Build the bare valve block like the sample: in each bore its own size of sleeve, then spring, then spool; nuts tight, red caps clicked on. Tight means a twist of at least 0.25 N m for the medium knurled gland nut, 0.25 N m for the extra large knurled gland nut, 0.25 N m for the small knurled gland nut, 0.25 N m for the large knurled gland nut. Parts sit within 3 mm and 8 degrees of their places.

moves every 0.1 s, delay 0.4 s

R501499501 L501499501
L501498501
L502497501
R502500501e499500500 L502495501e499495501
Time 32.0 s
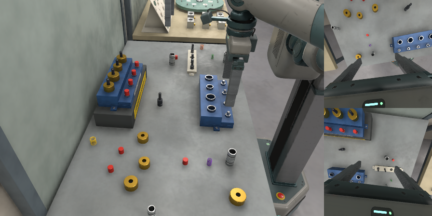C539 R506609540500600500513500599128e548572607 L546610403500600500514500599128e611560351

Re499499501 L502493501e499493500
Re499498501 L501491501e498490500
Re498497501 L501489501e498489500
Re498496501 L501487501e498487501
Re498495502 L501485501e499485501
Re498494502 L502483501e499483501
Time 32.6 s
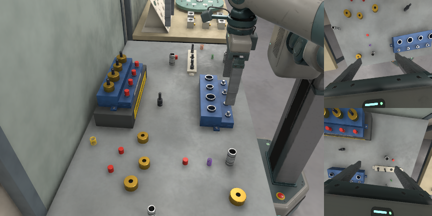C539 R506610540500600500513500599128e548572608 L546608403500600500514500599128e611558351

Re498494503 L502481501e499481501
R501500501e498493503 L502480501e498480500
Re498493503 L501479501e498478500
Re498492503 L501477501e498477501
Re498492503 L501476501e499475501
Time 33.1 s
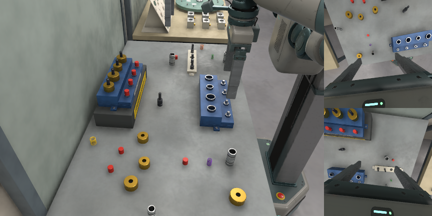C539 R506610540500600500513500599128e547569609 L546601403500600500514500599128e611552352

Re498491503 L502474501e499474501
Re498490503 L502473501e499473501
R502500501e499491503 L502472501e499473501
Re499491502 L502472501e499473502
Re499492502 L501471501e499472502
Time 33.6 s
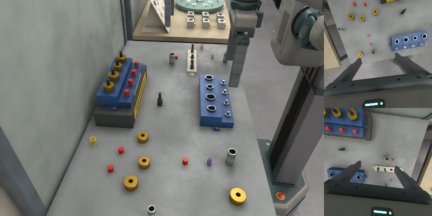C539 R506610540500600500513500599128e547565611 L546591403500600500514500599128e611542352

Re499491502 L501471501e499472502
Re499491502 L501473501e498473501
Re499490502 L502473501e498473501
Re499491501 L502473501e498473501
Re499490501 L502474501e498474501
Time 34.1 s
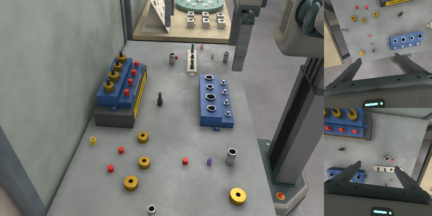C539 R506610540500600500513500599128e547561612 L546580403500600500514500599128e611531352

Re499491501 L502475501e498474501
Re500490501 L502474501e498474501
Re500490501 L501474501e498473501
Re500490500 L501474501e498473501
Re500490500 L501474501e498473501
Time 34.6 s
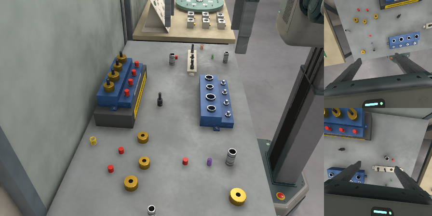C539 R506610540500600500513500599128e547556613 L546569403500600500514500599128e611520352

Re500490500 L502475501e498474500
Re500490500 L502476501e498475500
R502498501e500489500 L502478501e498476500
Re500490500 L502479501e498477500
Re500491499 L502480501e498479500
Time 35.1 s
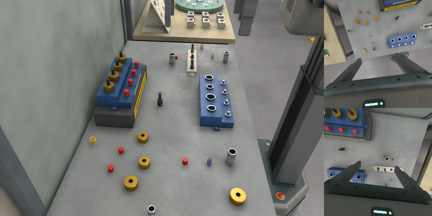C539 R506610540500600500513500599128e547552614 L546558403500600500514500599128e611508352

Re500493499 L502482501e498481500
Re500494499 L502484501e498483501
Re500495499 L502486501e498485501
L502488501e498488501
L502490501e498490501
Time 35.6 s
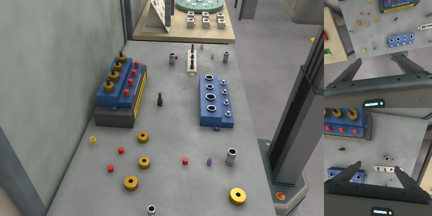C539 R506610540500600500513500599128e547547614 L546548403500600500513500599128e611499351

R501498501 L501492501
L501494501
R501498501
hold
hold
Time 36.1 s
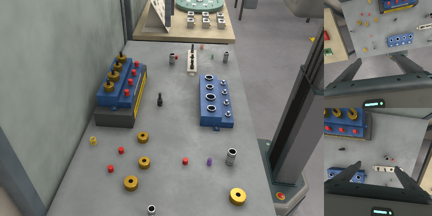C539 R506610540500600500513500599128e547545614 L546544403500600500514500599128e611495351

hold
B500506500
B499518500
L502499499 B498530500
B498541500
B497549500
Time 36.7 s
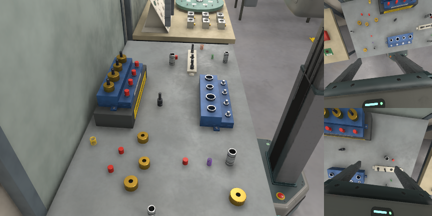C539 R506610539500600500513500599128e547545614 L546544403500600500514500599128e611495351

B497555500
B497557501
B497556501
B497551500
B497544500
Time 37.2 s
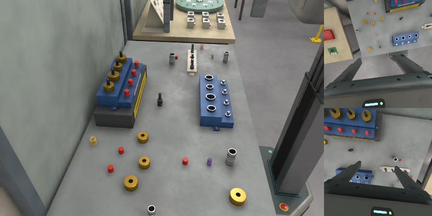C539 R504610516500600500513500599128e545545591 L544544380500600500514500599128e610495328

B498536500
B499525500
B500512500
hold
hold
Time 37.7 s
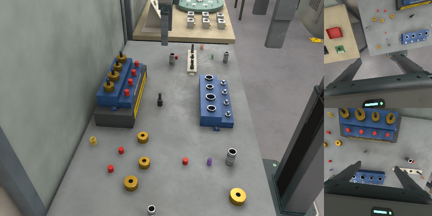C539 R502609490500600500513500599128e544545566 L542544354500600501513499599128e608494303

hold
hold
hold
hold
hold
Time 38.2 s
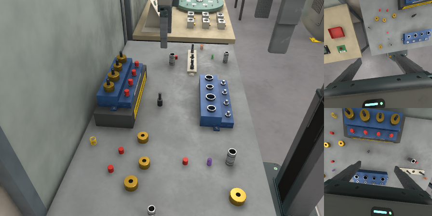C539 R502610489500600500513500599128e543545563 L542543353500600500513500599128e607494300

hold
hold
hold
hold
hold
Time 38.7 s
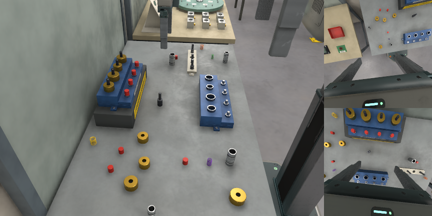C539 R502609487500600500513500599128e543545563 L542544351500600501513499599128e607494300

hold
hold
L501501500500499500500
L501503499500498500500
L500507496501497500500e501504498
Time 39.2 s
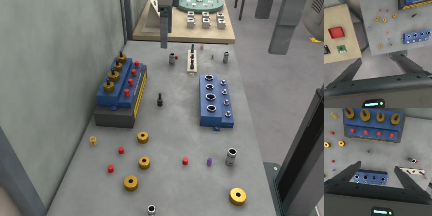C539 R502610488500600500513500599128e543545563 L542544351500600500513500599128e607495300

L499509494501497501500e503506497
L499512491502496501500e504509496
L499515490502496501500e504512495
L498518489502495500500e503512495
L497521490502494500500e504514494
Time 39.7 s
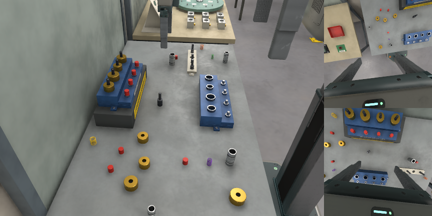C539 R502609488500600500513500599128e543545563 L541546350500600501510499599128e608496299

L497524489502494500500e503516494
L496527489502494500500e503520493
L496530489502494500500e502522493
L496534491503494500500e501523494
L495536492503494500500e500524494
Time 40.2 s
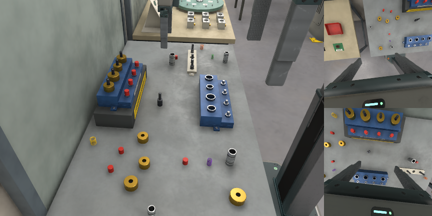C539 R502610488500600500513500599128e543545563 L539556344499600505502495600128e610503296

L495538494502494500500e496526495
L495540496502495500500e495529495
L494542499502496500500e491532496
L494544502502496499500e490534496
L493545506502497499500e487535497
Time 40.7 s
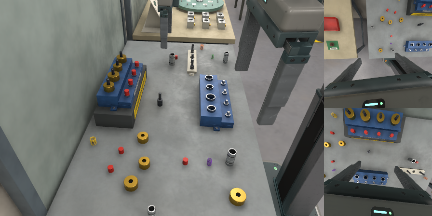C539 R502609488500600500513500599128e543545563 L537570340499600510493490599128e611513293

L493545509e484533499
L492544511501499499500e482531500
L492543513e481528501
L492543516500501500500
L493541518500502500500
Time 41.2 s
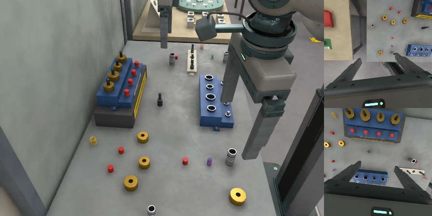C539 R502610488500600500513500599128e543545563 L533590341500599513488487598128e608526292

Re498501498 L493539519499503500500e477524505
L493537519499503500500e476521506
L492535519498504501500e474518507
L493535520498505500500e473517508
L494530519497505501500e475513508
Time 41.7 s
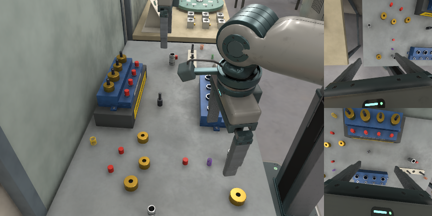C539 R502609488500600500513500599128e543545563 L529610348502599513490487599128e600538293

L495527517497505501500e475509509
L496525516497505501500e476507509
L496522514497505501500e477505509
L496519512497505501500e478503509
L496517511496505502500e479502509
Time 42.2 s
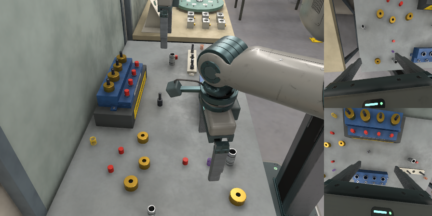C539 R502610488500600500513500599128e543546563 L525625356502600510497490599128e590544296

L497515510496504502500e481500508
L497513509497504502500e483502508
L498510506497504501500e485501507
L498508505e487500506
L499506504498503501500e488499506
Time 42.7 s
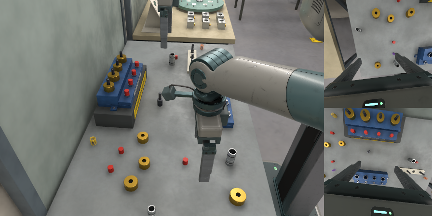C539 R502609488500600500513500599128e543546563 L523633361502600505504495600128e581545299

L499505503498502501500e490499505
L500503503498502501500e492500504
Le494500503
L501500501
hold
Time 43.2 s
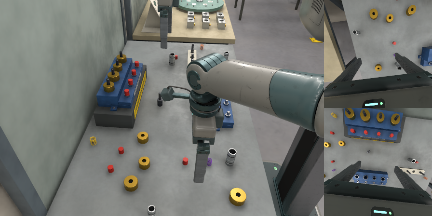C539 R502609488500600500513500599128e543546563 L522637362500600501509499600128e576544301

hold
hold
hold
hold
L502498502
hold
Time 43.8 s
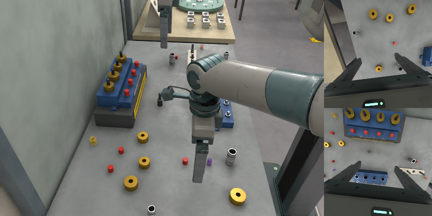C539 R502609488500600500513500599128e543546563 L522638363500600500509500600128e576544302

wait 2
R502501505 L504499503
R503504511500500500460 L509501506500500500460
R505513525500500500460 L520506515500500500460
R507522540500499500460 L532512525500500500460
R509532556500499500460 L545517536500500500462
R510537567500499500467 L553520542
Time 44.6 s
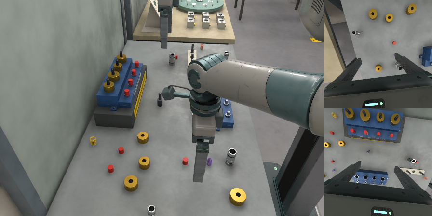C539 R502610490500600500513500599111e544546564 L523638364500600500509500600093e576544302

R511540574500499500500 L556522544e482518513
R512541575 L553522541
R512541575500499500500 L545522535
R512540574500499501500 L536521527
R511540572 L524518518
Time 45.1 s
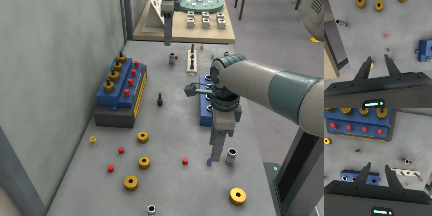C539 R506625516500600500512500599054e555553581 L543647380500600500509500600050e572550304

R511540567500499500500 L515514511
R509539556500499500500 L508509505
R507537544
R505532529 L501502500
R503525517
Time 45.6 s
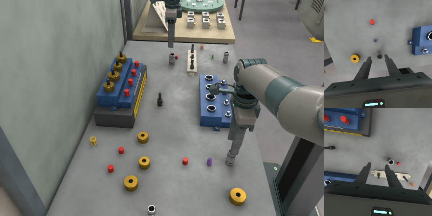C539 R509642544500600499510501599054e574559598 L555654389500600500509500600050e566559310

R502516508
R502508503
hold
R501500500
hold
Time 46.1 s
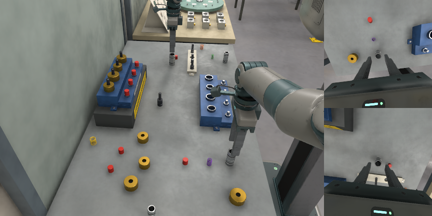C539 R511655557500600499510501600054e580563601 L555656390500600500509500600050e566560310

hold
hold
hold
R502498499 L501500499
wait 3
R500501499
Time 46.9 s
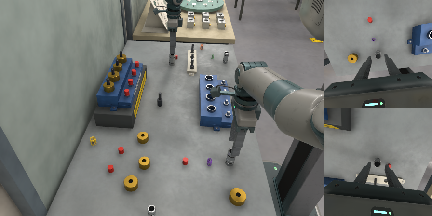C539 R511656557500600500510500600054e580564601 L555656390500600500509500600050e566560310

R499503498501500500500
R499509497
R500513498
R501515499
R502514500
R502510500
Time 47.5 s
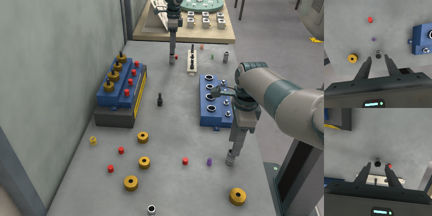C539 R511657557500600500510500600054e580564601 L555656389500600500509500600050e566560310

R501505500500500500460
R500501500500500501460
R501500500500500500460
R501500500500500500470
R501499500e497497499
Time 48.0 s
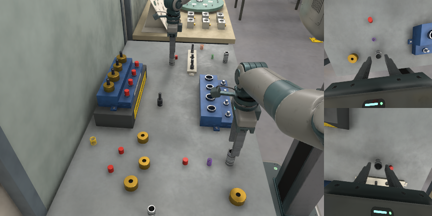C539 R511663556500600500510500600054e579567599 L555656389500600500509500600050e566560310

R502496500 L501499500
R502491498
R505480489
R510470477
R516462460
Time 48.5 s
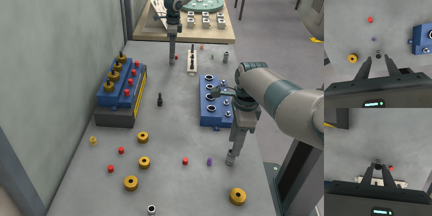C539 R511663556500600500510500600030e579566599 L555656389500600500509500600050e566560310

R522460446
R526462435
R528465431
R529474430
R529483429
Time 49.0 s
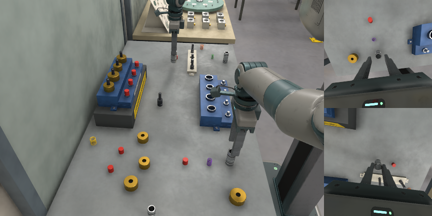C539 R516651545500600501510499600030e577562600 L555656389500600500509500600050e566560310

R529491429
R529496429
R529498429e465512455
R529499429e466514450
R529499430
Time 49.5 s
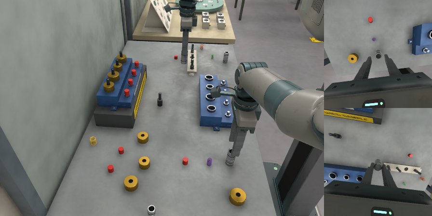C539 R528641514500600501510499599030e566564589 L555656389500600500509500600050e566560310

R529500431499499500500
R527501436
R524503443
R520505455
R515506466
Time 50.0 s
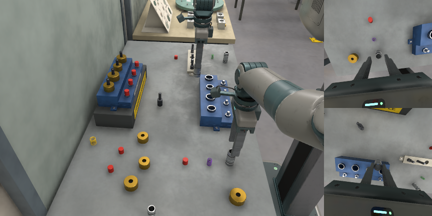C539 R540641483500600501510499600030e551570567 L555656389500600500509500600050e566560310

R510506480
R505505490
R503504497
hold
hold
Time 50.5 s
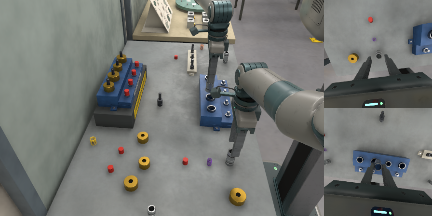C539 R547643464500600500509500600030e545576548 L555656389500600500509500600050e566560310

hold
hold
hold
hold
R502499502
hold
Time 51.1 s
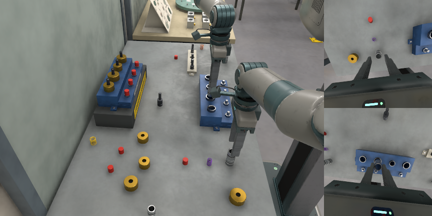C539 R548644462500600500509500600030e545577547 L555656389500600500509500600050e566560310

hold
R501499501
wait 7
R501501500
R501504499
R501511499 L501501502
R501518500 L501504503499500501500
R501523501 L501509503
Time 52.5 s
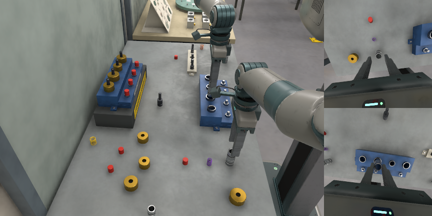C539 R548645463500600500509500600030e545577548 L555656389500600500509500600050e566560310

R501525501 L501513503
R501524501 L501514502
R501521501 L502513501
R501514501500500501500 L502509500
R501508501500500501515 L501505501500500500460
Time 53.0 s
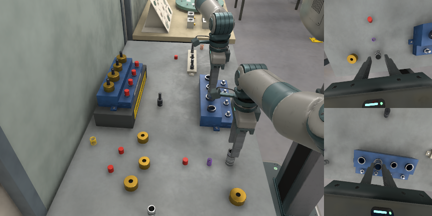C539 R548654462500600500509500600030e547581547 L555660390500600499509501600050e565562312

L501502501500500500460
R501501501 L501500501500501500464
hold
R501499501 L501499501
R502493501 L501495502
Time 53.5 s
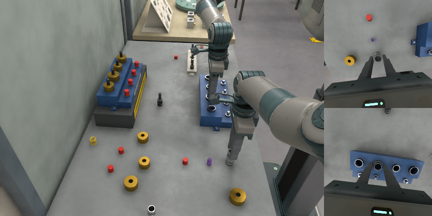C539 R548659462500600500509500600045e549585547 L555663390500600499509501600027e564564312

R502487504 L501489505
R506480513500500500503 L501478516
R510478525 L500467530e474496518
R516482542 L500459549e456499536
R521490556 L499457564e443502553
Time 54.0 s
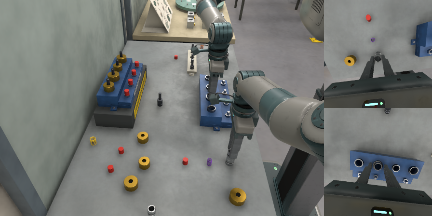C539 R548657463500600500509500600046e549584547 L555661391500600500510500599027e564563312

R525496567 L499459575e437505569
R527499571 L499463580e438505579
R528499572 L500471581e444505585
R528499571 L500480580
R528499571 L500490579
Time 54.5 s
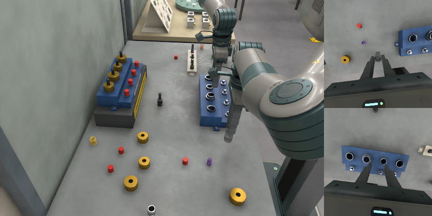C539 R554651481499600500509500600048e554579566 L555646411500600499510501599027e546564329

R528500572 L499495580
R528502572 L499498580
R527503572 L500499580
R528504571 L500500579
R527505570 L499501578
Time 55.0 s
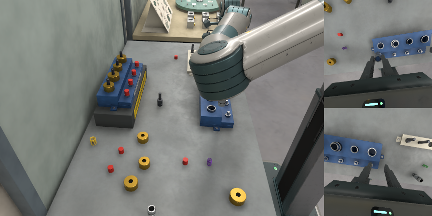C539 R566651512499600500509500600048e577572596 L554638446500600499510501599027e525567368

R526505567 L498504574
R524505563 L499507567
R521504553 L499510554
R517504541500501500500 L499511541
R511503527 L499511525
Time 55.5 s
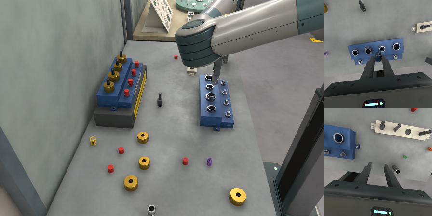C539 R577654544500600500509500600048e611559617 L553639482500600498510502599027e522570403

R507503516 L499509513
R503501507501500500500 L499506504
L500503500
hold
R501499499
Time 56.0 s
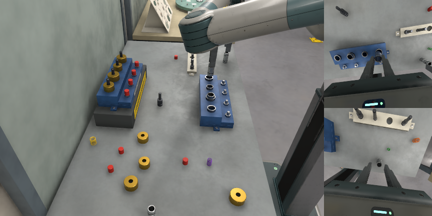C539 R584656562500600499510501600048e630551622 L552644499500600499510501599027e525573419

L501499499
hold
hold
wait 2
R501499498 L501498498
R500499497 L501498497
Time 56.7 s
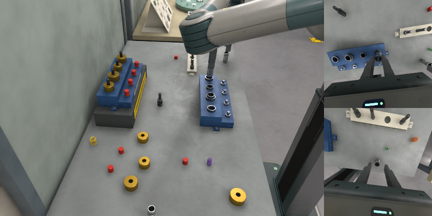C539 R584656563500600500510500600048e631551622 L552645500500600499510501599027e525573420

hold
hold
R501499498
hold
hold
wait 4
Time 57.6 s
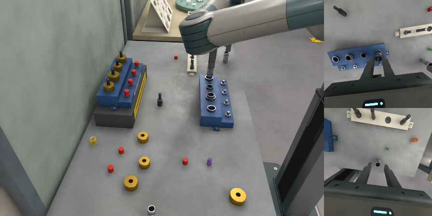C539 R584656562500600500510500600048e630551622 L552645499500600499510501599027e525573419

hold
L500501499
L499504499501500500500
R500501498 L499512499
R500503498500500499500 L500518499
R500509498 L501523499
R501513499 L501525499
R501515499 L501524499
R502513499 L501520499
R501509499 L501514499
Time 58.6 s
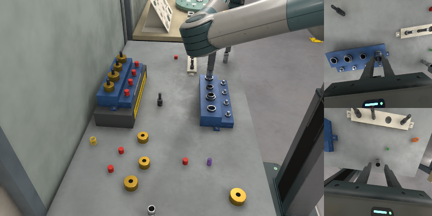C539 R583657562500600500510500600048e629552622 L552649499500600500510500599027e526576418

R501505499500500501460 L501508499500500500515
R501501499500500501460 L501503499
R501500499500500500466
hold
R501499499 L500498499
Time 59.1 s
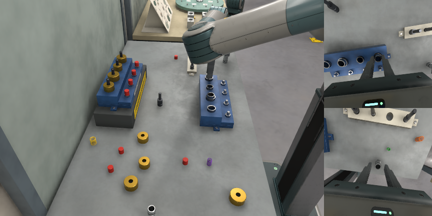C539 R583663562500600500510500600034e627554621 L552659500500600500510500599035e528581418

R501495498 L500493498
R499489495e496496500 L499486495
R494477485e489495500 L496479485501499500500
R488467473 L491477471
R480459455 L483483453500498500500
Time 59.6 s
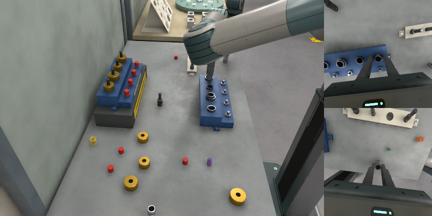C539 R584663562501600500510500600024e627554621 L551659499500600500510500599042e528581418

R473456441 L477490438500497500500
R469458431 L474496429500496500500
R469463427e412512466 L473499425500496500500
R471472425 L473499424499496500500
R473481425 L473499424499497500500
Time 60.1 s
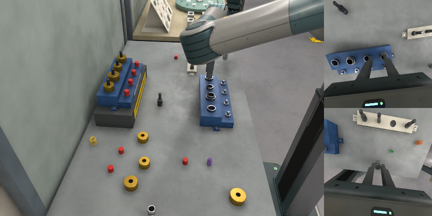C539 R579651552500600500510500600024e615555619 L547652489500600501508499600042e524575403

R474490424 L474499424499497500500
R475495424 L474500424500496500500
R476498423 L473500424500496500500
R477498422 L473500424500496500500
R479499422e447511425 L473499424499497500500
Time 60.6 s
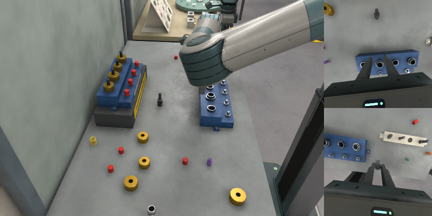C539 R564638517501600500510500600024e577562599 L534651453500600501502499600042e526570369

R480499422 L473499425499496500500
R482499422 L473499425499496500500
R483499423 L472499425499496500500
R486500427 L473499425500496500500
R488502433 L473499425500496500500
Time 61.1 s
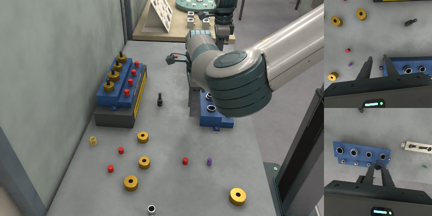C539 R555638486501600501510499600024e550569567 L523652423500600501497499600042e538563339

R491507445 L473499426500496500500
R494511458 L473499427499497500500e526487474
R497513475 L473501427499497501500e522488479
R499512488 L473503427499497501500
R500509496 L474505428499496501500
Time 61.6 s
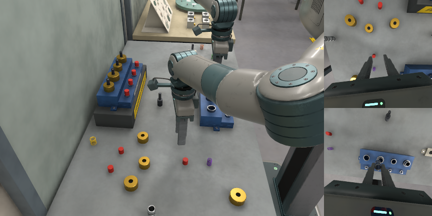C539 R548639453501600501510499600024e540571535 L510652389500600501491499600042e553556319

L474505432499496501500
L478506441
R501500501 L483506452500498500500
L489505467500498500500
L494503480
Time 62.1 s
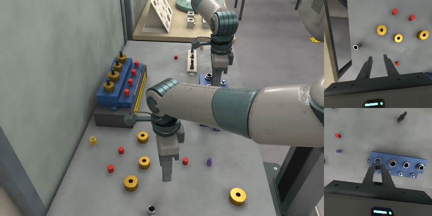C539 R546644444501600500510500600024e540575528 L498653357500600501486499599042e563552311

L497501491
hold
hold
L501500501
hold
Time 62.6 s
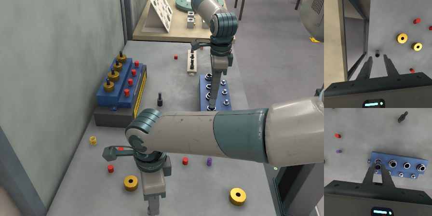C539 R546644444501600500510500600024e540575529 L492656339501600501483499599042e564553310

hold
hold
hold
hold
L502498502
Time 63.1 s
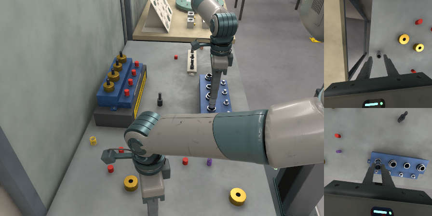C539 R546644444501600500510500600024e540575529 L491657339500600501483499599042e564553310

R502499503 L502497503
L502497503
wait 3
R501501500500500501500
R501504499 L501499501
R501511499 L500501503499500501500
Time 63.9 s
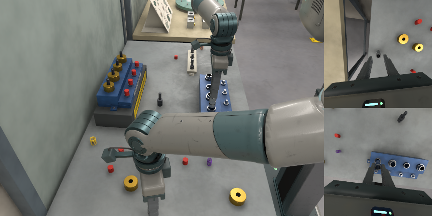C539 R546644444501600500510500600024e540575529 L491656340500600501483499599042e564553310

R501518500 L499503504
R501523501 L500508503
R501525501 L500512502
R501524501 L501513501
R501521501 L501512501
R501514501 L501508501
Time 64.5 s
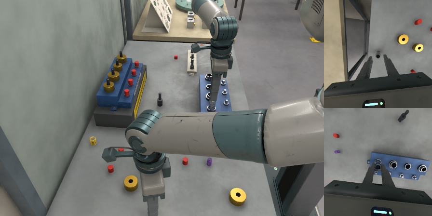C539 R546649444500600500510500600024e541578529 L491657340500600500483500599042e563554311

R501508501500500501515 L502504501500500500460
R502503501 L502501501500500500460
R502501501500500500500 L502499501500500500466
hold
R501498501 L501498501
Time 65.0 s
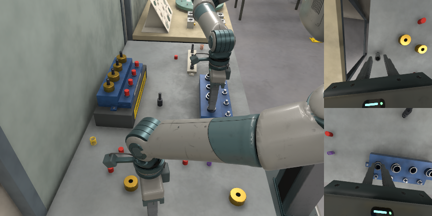C539 R546659444500600500510500600026e543582528 L491663340500600500483500599042e562556312

R501493502 L501495502
R501486505500500500503 L503489504
R502480516 L507477514500501500500
R504477531500501500500 L513466527e501485496
R505483551500503500500 L520458546500503500500
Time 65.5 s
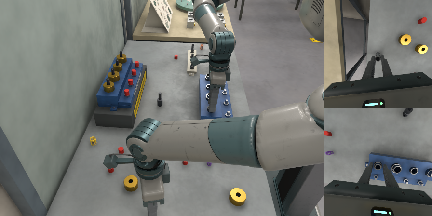C539 R546659444500600500510500600039e543582528 L491663340500600500483500599021e562556312

R506490567500504500500 L526456560499503500500
R506496577500504500500 L530458570500504499500
R507498581500503500500 L532462574500504499500
R507500581500503500500 L532471575500504499500
R507500581501504500500 L533481574500504499500e473500521
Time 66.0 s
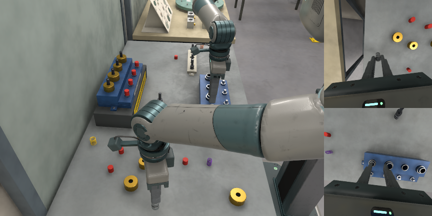C539 R547652456500600500512500599042e544577544 L495652351499600500485500599021e563550310

R507500581501504499500 L533490574501504499500e468505528
R507499581501504499500 L533496575501504500500e465508533
R507499582500504500500 L533499575501504500500e462511540
R507499582500504500500 L533499575500504500500
R508499582500504500500 L533499575500504499500
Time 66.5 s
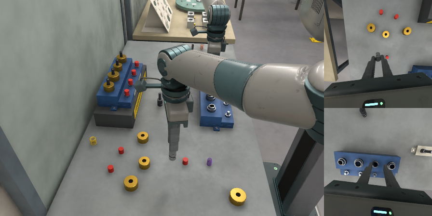C539 R549651494499600500518500598042e559571578 L510638386500600499492501600021e554549317

R508499582501504500500 L533499574500504499500
R507499582501504500500 L532499574501504500500
R507499581501504500500 L532499574501504500500
R507499580500504500500 L533500573501504500500
R507499580500504500500 L533500573500504500500e472514577
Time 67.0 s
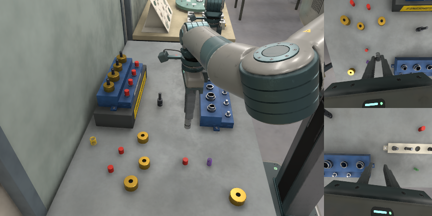C539 R551651527500600500523500597042e585561605 L522638415500600499497501600021e537555337

R507501581500504500500 L532499573500504500500
R506504580501504500500 L532499572501504500500
R506511578501504500500 L530501568501504500500
R506518574501503500500 L528503563501504500500
R506523564501503501500 L523507551501503500500
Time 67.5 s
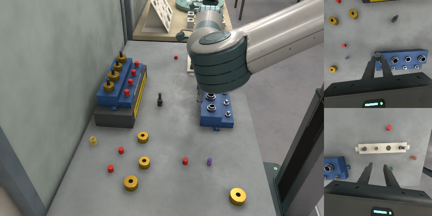C539 R554651562500600499528501596042e613552619 L536638448500600499503501600021e523562369

R505524552 L519511539501502500500
R504521535501502501500 L512513523
R502517521 L507512512501501500500
R501511510501501500500 L503509504
R501506503
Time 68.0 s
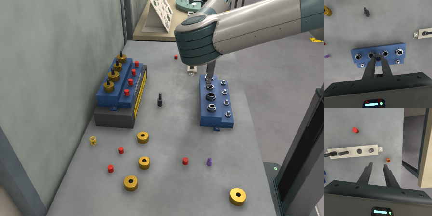C539 R556659595500600499533501594042e626549622 L548640476500600499508501600021e521568398

L501501499
hold
hold
hold
hold
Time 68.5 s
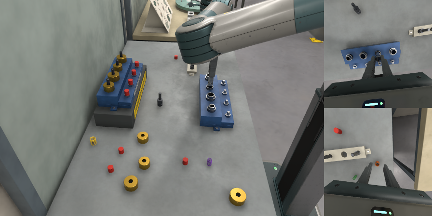C539 R556665603500600500535500594042e625550622 L550645481500600500509500600021e522571401

hold
R500498497e496497500 L500499497
L500500496
R500498497
hold
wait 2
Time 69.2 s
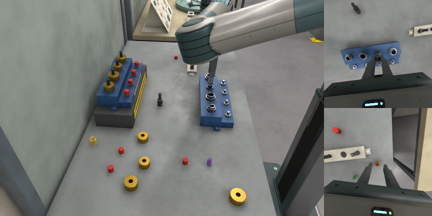C539 R556665603500600500535500594042e625550622 L550645481500600500509500600021e522571401

L502501500
L502504501
R501500498 L502511501
R501503497 L501517500
R501510497 L501523500
R501515498 L501525499
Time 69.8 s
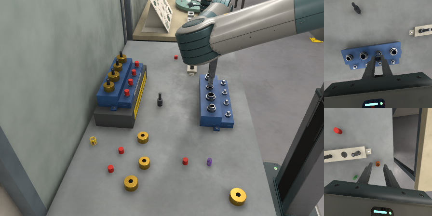C539 R556665603500600500535500594042e625550622 L550646481500600500509500600021e522571401

R501516499 L501523499
R501514499 L501520499
R501510499 L502514499
R501506499500500500460 L501508499500500501515
R501501499500500500460
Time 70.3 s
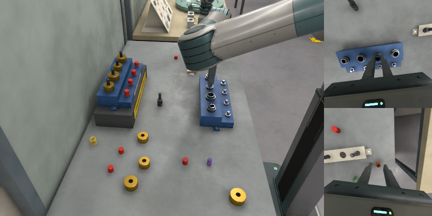C539 R556671602500600500535500594042e623552621 L550656481500600499509500600021e524577401

R501499499500500500460 L501500499500500500500
hold
R501498499
R501495498 L501494498
R501489495 L501487495500500500503
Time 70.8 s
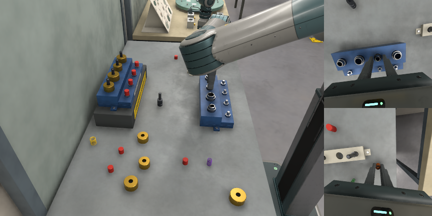C539 R556673602500600500535500594018e621553621 L550659481500600499510501600036e525579401

R500479486500499500500 L499480486
R499469474500498500500 L497477473
R499462455500497500500 L495481455
R498459439500496500500 L494489439
R497460428500495500500 L492495428
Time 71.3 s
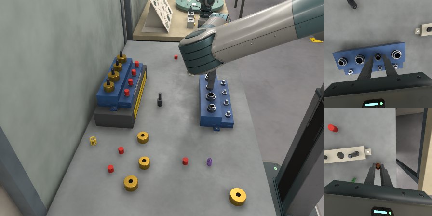C539 R556669600500600500534500594018e622552621 L550655479500600499510501600039e524577400

R497464424500494499500e469501494 L491498424
R497473423500494499500e459506490 L491499424500500500500
R497482423500494499500e452509487 L491500424
R498490423499494500500e447515481 L491500423
R497495423499494500500e442517476 L491500423
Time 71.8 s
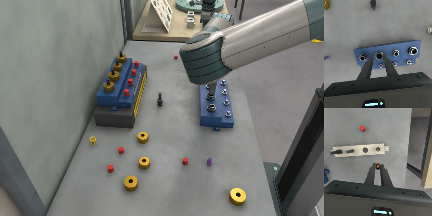C539 R555652572500600501528500596018e618550621 L546651451500600500509500600039e525571374

R498498422499495500500 L491502422
R497499422500495500500 L492507423
R497499422500494500500 L492514425
R497499424499494500500 L492520431
R498500429499495500500 L493523441
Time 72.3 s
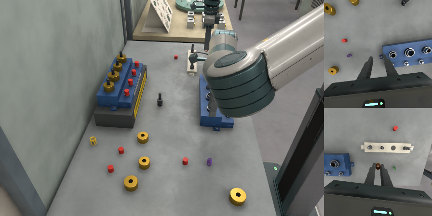C539 R553649542500600500520500598018e595556612 L542651422500600500510500600039e538563339

R498501436499495500500 L495523453e527494474
R499503449 L497520469
R499504462499497500500 L499516482
R500505477 L500510492
R501504488 L501505498
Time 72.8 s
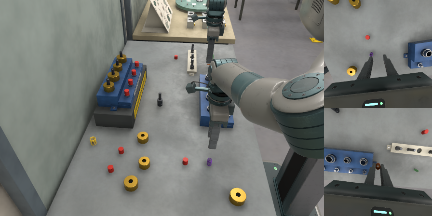C539 R552649510500600500512500599018e570567592 L539660393500600500510500600039e556559317

R502503496
hold
hold
hold
hold
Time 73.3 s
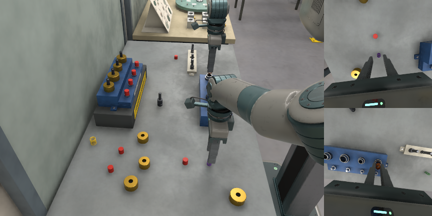C539 R552651499500600499510501600018e563571583 L538665388500600500510500600039e559559315

hold
R501500502 L501499502
R501500503e499496500 L502499503
R501500503501500500500
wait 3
R501501499 L500501501
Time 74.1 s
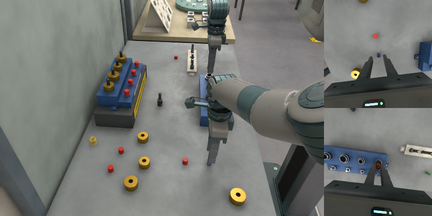C539 R552651499500600500510500600018e563570583 L538665388500600500510500600039e559559315

R501502498499500501500 L500504502500500499500
R502506498 L500510502
R501510500 L501515501
R501512501 L501517501
R501511501 L501515501
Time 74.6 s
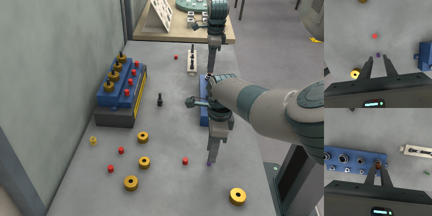C539 R552652499500600500510500600018e562571582 L538665389500600500510500600039e558559316

R501507501 L501510501
R501504500500500500515 L501506500500500501461
L501502500
R502500500
hold
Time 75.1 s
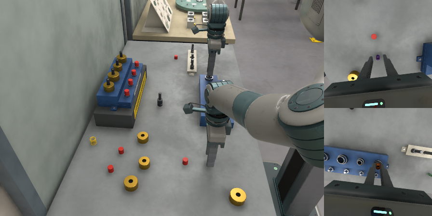C539 R552656499500600500510501600018e563573582 L538672389501600500510500600039e557563318

R502499502 L501499501
R502494505 L501495502
R503488511 L502489505
R507484525500500500503 L503477516
R510485542 L506467530
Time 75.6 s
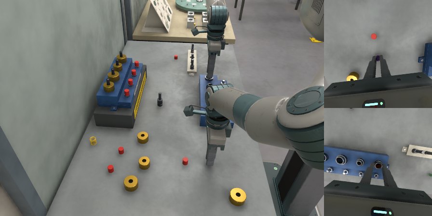C539 R552657499500600500510500600033e563574582 L538673389500600500510500600015e557563317

R514490559 L509459550
R517496571 L511457566e457499543
R519499577 L513460577
R519500578 L513465579
R518502577 L513476576
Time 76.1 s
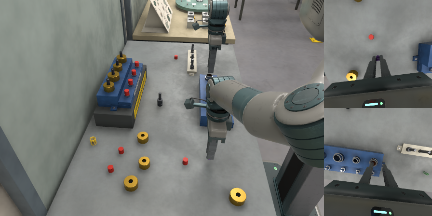C539 R554652511500600500510500600036e572567594 L539663398500600500509500600015e553562321

R518506576e569475535 L512486570
R518513574e564478527 L511496558
R517519569e554482519 L509501545
R515523559 L506504528
R512524547 L503505515
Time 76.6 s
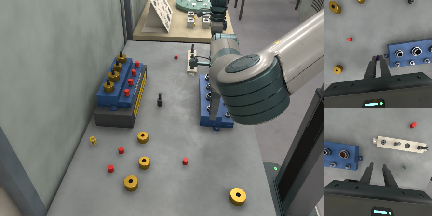C539 R562653545500600499509501600036e602557615 L544650431500600499509501600015e533565349

R508521532 L502504505
R505516519
R503510509 L501501499
R502505503
R501502500
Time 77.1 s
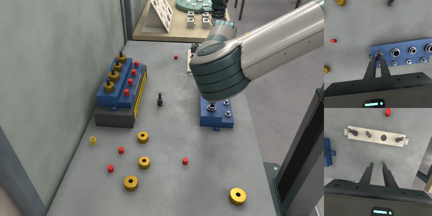C539 R567662570500600499510501600036e621552621 L546651444500600500509500600015e528569362

hold
hold
hold
hold
hold
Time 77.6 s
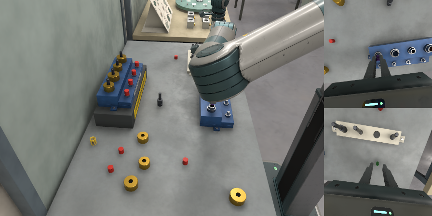C539 R568666573500600499510501600036e622552621 L546651444500600500510500600015e528570363

L501499498
R500498497 L501500497
hold
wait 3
R501501499 L501500500
R501504498501499500500 L501502501
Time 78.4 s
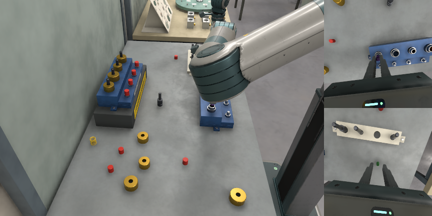C539 R568665572500600499510501600036e621553621 L546651444500600500510500600015e528570362

R501510498 L501506501
R501514498 L500510500
R501516499 L500511499
R501514499 L501511499
R501509500 L501508499
R501505499500500501464 L501505499501500500515
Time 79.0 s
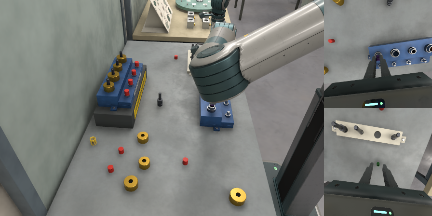C539 R568668572500600500509500600036e620554620 L546653444500600500510500600015e528571363

hold
hold
L501499499
L501498499
R501495498 L499493499
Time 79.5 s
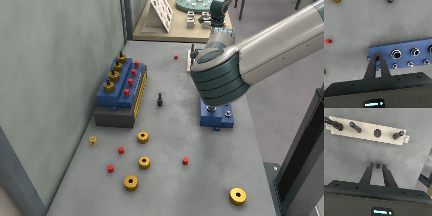C539 R568673572500600500509500600012e619556620 L546657444500600500510500600030e529573362

R500490495 L494488497500500501515
R498478485 L482485494500500502500
R496468472 L468487489500500504500
R492461454 L449491484501500505500e500478482
R489458439 L436496479501500507500
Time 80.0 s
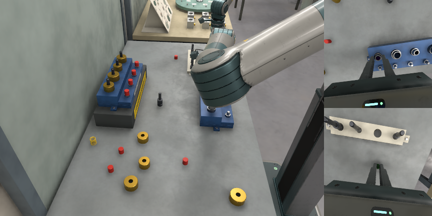C539 R568672572500600500509500600012e619556620 L546656444500600500510500600030e529572362

R486459427e444507482 L427498477501500508500
R486463424e434509475 L424499476501500509500
R486471423e427512466 L423499477501500509500
R487480422 L423499477501500509500
R487489422 L424498478501500509500
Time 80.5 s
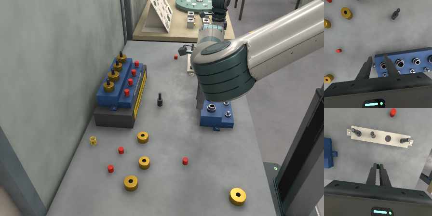C539 R564658555499600500509500600012e608556617 L527652439493600501510500600045e529564354

R487495422 L424498477501500510500
R486498422 L424498477501500510500
R486499423e439519435 L424499477501500510500
R487501427 L424500478501500509500
R488502434 L424504479501500509500
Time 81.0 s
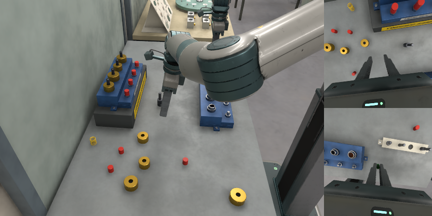C539 R557648518500600501509499600012e577564599 L489652428480598502510500600045e530559350

R491505446 L427510480501500509500
R494507460 L432516481500500509500
R497507475 L442520484500500508500
R499506487 L454521488500499507500
R500504495 L470520493
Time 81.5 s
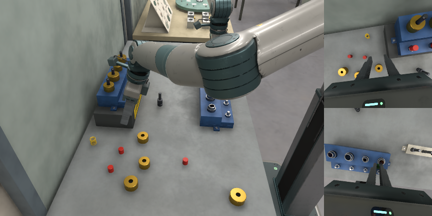C539 R552649490500600501509499600012e554572571 L458653419469595504510499600045e529560354

R501503499 L482516497500500504500
L492510499
L498506500
hold
hold
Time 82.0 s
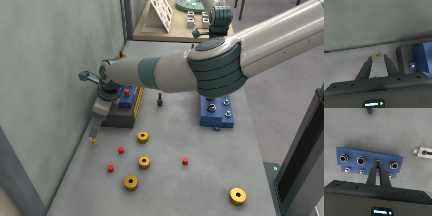C539 R550651481500600500509500600012e552575564 L436662412461592504509500600045e527567363

R501499501
L502499501
hold
hold
hold
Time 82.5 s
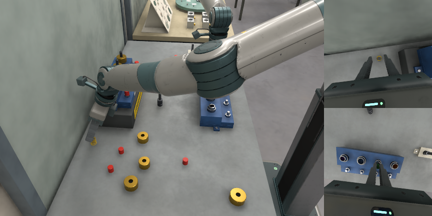C539 R550652481500600500509500600012e552575565 L435664412460591504510500600045e527568364

R502499501 L502498501
R502500502 L502498502
hold
hold
L502498501
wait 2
R499500500 L501501501
R498502499 L500504502
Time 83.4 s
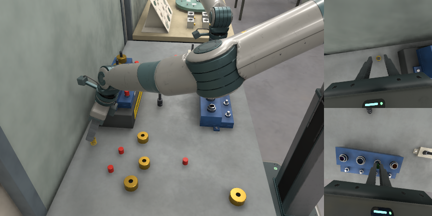C539 R550652481500600500509500600012e552575565 L435664412460591504510500600045e527568364

R498505499 L500511502
R500508499 L501516502
R501510500 L502518501
R501510500500500500500 L502516500
R501507500 L502511500
R501504500500500500515 L502506501500500500460
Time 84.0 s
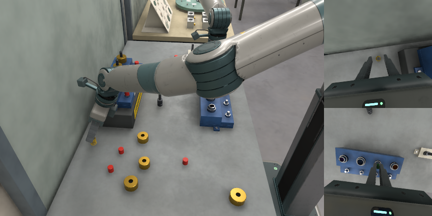C539 R550654481500600500509500600012e552576565 L434668413460592504510500600045e527570367

L502502501500500500460
L501500500500500500476
L501499500
R501499501 L502498500
R501496503 L502494501
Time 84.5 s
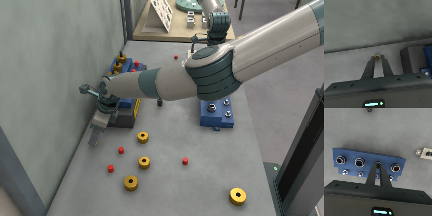C539 R549657481500600500509500600027e553577564 L435673413460592504510500600021e527573369

R500492507500500500507 L505486502
R499487520 L515471506
R496484536 L528457511
R494486555 L545448519
R491491569 L560449526
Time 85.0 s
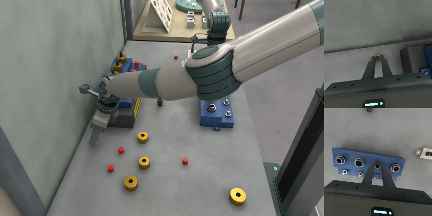C539 R549656481500600500509500600034e553577565 L435671413460592504510500600021e527572368

R491497577 L570459530
R489500580500501500500 L574470532e503486485
R489503580 L575483532e502495493
R489504580 L575492532e500502501
R490504577 L575498531
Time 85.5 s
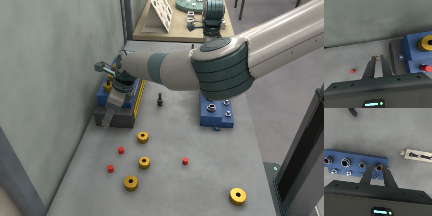C539 R545651508500600500509500600034e564568586 L457651423459591504510500600021e529561354

R490504573 L575500531
R491504563 L575500531
R493504551 L575500532
R495503535 L575500532
R498502521 L575499531
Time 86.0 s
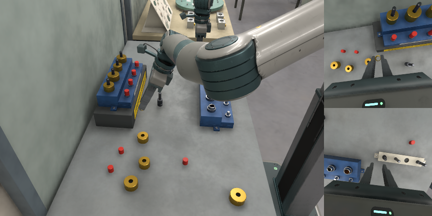C539 R541653539500600500509500600034e586559606 L486648436459591504510500600020e529562353

R499501510 L575500530
L573500530
L570500529
L565501527e498522555
L553503522e496510552
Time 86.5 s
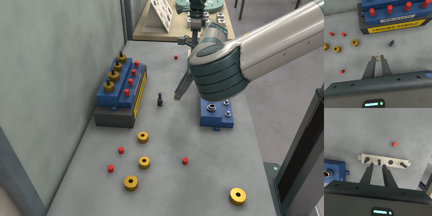C539 R538655555500600500509500600034e594557611 L518648450460591504510500600020e527571365

L541506516500500500500e495500545
L526506509e495495531
L515506504e496493519
hold
L502502499
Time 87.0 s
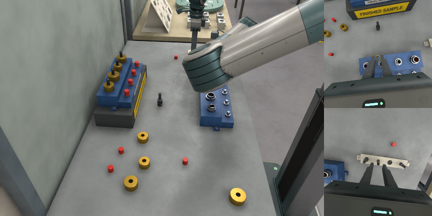C539 R538655555500600500510500600034e594557611 L544649461459591504510500600020e526579388

hold
L501500499
hold
hold
hold
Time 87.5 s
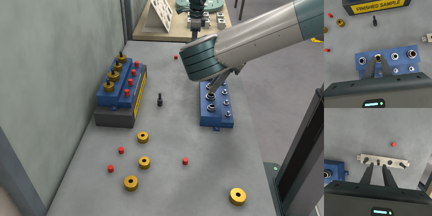C539 R538655555500600500510500600034e594557611 L548651463460592504510500600020e525578393

hold
R501499498 L500500498
L500500497
hold
R500498498
L501499499
hold
R501499499
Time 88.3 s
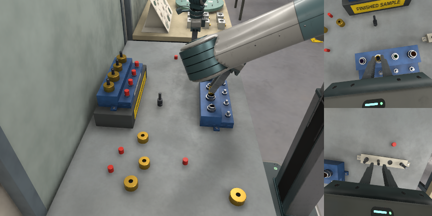C539 R538655555500600500510500600034e594557611 L548651462460592504510500600020e525578392

R501502500 L501500500
R500506501500500499500 L502502501500500501500
R500513501 L502505500
R500519500e494506496 L502508500
R501521500 L501509499
R501519499 L501509499
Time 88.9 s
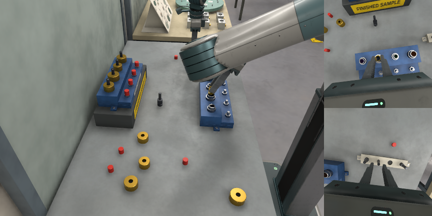C539 R538656555500600500510500600034e593557611 L548651463460591504510500600020e525578393

R502513499 L501506498
R501508499500500501466 L501504498500500500515
L501501499
hold
hold
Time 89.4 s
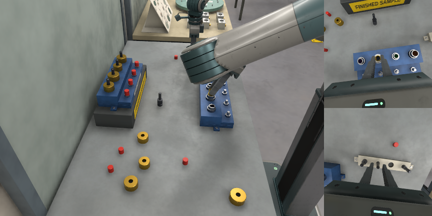C539 R538664555501600500510500600034e592560609 L548655463459591504510500600020e526581393

R501499499 L500498499
R501495499 L497494499500500499500
R501488498 L492489500500500498500
R501473498 L480488501499500495500
R501460496 L466490503499500492500
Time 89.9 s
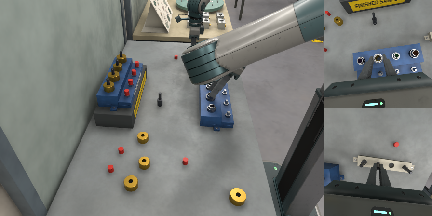C539 R538665555500600500510500600011e592561609 L548655463459591504510500600035e526581393

R502451488 L449495505499499489500
R504450475 L439499506499499486500
R507457457 L433502507499500484500
R509466442e466494483 L431503507500500484500
R512479431e456502474 L434502507500500485500
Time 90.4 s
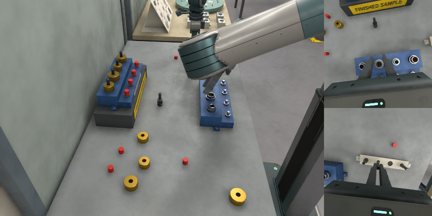C539 R538653554500600500510500600011e593556611 L537652464467594502509501600035e523572388

R512489426e450508466 L439502506500500486500
R513496424 L449501505500500489500
R513498423 L461502504500500491500
R514498423 L475502502500500495500
R514499424 L485502501500500497500
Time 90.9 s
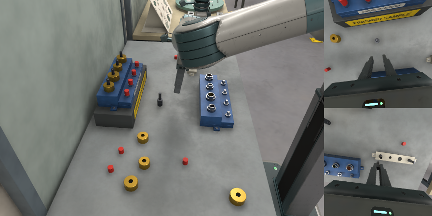C539 R541640530500600501510499600011e579554603 L508654467491600500509501600035e520563385

R513500428
R512502435e463516446
R509505448e472513454
R507507462
R505507476
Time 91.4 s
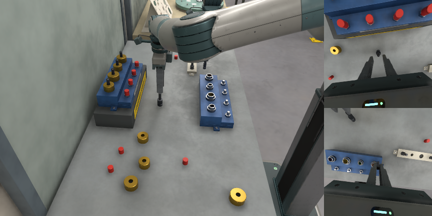C539 R547640494500600500510500600011e557562580 L495655469500600500509500600035e520563391

R503506487
R502504495
hold
hold
hold
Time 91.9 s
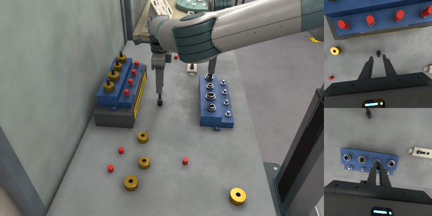C539 R549643481500600500510500600011e549567565 L495655469500600500509500600035e520563390

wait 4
R502500500
hold
hold
R501499500
hold
hold
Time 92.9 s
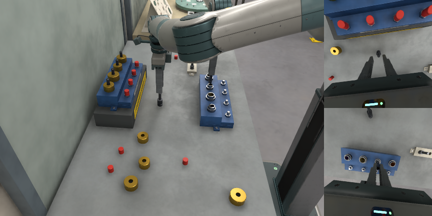C539 R550644481500600500510500600011e549568565 L495655469500600500509500600035e520563390

R501501499
R501505498
R502511498
R501516499
R501519500
R501519500
R502517500
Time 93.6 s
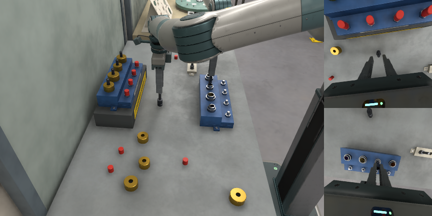C539 R550646481500600500510500600011e549569565 L495655469500600500509500600035e520563390

R501513500
R501507500
R501503500500500500515
hold
hold
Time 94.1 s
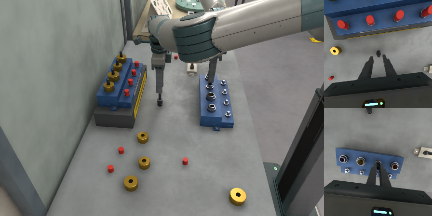C539 R550654481500600500510500600011e551574564 L495655469500600500509500600035e520563390

hold
R501496499
R501491499
R501482502
R500473508
R497472521500500500508
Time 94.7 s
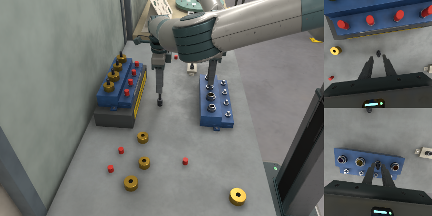C539 R550654481501600500510500600026e551574564 L495655469500600500509500600035e520563390

R493478538
R489489554
R487498566
R486506573
R485511575
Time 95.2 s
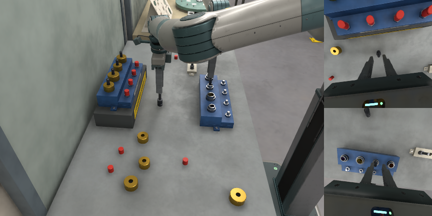C539 R548645487500600500509500600034e553568571 L495655468500600500509500600035e520563390

R486513574
R486514571e542487539
R488514563
R489514552
R493513537
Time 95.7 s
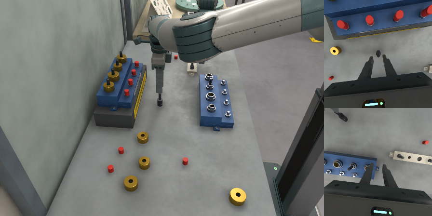C539 R541648521501600499509501600034e571561595 L496655469500600500509500600035e520563390

R496511524
R498507512
R499504505
hold
hold
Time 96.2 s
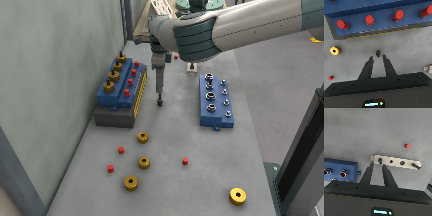C539 R537654540501600499509501600034e583558605 L496655469500600500509500600035e520563390

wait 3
R501499498
R501498497
hold
hold
R501499499
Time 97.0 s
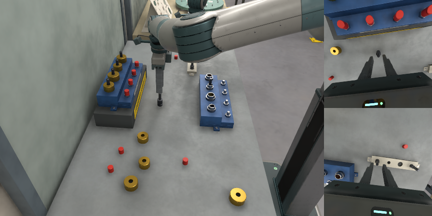C539 R536655541500600500509500600034e584559605 L495655469500600500509500600035e520563390

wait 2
R501502498
R501505497
R501513497
R501519498
R501521499
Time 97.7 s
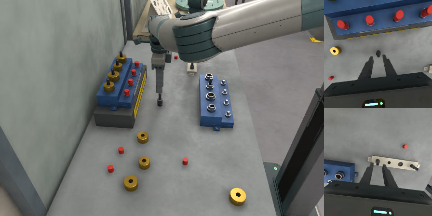C539 R536655541500600500509500600034e584559605 L495655469500600500509500600035e520563390

R500519499
R501513499500500501500
R501507499500500501466
R501503499
hold
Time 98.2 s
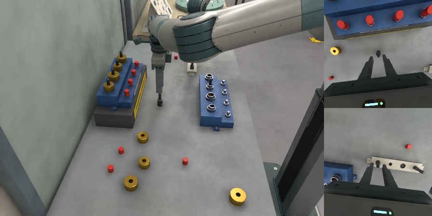C539 R536664540501600500509500600034e583563604 L495655469500600500509500600035e520563390

hold
R501499499
R501495499
R501488498
R503473494
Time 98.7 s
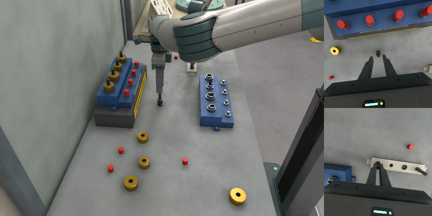C539 R536665540500600500509500600011e583564603 L496655469500600500509500600035e520563390

R506459486
R511451470e485481495
R517451455
R521460441
R524470434
R525483433
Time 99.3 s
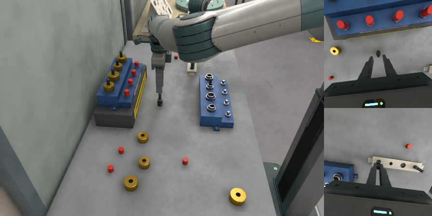C539 R537656538499600500510500600011e582559604 L495655469500600500509500600035e520563390

R523492438
R520500450
R515504462
R510505477
R506504487
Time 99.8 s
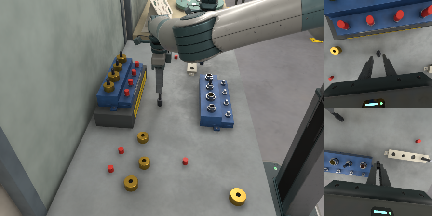C539 R546642512500600500509500600011e566560591 L495655469500600500509500600035e520563391

hold
R502501497
R501500499
R501500499
hold
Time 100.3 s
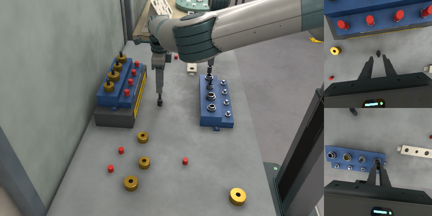C539 R551643500500600500510500600011e560565583 L495655469500600500509500600035e520563391

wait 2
R501500499
R501503499501500500500
R501508499e498502497 L501502501
R501513499 L501506502
R501517499 L501513501
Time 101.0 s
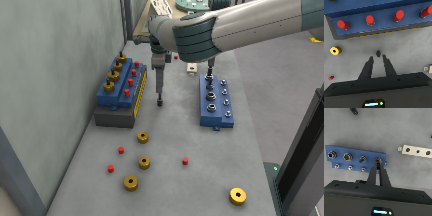C539 R552644499500600500509500600011e560565583 L495655469500600500509500600035e520563391

R502519499 L501519500
R501518500 L501521500
R501515499 L501519500
R501510499 L501513500
R501505499500500500515 L501508499500500500465
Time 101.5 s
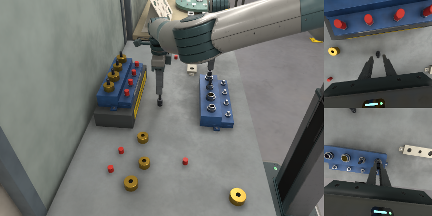C539 R552650499500600501509499600011e561568582 L495659469500600500509500600035e520565392

hold
hold
hold
hold
R501494500 L502496499
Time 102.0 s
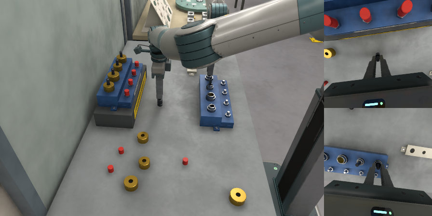C539 R552655499500600500509500600026e561571581 L495665469500600500509500600011e521569393

R501487501 L505490498
R500477505 L515478497
R500471512500500501508 L529466496
R498474527 L548458493
R497483543 L564457490
R494494560 L574459489
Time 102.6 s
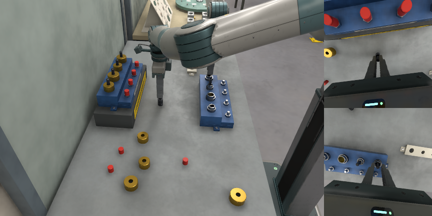C539 R551650500500600500509500600026e561569582 L498661469500600500509500600011e521567392

R493502569 L578464489500501499500
R492506575e552480544 L576473489
R492508576 L570484490
R492508576 L558495491
R492509575 L545502493
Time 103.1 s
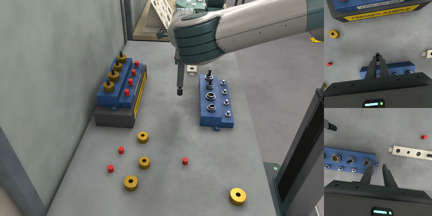C539 R549645519500600500509500600034e575560598 L523645466499600500509500600011e520559382

R492508575 L529506495
R492508574 L517506496
R492508572
R493508567e523491509 L503502498
R495508556e516493506
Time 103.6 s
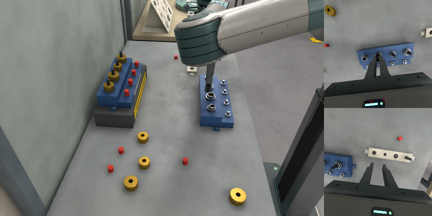C539 R544649556500600500509500600034e597553614 L547643463500600500510500600011e520562383

R495507544
R497506529
R499505518
R500503508
hold
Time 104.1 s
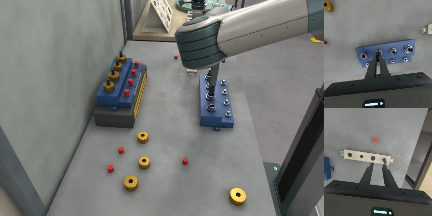C539 R541654582500600500509500600034e609549618 L548644462500600500510500600011e521563383

hold
hold
L501500500
R501499499 L501502501
R500502499500500499500 L501508501
R500505498 L501513500
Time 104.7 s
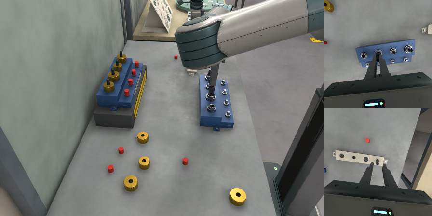C539 R541655586500600500509500600034e610550619 L548644462500600500510500600011e521563383

R500513498 L501518499
R501519498 L501520498
R501522499 L501519498
R500519499 L501516499
R501513499 L501510499
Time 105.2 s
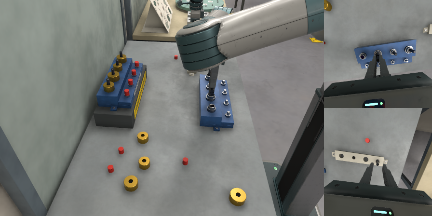C539 R540657586500600500509500600034e609550618 L548648463500600500510500600011e521566383

R501507499500500500466 L502506499500500501515
hold
R501500499
hold
R501498499 L500498499
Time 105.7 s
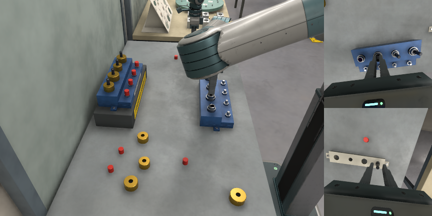C539 R540665586501600500509500600014e607554617 L548655463500600500510500600024e523570383

R501494499 L500493499
R501487498 L500486498
R501472493 L497476494500499500500
R501458485 L492470487500499500540
R501448468 L481474473500498500540
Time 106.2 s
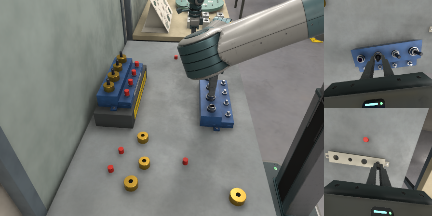C539 R541665586501600500509500600011e607554617 L548654463500600500510500600026e523570384

R502445450 L471482459500497500524
R502447434e476486494 L461491446500496499500
R503451425500500500500 L455496440500495499500
R503462421 L453499437500495500500
R504473421 L453499437500495500500
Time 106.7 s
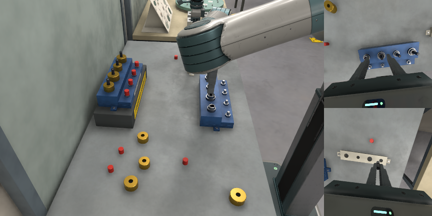C539 R541648577500600500510500600011e608549618 L542644455499600500508500600067e522562374

R504485421 L453499437500495501500
R504493421 L452499437500495501500
R504498421e437511458 L452501436500495501500e523486459
R504499420e436511451 L452503436500495500500
R504499421500500500500 L452509436500494500500
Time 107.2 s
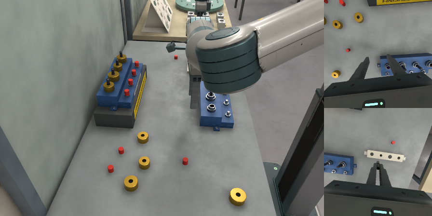C539 R542633544500600501510499600011e590547611 L521644429500600500500500600067e531555347

R504500421 L453515436499494500500
R504499422 L453521437499495501500
R504499422 L453524438499495501500
R504499422 L454526440500495501500
R504500422e459509427 L457526443500495501500
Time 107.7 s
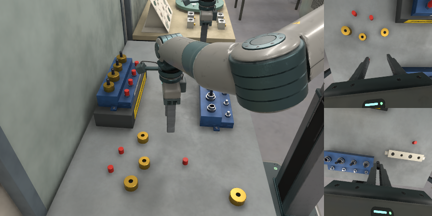C539 R543633505500600501510499600011e563552590 L498648398501600501491500600067e541551331

R504500422e465509426 L463526451500496501500
R504500424e471508425 L470524461499497501500
R504502428 L480521474
R504507435 L488516486
R504515448 L495510495
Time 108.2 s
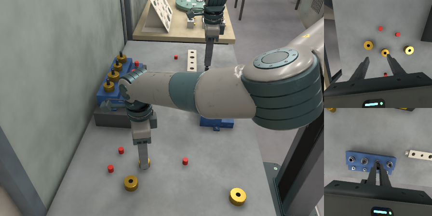C539 R544633474501600501510499600011e543558558 L480658375501600501485499599067e544556329

R504522461 L499505499
R502523477
R502521488
R501514495
R501508499
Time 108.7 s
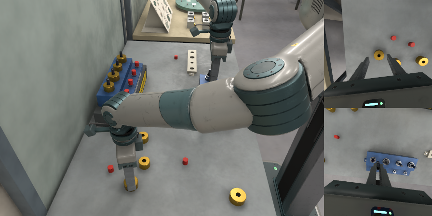C539 R546638447501600501510499600011e537563531 L474665367501600500484500599067e542560332

hold
R501500501
hold
hold
hold
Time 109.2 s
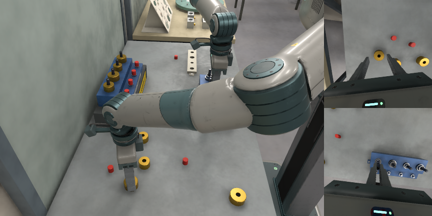C539 R546644444501600501510499600011e537568527 L474666367500600500484500599067e542560332

hold
R502499503 L501498502
L501498503
R501499503
R501499502 L502498502
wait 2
R503501500 L500501502500499501500
R504505499499500501500 L500505503
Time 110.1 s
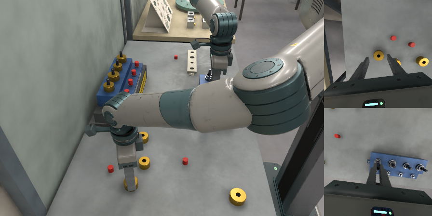C539 R546644444501600501510499600011e537568528 L474666367500600500484500599067e542560332

R504513499 L500512503
R502519500 L500518502
R501522501 L501520502
R501521501 L501518502
R502515501 L501512501
R501509500500500500515 L501506500500500500460
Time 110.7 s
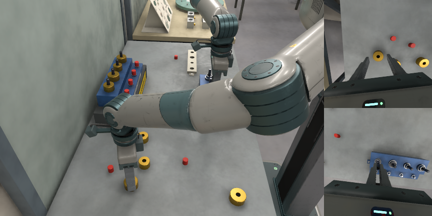C539 R546647444500600500510500600011e538570528 L474668368500600500483500599067e542562333

L501501500500500500460
L502500501500500500460
hold
L502499501500500500460
L501498501499500500490
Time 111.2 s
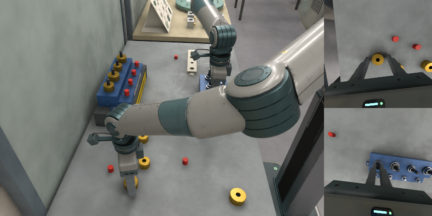C539 R546655444500600500510500600026e540574527 L474675368500600500483500598067e541565335

L501498501499500500490
R502493501 L502494502500500500490
R501486502 L503488504500497501500
R500476507 L509475513500489501500e500486494
R499471515500500500515 L516464525500480500500e499480493
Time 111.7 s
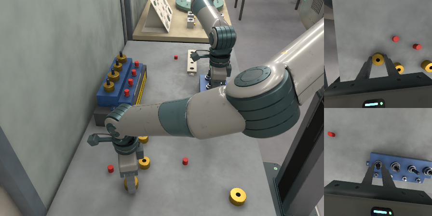C539 R546655444500600500510500600026e540574527 L474675368500600500483500599044e541566336

R496475528 L523459537500470500500e498478494
R493483540 L529459547500462500500
R490491550 L532461553500457500500
R489495556 L533462555501454499500e496496504
R489498559500500500500 L534463555501453499500e494497507
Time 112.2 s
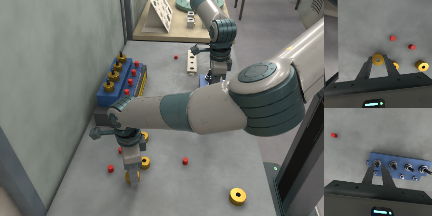C539 R546646448500600500510500600041e538568532 L478665375499600500463500593044e542559332

R488499561 L534466555501453499500
R488500562 L534470556501453500500
R488500563 L534476557501453500500
R488500564 L535484558500452500500
R487499564 L536490558500451499500
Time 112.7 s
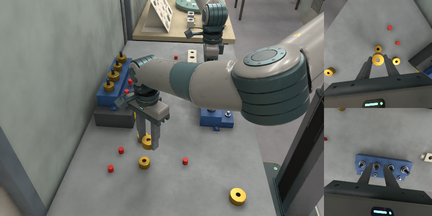C539 R540644472500600500510500600041e543563556 L492649398499600500413499549044e540555333

R487499564 L536495558500451500500
R487499565 L535497558501451500500
R487501565 L535499558501450500500e483519544
R487503566 L536499559501450500500
R487507566 L537499560500449500500
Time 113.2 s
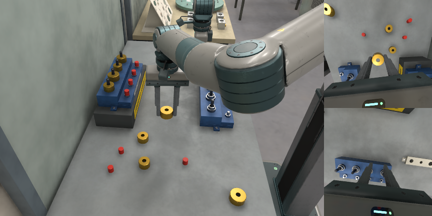C539 R534644496500600499510500600041e556558580 L505643421500600499401500485044e533559344

R486512568 L538499561500448500500
R486518569 L538499562500447500500
R486522571e529499522 L539499564501446500500
R486524571e525500518 L540499565501444501500
R485525571 L541499566501443501500
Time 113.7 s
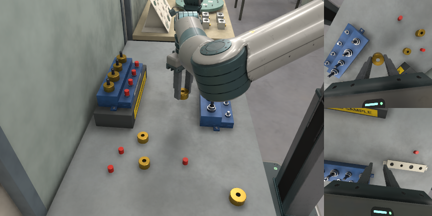C539 R528646525500600499510501600041e571555597 L520643447500600500439500421044e526568365

R486526567 L541500566500443501500
R488526557 L539500563500445500500
R491524545 L536502557501449500500
R494520529 L529504546501458501500
R497515517 L523507534501468501500
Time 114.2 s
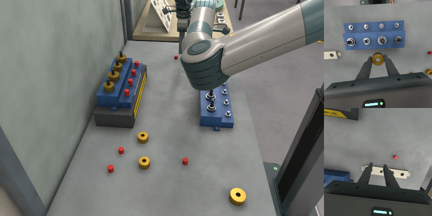C539 R521656556501600499510501600041e583555606 L537643476499600500518500402044e527583395

R499509507 L515507520501480500500e511510524
R500505502 L509506511501489500500
hold
L502501501
hold
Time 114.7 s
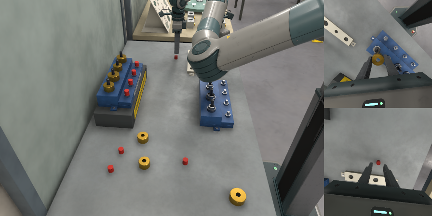C539 R517666573500600499510501600041e585559606 L550645498499600500574500433044e534593417

hold
L501499499500500500500
hold
hold
hold
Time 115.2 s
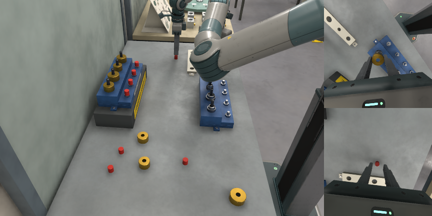C539 R517667573500600500510500600041e585559606 L551647500500600500579500438044e535593418

hold
R500498497 L500499498
R500498496 L500499497
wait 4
L503501498
L504504498
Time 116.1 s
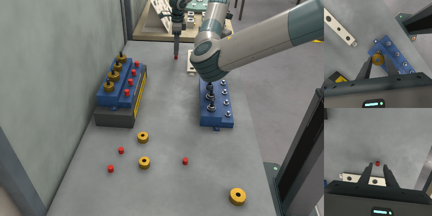C539 R517667573500600500510500600041e585559606 L551647500500600500579500438044e535593417

L504510498
L503516499
L502521499
L501523499
L500522499
L501518498500500500500
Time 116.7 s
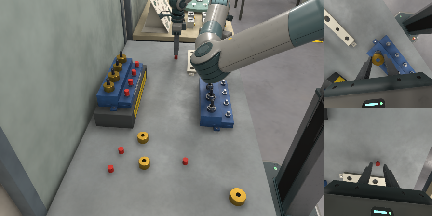C539 R517667573500600500510500600041e585559606 L552651500500600500578500438044e536595417

L501513498
L501507498500504500500
L501502499500525500500
L502501499500548500500
L502501499500565500500
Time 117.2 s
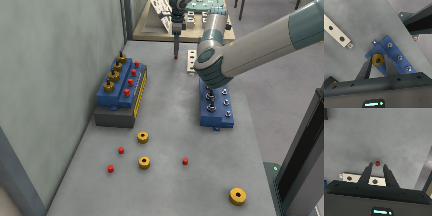C539 R517667573500600500510500600041e585559606 L552659500500600500579500438044e538599416

L502501499500572499500
L501501498500574499500
L501501498500574500500
L501500498500574500500
L501500499500573500500
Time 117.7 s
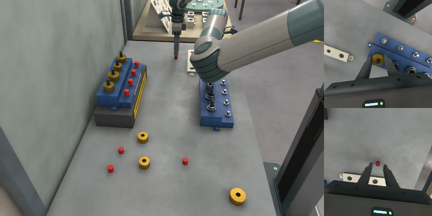C539 R517667573500600500510500600041e585559606 L552660500500600500522500403044e533591417

L501500499500573500500
L501500499500573500500e490470510
L501500499500574500500
L501500499500574500500
L501500499500574500500
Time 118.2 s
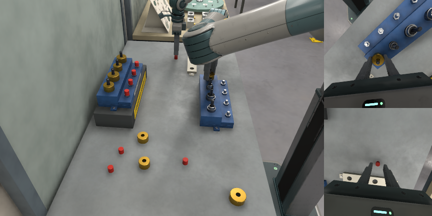C539 R517667573500600500510500600041e585559606 L552660500500600500422500437044e527578419

L501500499500573500500
L501500499499573500500
L501500499499573500500
L501500499499572500500
L501500499500571500500
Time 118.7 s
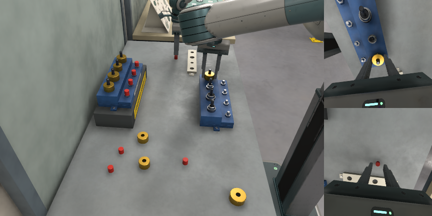C539 R517667573500600500510500600041e585559606 L552660500500600500410500543044e524566423

L501500499500570500500
L501500499499570500500
L501500498499570500500
L501500498500570500500e501482513
L501500498499570500500
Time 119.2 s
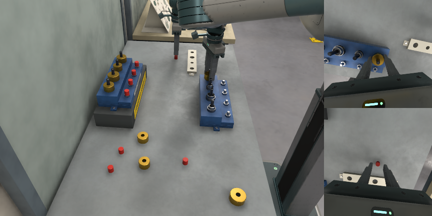C539 R517667573500600500510500600041e585559606 L552660500500600500496500600044e523558427

L501500498499570500500
L501500498500560500500
L501500498500544500514
L501501498500526500512
L501500499
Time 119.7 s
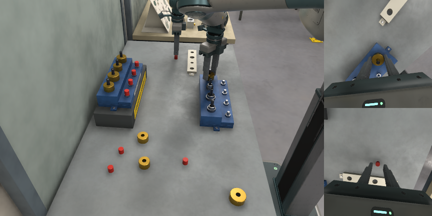C539 R517667573500600500510500600041e585559606 L552660500500600500591500543044e523549432

hold
hold
L501499499500485501500e500516494
L501499499500463501500e499524487
L501500498500443500500
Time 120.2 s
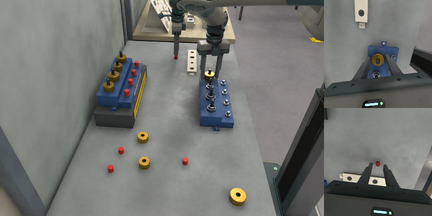C539 R517667573500600500510500600041e585559606 L552660499501600500599499512056e523548433

L500499498500433500500
L501499499500430500500
L501499499500430500500
L501500499500430501500
L501500499500429501500
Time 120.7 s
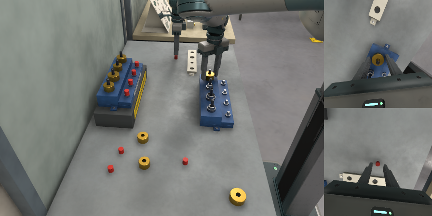C539 R517667573500600500510500600041e585559606 L552660499500600500577500564056e523555429

L501499499500428501500
L501499499500427500500
L501499499501427500500
L501499498500427501500
L501499498500427501500
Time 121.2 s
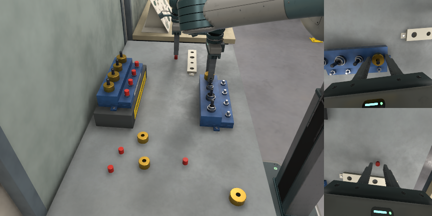C539 R517667573500600500510500600041e585559606 L552660499500600499480501598056e524564425

L501499499500427501500
L501500499500428501500e507520494
L501500499500432501500
L501499499500435501500e506516496
L501499499500434501500
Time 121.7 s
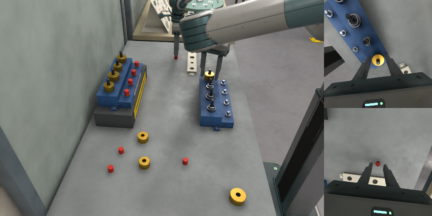C539 R517667573500600500510500600041e585559606 L552660500500600500401500515056e526575420

L501499499501431501500
L501499499501428501500
L501499499500427501500
L501499499500427500500
L501500499500429500500
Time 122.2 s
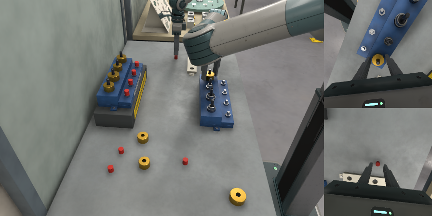C539 R517667573500600500510500600041e585559606 L552660499500600500437500423056e530584418

L501500498500443501500
L501500498500460501460
L501499499500479501460
L501499499500491500460
hold
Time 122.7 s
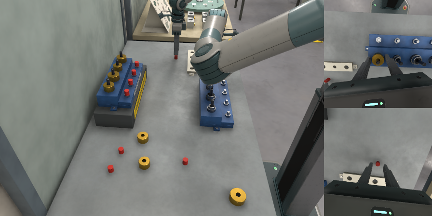C539 R517667573500600500510500600041e585559606 L552660499500600500532500405056e537597416

L501499499500500500460
L501499498500500500490
L501499498500500500490
L501499498500500500490
hold
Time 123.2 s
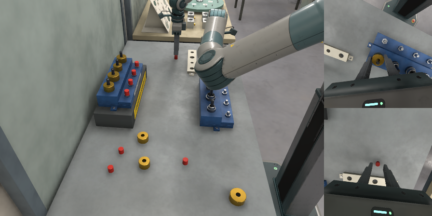C539 R517667573500600500510500600041e585559606 L552660500500600500544500410044e539599415

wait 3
L501499498500525500500
L501499498500550500500
L501499498500568500500
L501499499500573500500
L501499499500574500500
L501499499500574500500
L501499499500573500500
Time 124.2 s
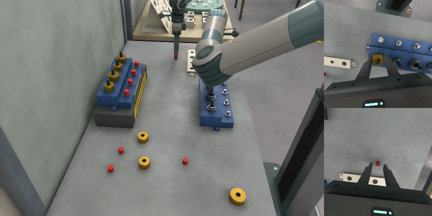C539 R517667573500600500510500600041e585559606 L552660500500600500500500400044e535594416

L501499499500573500500
L501499499500573500500
L501499499500574500500
L501499499500574500500
L501499499500573500500
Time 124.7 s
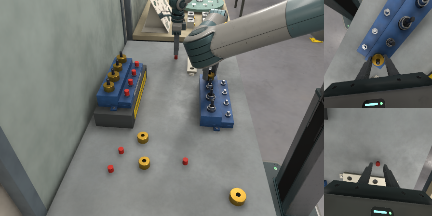C539 R517667573500600500510500600041e585559606 L552660500500600500410500456044e528581419

L501499499500573500500
L501499499500573500500
L501499499500574500500
L501499499500573500500
L501499499500572500500e497475512
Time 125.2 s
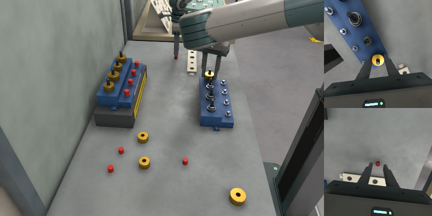C539 R517667573500600500510500600041e585559606 L552660500500600500421500562044e524569422

L501499499500571500500
L501499499500570500500
L501499498500570500500
L501499498500570500500
L501499498500570500500
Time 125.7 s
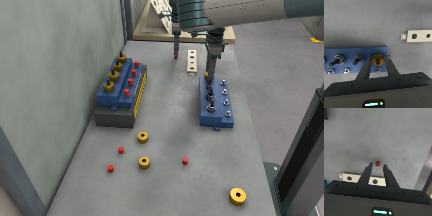C539 R517667573500600500510500600041e585559606 L552660500500600500530500595044e523559427

L501499498500558500500
L501499498500542500514
L501499498500524500512
hold
L501499500500487500500e500516492
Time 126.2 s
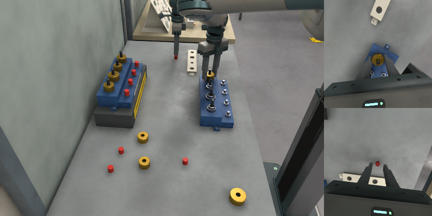C539 R517667573500600500510500600041e585559606 L552660500500600500596500527047e523551431

L501499500500461500500e501528488
L501499499500441501500
L500499498500432501500
L501499499500430501500
L502500499500428500500
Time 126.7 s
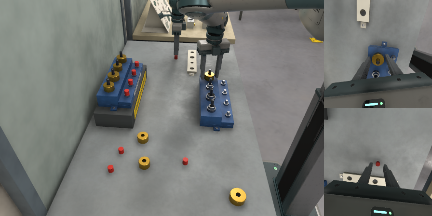C539 R517667573500600500510500600041e585559606 L552660500501600500595499530056e523554429

L501500499500427500500
L501500498500427500500
L501499499500427501500
L501499499500427501500
L501499499500429501500
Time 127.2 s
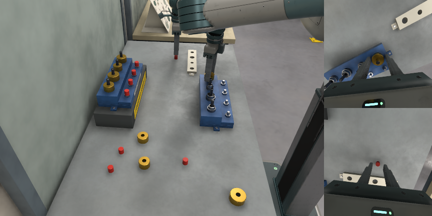C539 R517667573500600500510500600041e585559606 L552660500500600500520500598056e524564425

L500499499501433501500
L501499499501435501500e505516494
L501500499500434501500
L501500498500431500500
L501500499500428500500
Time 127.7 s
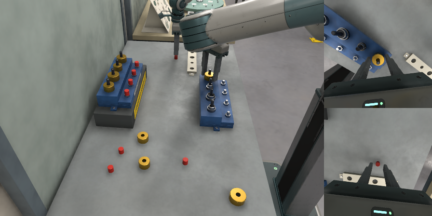C539 R517667573500600500510500600041e585559606 L552660500500600499423501563056e526574421

L501499498500427501500
L501499499500427501500
L501499499500427501500
L501500499500427501500
L501500499500426501500
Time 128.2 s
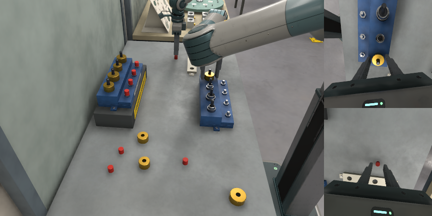C539 R517667573500600500510500600041e585559606 L552660499501600500407500464056e530584418

L501500499500426501500
L501499499500431501500
L501499499500446501500e515519501
L501499499500464501460e505506501
L501499499500482501460
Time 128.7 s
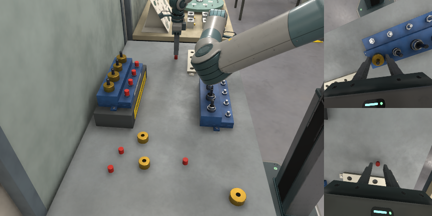C539 R517667573500600500510500600041e585559606 L552660500501600500492500400056e538598416

L501499499500493500460
L501499498500498500490
L501499498500505500490
L501499498500527500490
L501499498500551500500
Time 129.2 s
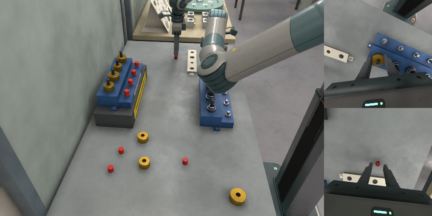C539 R517667573500600500510500600041e585559606 L552660500500600500544500410044e541602415

L501499498500567500500
L501499498500572500500
L501499499500574500500
L501499499500574500500
L501499499500574500500
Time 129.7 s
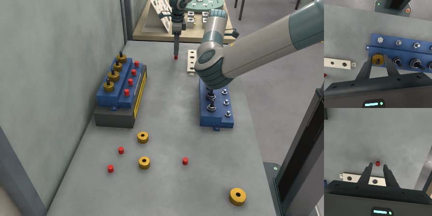C539 R517667573500600500510500600041e585559606 L552660500500600500487500401044e537596416

L501499499500573500500
L501499499500573500500
L501499499500573500500
L501499499500573500500
L501499499500573500500
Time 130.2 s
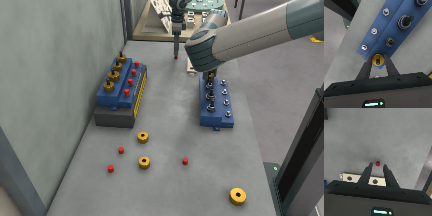C539 R517667573500600500510500600041e585559606 L552660499500600500409500459044e529583418

L501499499500574500500
L502499499500574500500
L502499499500574500500
L502499499500573500500
L502499499500573500500
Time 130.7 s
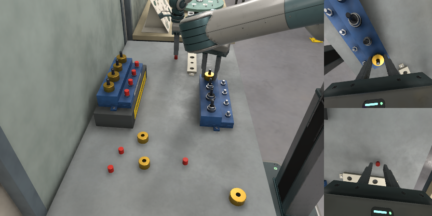C539 R517667573500600500510500600041e585559606 L551661499500600500430500572044e525571422

L502499499500573500500
L502499499500572500500
L502499498500571500500
L502499498500570500500
L502499498500568500500
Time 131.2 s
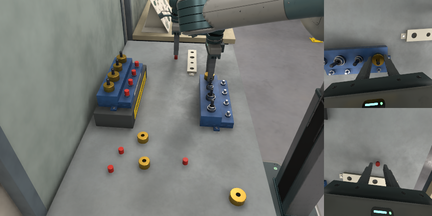C539 R517667573500600500510500600041e585559606 L551661500500600500523500597044e523561426

L502499498500555500500
L502499498500539500500
L501499498500521500500
hold
L501499498500503500500
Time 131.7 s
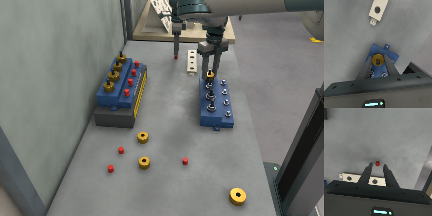C539 R517667573500600500510500600041e585559606 L552661500500600500595500531044e523553430

hold
hold
L501499498500499500514
L501499498500499500512
hold
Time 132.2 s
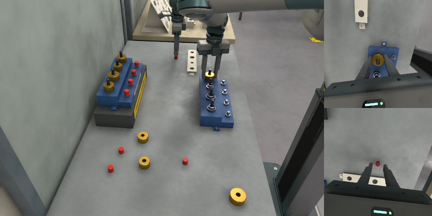C539 R517667573500600500510500600041e585559606 L552661500500600500599500512044e523552431

hold
L501499499500497500500
L501499499500479500500
L501499499500456500500
L501499499500439501500
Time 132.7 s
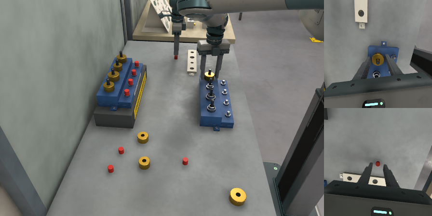C539 R517667573500600500510500600041e585559606 L552661499500600500599500513056e523552431

L501499499500432501500e501515494
L501499498500431500500
L501499499500430500500
L501500499500429500500
L501500499500428500500
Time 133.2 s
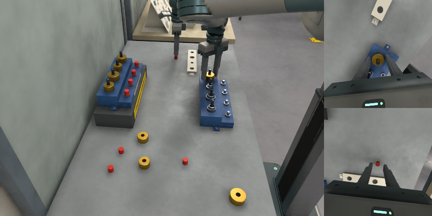C539 R517667573500600500510500600041e585559606 L552661499500600500573500568056e523556428

L500499499500427501500
L501499498500427501500
L501499499500427501500
L501500499500427501500
L501500499500427501500
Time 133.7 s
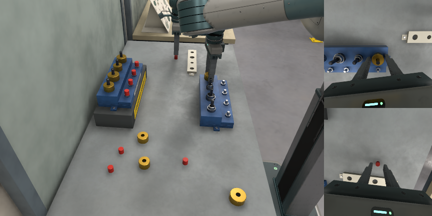C539 R517667573500600500510500600041e585559606 L552661500500600500463501593056e524565424

L501500499501427501500
L501499499501427501500
L501499498500427501500
L501499498500427500500
L501499499500427501500
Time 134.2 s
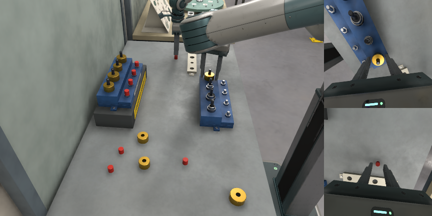C539 R517667573500600500510500600041e585559606 L552661500500600499402500519056e527576420

L501499499500426501500
L501500499500427501500
L501500499500437501500e514523497
L501500498500455501460
L501499498500474501460
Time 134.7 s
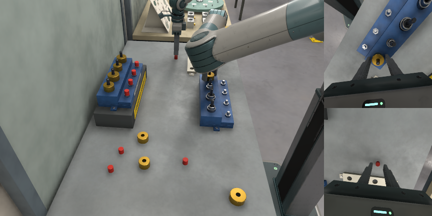C539 R517667573500600500510500600041e585559606 L552660500500600500440500420056e532589417

L500499499500488500460
L500499498500496500490
L500499498500499500490
L500499499500515500490
L500499499500540500500
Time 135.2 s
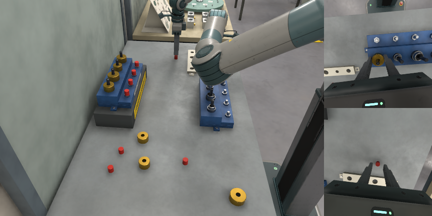C539 R517667573500600500510500600041e585559606 L552661500500600500501500400044e537596416

L500499499500561500500
L500499499500571500500
L500499499500573500500
L501499499500574500500
L501499499500574500500
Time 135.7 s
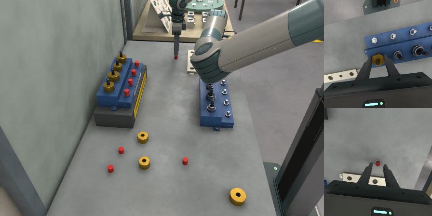C539 R517667573500600500510500600041e585559606 L552661499500600500465500406044e534592416

L501499499500575500500
L501499499500574500500
L501499499500574500500
L501499499500573499500
L502499499500573499500
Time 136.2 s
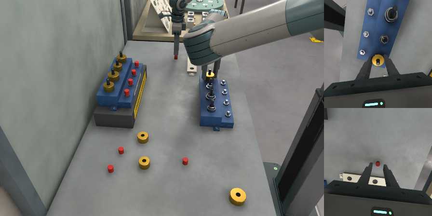C539 R517667573500600500510500600041e585559606 L552661499500600500400500490044e528579419

L502499499500573499500
L502499499500574499500
L502499499500574500500
L502499499499573500500
L502499499499572500500
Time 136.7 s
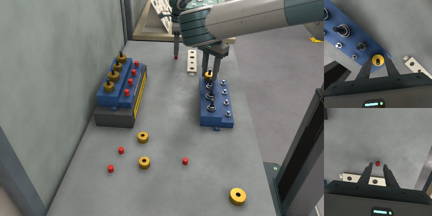C539 R517667573500600500510500600041e585559606 L551661499500600500448500585044e524567423

L502499498499571500500
L502499498499571500500
L502499498499570500500
L502499498499563500500
L501499499500548500500
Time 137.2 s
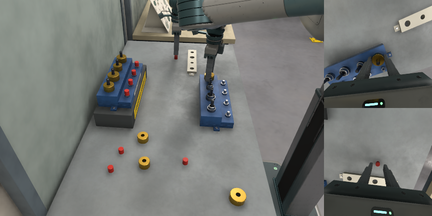C539 R517667573500600500510500600041e585559606 L551661500500600500562500579044e523558427

L501499499500532500500
L501498500500520500500
L501498499500511501500
hold
L501499499501502500500
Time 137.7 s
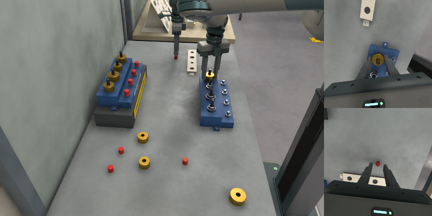C539 R517667573500600500510500600041e585559606 L552661499500600500599500515045e523552431

hold
hold
hold
L501499499500500500514
L501499499500500500512
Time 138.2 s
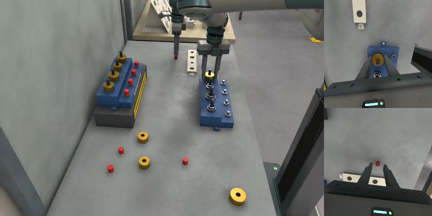C539 R517667573500600500510500600041e585559606 L552661499500600500600500508044e523552431

hold
hold
L501496499
L501491498
L501482498
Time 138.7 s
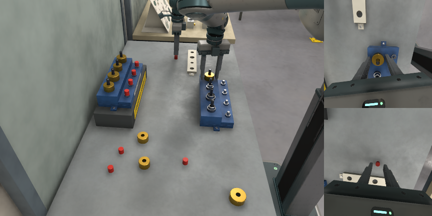C539 R517667573500600500510500600041e585559606 L552661500500600500600500508056e523552431

L499469497e496476497
L495461492500497500508
L486461482500492500500
L476469469500486500500
L465480457500480500500
L457490448500475499500
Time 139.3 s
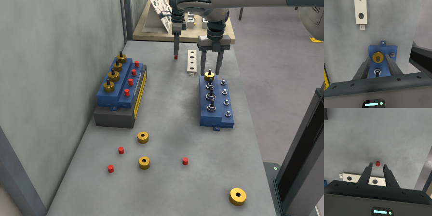C539 R517667573500600500510500600041e585559606 L551652499500600500600500509064e521544430

L453497442500473499500
L451499441500472500500
L451499441499472500500e498494440
L451500441499472500500
L451502441499472500500
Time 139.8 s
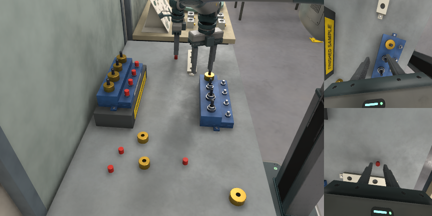C539 R517667573500600500510500600041e585559606 L536644481500600500592500538064e517537407

L451507440500472500500
L451513440500471501500
L451520440500472501500
L451524441499472501500e509514465
L452525442500472501500
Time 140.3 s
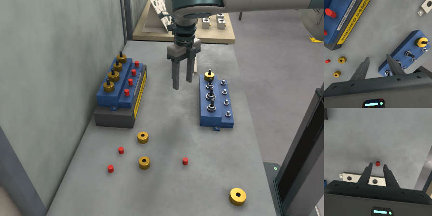C539 R517667573500600500510500600041e585559606 L514645455501600500568499573064e517536381

L454525445500473501500
L459525449500476501500
L465525458500480501500
L474523468499485501500
L484519479499491501500
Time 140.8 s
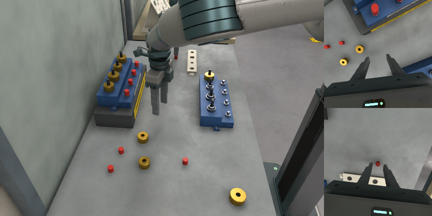C539 R517667573500600500510500600041e585559606 L490656428500600500527500596064e522542363

L492513489500495501500
L497508495
hold
hold
hold
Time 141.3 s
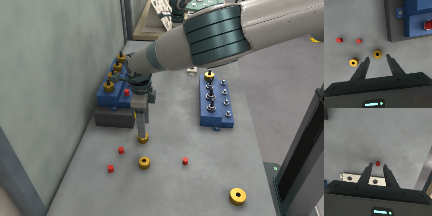C539 R517667573500600500510500600041e585559606 L481665417500600500510500600064e524550360

hold
hold
hold
L501499500
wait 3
L501502501
L500506503500500499500
L500513503
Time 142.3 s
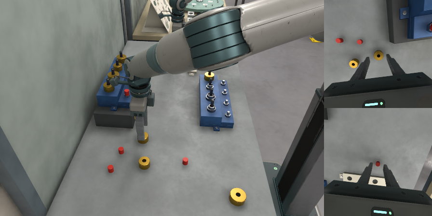C539 R517667573500600500510500600041e585559606 L480666417500600500509500600064e524550360

L501519501
L501521500
L501519499
L501513499
L501507499500500501460
L501502499500500501460
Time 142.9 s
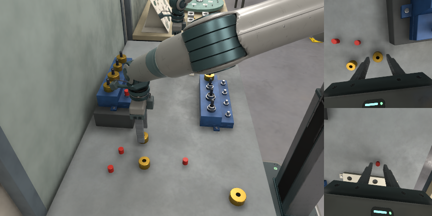C539 R517667573500600500510500600041e585559606 L480672418501600500509500600064e524555363

L502501499500500500460
L502500499500500500490
L502499499500500500490e499499504
L503495500500498500490
L504489501500494500500
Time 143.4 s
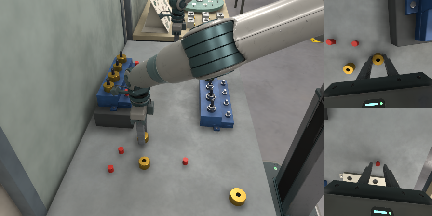C539 R517667573500600500510500600041e585559606 L480675418501600500509500600041e524557364

L510476503500483500500
L517465506500470500500
L524459508500458500500
L528459510500451500500e503483485
L531461511500448500500e505491484
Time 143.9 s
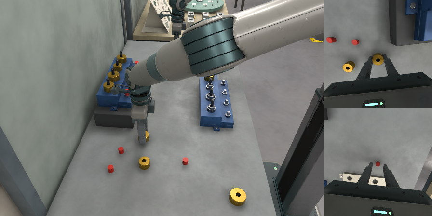C539 R517667573500600500510500600041e585559606 L482671418500600500497500600041e524554363

L531463512500446500500e509506480
L531464511500445500500e512522480
L531467511500444500500e514530480
L531471510500444500500e510522487
L532478511500443500500
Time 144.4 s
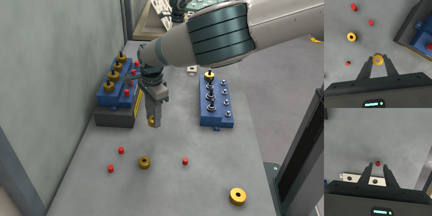C539 R517667573500600500510500600041e585559606 L493655423500600500436500577041e526547355

L532486512500443500500
L532492512500443500500
L533496512500442500500
L534498512500441500500
L534499512500440500500
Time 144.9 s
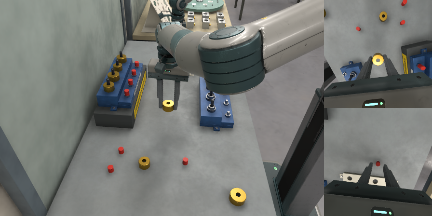C539 R517667573500600500510500600041e585559606 L507643429500600500400500493041e530555349

L534499512500440500500e501517507
L534499512500441500500e501517509
L533499513500441500500e501518510
L534500512500440500500e502522511
L533500512500440500500e503524512
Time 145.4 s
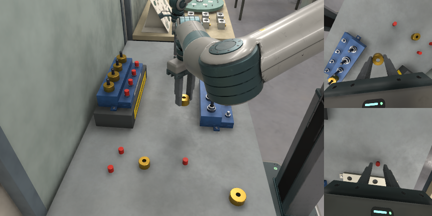C539 R517667573500600500510500600041e585559606 L520643434500600500436500423041e531563350

L534500512500441500500e504526513
L533501512500441500500e505528514
L533503511500443500500e507530515
L528504510500451500500e507527514
L522505507500462500500
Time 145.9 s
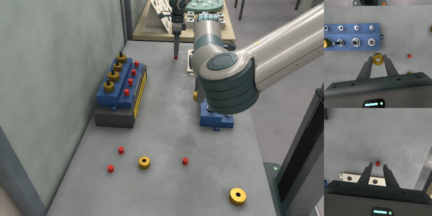C539 R517667573500600500510500600041e585559606 L535643440500600500521500402041e532572355

L514505504500475500500
L509504501500486500500
L504503500500494500500
hold
hold
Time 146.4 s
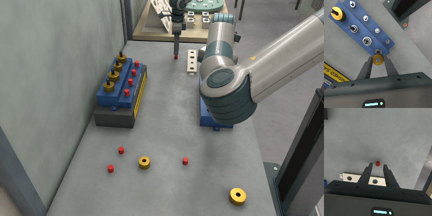C539 R517667573500600500510500600041e585559606 L546645444500600500578500438041e535583360

hold
L501501499
L501504500
L502511500
L502517499
L502522499
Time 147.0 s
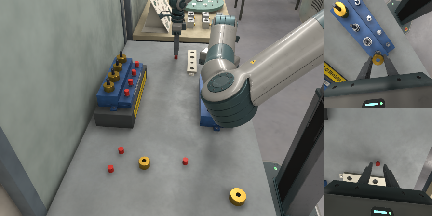C539 R517667573500600500510500600041e585559606 L546646444500600500581500442041e536585360

L501524499
L500523499
L501519499
L501513499e502504500
L501507499500504501500e499499501
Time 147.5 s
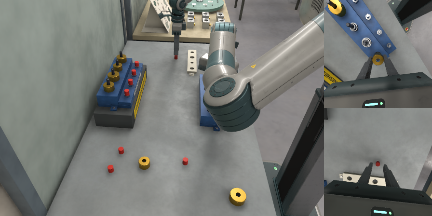C539 R517667573500600500510500600041e585559606 L546655444501600500581499442041e538589360

L501503499500524500500e492490502
L502501499500548500500
L502501499500566500500e483474504
L501501499500572500500
L501501499500574499500
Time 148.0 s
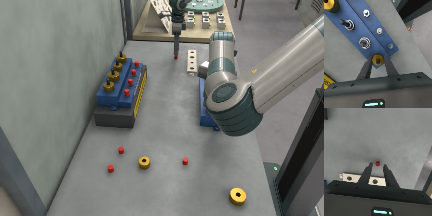C539 R517667573500600500510500600041e585559606 L546660444500600500572500430041e539590360

L501501499500574499500e483471509
L501501499500574499500
L501501500500574500500e483470512
L501501500500574500500
L501501500500574500500e485470514
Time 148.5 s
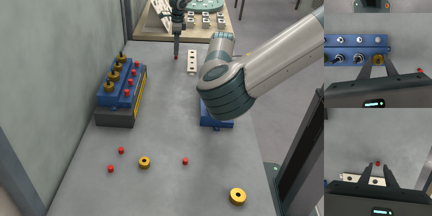C539 R517667573500600500510500600041e585559606 L546660444500600500472500404041e532578362

L501501500500573500500
L502501500500573500500e486468517
L502501500500574499500
L502501500500574499500
L502501500500574499500e489469521
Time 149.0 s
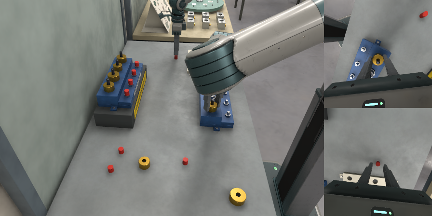C539 R517667573500600500510500600041e585559606 L546660444500600500401500483041e525565367

L502501500500574500500
L502501500500574500500
L502501500500574500500e492469528
L502501500500573500500
L502501500499574500500e493466534
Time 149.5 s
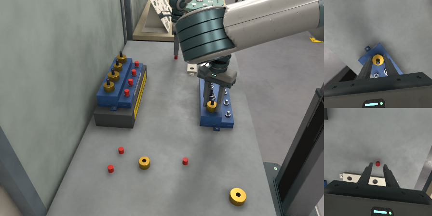C539 R517667573500600500510500600041e585559606 L546660444500600500433500574041e520551375

L502501500499574500500
L502500500499574500500e497465542
L502500500500573500500
L502500499500571500500
L502500499499557500500e502479533
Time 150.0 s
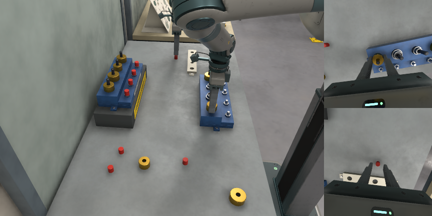C539 R517667573500600500510500600041e585559606 L546660444500600500538500593041e517537387

L502501499499539500514e501490519
L502501499500520500512
L501500499500508500500
hold
L501499499500496500500
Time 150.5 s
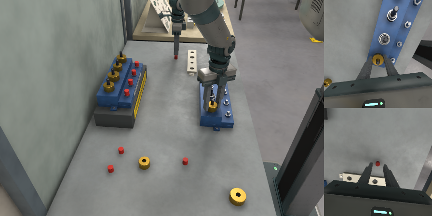C539 R517667573500600500510500600041e585559606 L546660444500600500597500524045e517526401

L501500500500476500500
Re497501498 L502500500500454500500e499540452
L502500499500437500500e505572422
L501500497500429500500e513584420
L500500495500427501500
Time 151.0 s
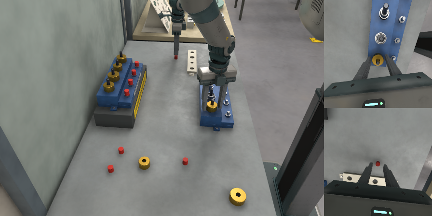C539 R517667573500600500510500600041e585559606 L546660445500600500595500532053e517527400

L499499496500426501500
L500499499500427501500
L501499501500427501500
L501500500500427501500e512530484
L501500499500427501500
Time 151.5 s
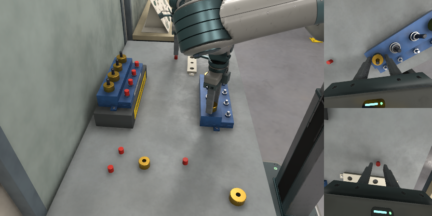C539 R517667572500600500510500600041e585559606 L546660444501600500528500596053e521555373

L501500498500427501500
L501500498500427501500
L501499499500426501500e515529489
L501499500500427501500
L501499500500427501500
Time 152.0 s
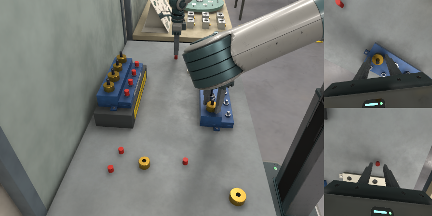C539 R517667573500600500510500600041e585559606 L546660444500600499427501568053e526569366

L501500499500427501500e516527492
L501500498500430501500
L501500499500434501500e512519496
L501500499500436501500e511517497
L501499499500433501500
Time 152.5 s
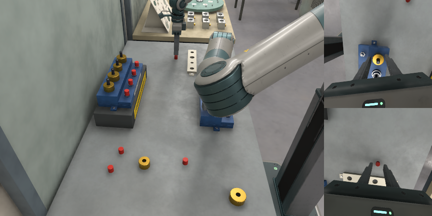C539 R517667573500600500510500600041e585559606 L546660445501600499407500464053e533582362

L501499499500430501500
L501499499500427501500e519528499
L501500499500436501500
L501500499500453501500
L501500499500472500460
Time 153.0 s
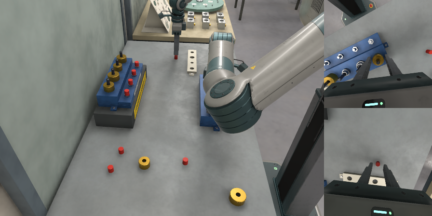C539 R517667573500600500510500600041e585559606 L546660444501600500494500400053e540591360

L501499499500487500460
L501499499500495500460
L501499499500499500490
L501499499500500500490
L501499499500501500490
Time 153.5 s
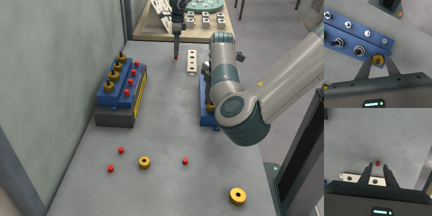C539 R517667573500600500510500600041e585559606 L546660444500600500548500413041e545599360

hold
hold
hold
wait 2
L501499499500524500500
L501499499500549500500e483478501
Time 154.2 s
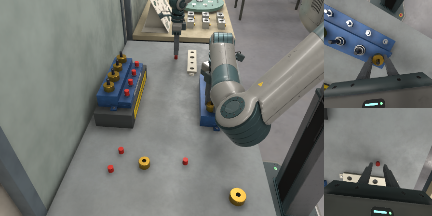C539 R517667573500600500510500600041e585559606 L546660444500600500548500412041e546599360

L501499499500568500500
L501499499500572500500
L501499499500573500500e479469504
L501499500500573500500
L501499500500573500500
L501499500500573500500
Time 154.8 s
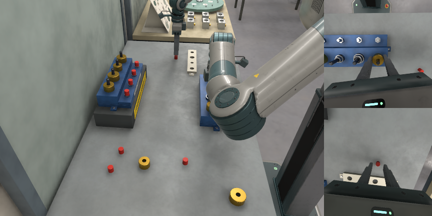C539 R517667573500600500510500600041e585559606 L546660444500600500471500404041e540591360

L501499500500574500500e483471509
L501499500500574499500
L502499500500574499500
L502499500500573499500e484469513
L502499500500573499500
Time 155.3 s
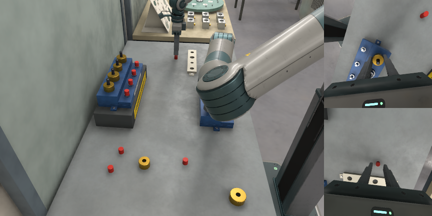C539 R517667573500600500510500600041e585559606 L546660444500600500404500473041e532578362

L502499500500573499500
L502499500500573499500e487470517
L502499500500573499500
L502499500500574499500e488469521
L503499500500574500500
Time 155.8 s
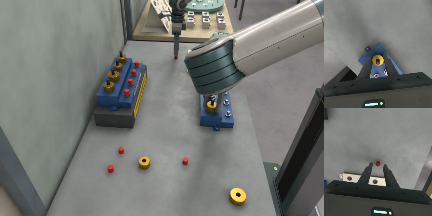C539 R517667573500600500510500600041e585559606 L546660444500600500433500575041e525565367

L503499500500574500500e489467525
L502499499500573500500
L502499499499573500500
L502499499499570500500
L502499499499556500500e496482520
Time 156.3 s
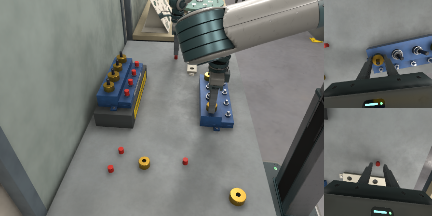C539 R517667573500600500510500600041e585559606 L546660444500600500548500588041e520552375

L502499499499538500514e498493507
L502499499500520500512
hold
hold
L501500499500496500500e501506495
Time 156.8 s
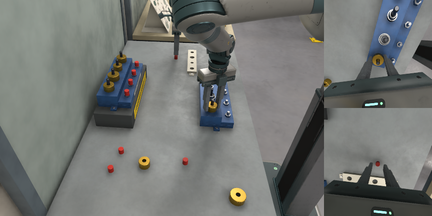C539 R517667573500600500510500600041e585559606 L546660445500600500598500521056e517542383

L500500499500475500500e506526479
L501499499500451500500
L501500498500434501500
L501499498500429501500
L501500498500427501500
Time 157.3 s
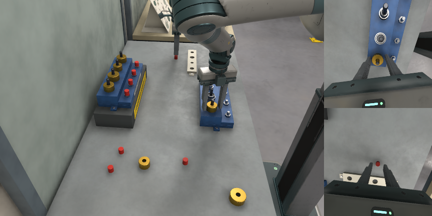C539 R517667573500600500510500600041e585559606 L547660445501600500595500533053e518545381

L501499499500427500500
L501500499500427500500e512529484
L500500499500427501500
L501500499500427501500
L501500499500427501500
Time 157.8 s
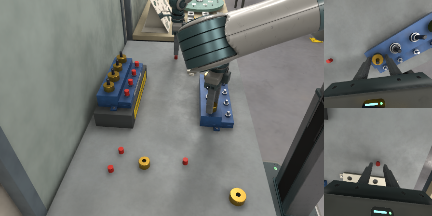C539 R517667573500600500510500600041e585559606 L547660444501600500515500599053e523561370

L501500499500427501500
L501500499500427501500e515528490
L501500499500426501500
L501499499500427501500
L501499499500431501500
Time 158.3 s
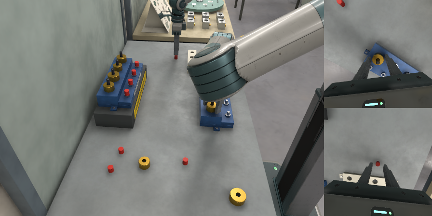C539 R517667573500600500510500600041e585559606 L547660444501600499418501557053e529574364

L501499499500435501500e512519496
L501500499500435501500e510516497
L500500500500432501500
L501500499500429501500
L501499499500428501500
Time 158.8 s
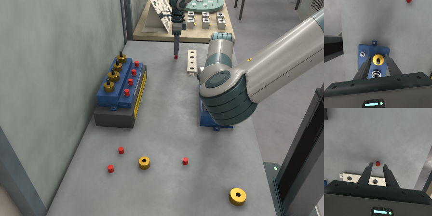C539 R517667573500600500510500600041e585559606 L547660444501600499410500456053e536586361

L501499499500427501500e520527499
L501500499500427501500
L501500499500438501500
L501500499500455501460
L501499499500474501460
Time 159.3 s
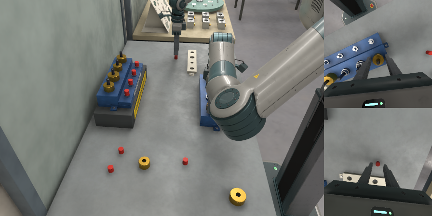C539 R517667573500600500510500600041e585559606 L546660444501600500485500401053e543597360

L501499499499488500460
hold
hold
L501500499500515500500
L501500499500539500500
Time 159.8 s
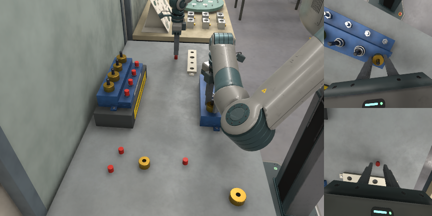C539 R517667573500600500510500600041e585559606 L546660444500600500548500412041e550604360

L501500499500560500500
L501500499500570500500e476469499
L501500499500573500500
L501500499500574499500
L501500500500574499500
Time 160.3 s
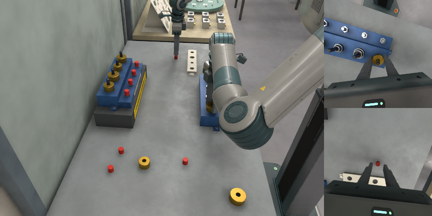C539 R517667573500600500510500600041e585559606 L546660444500600500513500401041e546600360

L501500500500573499500
L501500500500573500500e480470506
L501500500500573499500
L501500500500573499500
L502500501500573499500
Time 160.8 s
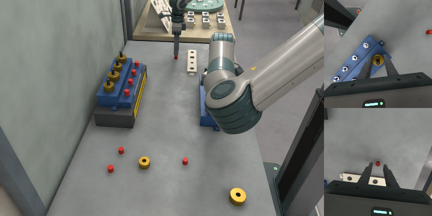C539 R517667573500600500510500600041e585559606 L546661444500600499411500454041e537587360

L502500501500574499500e484471510
L502499501500574499500
L502499500500574499500
L503499500500573499500e486470515
L503499500500573499500
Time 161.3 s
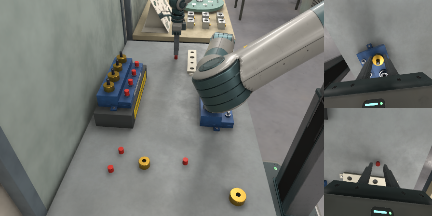C539 R517667573500600500510500600041e585559606 L546661444499600500413500550041e529574364

L503499500499573499500
L503499500499574499500e487468521
L503499500499574499500
L503499499499573500500
L502499499499573500500e490468527
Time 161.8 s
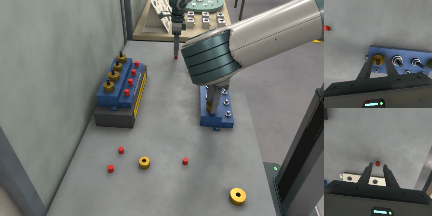C539 R517667573500600500510500600041e585559606 L546661444500600500507500600041e523561369

L502499499500563500500e493475520
L502499499500546500500e497489510
L502499499500526500500e500500502
L502499499500512500500
hold
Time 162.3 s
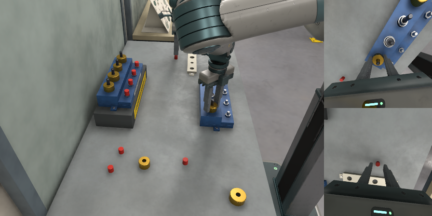C539 R517667573500600500510500600041e585559606 L546661445500600500594500533041e519548378

hold
hold
L502499499500500500514
L502499499500499500512
L501499499
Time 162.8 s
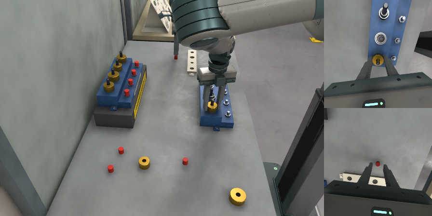C539 R517667573500600500510500600041e585559606 L546661445500600500599500517041e518547379

hold
L500499499500494500500
L501499499500473500500
L501500499500450500500
L501500498500434500500
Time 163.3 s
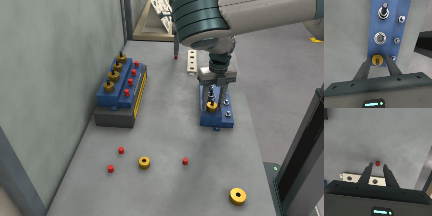C539 R517667573500600500510500600041e585559606 L547661444500600500598500517053e519548379

L501500498500428501500
L501500498500427501500
L501500499500427501500e512531484
L501500499500427500500
L500499499500427500500
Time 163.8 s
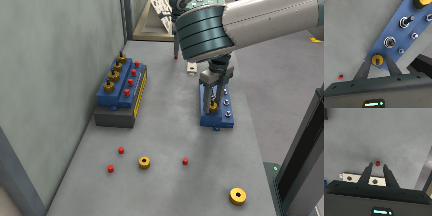C539 R517667573500600500510500600041e585559606 L546661444500600500564500577053e522557372

L501499499500427500500
L501499499500427501500e514527489
L501500499500426501500
L501500499500426501500
L501500499500427501500
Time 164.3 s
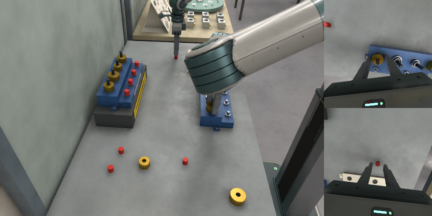C539 R517667573500600500510500600041e585559606 L546661444501600500459501591053e527571365

L501500499500427501500e516528494
L501500499500427501500
L501500499500427501500
L501499499500427501500
L501499499500427501500
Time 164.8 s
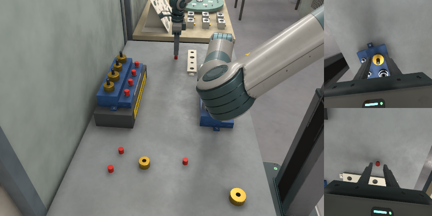C539 R517667573500600500510500600041e585559606 L547661445501600500400501503053e535583361

L501500499500427501500e520527500
L501500499500431501500
L501500499500446501500
L501500499500464500460
L501499499500481500460
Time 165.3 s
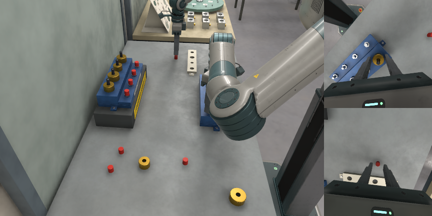C539 R517667573500600500510500600041e585559606 L547661445500600500454500411053e543596360

L500499499500492500460
L500499499500498500490
L500499499500506500490
L500499499500528500490
L500499499500551500500
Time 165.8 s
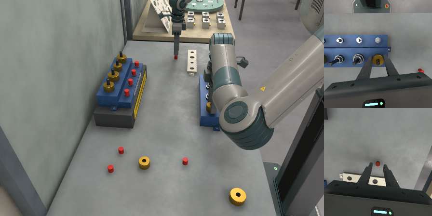C539 R517667573500600500510500600041e585559606 L547661444500600500506500400041e548602360

L500499500500567500500
L500499500500572500500e476469502
L501499500500573500500
L501499500500574500500
L501499500500574500500
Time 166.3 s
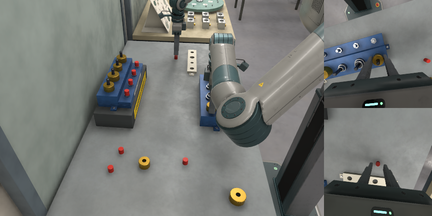C539 R517667573500600500510500600041e585559606 L547661444500600500459500409041e544597360

L501499501500574500500
L501499501500574499500e480468508
L502499501500574499500
L502499501500575499500
L502499501500575499500
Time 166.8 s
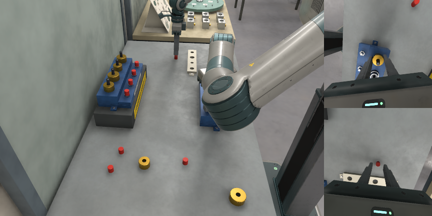C539 R517667573500600500510500600041e585559606 L546661444500600500400500496041e535584361

L503499501500574499500e484469513
L503499500500574499500
L503499500500574499500
L503499500499574499500
L503499500499574499500e486469520
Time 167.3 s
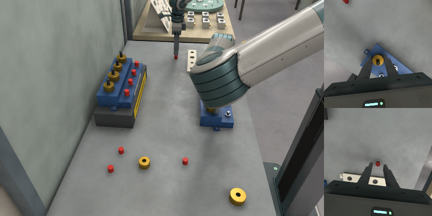C539 R517667573500600500510500600041e585559606 L546661444499600500463500593041e528571364

L503499499499574499500
L503499499499574500500e487466524
L503499499499571500500
L502499499499556500500
L502499499500539500500
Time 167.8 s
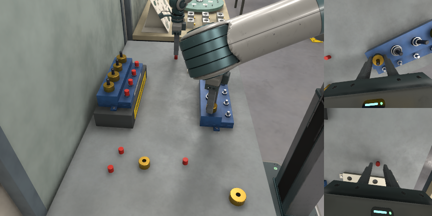C539 R517667573500600500510500600041e585559606 L546661444500600500567500574042e522558371

L502499498500523500500
L502499499500513500500
hold
hold
hold
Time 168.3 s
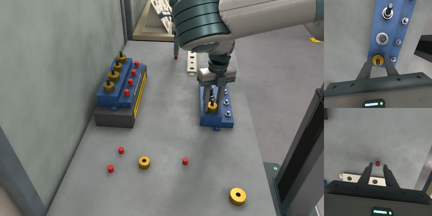C539 R517667573500600500510500600041e585559606 L546661445500600500598500518041e519549378

L502499499500502500515
L502499499500501500512
L501499499500501500500
L500495499
L500489499
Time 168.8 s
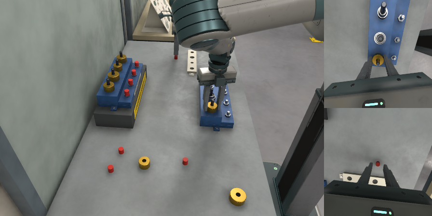C539 R517667573500600500510500600041e585559606 L547661444500600500599500513056e519548379

L501480496500499500500
L502471493500497500517
L503470480500492500500
L504476465500485500500e508481459
L506486446500478500500
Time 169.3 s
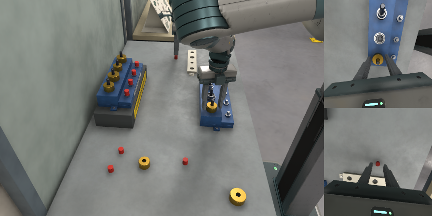C539 R517667573500600500510500600041e585559606 L546658444500600500599500513053e518546378

L507494432500471500500
L508498424500468500500
L508499421500466500500
L509500421500466500500e556499414
L509500421500465500500e565497418
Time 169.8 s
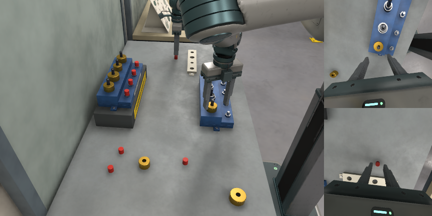C539 R517667573500600500510500600041e585559606 L548649425500600500591500542070e524539358

L509503422499466500500e571498424
L509509424499466500500e576502431
L509516426499467500500e582512439
L508522427500468500500e585518449
L507526432499471500500e575517461
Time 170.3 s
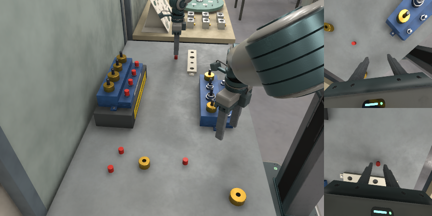C539 R517667572500600500510500600041e585559606 L551650390500600500558500582070e550540320

L506527442499476500500e556512475
L504525457499482501500
L502521473499489501500
L501514486499494501500
L501509494
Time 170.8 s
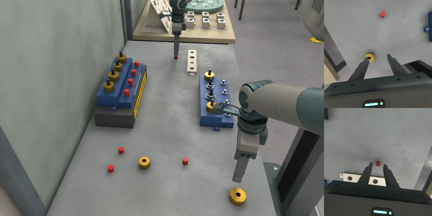C539 R517667572500600500510500600041e585559606 L554659363501600500520499598070e584545298

hold
hold
L502500500500500500500
hold
L501499501
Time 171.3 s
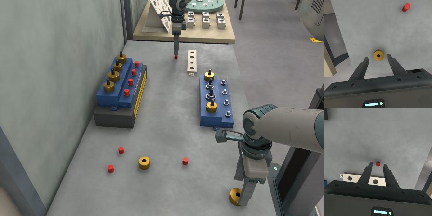C539 R517667572500600500510500600041e585559606 L555665356500600500509500600070e588547297

hold
L500500501
L500503502
L500509503
L501516502
L501520501
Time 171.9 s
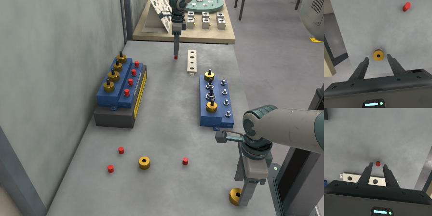C539 R517667572500600500510500600041e585559606 L555666356500600500509500600070e588547297

L501520501
L501516500
L501510500
L501505500500500500460
L501501500500500500460
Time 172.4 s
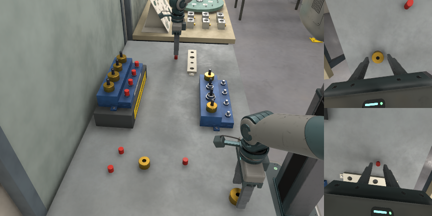C539 R517667572500600500510500600041e585559606 L554672357500600500509500600070e584550299

L501499500500500500460
L501499500500500500490
L501496501500499501490
L501491502500497501490
L501481509500490500500
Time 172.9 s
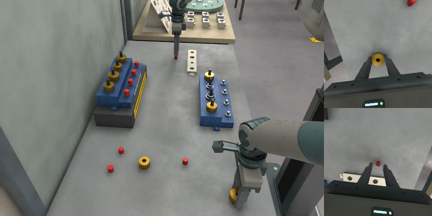C539 R517667572500600500510500600041e585559606 L554675356501600500509500600047e582551300

L500467518500480500500
L499456530500467500500
L498450540500455500500
L498451546500448500500
L498454548500446500500
L498459547500446500500
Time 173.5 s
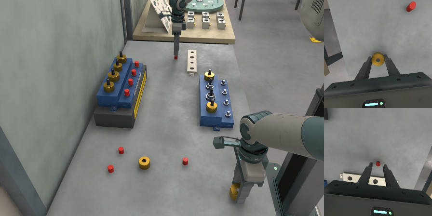C539 R517667572500600500510500600041e585559606 L554668360500600500494500600047e584549299

L499467547501446500500
L499475546501446500500e460510526
L499484546500446500500e456514531
L498490547500446500500e456518534
L498496547500445500500e458523538
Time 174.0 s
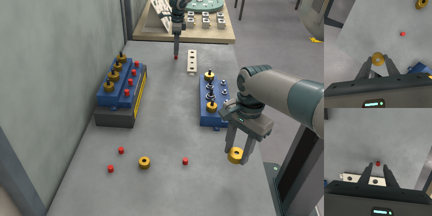C539 R517667572500600500510500600041e585559606 L553648380500600499425500566047e572551304

L498498548500445501500e460525541
L498499548500444501500e463527543
L499499549500443501500e466528545
L499499549501442501500e471530546
L498499550501441501500e474531549
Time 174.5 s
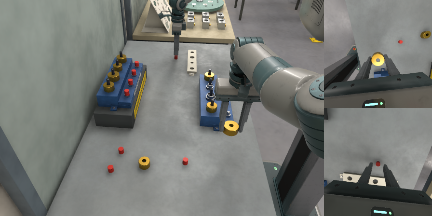C539 R517667572500600500510500600041e585559606 L551642400501600500401501490047e554559319

L498499552501440501500e476532552
L498499553500438500500e478532556
L498499554500437500500e482533558
L499499555500436500500e487534559
L499499555500436501500e491533559
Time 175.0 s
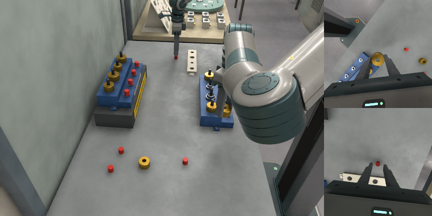C539 R517667573500600500510500600041e585559606 L550642422500600500444500417047e541572340

L498500552500438501500e492525556
L498502548500442501500e495522551
L498503540501451501500e499519543
L500506531501462501500e503518533
L500506521501474501500
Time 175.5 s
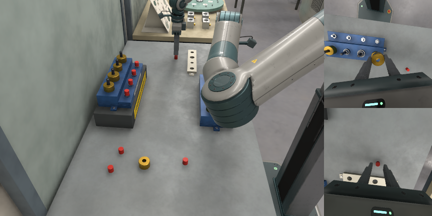C539 R517667573500600500510500600041e585559606 L549642446501600500536499407047e534587366

L501506511501485500500
L501505505500492500500
L501503501500497500500
hold
L501499499
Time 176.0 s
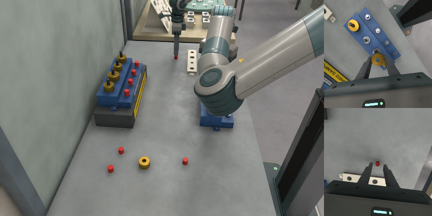C539 R517667573500600500510500600041e585559606 L548645462500600500585500447047e535594380

hold
hold
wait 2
L501499498
hold
L501499498
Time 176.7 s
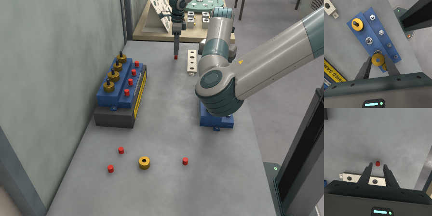C539 R517667573500600500510500600041e585559606 L548646463500600500586500449047e535595380

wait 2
L502501499
L502504500
L502511500
L502517499
L501522499
L501523498
L501522499
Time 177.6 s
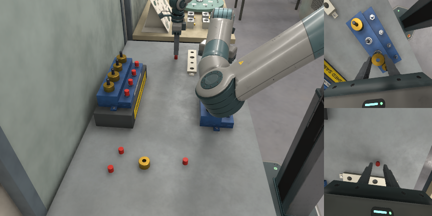C539 R517667573500600500510500600041e585559606 L548648463500600500586500449047e536595380

L501519499
L500513499
L501507499500504500500
L501503499500524500500
L502501499500548500500e484478501
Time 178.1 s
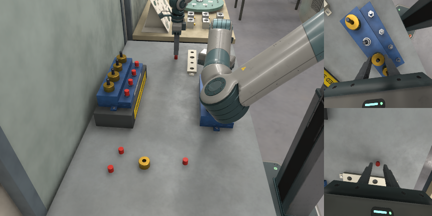C539 R517667573500600500510500600041e585559606 L548658463500600500586500449047e539600379

L502501499500566500500
L502501499500572499500
L502501499500573499500e479467504
L502501499500573499500
L502501499500574500500
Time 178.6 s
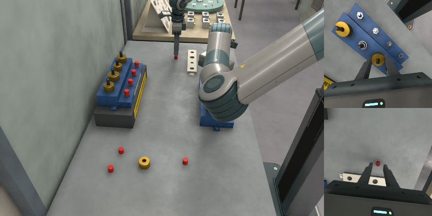C539 R517667573500600500510500600041e585559606 L548660463500600500545500411047e536594379

L502501499500574500500e483468509
L502501499500574500500
L502501499500573500500
L502501499499573500500
L502501499499574500500e487468515
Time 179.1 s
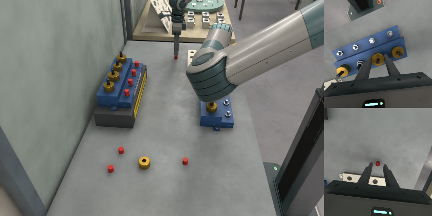C539 R517667573500600500510500600041e585559606 L548660463500600500449500414047e527581381

L502501499499574500500
L502501499499574500500
L501501499500573500500e490468517
L501501499500573500500
L501501499500574500500
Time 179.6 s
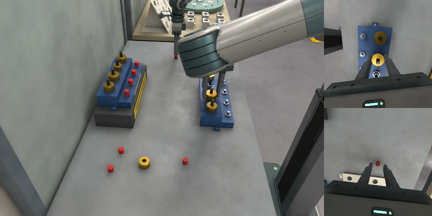C539 R517667573500600500510500600041e585559606 L548660463500600500400500508047e521567386

L501501499500574500500
L501501499500574500500e495470522
L501501499500573500500
L501501499500573500500
L501501499500573500500e499471527
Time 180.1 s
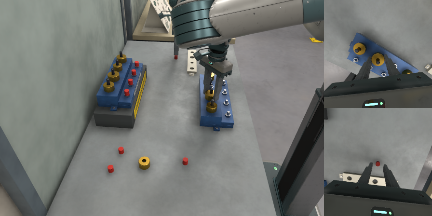C539 R517667573500600500510500600041e585559606 L548660463500600500474500597047e518553393

L501501499500574500500
L501501499500571500500
L501501499500556500500e501485517
L501501499500538500514e501498506
L501501499500520500512
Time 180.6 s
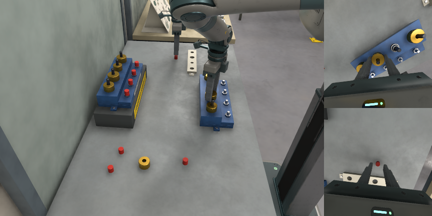C539 R517667573500600500510500600041e585559606 L548660463500600500568500573047e516540404

hold
hold
L502499499500496501500e500509495
L502499500500475500500e500537469
L502499499500452500500e502552458
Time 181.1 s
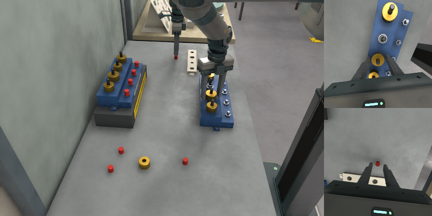C539 R517667573500600500510500600041e585559606 L548661463500600500597500526059e517537407

L500500497500434500500
L500500497500428501500
L501500499500427501500
L501499500500427501500
L501499499500427501500e508530482
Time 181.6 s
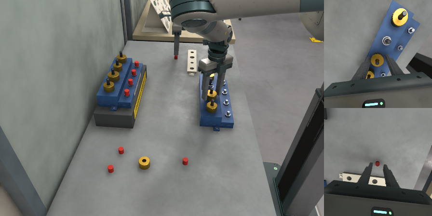C539 R517667573500600500510500600041e585559606 L548660463501600500567500574059e517550396

L501499499501427501500
L501500498501427501500
L501500499501427500500e511529486
L501500499500426500500
L500499500500426500500
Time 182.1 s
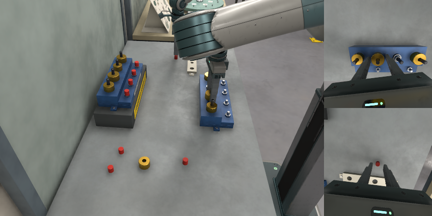C539 R517667573500600500510500600041e585559606 L548660463500600499474501596059e520564388

L501499499500427501500
L501499499500428501500
L501500498500431501500
L501500499500435501500e511521495
L501500499500435501500
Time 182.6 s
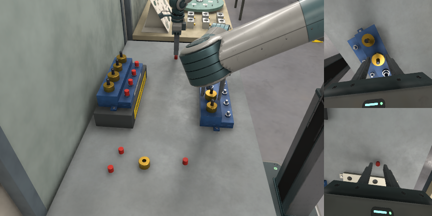C539 R517667573500600500510500600041e585559606 L548660463501600500402501518059e526578382

L500499499500432501500e512520497
L501499499500429500500
L501499499500427500500
L501500499500427501500
L501500498500427501500
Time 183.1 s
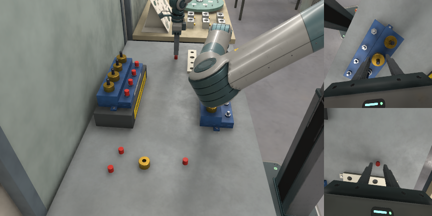C539 R517667573500600500510500600041e585559606 L548660463500600500434500425059e532589379

L501500499500438501500e516522501
L501499499500455501460e505506501
L501499499500474500460
L501499498499488500460e496495501
L501499498500496500490
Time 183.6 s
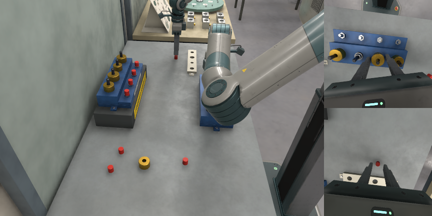C539 R517667573500600500510500600041e585559606 L548660463500600500535500406059e542602378

L501499498500499500490
L501499498500500500490
hold
hold
hold
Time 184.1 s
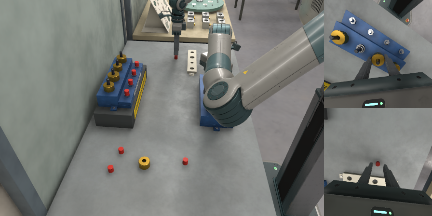C539 R517667573500600500510500600041e585559606 L548660463500600500556500417047e541602378

hold
L501499498500525500500
L501499499500550500500
L501499499500568500500
L501499499500573500500e476466504
L501499499500573500500
L501499499500573500500
L501499499500573500500
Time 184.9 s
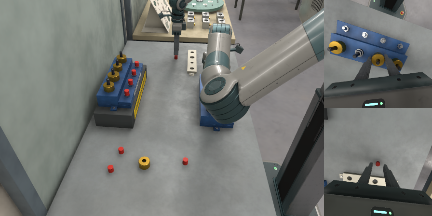C539 R517667573500600500510500600041e585559606 L548660463500600500513500401047e537596378

L501499499500574500500e482467509
L501499499500574500500
L501499499500573500500
L501499499500573500500e486468512
L501499499500573500500
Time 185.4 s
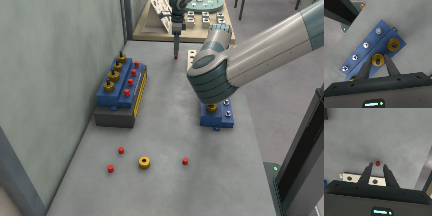C539 R517667573500600500510500600041e585559606 L548660463500600500411500454047e528582381

L502499499500573500500
L502499499500573500500e489468516
L502499499500574500500
L502499499500574500500
L502499499500574500500
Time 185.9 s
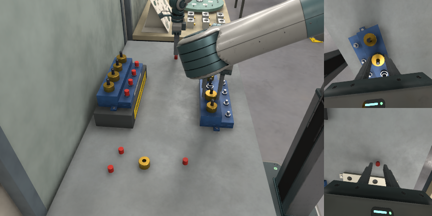C539 R517667573500600500510500600041e585559606 L548660463500600500414500550047e522568386

L502499499500573500500e493468520
L502499499500573500500
L502499499500573500500
L502499499500573500500
L502499499500571500500
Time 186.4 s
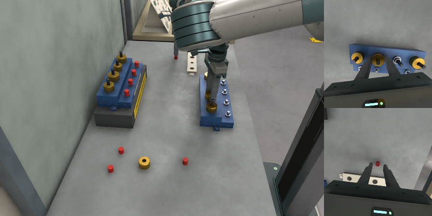C539 R517667573500600500510500600041e585559606 L548660463500600500519500598047e518554393

L502499498500556500500e499484513
L502499498500538500514e500497503
L502499498500520500512
hold
hold
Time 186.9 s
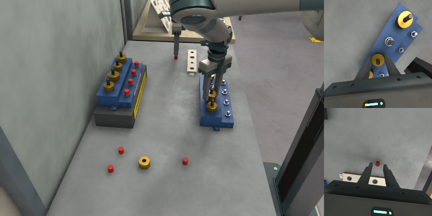C539 R517667573500600500510500600041e585559606 L548661463500600500593500537047e516543402

L500499499500496500500
L500499500500475500500
L500499500500451500500
L501500499500434500500
L501500498500428501500
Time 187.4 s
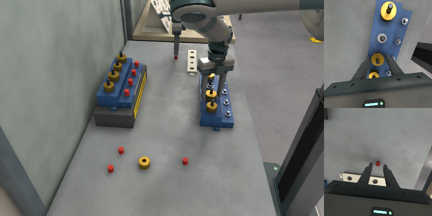C539 R517667573500600500510500600041e585559606 L548660463500600500596500526059e516543401

L501500498500427501500
L501499499500427501500e506529482
L501499499500427500500
L501499499500427500500
L501500499500427500500
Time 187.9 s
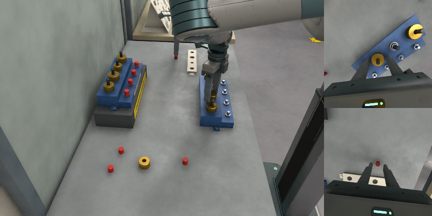C539 R517667573500600500510500600041e585559606 L548660463500600500539500592059e518555393

L501500499500427501500
L501500499500427501500e511530487
L501500499500427501500
L501500499501427501500
L501500499500426501500
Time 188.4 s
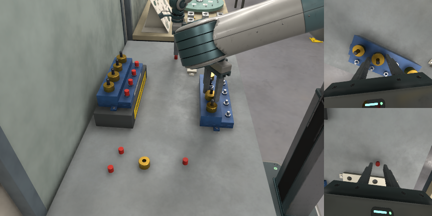C539 R517667573500600500510500600041e585559606 L548660463501600500435501576059e522568386

L501499498500426501500e515530490
L501499499500427501500
L501499499500427501500
L501500499500427501500
L501500499500427501500
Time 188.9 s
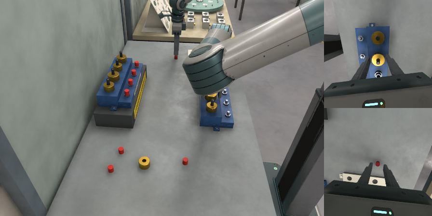C539 R517667573500600500510500600041e585559606 L548660463500600500407500463059e528582381

L501500499500427501500e521530497
L501500499500427501500
L501500499500430501500
L501500499500444500500e513517500
L501499499500462500460e502502500
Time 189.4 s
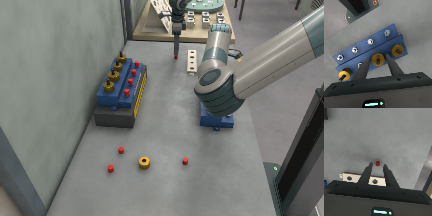C539 R517667573500600500510500600041e585559606 L548660463500600500481500402059e537596379

L500499499500480501460
L501499498500492501460
L501499498500498500490
L501499498500504500490
L501499498500525500490
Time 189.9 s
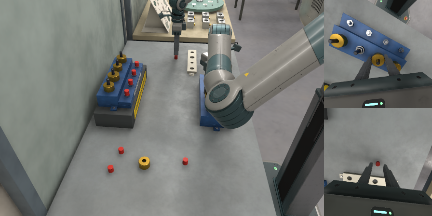C539 R517667573500600500510500600041e585559606 L548660463500600500555500417047e542603378

L501499498500549500500
L501499498500566500500e476468502
L500499498500572500500
L500499499500573500500
L500499499500573500500
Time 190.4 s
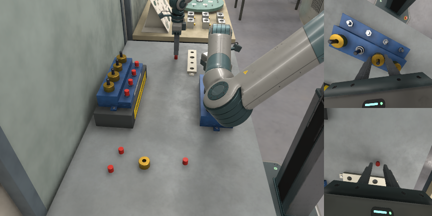C539 R517667573500600500510500600041e585559606 L548660463500600500524500403047e540600378

L500499499500573500500e480466508
L501499499500573500500
L501499500500573500500
L501499500500574500500
L501499500500574500500e485467512
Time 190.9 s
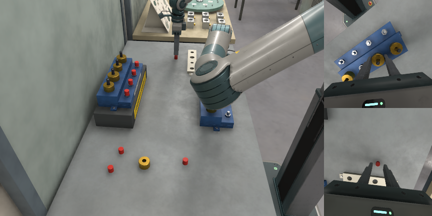C539 R517667573500600500510500600041e585559606 L548661463500600500431500428047e530585380

L501499500500574500500
L502499500500573500500
L502499500500573500500
L502499500500573500500e489468516
L502499500500573499500
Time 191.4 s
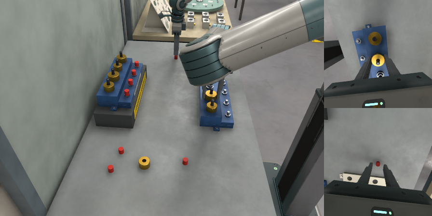C539 R517667573500600500510500600041e585559606 L548661462500600500405500530047e523571385

L502499500500573499500
L502499499500574500500e493468520
L503499499500574500500
L503499499500574500500
L502499499499573500500
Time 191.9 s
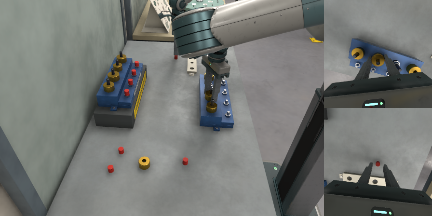C539 R517667573500600500510500600041e585559606 L548661463500600500496500600047e519558391

L502499498499570500500
L502499498499556500500e499484515
L502499498500538500500e500497503
L502499498500520500500
hold
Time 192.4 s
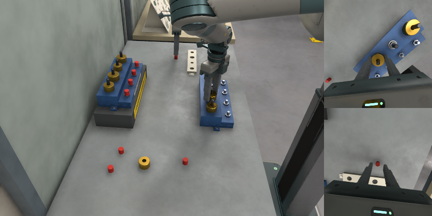C539 R517667573500600500510500600041e585559606 L548661463500600500587500549047e517545400

hold
hold
hold
L502499498500500500514
L502499498500500500512
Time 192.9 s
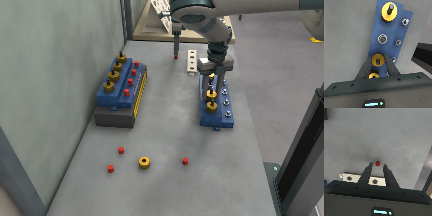C539 R517667573500600500510500600041e585559606 L548661463500600500597500525047e516544401

hold
hold
L500499499500486500500
L500499499500462500500
L501499499500441500500
L501499498500430501500
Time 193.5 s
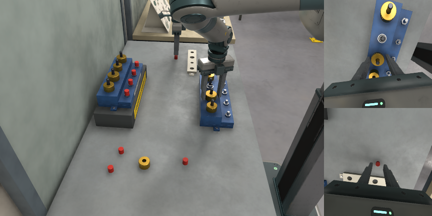C539 R517667573500600500510500600041e585559606 L548661463500600500597500526059e517544401

L501500498500428501500
L501500499500427501500
L501500499500427500500e507529483
L501500499500427500500
L501499499500427500500
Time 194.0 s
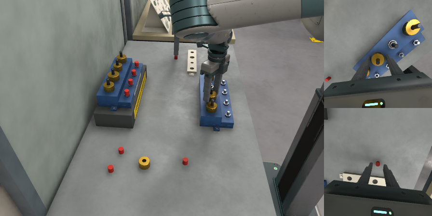C539 R517667573500600500510500600041e585559606 L548661463500600500549500587059e518554394

L501500499500427501500
L501499499500427501500
L501500499500427501500e512530487
L501499499501427501500
L501500499501427501500
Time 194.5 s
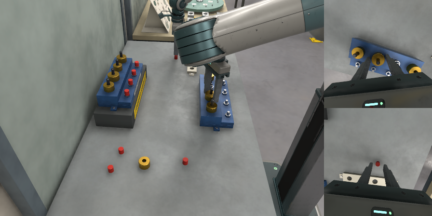C539 R517667573500600500510500600041e585559606 L548661463500600499443501582059e522568386

L501500499500426501500
L501500499500426500500e516530492
L501499499500427500500
L501499499500427501500
L501500499500427501500
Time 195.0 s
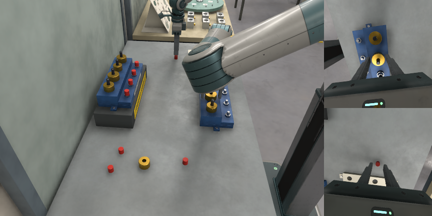C539 R517667573500600500510500600041e585559606 L548661463500600500403500474059e528582381

L501500499500427501500
L501500498500436501500
L501500498500453501500e513519500
L501499499500472500460
L500499500500487500460
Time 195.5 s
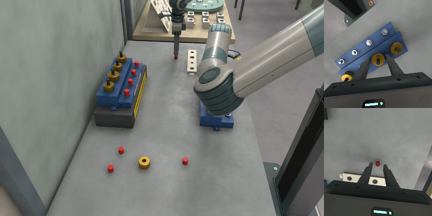C539 R517667573500600500510500600041e585559606 L548661463500600500470500405059e536596378

L501499499500495500460
L501499499500499500490
L501499499500513500490
L501499499500537500490
L501500499500559500500
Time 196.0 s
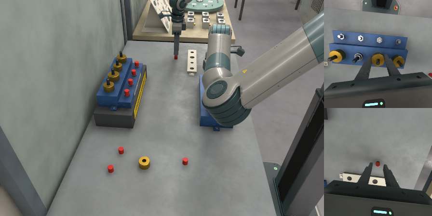C539 R517667573500600500510500600041e585559606 L548661463500600500515500401047e540601378

L501500499500570500500
L501500499500573500500
L501500499500573500500e479465506
L501500499500573500500
L501500499500573500500
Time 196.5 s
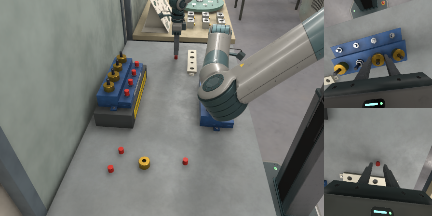C539 R517667573500600500510500600041e585559606 L548661463500600500458500409047e535594379

L501499500500573500500
L501499500500573500500
L501499500500574500500e485468512
L502499500500574500500
L502499500500574500500
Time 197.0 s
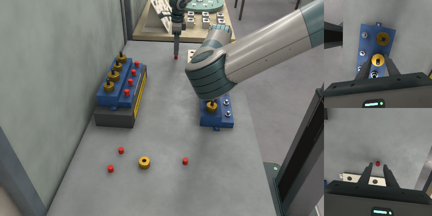C539 R517667573500600500510500600041e585559606 L548661462500600500400500508047e527580381

L502499500500573500500e488468515
L502499500500573500500
L502499499500573500500
L502499499500573500500
L502499499500574500500e493468520
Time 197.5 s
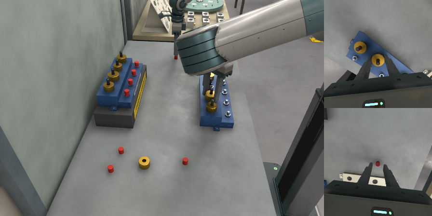C539 R517667573500600500510500600041e585559606 L548661463500600500464500593047e521566387

L502499499500574500500
L502499499500574500500
L502499498499564500500
L501499499499548500500
L501499499500531500500
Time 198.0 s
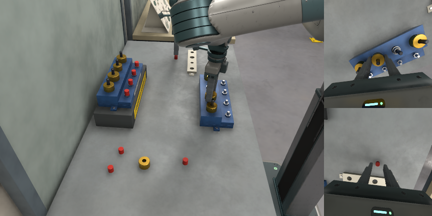C539 R517667573500600500510500600041e585559606 L548661463500600501568499574048e517552395

L501498499500518500500
L501498499500510500500
L501498499500505500500
hold
hold
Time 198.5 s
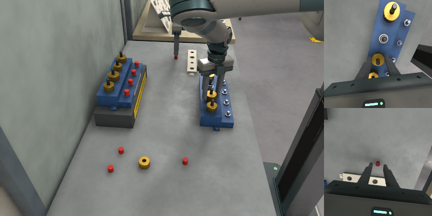C539 R517667573500600500510500600041e585559606 L548661463500600500597500526047e517545401

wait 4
L501497499
hold
hold
L501497499500501500514
L501497499500501500512
hold
hold
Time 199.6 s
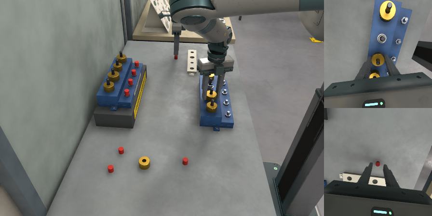C539 R517667573500600500510500600041e585559606 L548661463500600500597500523047e517544401

L501497499
L501492499
L501481498
L500467496e498471495
L494460490500496500503e499463485
L484461479500491500500
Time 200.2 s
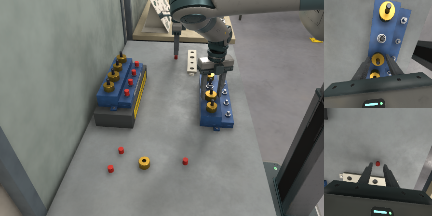C539 R517667573500600500510500600041e585559606 L548660463500600500598500522059e516543401

L473471466500484500500
L462482453500478500500
L455492445500474500500e510502425
L451498440500472500500e515510421
L451501439500471500500e518508428
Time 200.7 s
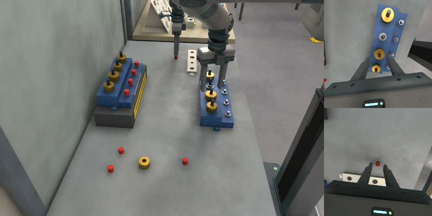C539 R517667573500600500510500600041e585559606 L545646459500600500596500528062e517530392

L450502439500471500500e520503438
Re498502498 L450506440500471501500e522514442
L450513440499472501500e522521448
L450520439499472500500e520523459
L449524438499472500500e517520469
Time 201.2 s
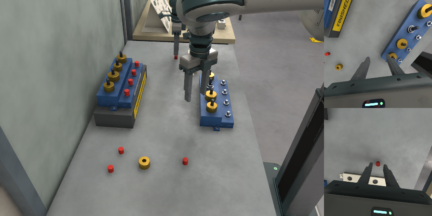C539 R517667572500600500510500600041e585559606 L524644435501600500577499563062e523530360

L450526440500472501500e513517478
L453526442500472501500
L458525449500475501500
L465525457499480501500
L473523469499485502500
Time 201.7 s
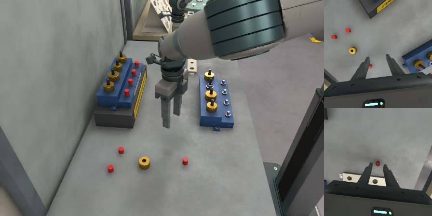C539 R517667573500600500510500600041e585559606 L499652406501600500540499592062e532539342

L483520480499491502500
L491514490500495501500
L497508496
hold
hold
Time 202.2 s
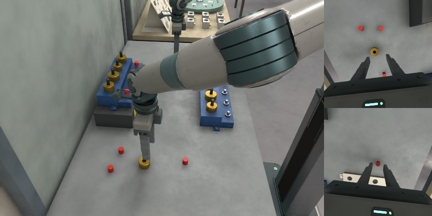C539 R517667572500600500510500600041e585559606 L485662389501600500512500599062e534546339

hold
hold
hold
L501500500
L501500501
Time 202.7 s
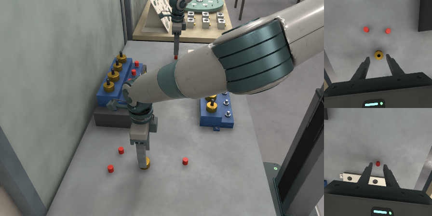C539 R517667573500600500510500600041e585559606 L483666387500600500509500600062e534548339

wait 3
L500502502
L500505503
L500512503
L500518502
L500520500
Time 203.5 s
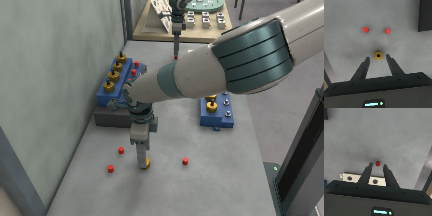C539 R517667573500600500510500600041e585559606 L483666387500600500509500600062e534548340

L501519500
L501512499
L502507500500500501460
L501502500500500501460
L501500500500500501460
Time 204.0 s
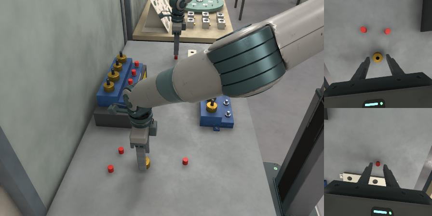C539 R517667573500600500510500600041e585559606 L483672388501600500509500600062e533553343

L501500500500500500490
L501499500500499500490
L502494501500498500490
L504487504500494500500
L510471513500484500500e498481498
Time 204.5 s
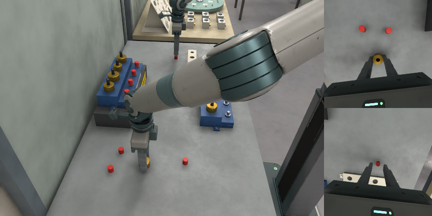C539 R517667573500600500510500600041e585559606 L483675388500600500509500600038e533554343

L518458523500471500500e498475497
L525452532500460500500e502484493
L529453536500454500500e506502491
L530457539500451500500e508516491
L529460539500449500500e503513498
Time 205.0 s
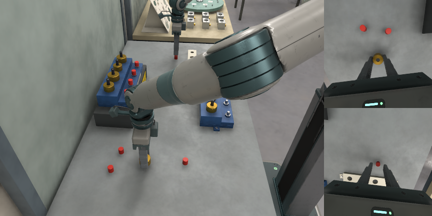C539 R517667572500600500510500600041e585559606 L485667392500600500492500600038e533549342

L529463539501448500500
L529470540501448500500
L531478541501448500500
L531486541500448499500
L531492541500447500500
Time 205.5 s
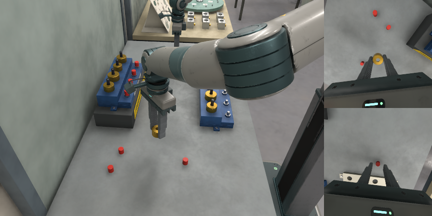C539 R517667572500600500510500600041e585559606 L496650407499600499433500574038e535550339

L531496541500446500500e487513528
L532499541501446500500e488516530
L532499541501446500500e488516533
L532500541501446500500
L532499542500445500500
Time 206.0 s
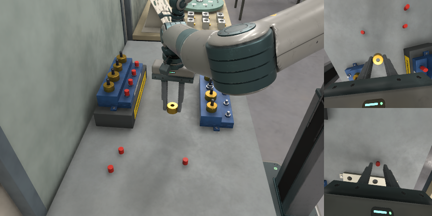C539 R517667573500600500510500600041e585559606 L511643427500600499400500495038e530553347

L532499543500444500500
L533499543500444501500
L533499543500444501500
L533500543500444501500e496525545
L533499544501443500500
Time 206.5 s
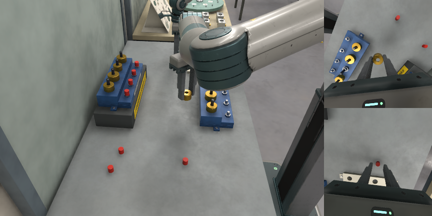C539 R517667573500600500510500600041e585559606 L523643444500600500430500429038e526562362

L533499544501442500500
L534501544501442500500
L532502541500445500500
L528505535500454500500
L521507526500465501500
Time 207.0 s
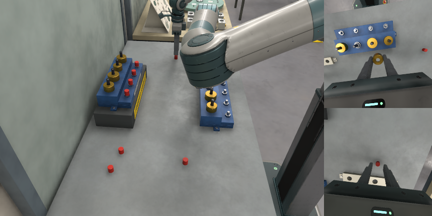C539 R517667573500600500510500600041e585559606 L538643466500600500517500401038e524574382

L513507516500478501500
L507506508500488501500
L504503502501494500500
L502502499
hold
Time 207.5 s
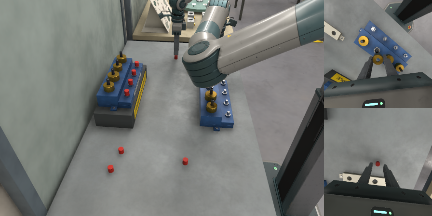C539 R517667573500600500510500600041e585559606 L549645480500600500571500430038e529586399

L500499499500500500500
L501499499
hold
hold
hold
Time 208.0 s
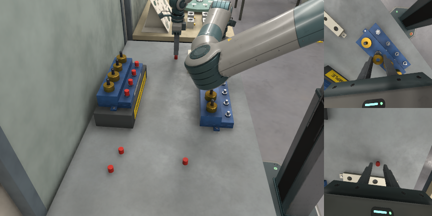C539 R517667573500600500510500600041e585559606 L550647481500600500576500436038e530588399

hold
L500499498
L500499497
hold
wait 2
L502501500
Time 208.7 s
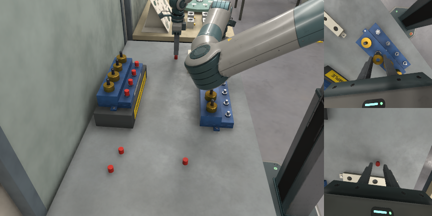C539 R517667573500600500510500600041e585559606 L549647481500600500576500435038e529588399

L503504500e499499502
L503510500
L502516499
L502521499
L501523498
L501522498500500500500
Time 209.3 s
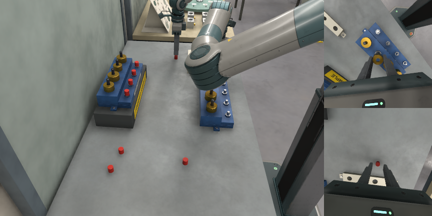C539 R517667573500600500510500600041e585559606 L550648481500600500576500435038e529588399

L501519499
L501512499
L501507499500504500500
L502503499500525500500
L502501499500549500500
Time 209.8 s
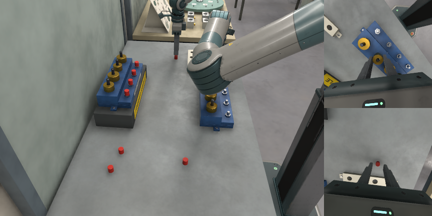C539 R517667573500600500510500600041e585559606 L550658481500600500576500435038e532592398

L502501499500566499500e484470506
L502501499500572499500
L502501499500573499500
L502501499500574500500e486469510
L502501499500574500500
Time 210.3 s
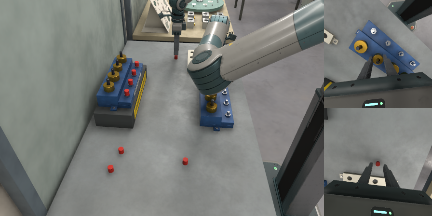C539 R517667573500600500510500600041e585559606 L550660481500600500540500408038e529587399

L502501499500574500500
L502501499500574499500
L502501499500574499500e491470513
L502501498500574500500
L502501498500573500500
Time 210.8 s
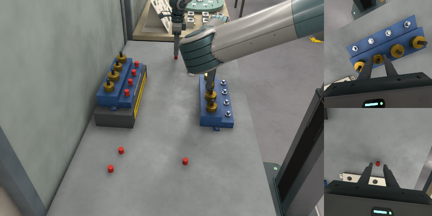C539 R517667573500600500510500600041e585559606 L550660481500600500444500417038e523574403

L502501498500573500500
L502501498500573500500e495472515
L501501499499574500500
L501501499499574500500
L501501499499574500500
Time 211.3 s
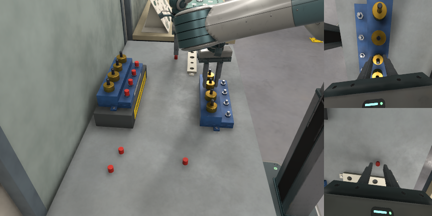C539 R517667573500600500510500600041e585559606 L550660481500600500401500514038e520561408

L501501499500574500500
L501501499500574500500e500476517
L501501499500574500500
L501501499500573500500
L501501499500573500500
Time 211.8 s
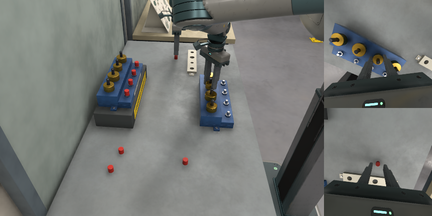C539 R517667573500600500510500600041e585559606 L550660481500600500469500595038e518550415

L501501499500573500500
L501501499500571500500
L501501499500557500500e503491512
L501501499500539500514e501502503
L501501499500520500512
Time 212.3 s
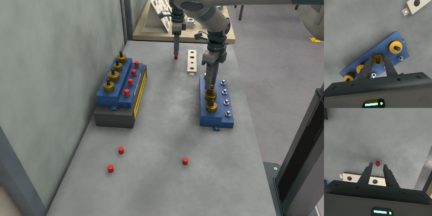C539 R517667573500600500510500600041e585559606 L550660481500600500572500570038e519540422

hold
L501498499500502500500
L502498499500497500500e499509494
L502499499500476500500e497525481
L501500499500451501500
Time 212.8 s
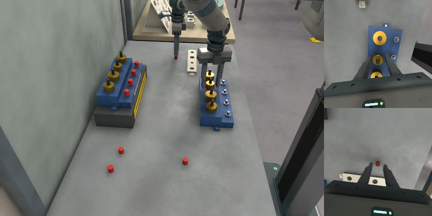C539 R517667573500600500510500600041e585559606 L550661481500600500600500510050e519538424

L500500498500434501500
L500499498500428501500
L501499499500427500500
L502499499500427500500
L502500499500427501500
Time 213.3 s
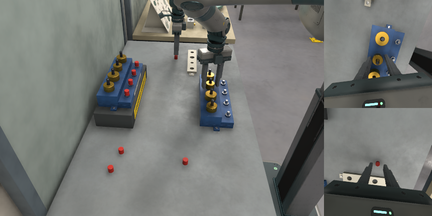C539 R517667573500600500510500600041e585559606 L550660481500600500585500553050e519547417

L501500499500427501500
L501500499500427501500
L500499499500426501500e505526486
L501499498500426501500
L501499499501427501500
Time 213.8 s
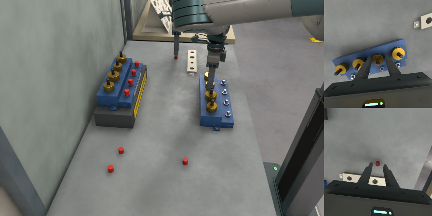C539 R517667573500600500510500600041e585559606 L550660481500600499502501600050e519559410

L501500499501427501500
L501500499500427501500e509528489
L501499499500427501500
L501499499500427501500
L501499499500427501500
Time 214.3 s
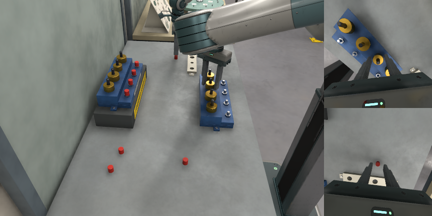C539 R517667573500600500510500600041e585559606 L550660481500600500411500545050e522571404

L501500499500427501500e512526493
L501500499500431501500e510520495
L501499499500435501500
L501499499500435501500
L501499499500432501500
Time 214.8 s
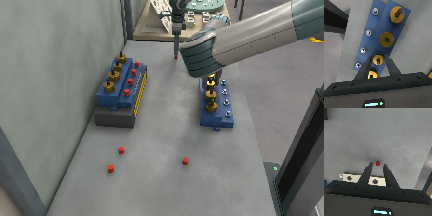C539 R517667573500600500510500600041e585559606 L550660481500600499427500431050e528584400

L501500498500440501500e515524496
L501500498500455501460
L500499499500474501460
L501499499500488500460
L501499498500496500490
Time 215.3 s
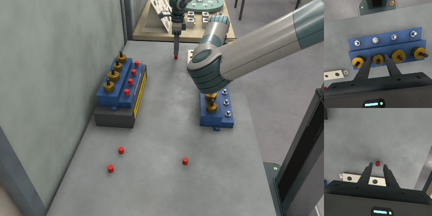C539 R517667573500600500510500600041e585559606 L550660481501600500519499402050e534595398

L501499499500499500490
L501499499500500500490
hold
hold
hold
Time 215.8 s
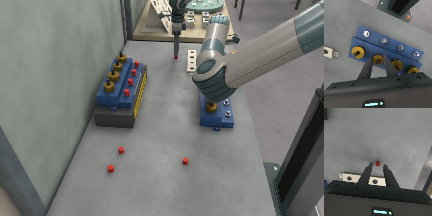C539 R517667573500600500510500600041e585559606 L550660481500600500541500409038e535597398

hold
L501499499500525500500
L501499499500550500500
L501499499500568500500
L501499499500572500500
L501499499500573499500
L501499499500573499500e483467508
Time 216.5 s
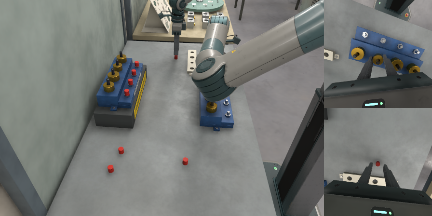C539 R517667573500600500510500600041e585559606 L550660481500600500507500400038e533594398

L501499499500573499500
L501499499500573500500
L501499499500574500500
L501499499500574499500e489469511
L502499499500574499500
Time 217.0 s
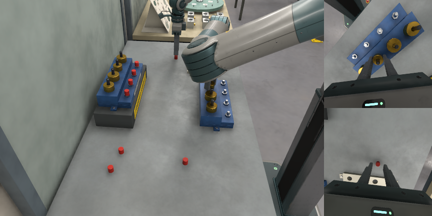C539 R517667573500600500510500600041e585559606 L550660481500600500420500440038e526580401

L502499499500573499500
L502499499500573499500
L502499499500573499500e494472515
L502499499500573499500
L502499499500573499500
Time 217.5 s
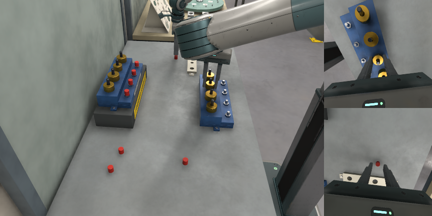C539 R517667573500600500510500600041e585559606 L550660481500600500411500546038e521567406

L502499499499573500500
L502499499500574500500
L502499499500574500500e499475518
L502499499499574500500
L502499499499573500500
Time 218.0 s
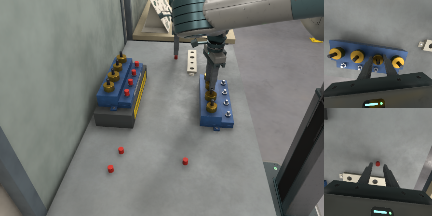C539 R517667573500600500510500600041e585559606 L550660481500600500502500600038e519555411

L502499499500570500500
L502499498500556500500e502482515
L502499498500539500515
L502499498500520500512
hold
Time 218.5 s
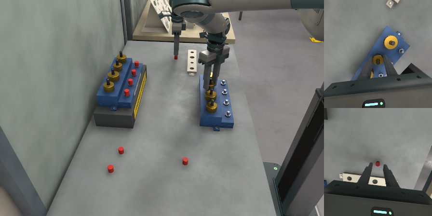C539 R517667573500600500510500600041e585559606 L550660481500600500590500543038e519545419

hold
L500499499500496500500
L500499499500475500500
L500499499500452500500
L501499499500435501500
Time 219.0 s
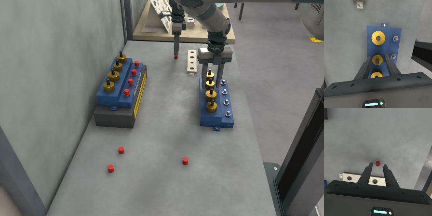C539 R517667573500600500510500600041e585559606 L550660481500600500600500509050e519541421

L501500498500428501500e499523484
L501500499500427501500
L501499499500426500500
L501499499500427500500
L501499499500427500500
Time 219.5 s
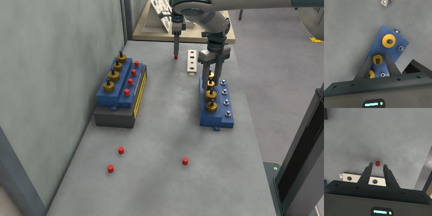C539 R517667573500600500510500600041e585559606 L550660481500600500572500570050e519548417

L501500498500427501500e503525486
L501500499500427501500
L501500499500427501500
L501499499500426501500
L501499499500426501500
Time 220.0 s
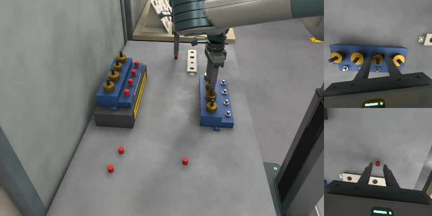C539 R517667573500600500510500600041e585559606 L550660481501600499469501595050e519559410

L501499498500427501500e508527488
L501500499501427501500
L501500499500427501500
L501500499500427501500
L501499499500427501500
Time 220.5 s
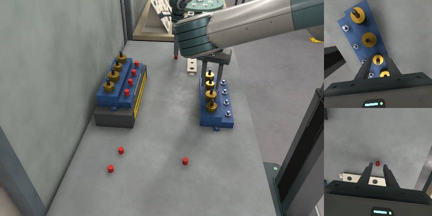C539 R517667573500600500510500600041e585559606 L550660481501600499401501513050e522571404

L501499499500427501500e514529492
L501499499500427501500
L501500499500427501500
L501500499500429501500
L501500499500444501500
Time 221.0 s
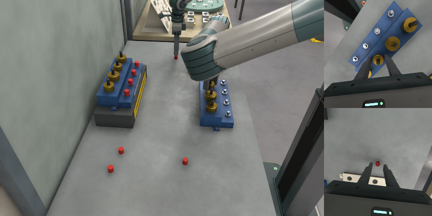C539 R517667573500600500510500600041e585559606 L550660481501600500444500417050e528585400

L501499499500462501460
L500499499500480501460
L501499498500492500462
L501499498500498500500
L501499498500504500500
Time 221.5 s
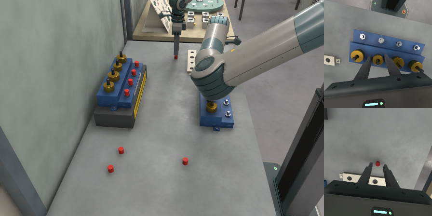C539 R517667573500600500510500600041e585559606 L550660481500600500534500406038e535597398

L501499498500525500500e490485503
L501499499500549500500
L501499499500566500500
L501499499500572500500
L501499499500573500500
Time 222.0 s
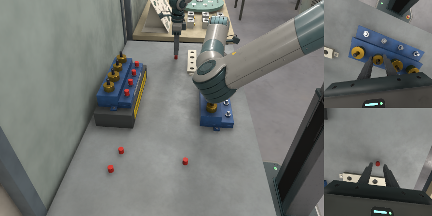C539 R517667573500600500510500600041e585559606 L550660481500600500526500404038e535597397

L501499499500573500500
L501499499500573500500e484465510
L501499499500574500500
L501499499500574500500
L501499499500573500500
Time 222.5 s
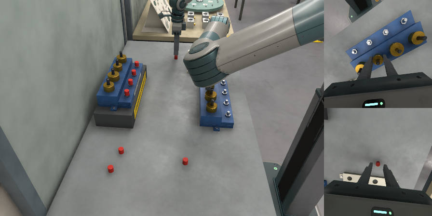C539 R517667573500600500510500600041e585559606 L550660481500600500427500432038e527583400

L501499499500573500500
L502499500500573500500
L502499500499574500500
L502499499499574500500e494472516
L502499499500573499500
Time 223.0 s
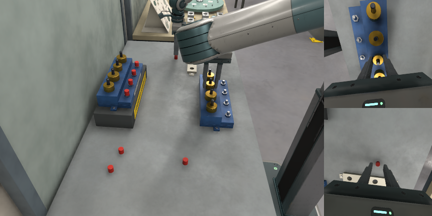C539 R517667573500600500510500600041e585559606 L550661481500600500403500525038e522569404

L502499499500573499500
L502499499500573499500e497473516
L502499499500574499500
L502499499499574500500
L502499499499573500500
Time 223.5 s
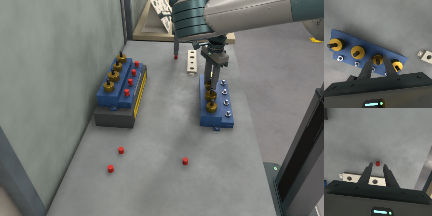C539 R517667573500600500510500600041e585559606 L550661481500600500480500598038e519558410

L502499499499573500500
L502499499499570500500e502478520
L502499498499556500500
L502499498500538500500
L502499498500520500500
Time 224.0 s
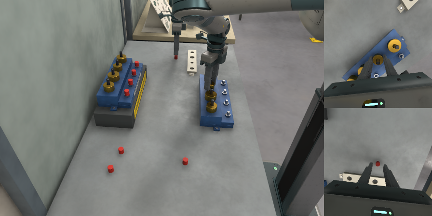C539 R517667573500600500510500600041e585559606 L550661481500600500579500561038e519547417

hold
hold
hold
L501499498500500500514
L501499498500500500512
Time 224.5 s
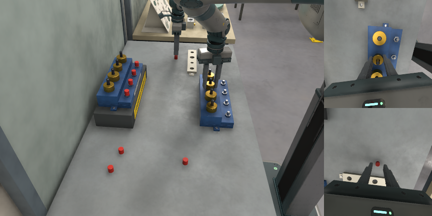C539 R517667573500600500510500600041e585559606 L550661481500600500600500509038e519541421

hold
hold
L501499500500496500500
L501499500500475500500e499519488
L501499499500451500500e499532479
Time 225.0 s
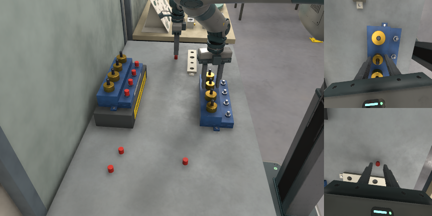C539 R517667573500600500510500600041e585559606 L550661481500600500600500508050e519541421

L501499498500434500500
L500499498500428501500
L501500498500427501500
L501500499500427501500
L501500499500427500500
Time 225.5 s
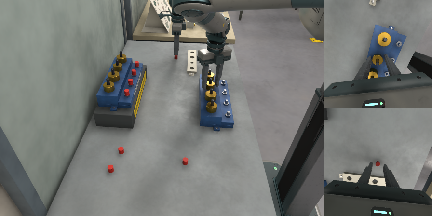C539 R517667573500600500510500600041e585559606 L550661481501600500585500553050e519549415

L501499499500427500500e504524487
L501500499500427501500
L501499499500427501500
L501500499500427501500
L501499498500426501500
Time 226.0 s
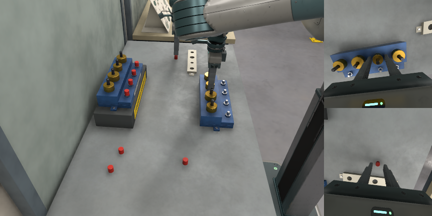C539 R517667573500600500510500600041e585559606 L550661481501600500491500600050e520561408

L501500498500426501500
L501499499500427501500
L501500499500427501500
L501499499500427501500e512528491
L501500499500427501500
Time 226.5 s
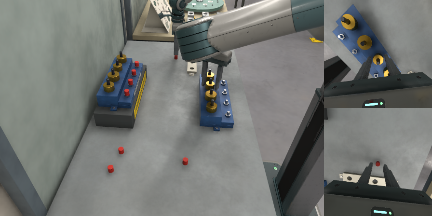C539 R517667573500600500510500600041e585559606 L550661481500600499403501524050e523574403

L501499499500427501500
L501500499500427501500
L501499499500429501500
L501500499500444501500e511517498
L501499499500462501460
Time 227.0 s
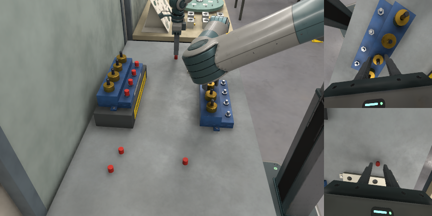C539 R517667573500600500510500600041e585559606 L550661481501600499427500431050e529587399

L500499499500480501460
L501499499500492501460
L501499499500498500490
L501499499500504500490
L501499499500525500490
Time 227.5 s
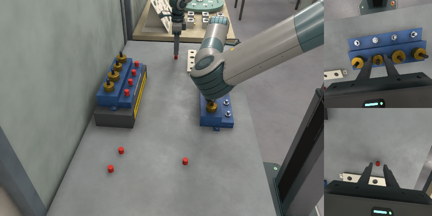C539 R517667573500600500510500600041e585559606 L550661481500600500496500400038e534595398

L501499499500549500500
L501499499500566500500
L501500499500571500500e481466508
L501500499500573500500
L501499499500573500500
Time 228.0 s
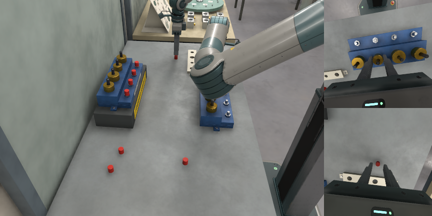C539 R517667573500600500510500600041e585559606 L550661481500600500463500407038e532592398

L501499499500573500500
L501499500500573499500
L501499500500574499500
L502499500500574499500
L502499500500573499500e491470513
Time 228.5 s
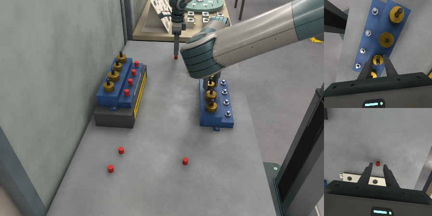C539 R517667573500600500510500600041e585559606 L550661481500600500402500481038e525578401

L502499500500573499500
L502499499500573499500
L502499499500574499500
L502499499500574499500
L502499499499574500500e497474518
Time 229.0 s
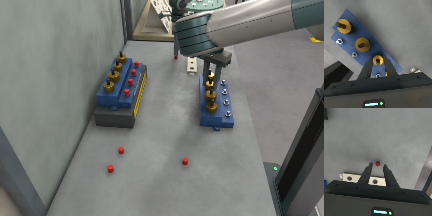C539 R517667573500600500510500600041e585559606 L550661481500600500440500580038e521565407

L502499499500573500500
L502499499500573500500
L502499499500573500500e500474520
L502499498500571500500
L502499498500557500500
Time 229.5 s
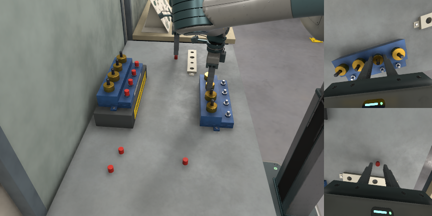C539 R517667573500600500510500600041e585559606 L550661481500600500546500589038e519554413

L501499499500539500500
L501499499500524500500
L501499500500515500500
hold
hold
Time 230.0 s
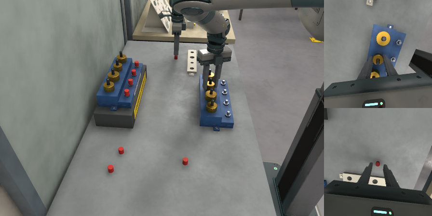C539 R517667573500600500510500600041e585559606 L550661481500600500599500514039e519544419

hold
hold
L501499498500501500514
L501499498500501500512
hold
L501499499
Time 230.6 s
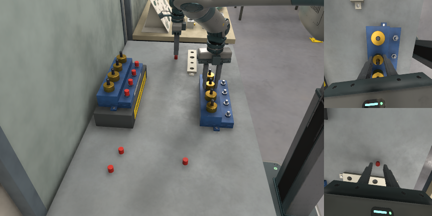C539 R517667573500600500510500600041e585559606 L550661481500600500600500505038e519543420

L501496499
L501490499
L500479498500499500500
L498465497
L491459490500495500491
L480461480500490500500
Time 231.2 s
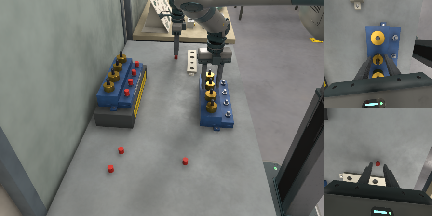C539 R517667573500600500510500600041e585559606 L550660481500600500600500504050e519542420

L466472467500484500500
L454484456500478500500e495482443
L446493448500474500500
L442498446500472500500
L441499445500472500500
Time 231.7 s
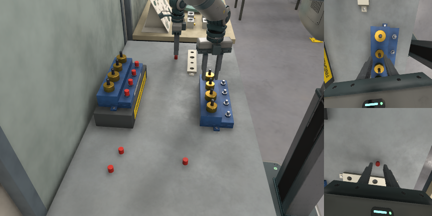C539 R517667573500600500510500600041e585559606 L545646477500600500599500512041e517530410

L441499445500472501500
L441500445500472501500
L441501445499472501500e509512451
L441505444499472500500e510520455
L441512444500472500500e509522464
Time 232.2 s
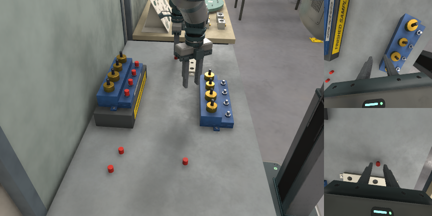C539 R517667573500600500510500600041e585559606 L521644455501600500587499549041e517528382

L441520444500472501500
L441524445500472501500
L442527445499473501500
L443527447499473501500
L449527452500476501500
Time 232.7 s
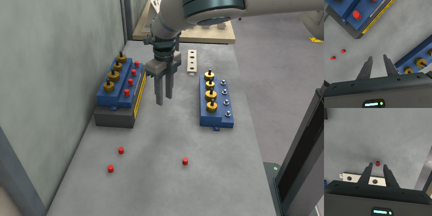C539 R517667573500600500510500600041e585559606 L492647429501600500555499584041e522534363

L457527459500479502500
L468525469500485502500
L479521481499490502500
L489515490499495501500
L496509497
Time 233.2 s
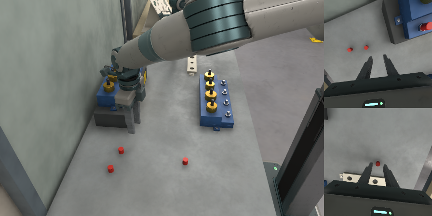C539 R517667573500600500510500600041e585559606 L468660407502600500519499598041e524547360

L499504499500499501500
hold
hold
hold
hold
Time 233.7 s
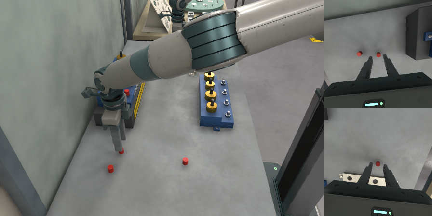C539 R517667573500600500510500600041e585559606 L462666401501600500510500600041e523553363

hold
L501499501
L502498501
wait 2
L501499499
hold
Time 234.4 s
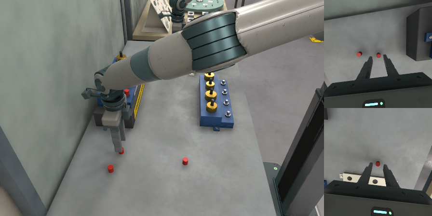C539 R517667573500600500510500600041e585559606 L462666402500600500509500600041e523553363

hold
L500501501
L500505501
L500511501
L501516500
L501518500
L501516500
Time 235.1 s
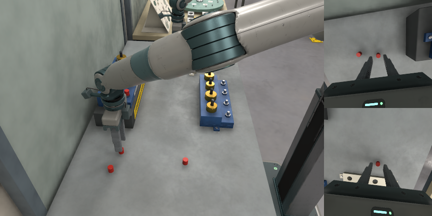C539 R517667573500600500510500600041e585559606 L462667402500600500509500600041e523554364

L502512500
L501506499500500500460
hold
hold
hold
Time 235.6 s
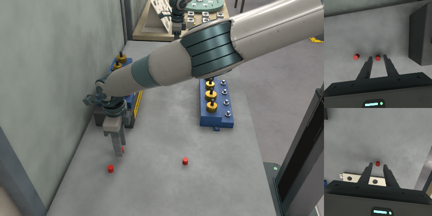C539 R517667573500600500510500600041e585559606 L461674402500600500509500600041e524559367

hold
L503496500
L505491501
L513480505e498482492
L524471512e499471486
L540464522e500463482
L554462529e502461482
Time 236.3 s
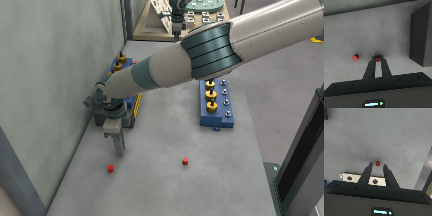C539 R517667573500600500510500600041e585559606 L462674402501600500509500600018e524559366

L564462534e501462488
L568462536e503474488
L570462538e503480490
Re496499498 L570463538
L569466537
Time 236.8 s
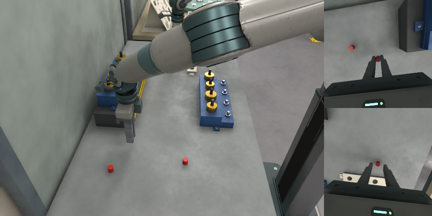C539 R517667573500600500510500600041e585559606 L479660412499600500509500600018e524543358

L569471538
L570481538
L570489538
L569494538
L569497538
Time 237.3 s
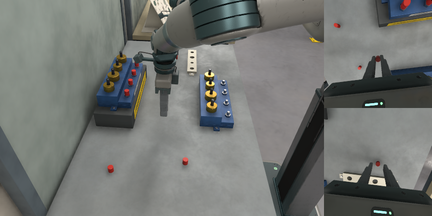C539 R517667573500600500510500600041e585558606 L508645429500600500509500600018e524533357

L569499537
L569500537501501500500e489517552
L565506534e492522557
L559513531
L548525525
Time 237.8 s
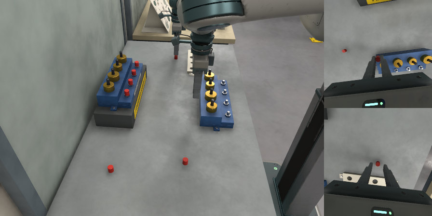C539 R517667573500600500510500600041e585559606 L538642446500600499509501600018e519536373

L536534518
L523537511
R501498498 L513533505
L506523501
L503513500
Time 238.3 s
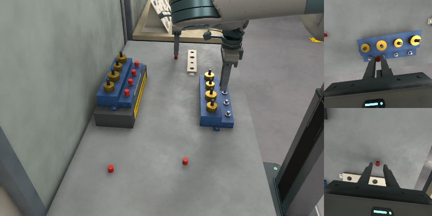C539 R517667573500600500510500600041e585559606 L561648458500600500510500599018e517549395

L501505499
hold
hold
hold
hold
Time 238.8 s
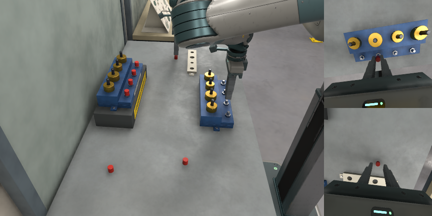C539 R517667573500600500510500600041e585558606 L565659461500600500510500599018e519559398

hold
L501500498
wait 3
L500500500
L500502501
L500506501
L501509500
L501512499
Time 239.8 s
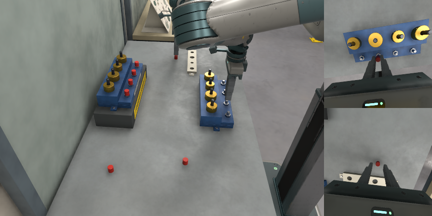C539 R517667573500600500510500600041e585558606 L565660461500600500510500599018e519559398

L501514499
R500501498 L501513499e502506503
R500504498 L501511499e502505503
R500510498 L501507499
R500515499
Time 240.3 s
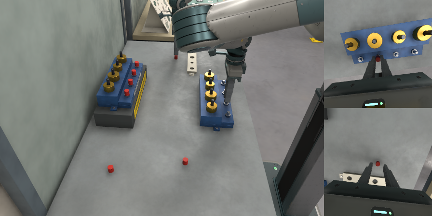C539 R517667573500600500510500600041e585558606 L565664461500600500510500599018e519562398

R500517499 L501507499
R500515499
R500510500 L501505499
R501506499500500500460 L501503499500500500515
L501502499
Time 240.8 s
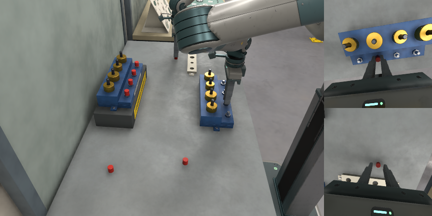C539 R517672572500600500510500600041e583561604 L565665461500600500510500599018e520562399

hold
hold
R501498499
R502494499 L500494499
R503489496 L500486499
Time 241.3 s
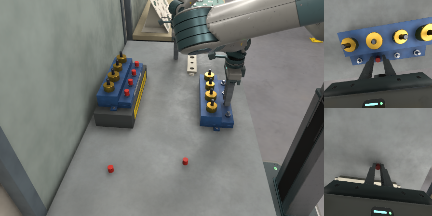C539 R517675572500600500510500600018e583563603 L565666461500600500510500599033e520563399

R508478488 L500472499
R515468477 L500460497
R526460462 L494453493500499500500
R535457450 L486454487500498500508
R542458440 L471464477500498500500
R544459436 L458476467500497500500e500462448
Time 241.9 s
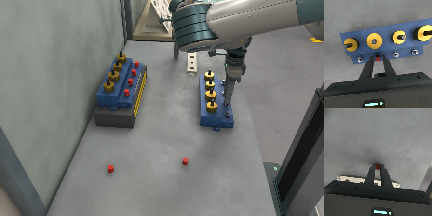C539 R518671570500600500510500600018e585560605 L565660461500600500510500599033e518557398

R544466434 L446488458500496500500
R544474434500499499500 L440495455500495500500
R545485435e475507483 L438498453500496500500
R546492435e470513477 L437499453500496500500
R546497436e466518471 L437499453499496501500
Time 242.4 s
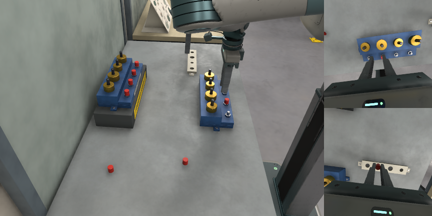C539 R534653548499600500510500600018e586554607 L553644453500600500507500600033e518541381

R545499436 L438499453499495501500
R542500440 L438499453500495501500
R538502445 L438500453500495500500
R531510456 L437502453500496500500e512497475
R524520467 L437504453500496501500
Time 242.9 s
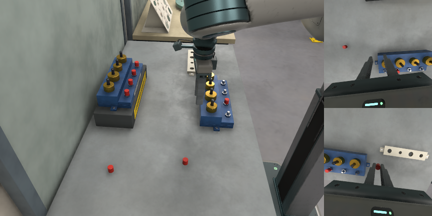C539 R553647520500600500509500600018e573560597 L526644433500600500501500600041e524534357

R516528480 L437510454500495501500
R509529489 L438517454499495501500
R504522496 L438523455499495501500
R502514499 L438525455499496501500
L440527456499496501500
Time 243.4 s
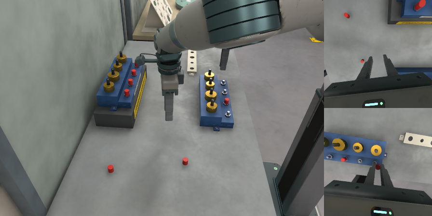C539 R567652499500600501509499600018e563573582 L498645412501600501494499600041e530534345

L444527458500496501500
L453527464500496502500
L463525471
L475522482499498502500
L485517490
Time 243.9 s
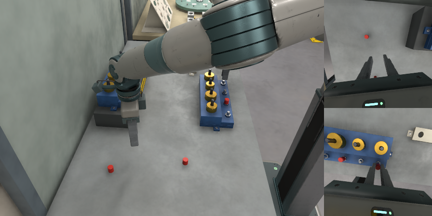C539 R569660497500600500509500600018e565578581 L468656390501600500486500599041e528545349

L494511497
L498506500
hold
hold
hold
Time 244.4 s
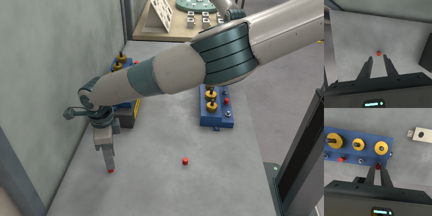C539 R569660497500600500509500600018e565578581 L456666381500600500483500599041e527556356

hold
hold
R501500501 L502498501
R501500502 L502498502
L502498502
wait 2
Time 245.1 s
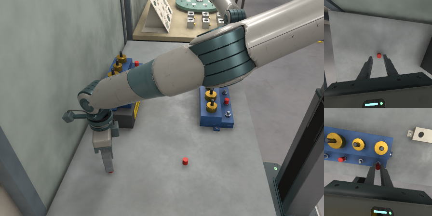C539 R569660497500600500509500600018e565578581 L456667381500600500483500599041e527557356

hold
R501501500
R501504499
R501509499
R501514499
R501516500 L501501502
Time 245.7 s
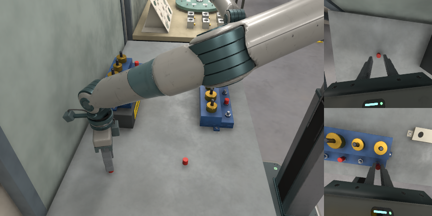C539 R568660498500600500509500600018e565578581 L456666382500600500483500599041e527556356

R501515500 L500504504500500499500
R501511500 L500510504
R501507500 L501515503
L502518501
L501517500
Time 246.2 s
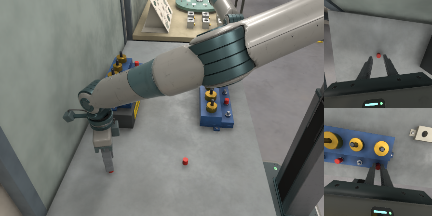C539 R568665497500600500509500600018e566581580 L456667382500600500483500599041e526557357

R501504500 L500511500
R501502500500500500515 L501506500500500501460
hold
R501501500
hold
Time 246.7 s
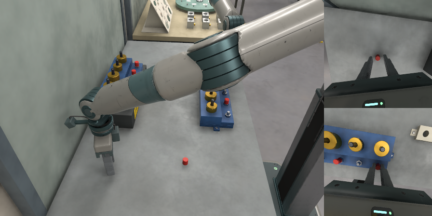C539 R568666497500600500509500600018e566581580 L456674382501600500483500599041e526563362

R502497501 L502497501
R502493501 L503495502
R501486503 L504490503
R499472510 L511480509500501500500e497482492
R496459520500500500540 L522471517
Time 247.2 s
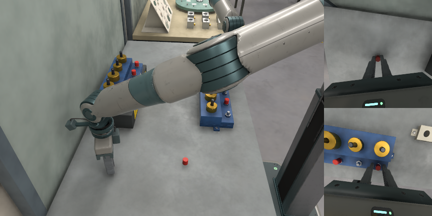C539 R568666497500600500509500600033e566581580 L455675382500600500483500599018e526563361

R492450538500500500540e513452539 L537464529500503500500
R489448555500500500540e528442552 L549461540500503499500
R487452568500500500540 L556460548500504499500
R486460574500501500537 L560461551500504499500
R485472577 L561461552500504499500
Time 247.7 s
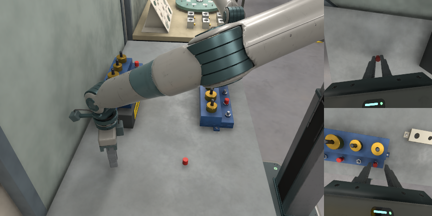C539 R567654504500600500509500600073e567572587 L461666388499600500484500599018e527553354

R484484577 L561463551500504498500
R483493577 L561466551500504498500
R483498576e555480525 L561472551500504499500e492479517
R484500574 L561481551501504499500e489484526
R485500570 L561489551500504499500e487491531
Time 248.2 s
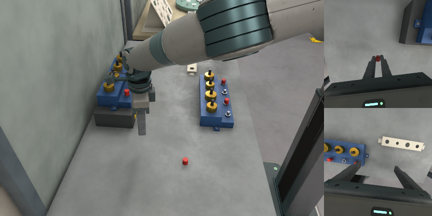C539 R559638539500600499510501600128e592550612 L489648412499600499491500600018e528537349

R488500560 L561495551500504499500e486501536
R490500549 L560498551500504499500e485505542
R493499532 L560499551501505499500e485505548
R496499519e504496501 L560499550501505499500
R499500508e500500500 L561500549501504500500
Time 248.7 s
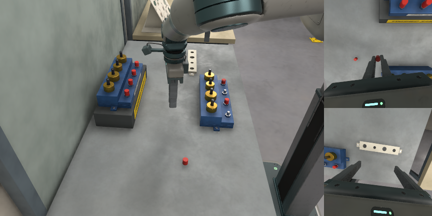C539 R552638567500600499510501600128e614543620 L512642432500600499496501600018e523530360

Re500504500 L561500549501504500500
L560498550501504500500
L559500550500504499500
L557506547500504499500
L552512542500503500500e504523564
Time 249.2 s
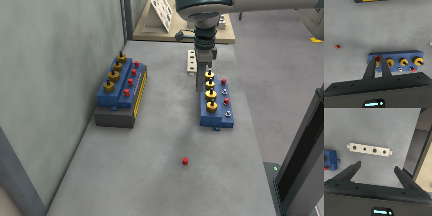C539 R550638576500600500510500600128e617542621 L541642457500600500503500600018e517534383

L542524533501503500500e507528553
L532534525501502500500
L521537515
L512533508
L505523502
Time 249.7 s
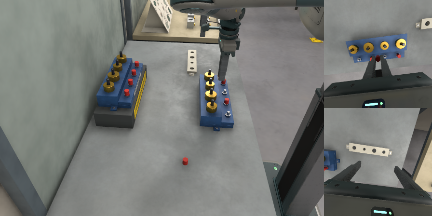C539 R550638577500600500510500600128e617543621 L562646475500600499508501600018e517543412

L502514500
hold
hold
hold
hold
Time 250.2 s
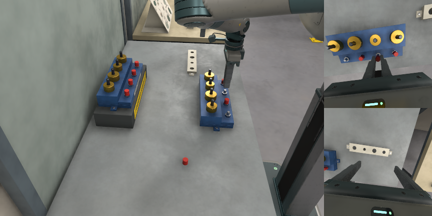C539 R550638576500600500510500600128e617543621 L567659479501600500509500600018e520555419

hold
L500500498
R501498497 L500500497
hold
L501499497
L501499498
hold
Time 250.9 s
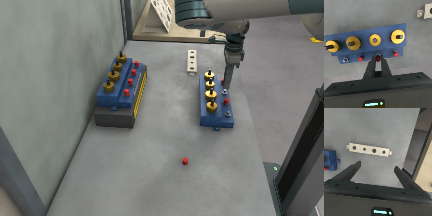C539 R550638576500600500510500600128e617543621 L567659479500600500509500600018e520555419

hold
L502500500
L502502502
L502506501
L502510500
L501513499
L501515499
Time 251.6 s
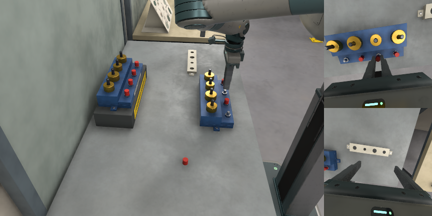C539 R550638576500600500510500600128e617543621 L567660479501600500509500600018e520555419

L501513499
L501511499
L501507499
L501506499
hold
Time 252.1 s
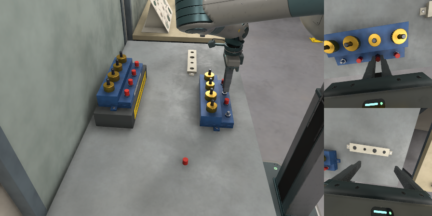C539 R550638576500600500510500600128e617543621 L567665480501600500509500600018e521560419

hold
L501504499
L501502499500500500515
hold
L501501499
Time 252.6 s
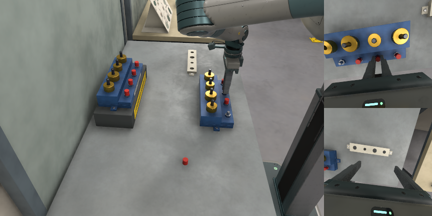C539 R550638576500600500510500600128e617543621 L567666479500600500509500600018e521560419

hold
L501497499
L501494499
L500487498
L498473494
L494460487500500500508
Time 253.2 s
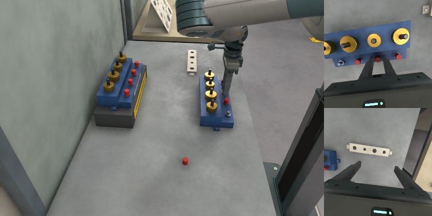C539 R550638576500600500510500600128e617543621 L567666480500600500509500600033e521560419

L486453473e488458469
L479455458e488454453
L471464444e491458437
L467475436500500500500e495463425
L464487432e501473419
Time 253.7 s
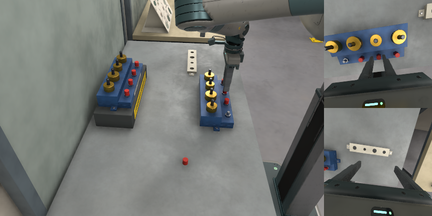C539 R550638576500600500510500600128e617543621 L566656477500600500509500600041e519551414

L464494432e507477420
L464499431e513482420
L464500432e520496415
L463504432e527507413
L464510431e534516416
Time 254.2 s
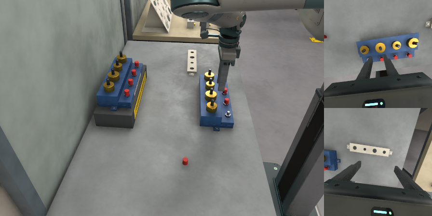C539 R550638576500600500510500600128e617543621 L552644452500600500509500600041e517536382

L464519430e537518424
L464525431e539522433
L465530434
L467532438
L472531447e524518472
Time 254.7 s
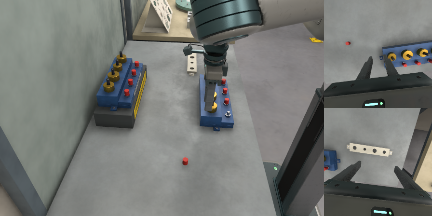C539 R550638576500600500510500600128e617543621 L535646423500600500509500600041e530538345

L478530458500501501500e520521479
L485525472
L491520483
L496513492
L499507496
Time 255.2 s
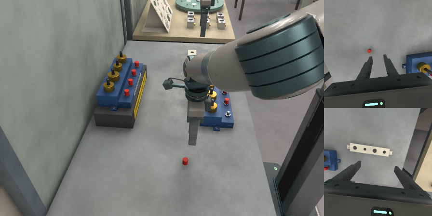C539 R550638576500600500510500600128e617543621 L521659396501600500509500600041e543546327

hold
L501500500
hold
hold
hold
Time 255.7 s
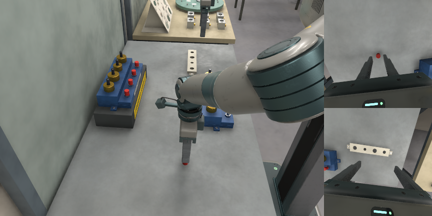C539 R550638576500600500510500600128e617543621 L517666390500600500510500599041e545550326

hold
hold
L501499501
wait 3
L501502500
L502505500
L502511500
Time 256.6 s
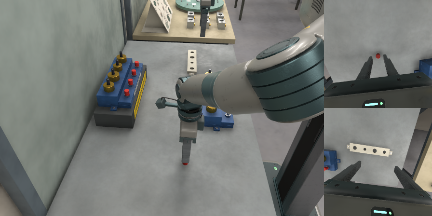C539 R550638576500600500510500600128e617543621 L517667390500600500510500599041e545550326

L501516499
L501518499499500500500
L501516500
L501511500
L501506500500500500460
L501502499
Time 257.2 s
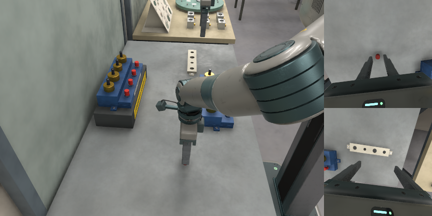C539 R550638576500600500510500600128e617543621 L518671390500600500510500599041e544553327

hold
hold
L501499500
L501495501
L503489503
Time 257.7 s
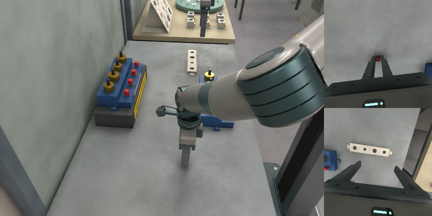C539 R550638576500600500510500600128e617543621 L518675390500600499510501599018e543555329

L511477511
L521467521
L533459536e491486507
L543457548e483488518
L550459556e476493529
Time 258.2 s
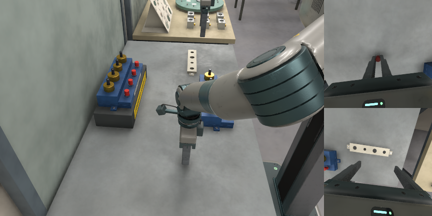C539 R550638576500600500510500600128e617543621 L519672392500600500510500599018e544553328

L553463559e472500539
L555472560500499499500e469507548
L554482560e468515557
L552493557e471524564
L548501552e476527564
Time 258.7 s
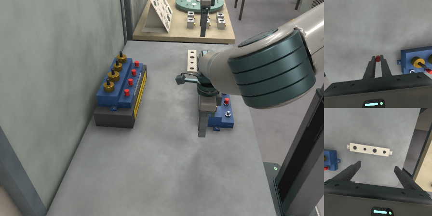C539 R550638576500600500510500600128e617543621 L539653415499600499510501599018e537549336

L541511543
L532518533
L520522521
L511521510501500500500
L505516503
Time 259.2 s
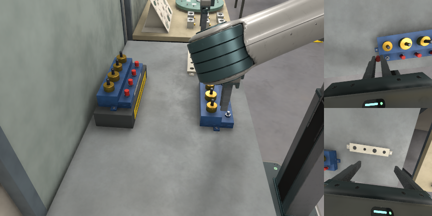C539 R550638576500600500510500600128e617543621 L559652438500600499509501600018e525559363

L503510500
hold
hold
hold
hold
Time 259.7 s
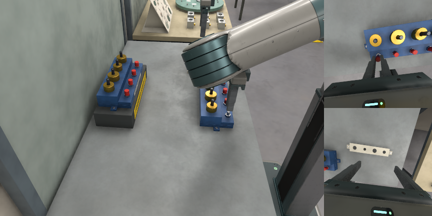C539 R550638576500600500510500600128e617543621 L563659442500600500509500600018e525568371

hold
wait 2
L501500498
hold
L501500498
hold
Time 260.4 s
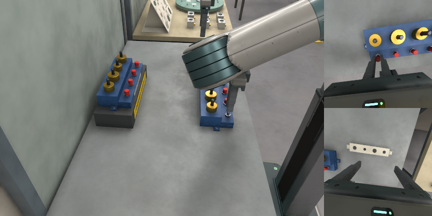C539 R550638576500600500510500600128e617543621 L563660442500600500509500600018e525569371

hold
L501500499
L501502500
L501505500
L501509500
L501512499
L501514499
L501513499501500501500
L501511499
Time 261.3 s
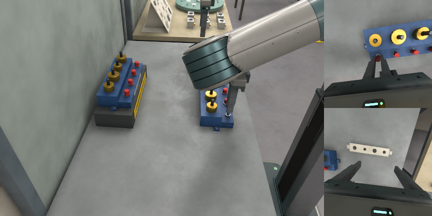C539 R550638576500600500510500600128e617543621 L563661442500600499509500600018e525570371

L501507499
hold
L501507498
hold
R500499499 L501504498
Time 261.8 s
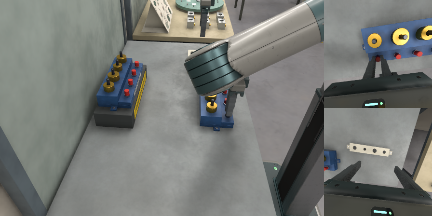C539 R550638576500600500510500600128e617543621 L563665443500600500509500600018e526573371

L501502498500500499515
L501501498
L501500499500500500500
hold
hold
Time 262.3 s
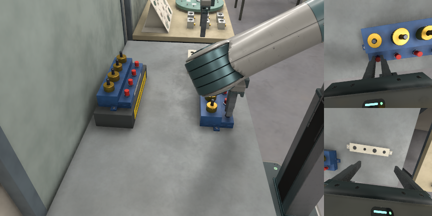C539 R550638576500600500510500600128e617543621 L563666443500600500509500600029e527573370

L501494499
L500487498
L498473494
L494460487500500500540
L487451472500500500540e497454467
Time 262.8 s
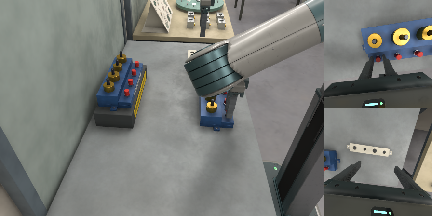C539 R550638576500600500510500600128e617543621 L563666443500600500509500600033e526573370

L479449456500500500540e505443447
L472452443500500500540
L469458435500500499540
L467470431500500499540
L466482430500500500540
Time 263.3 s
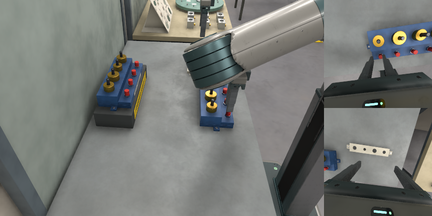C539 R550638576500600500510500600128e617543621 L559649435500600500509500600033e526558360

L465492430499500500531
L465498431e552483443
L465500431e551486451
L465501431e548491460
L466500433e543493466
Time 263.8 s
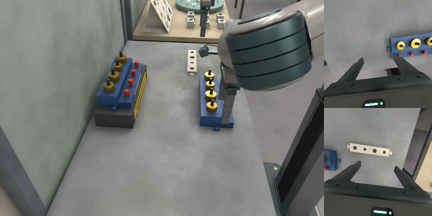C539 R550638576500600500510500600128e617543621 L545637408500600501509499600126e545540325

L469501437e537496474
L474501446e528498482
L479500457
L486499472
L492499483
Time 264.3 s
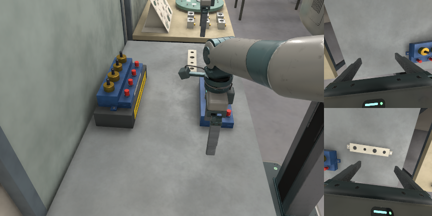C539 R550638576500600500510500600128e617543621 L530637378501600501509499600128e566536307

L496500492
hold
hold
hold
hold
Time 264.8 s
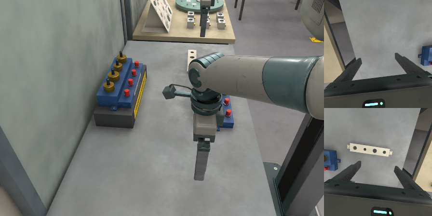C539 R550638576500600500510500600128e617543621 L522638363500600500509500600128e572536303

hold
L502499501
hold
hold
hold
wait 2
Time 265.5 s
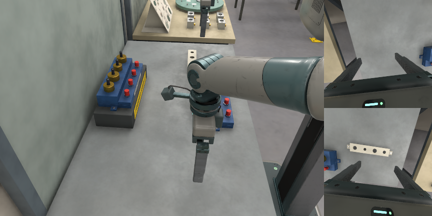C539 R550638576500600500510500600128e617543621 L522638363500600500509500600128e572536303

hold
hold
hold
hold
hold
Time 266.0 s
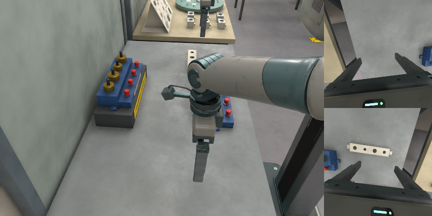C539 R550638576500600500510500600128e617543621 L522638363500600500509500600128e572536303

hold
hold
hold
hold
hold
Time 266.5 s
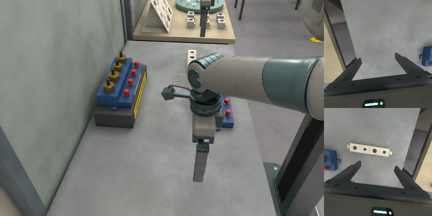C539 R550638576500600500510500600128e617543621 L522638363500600500509500600128e572536303

done
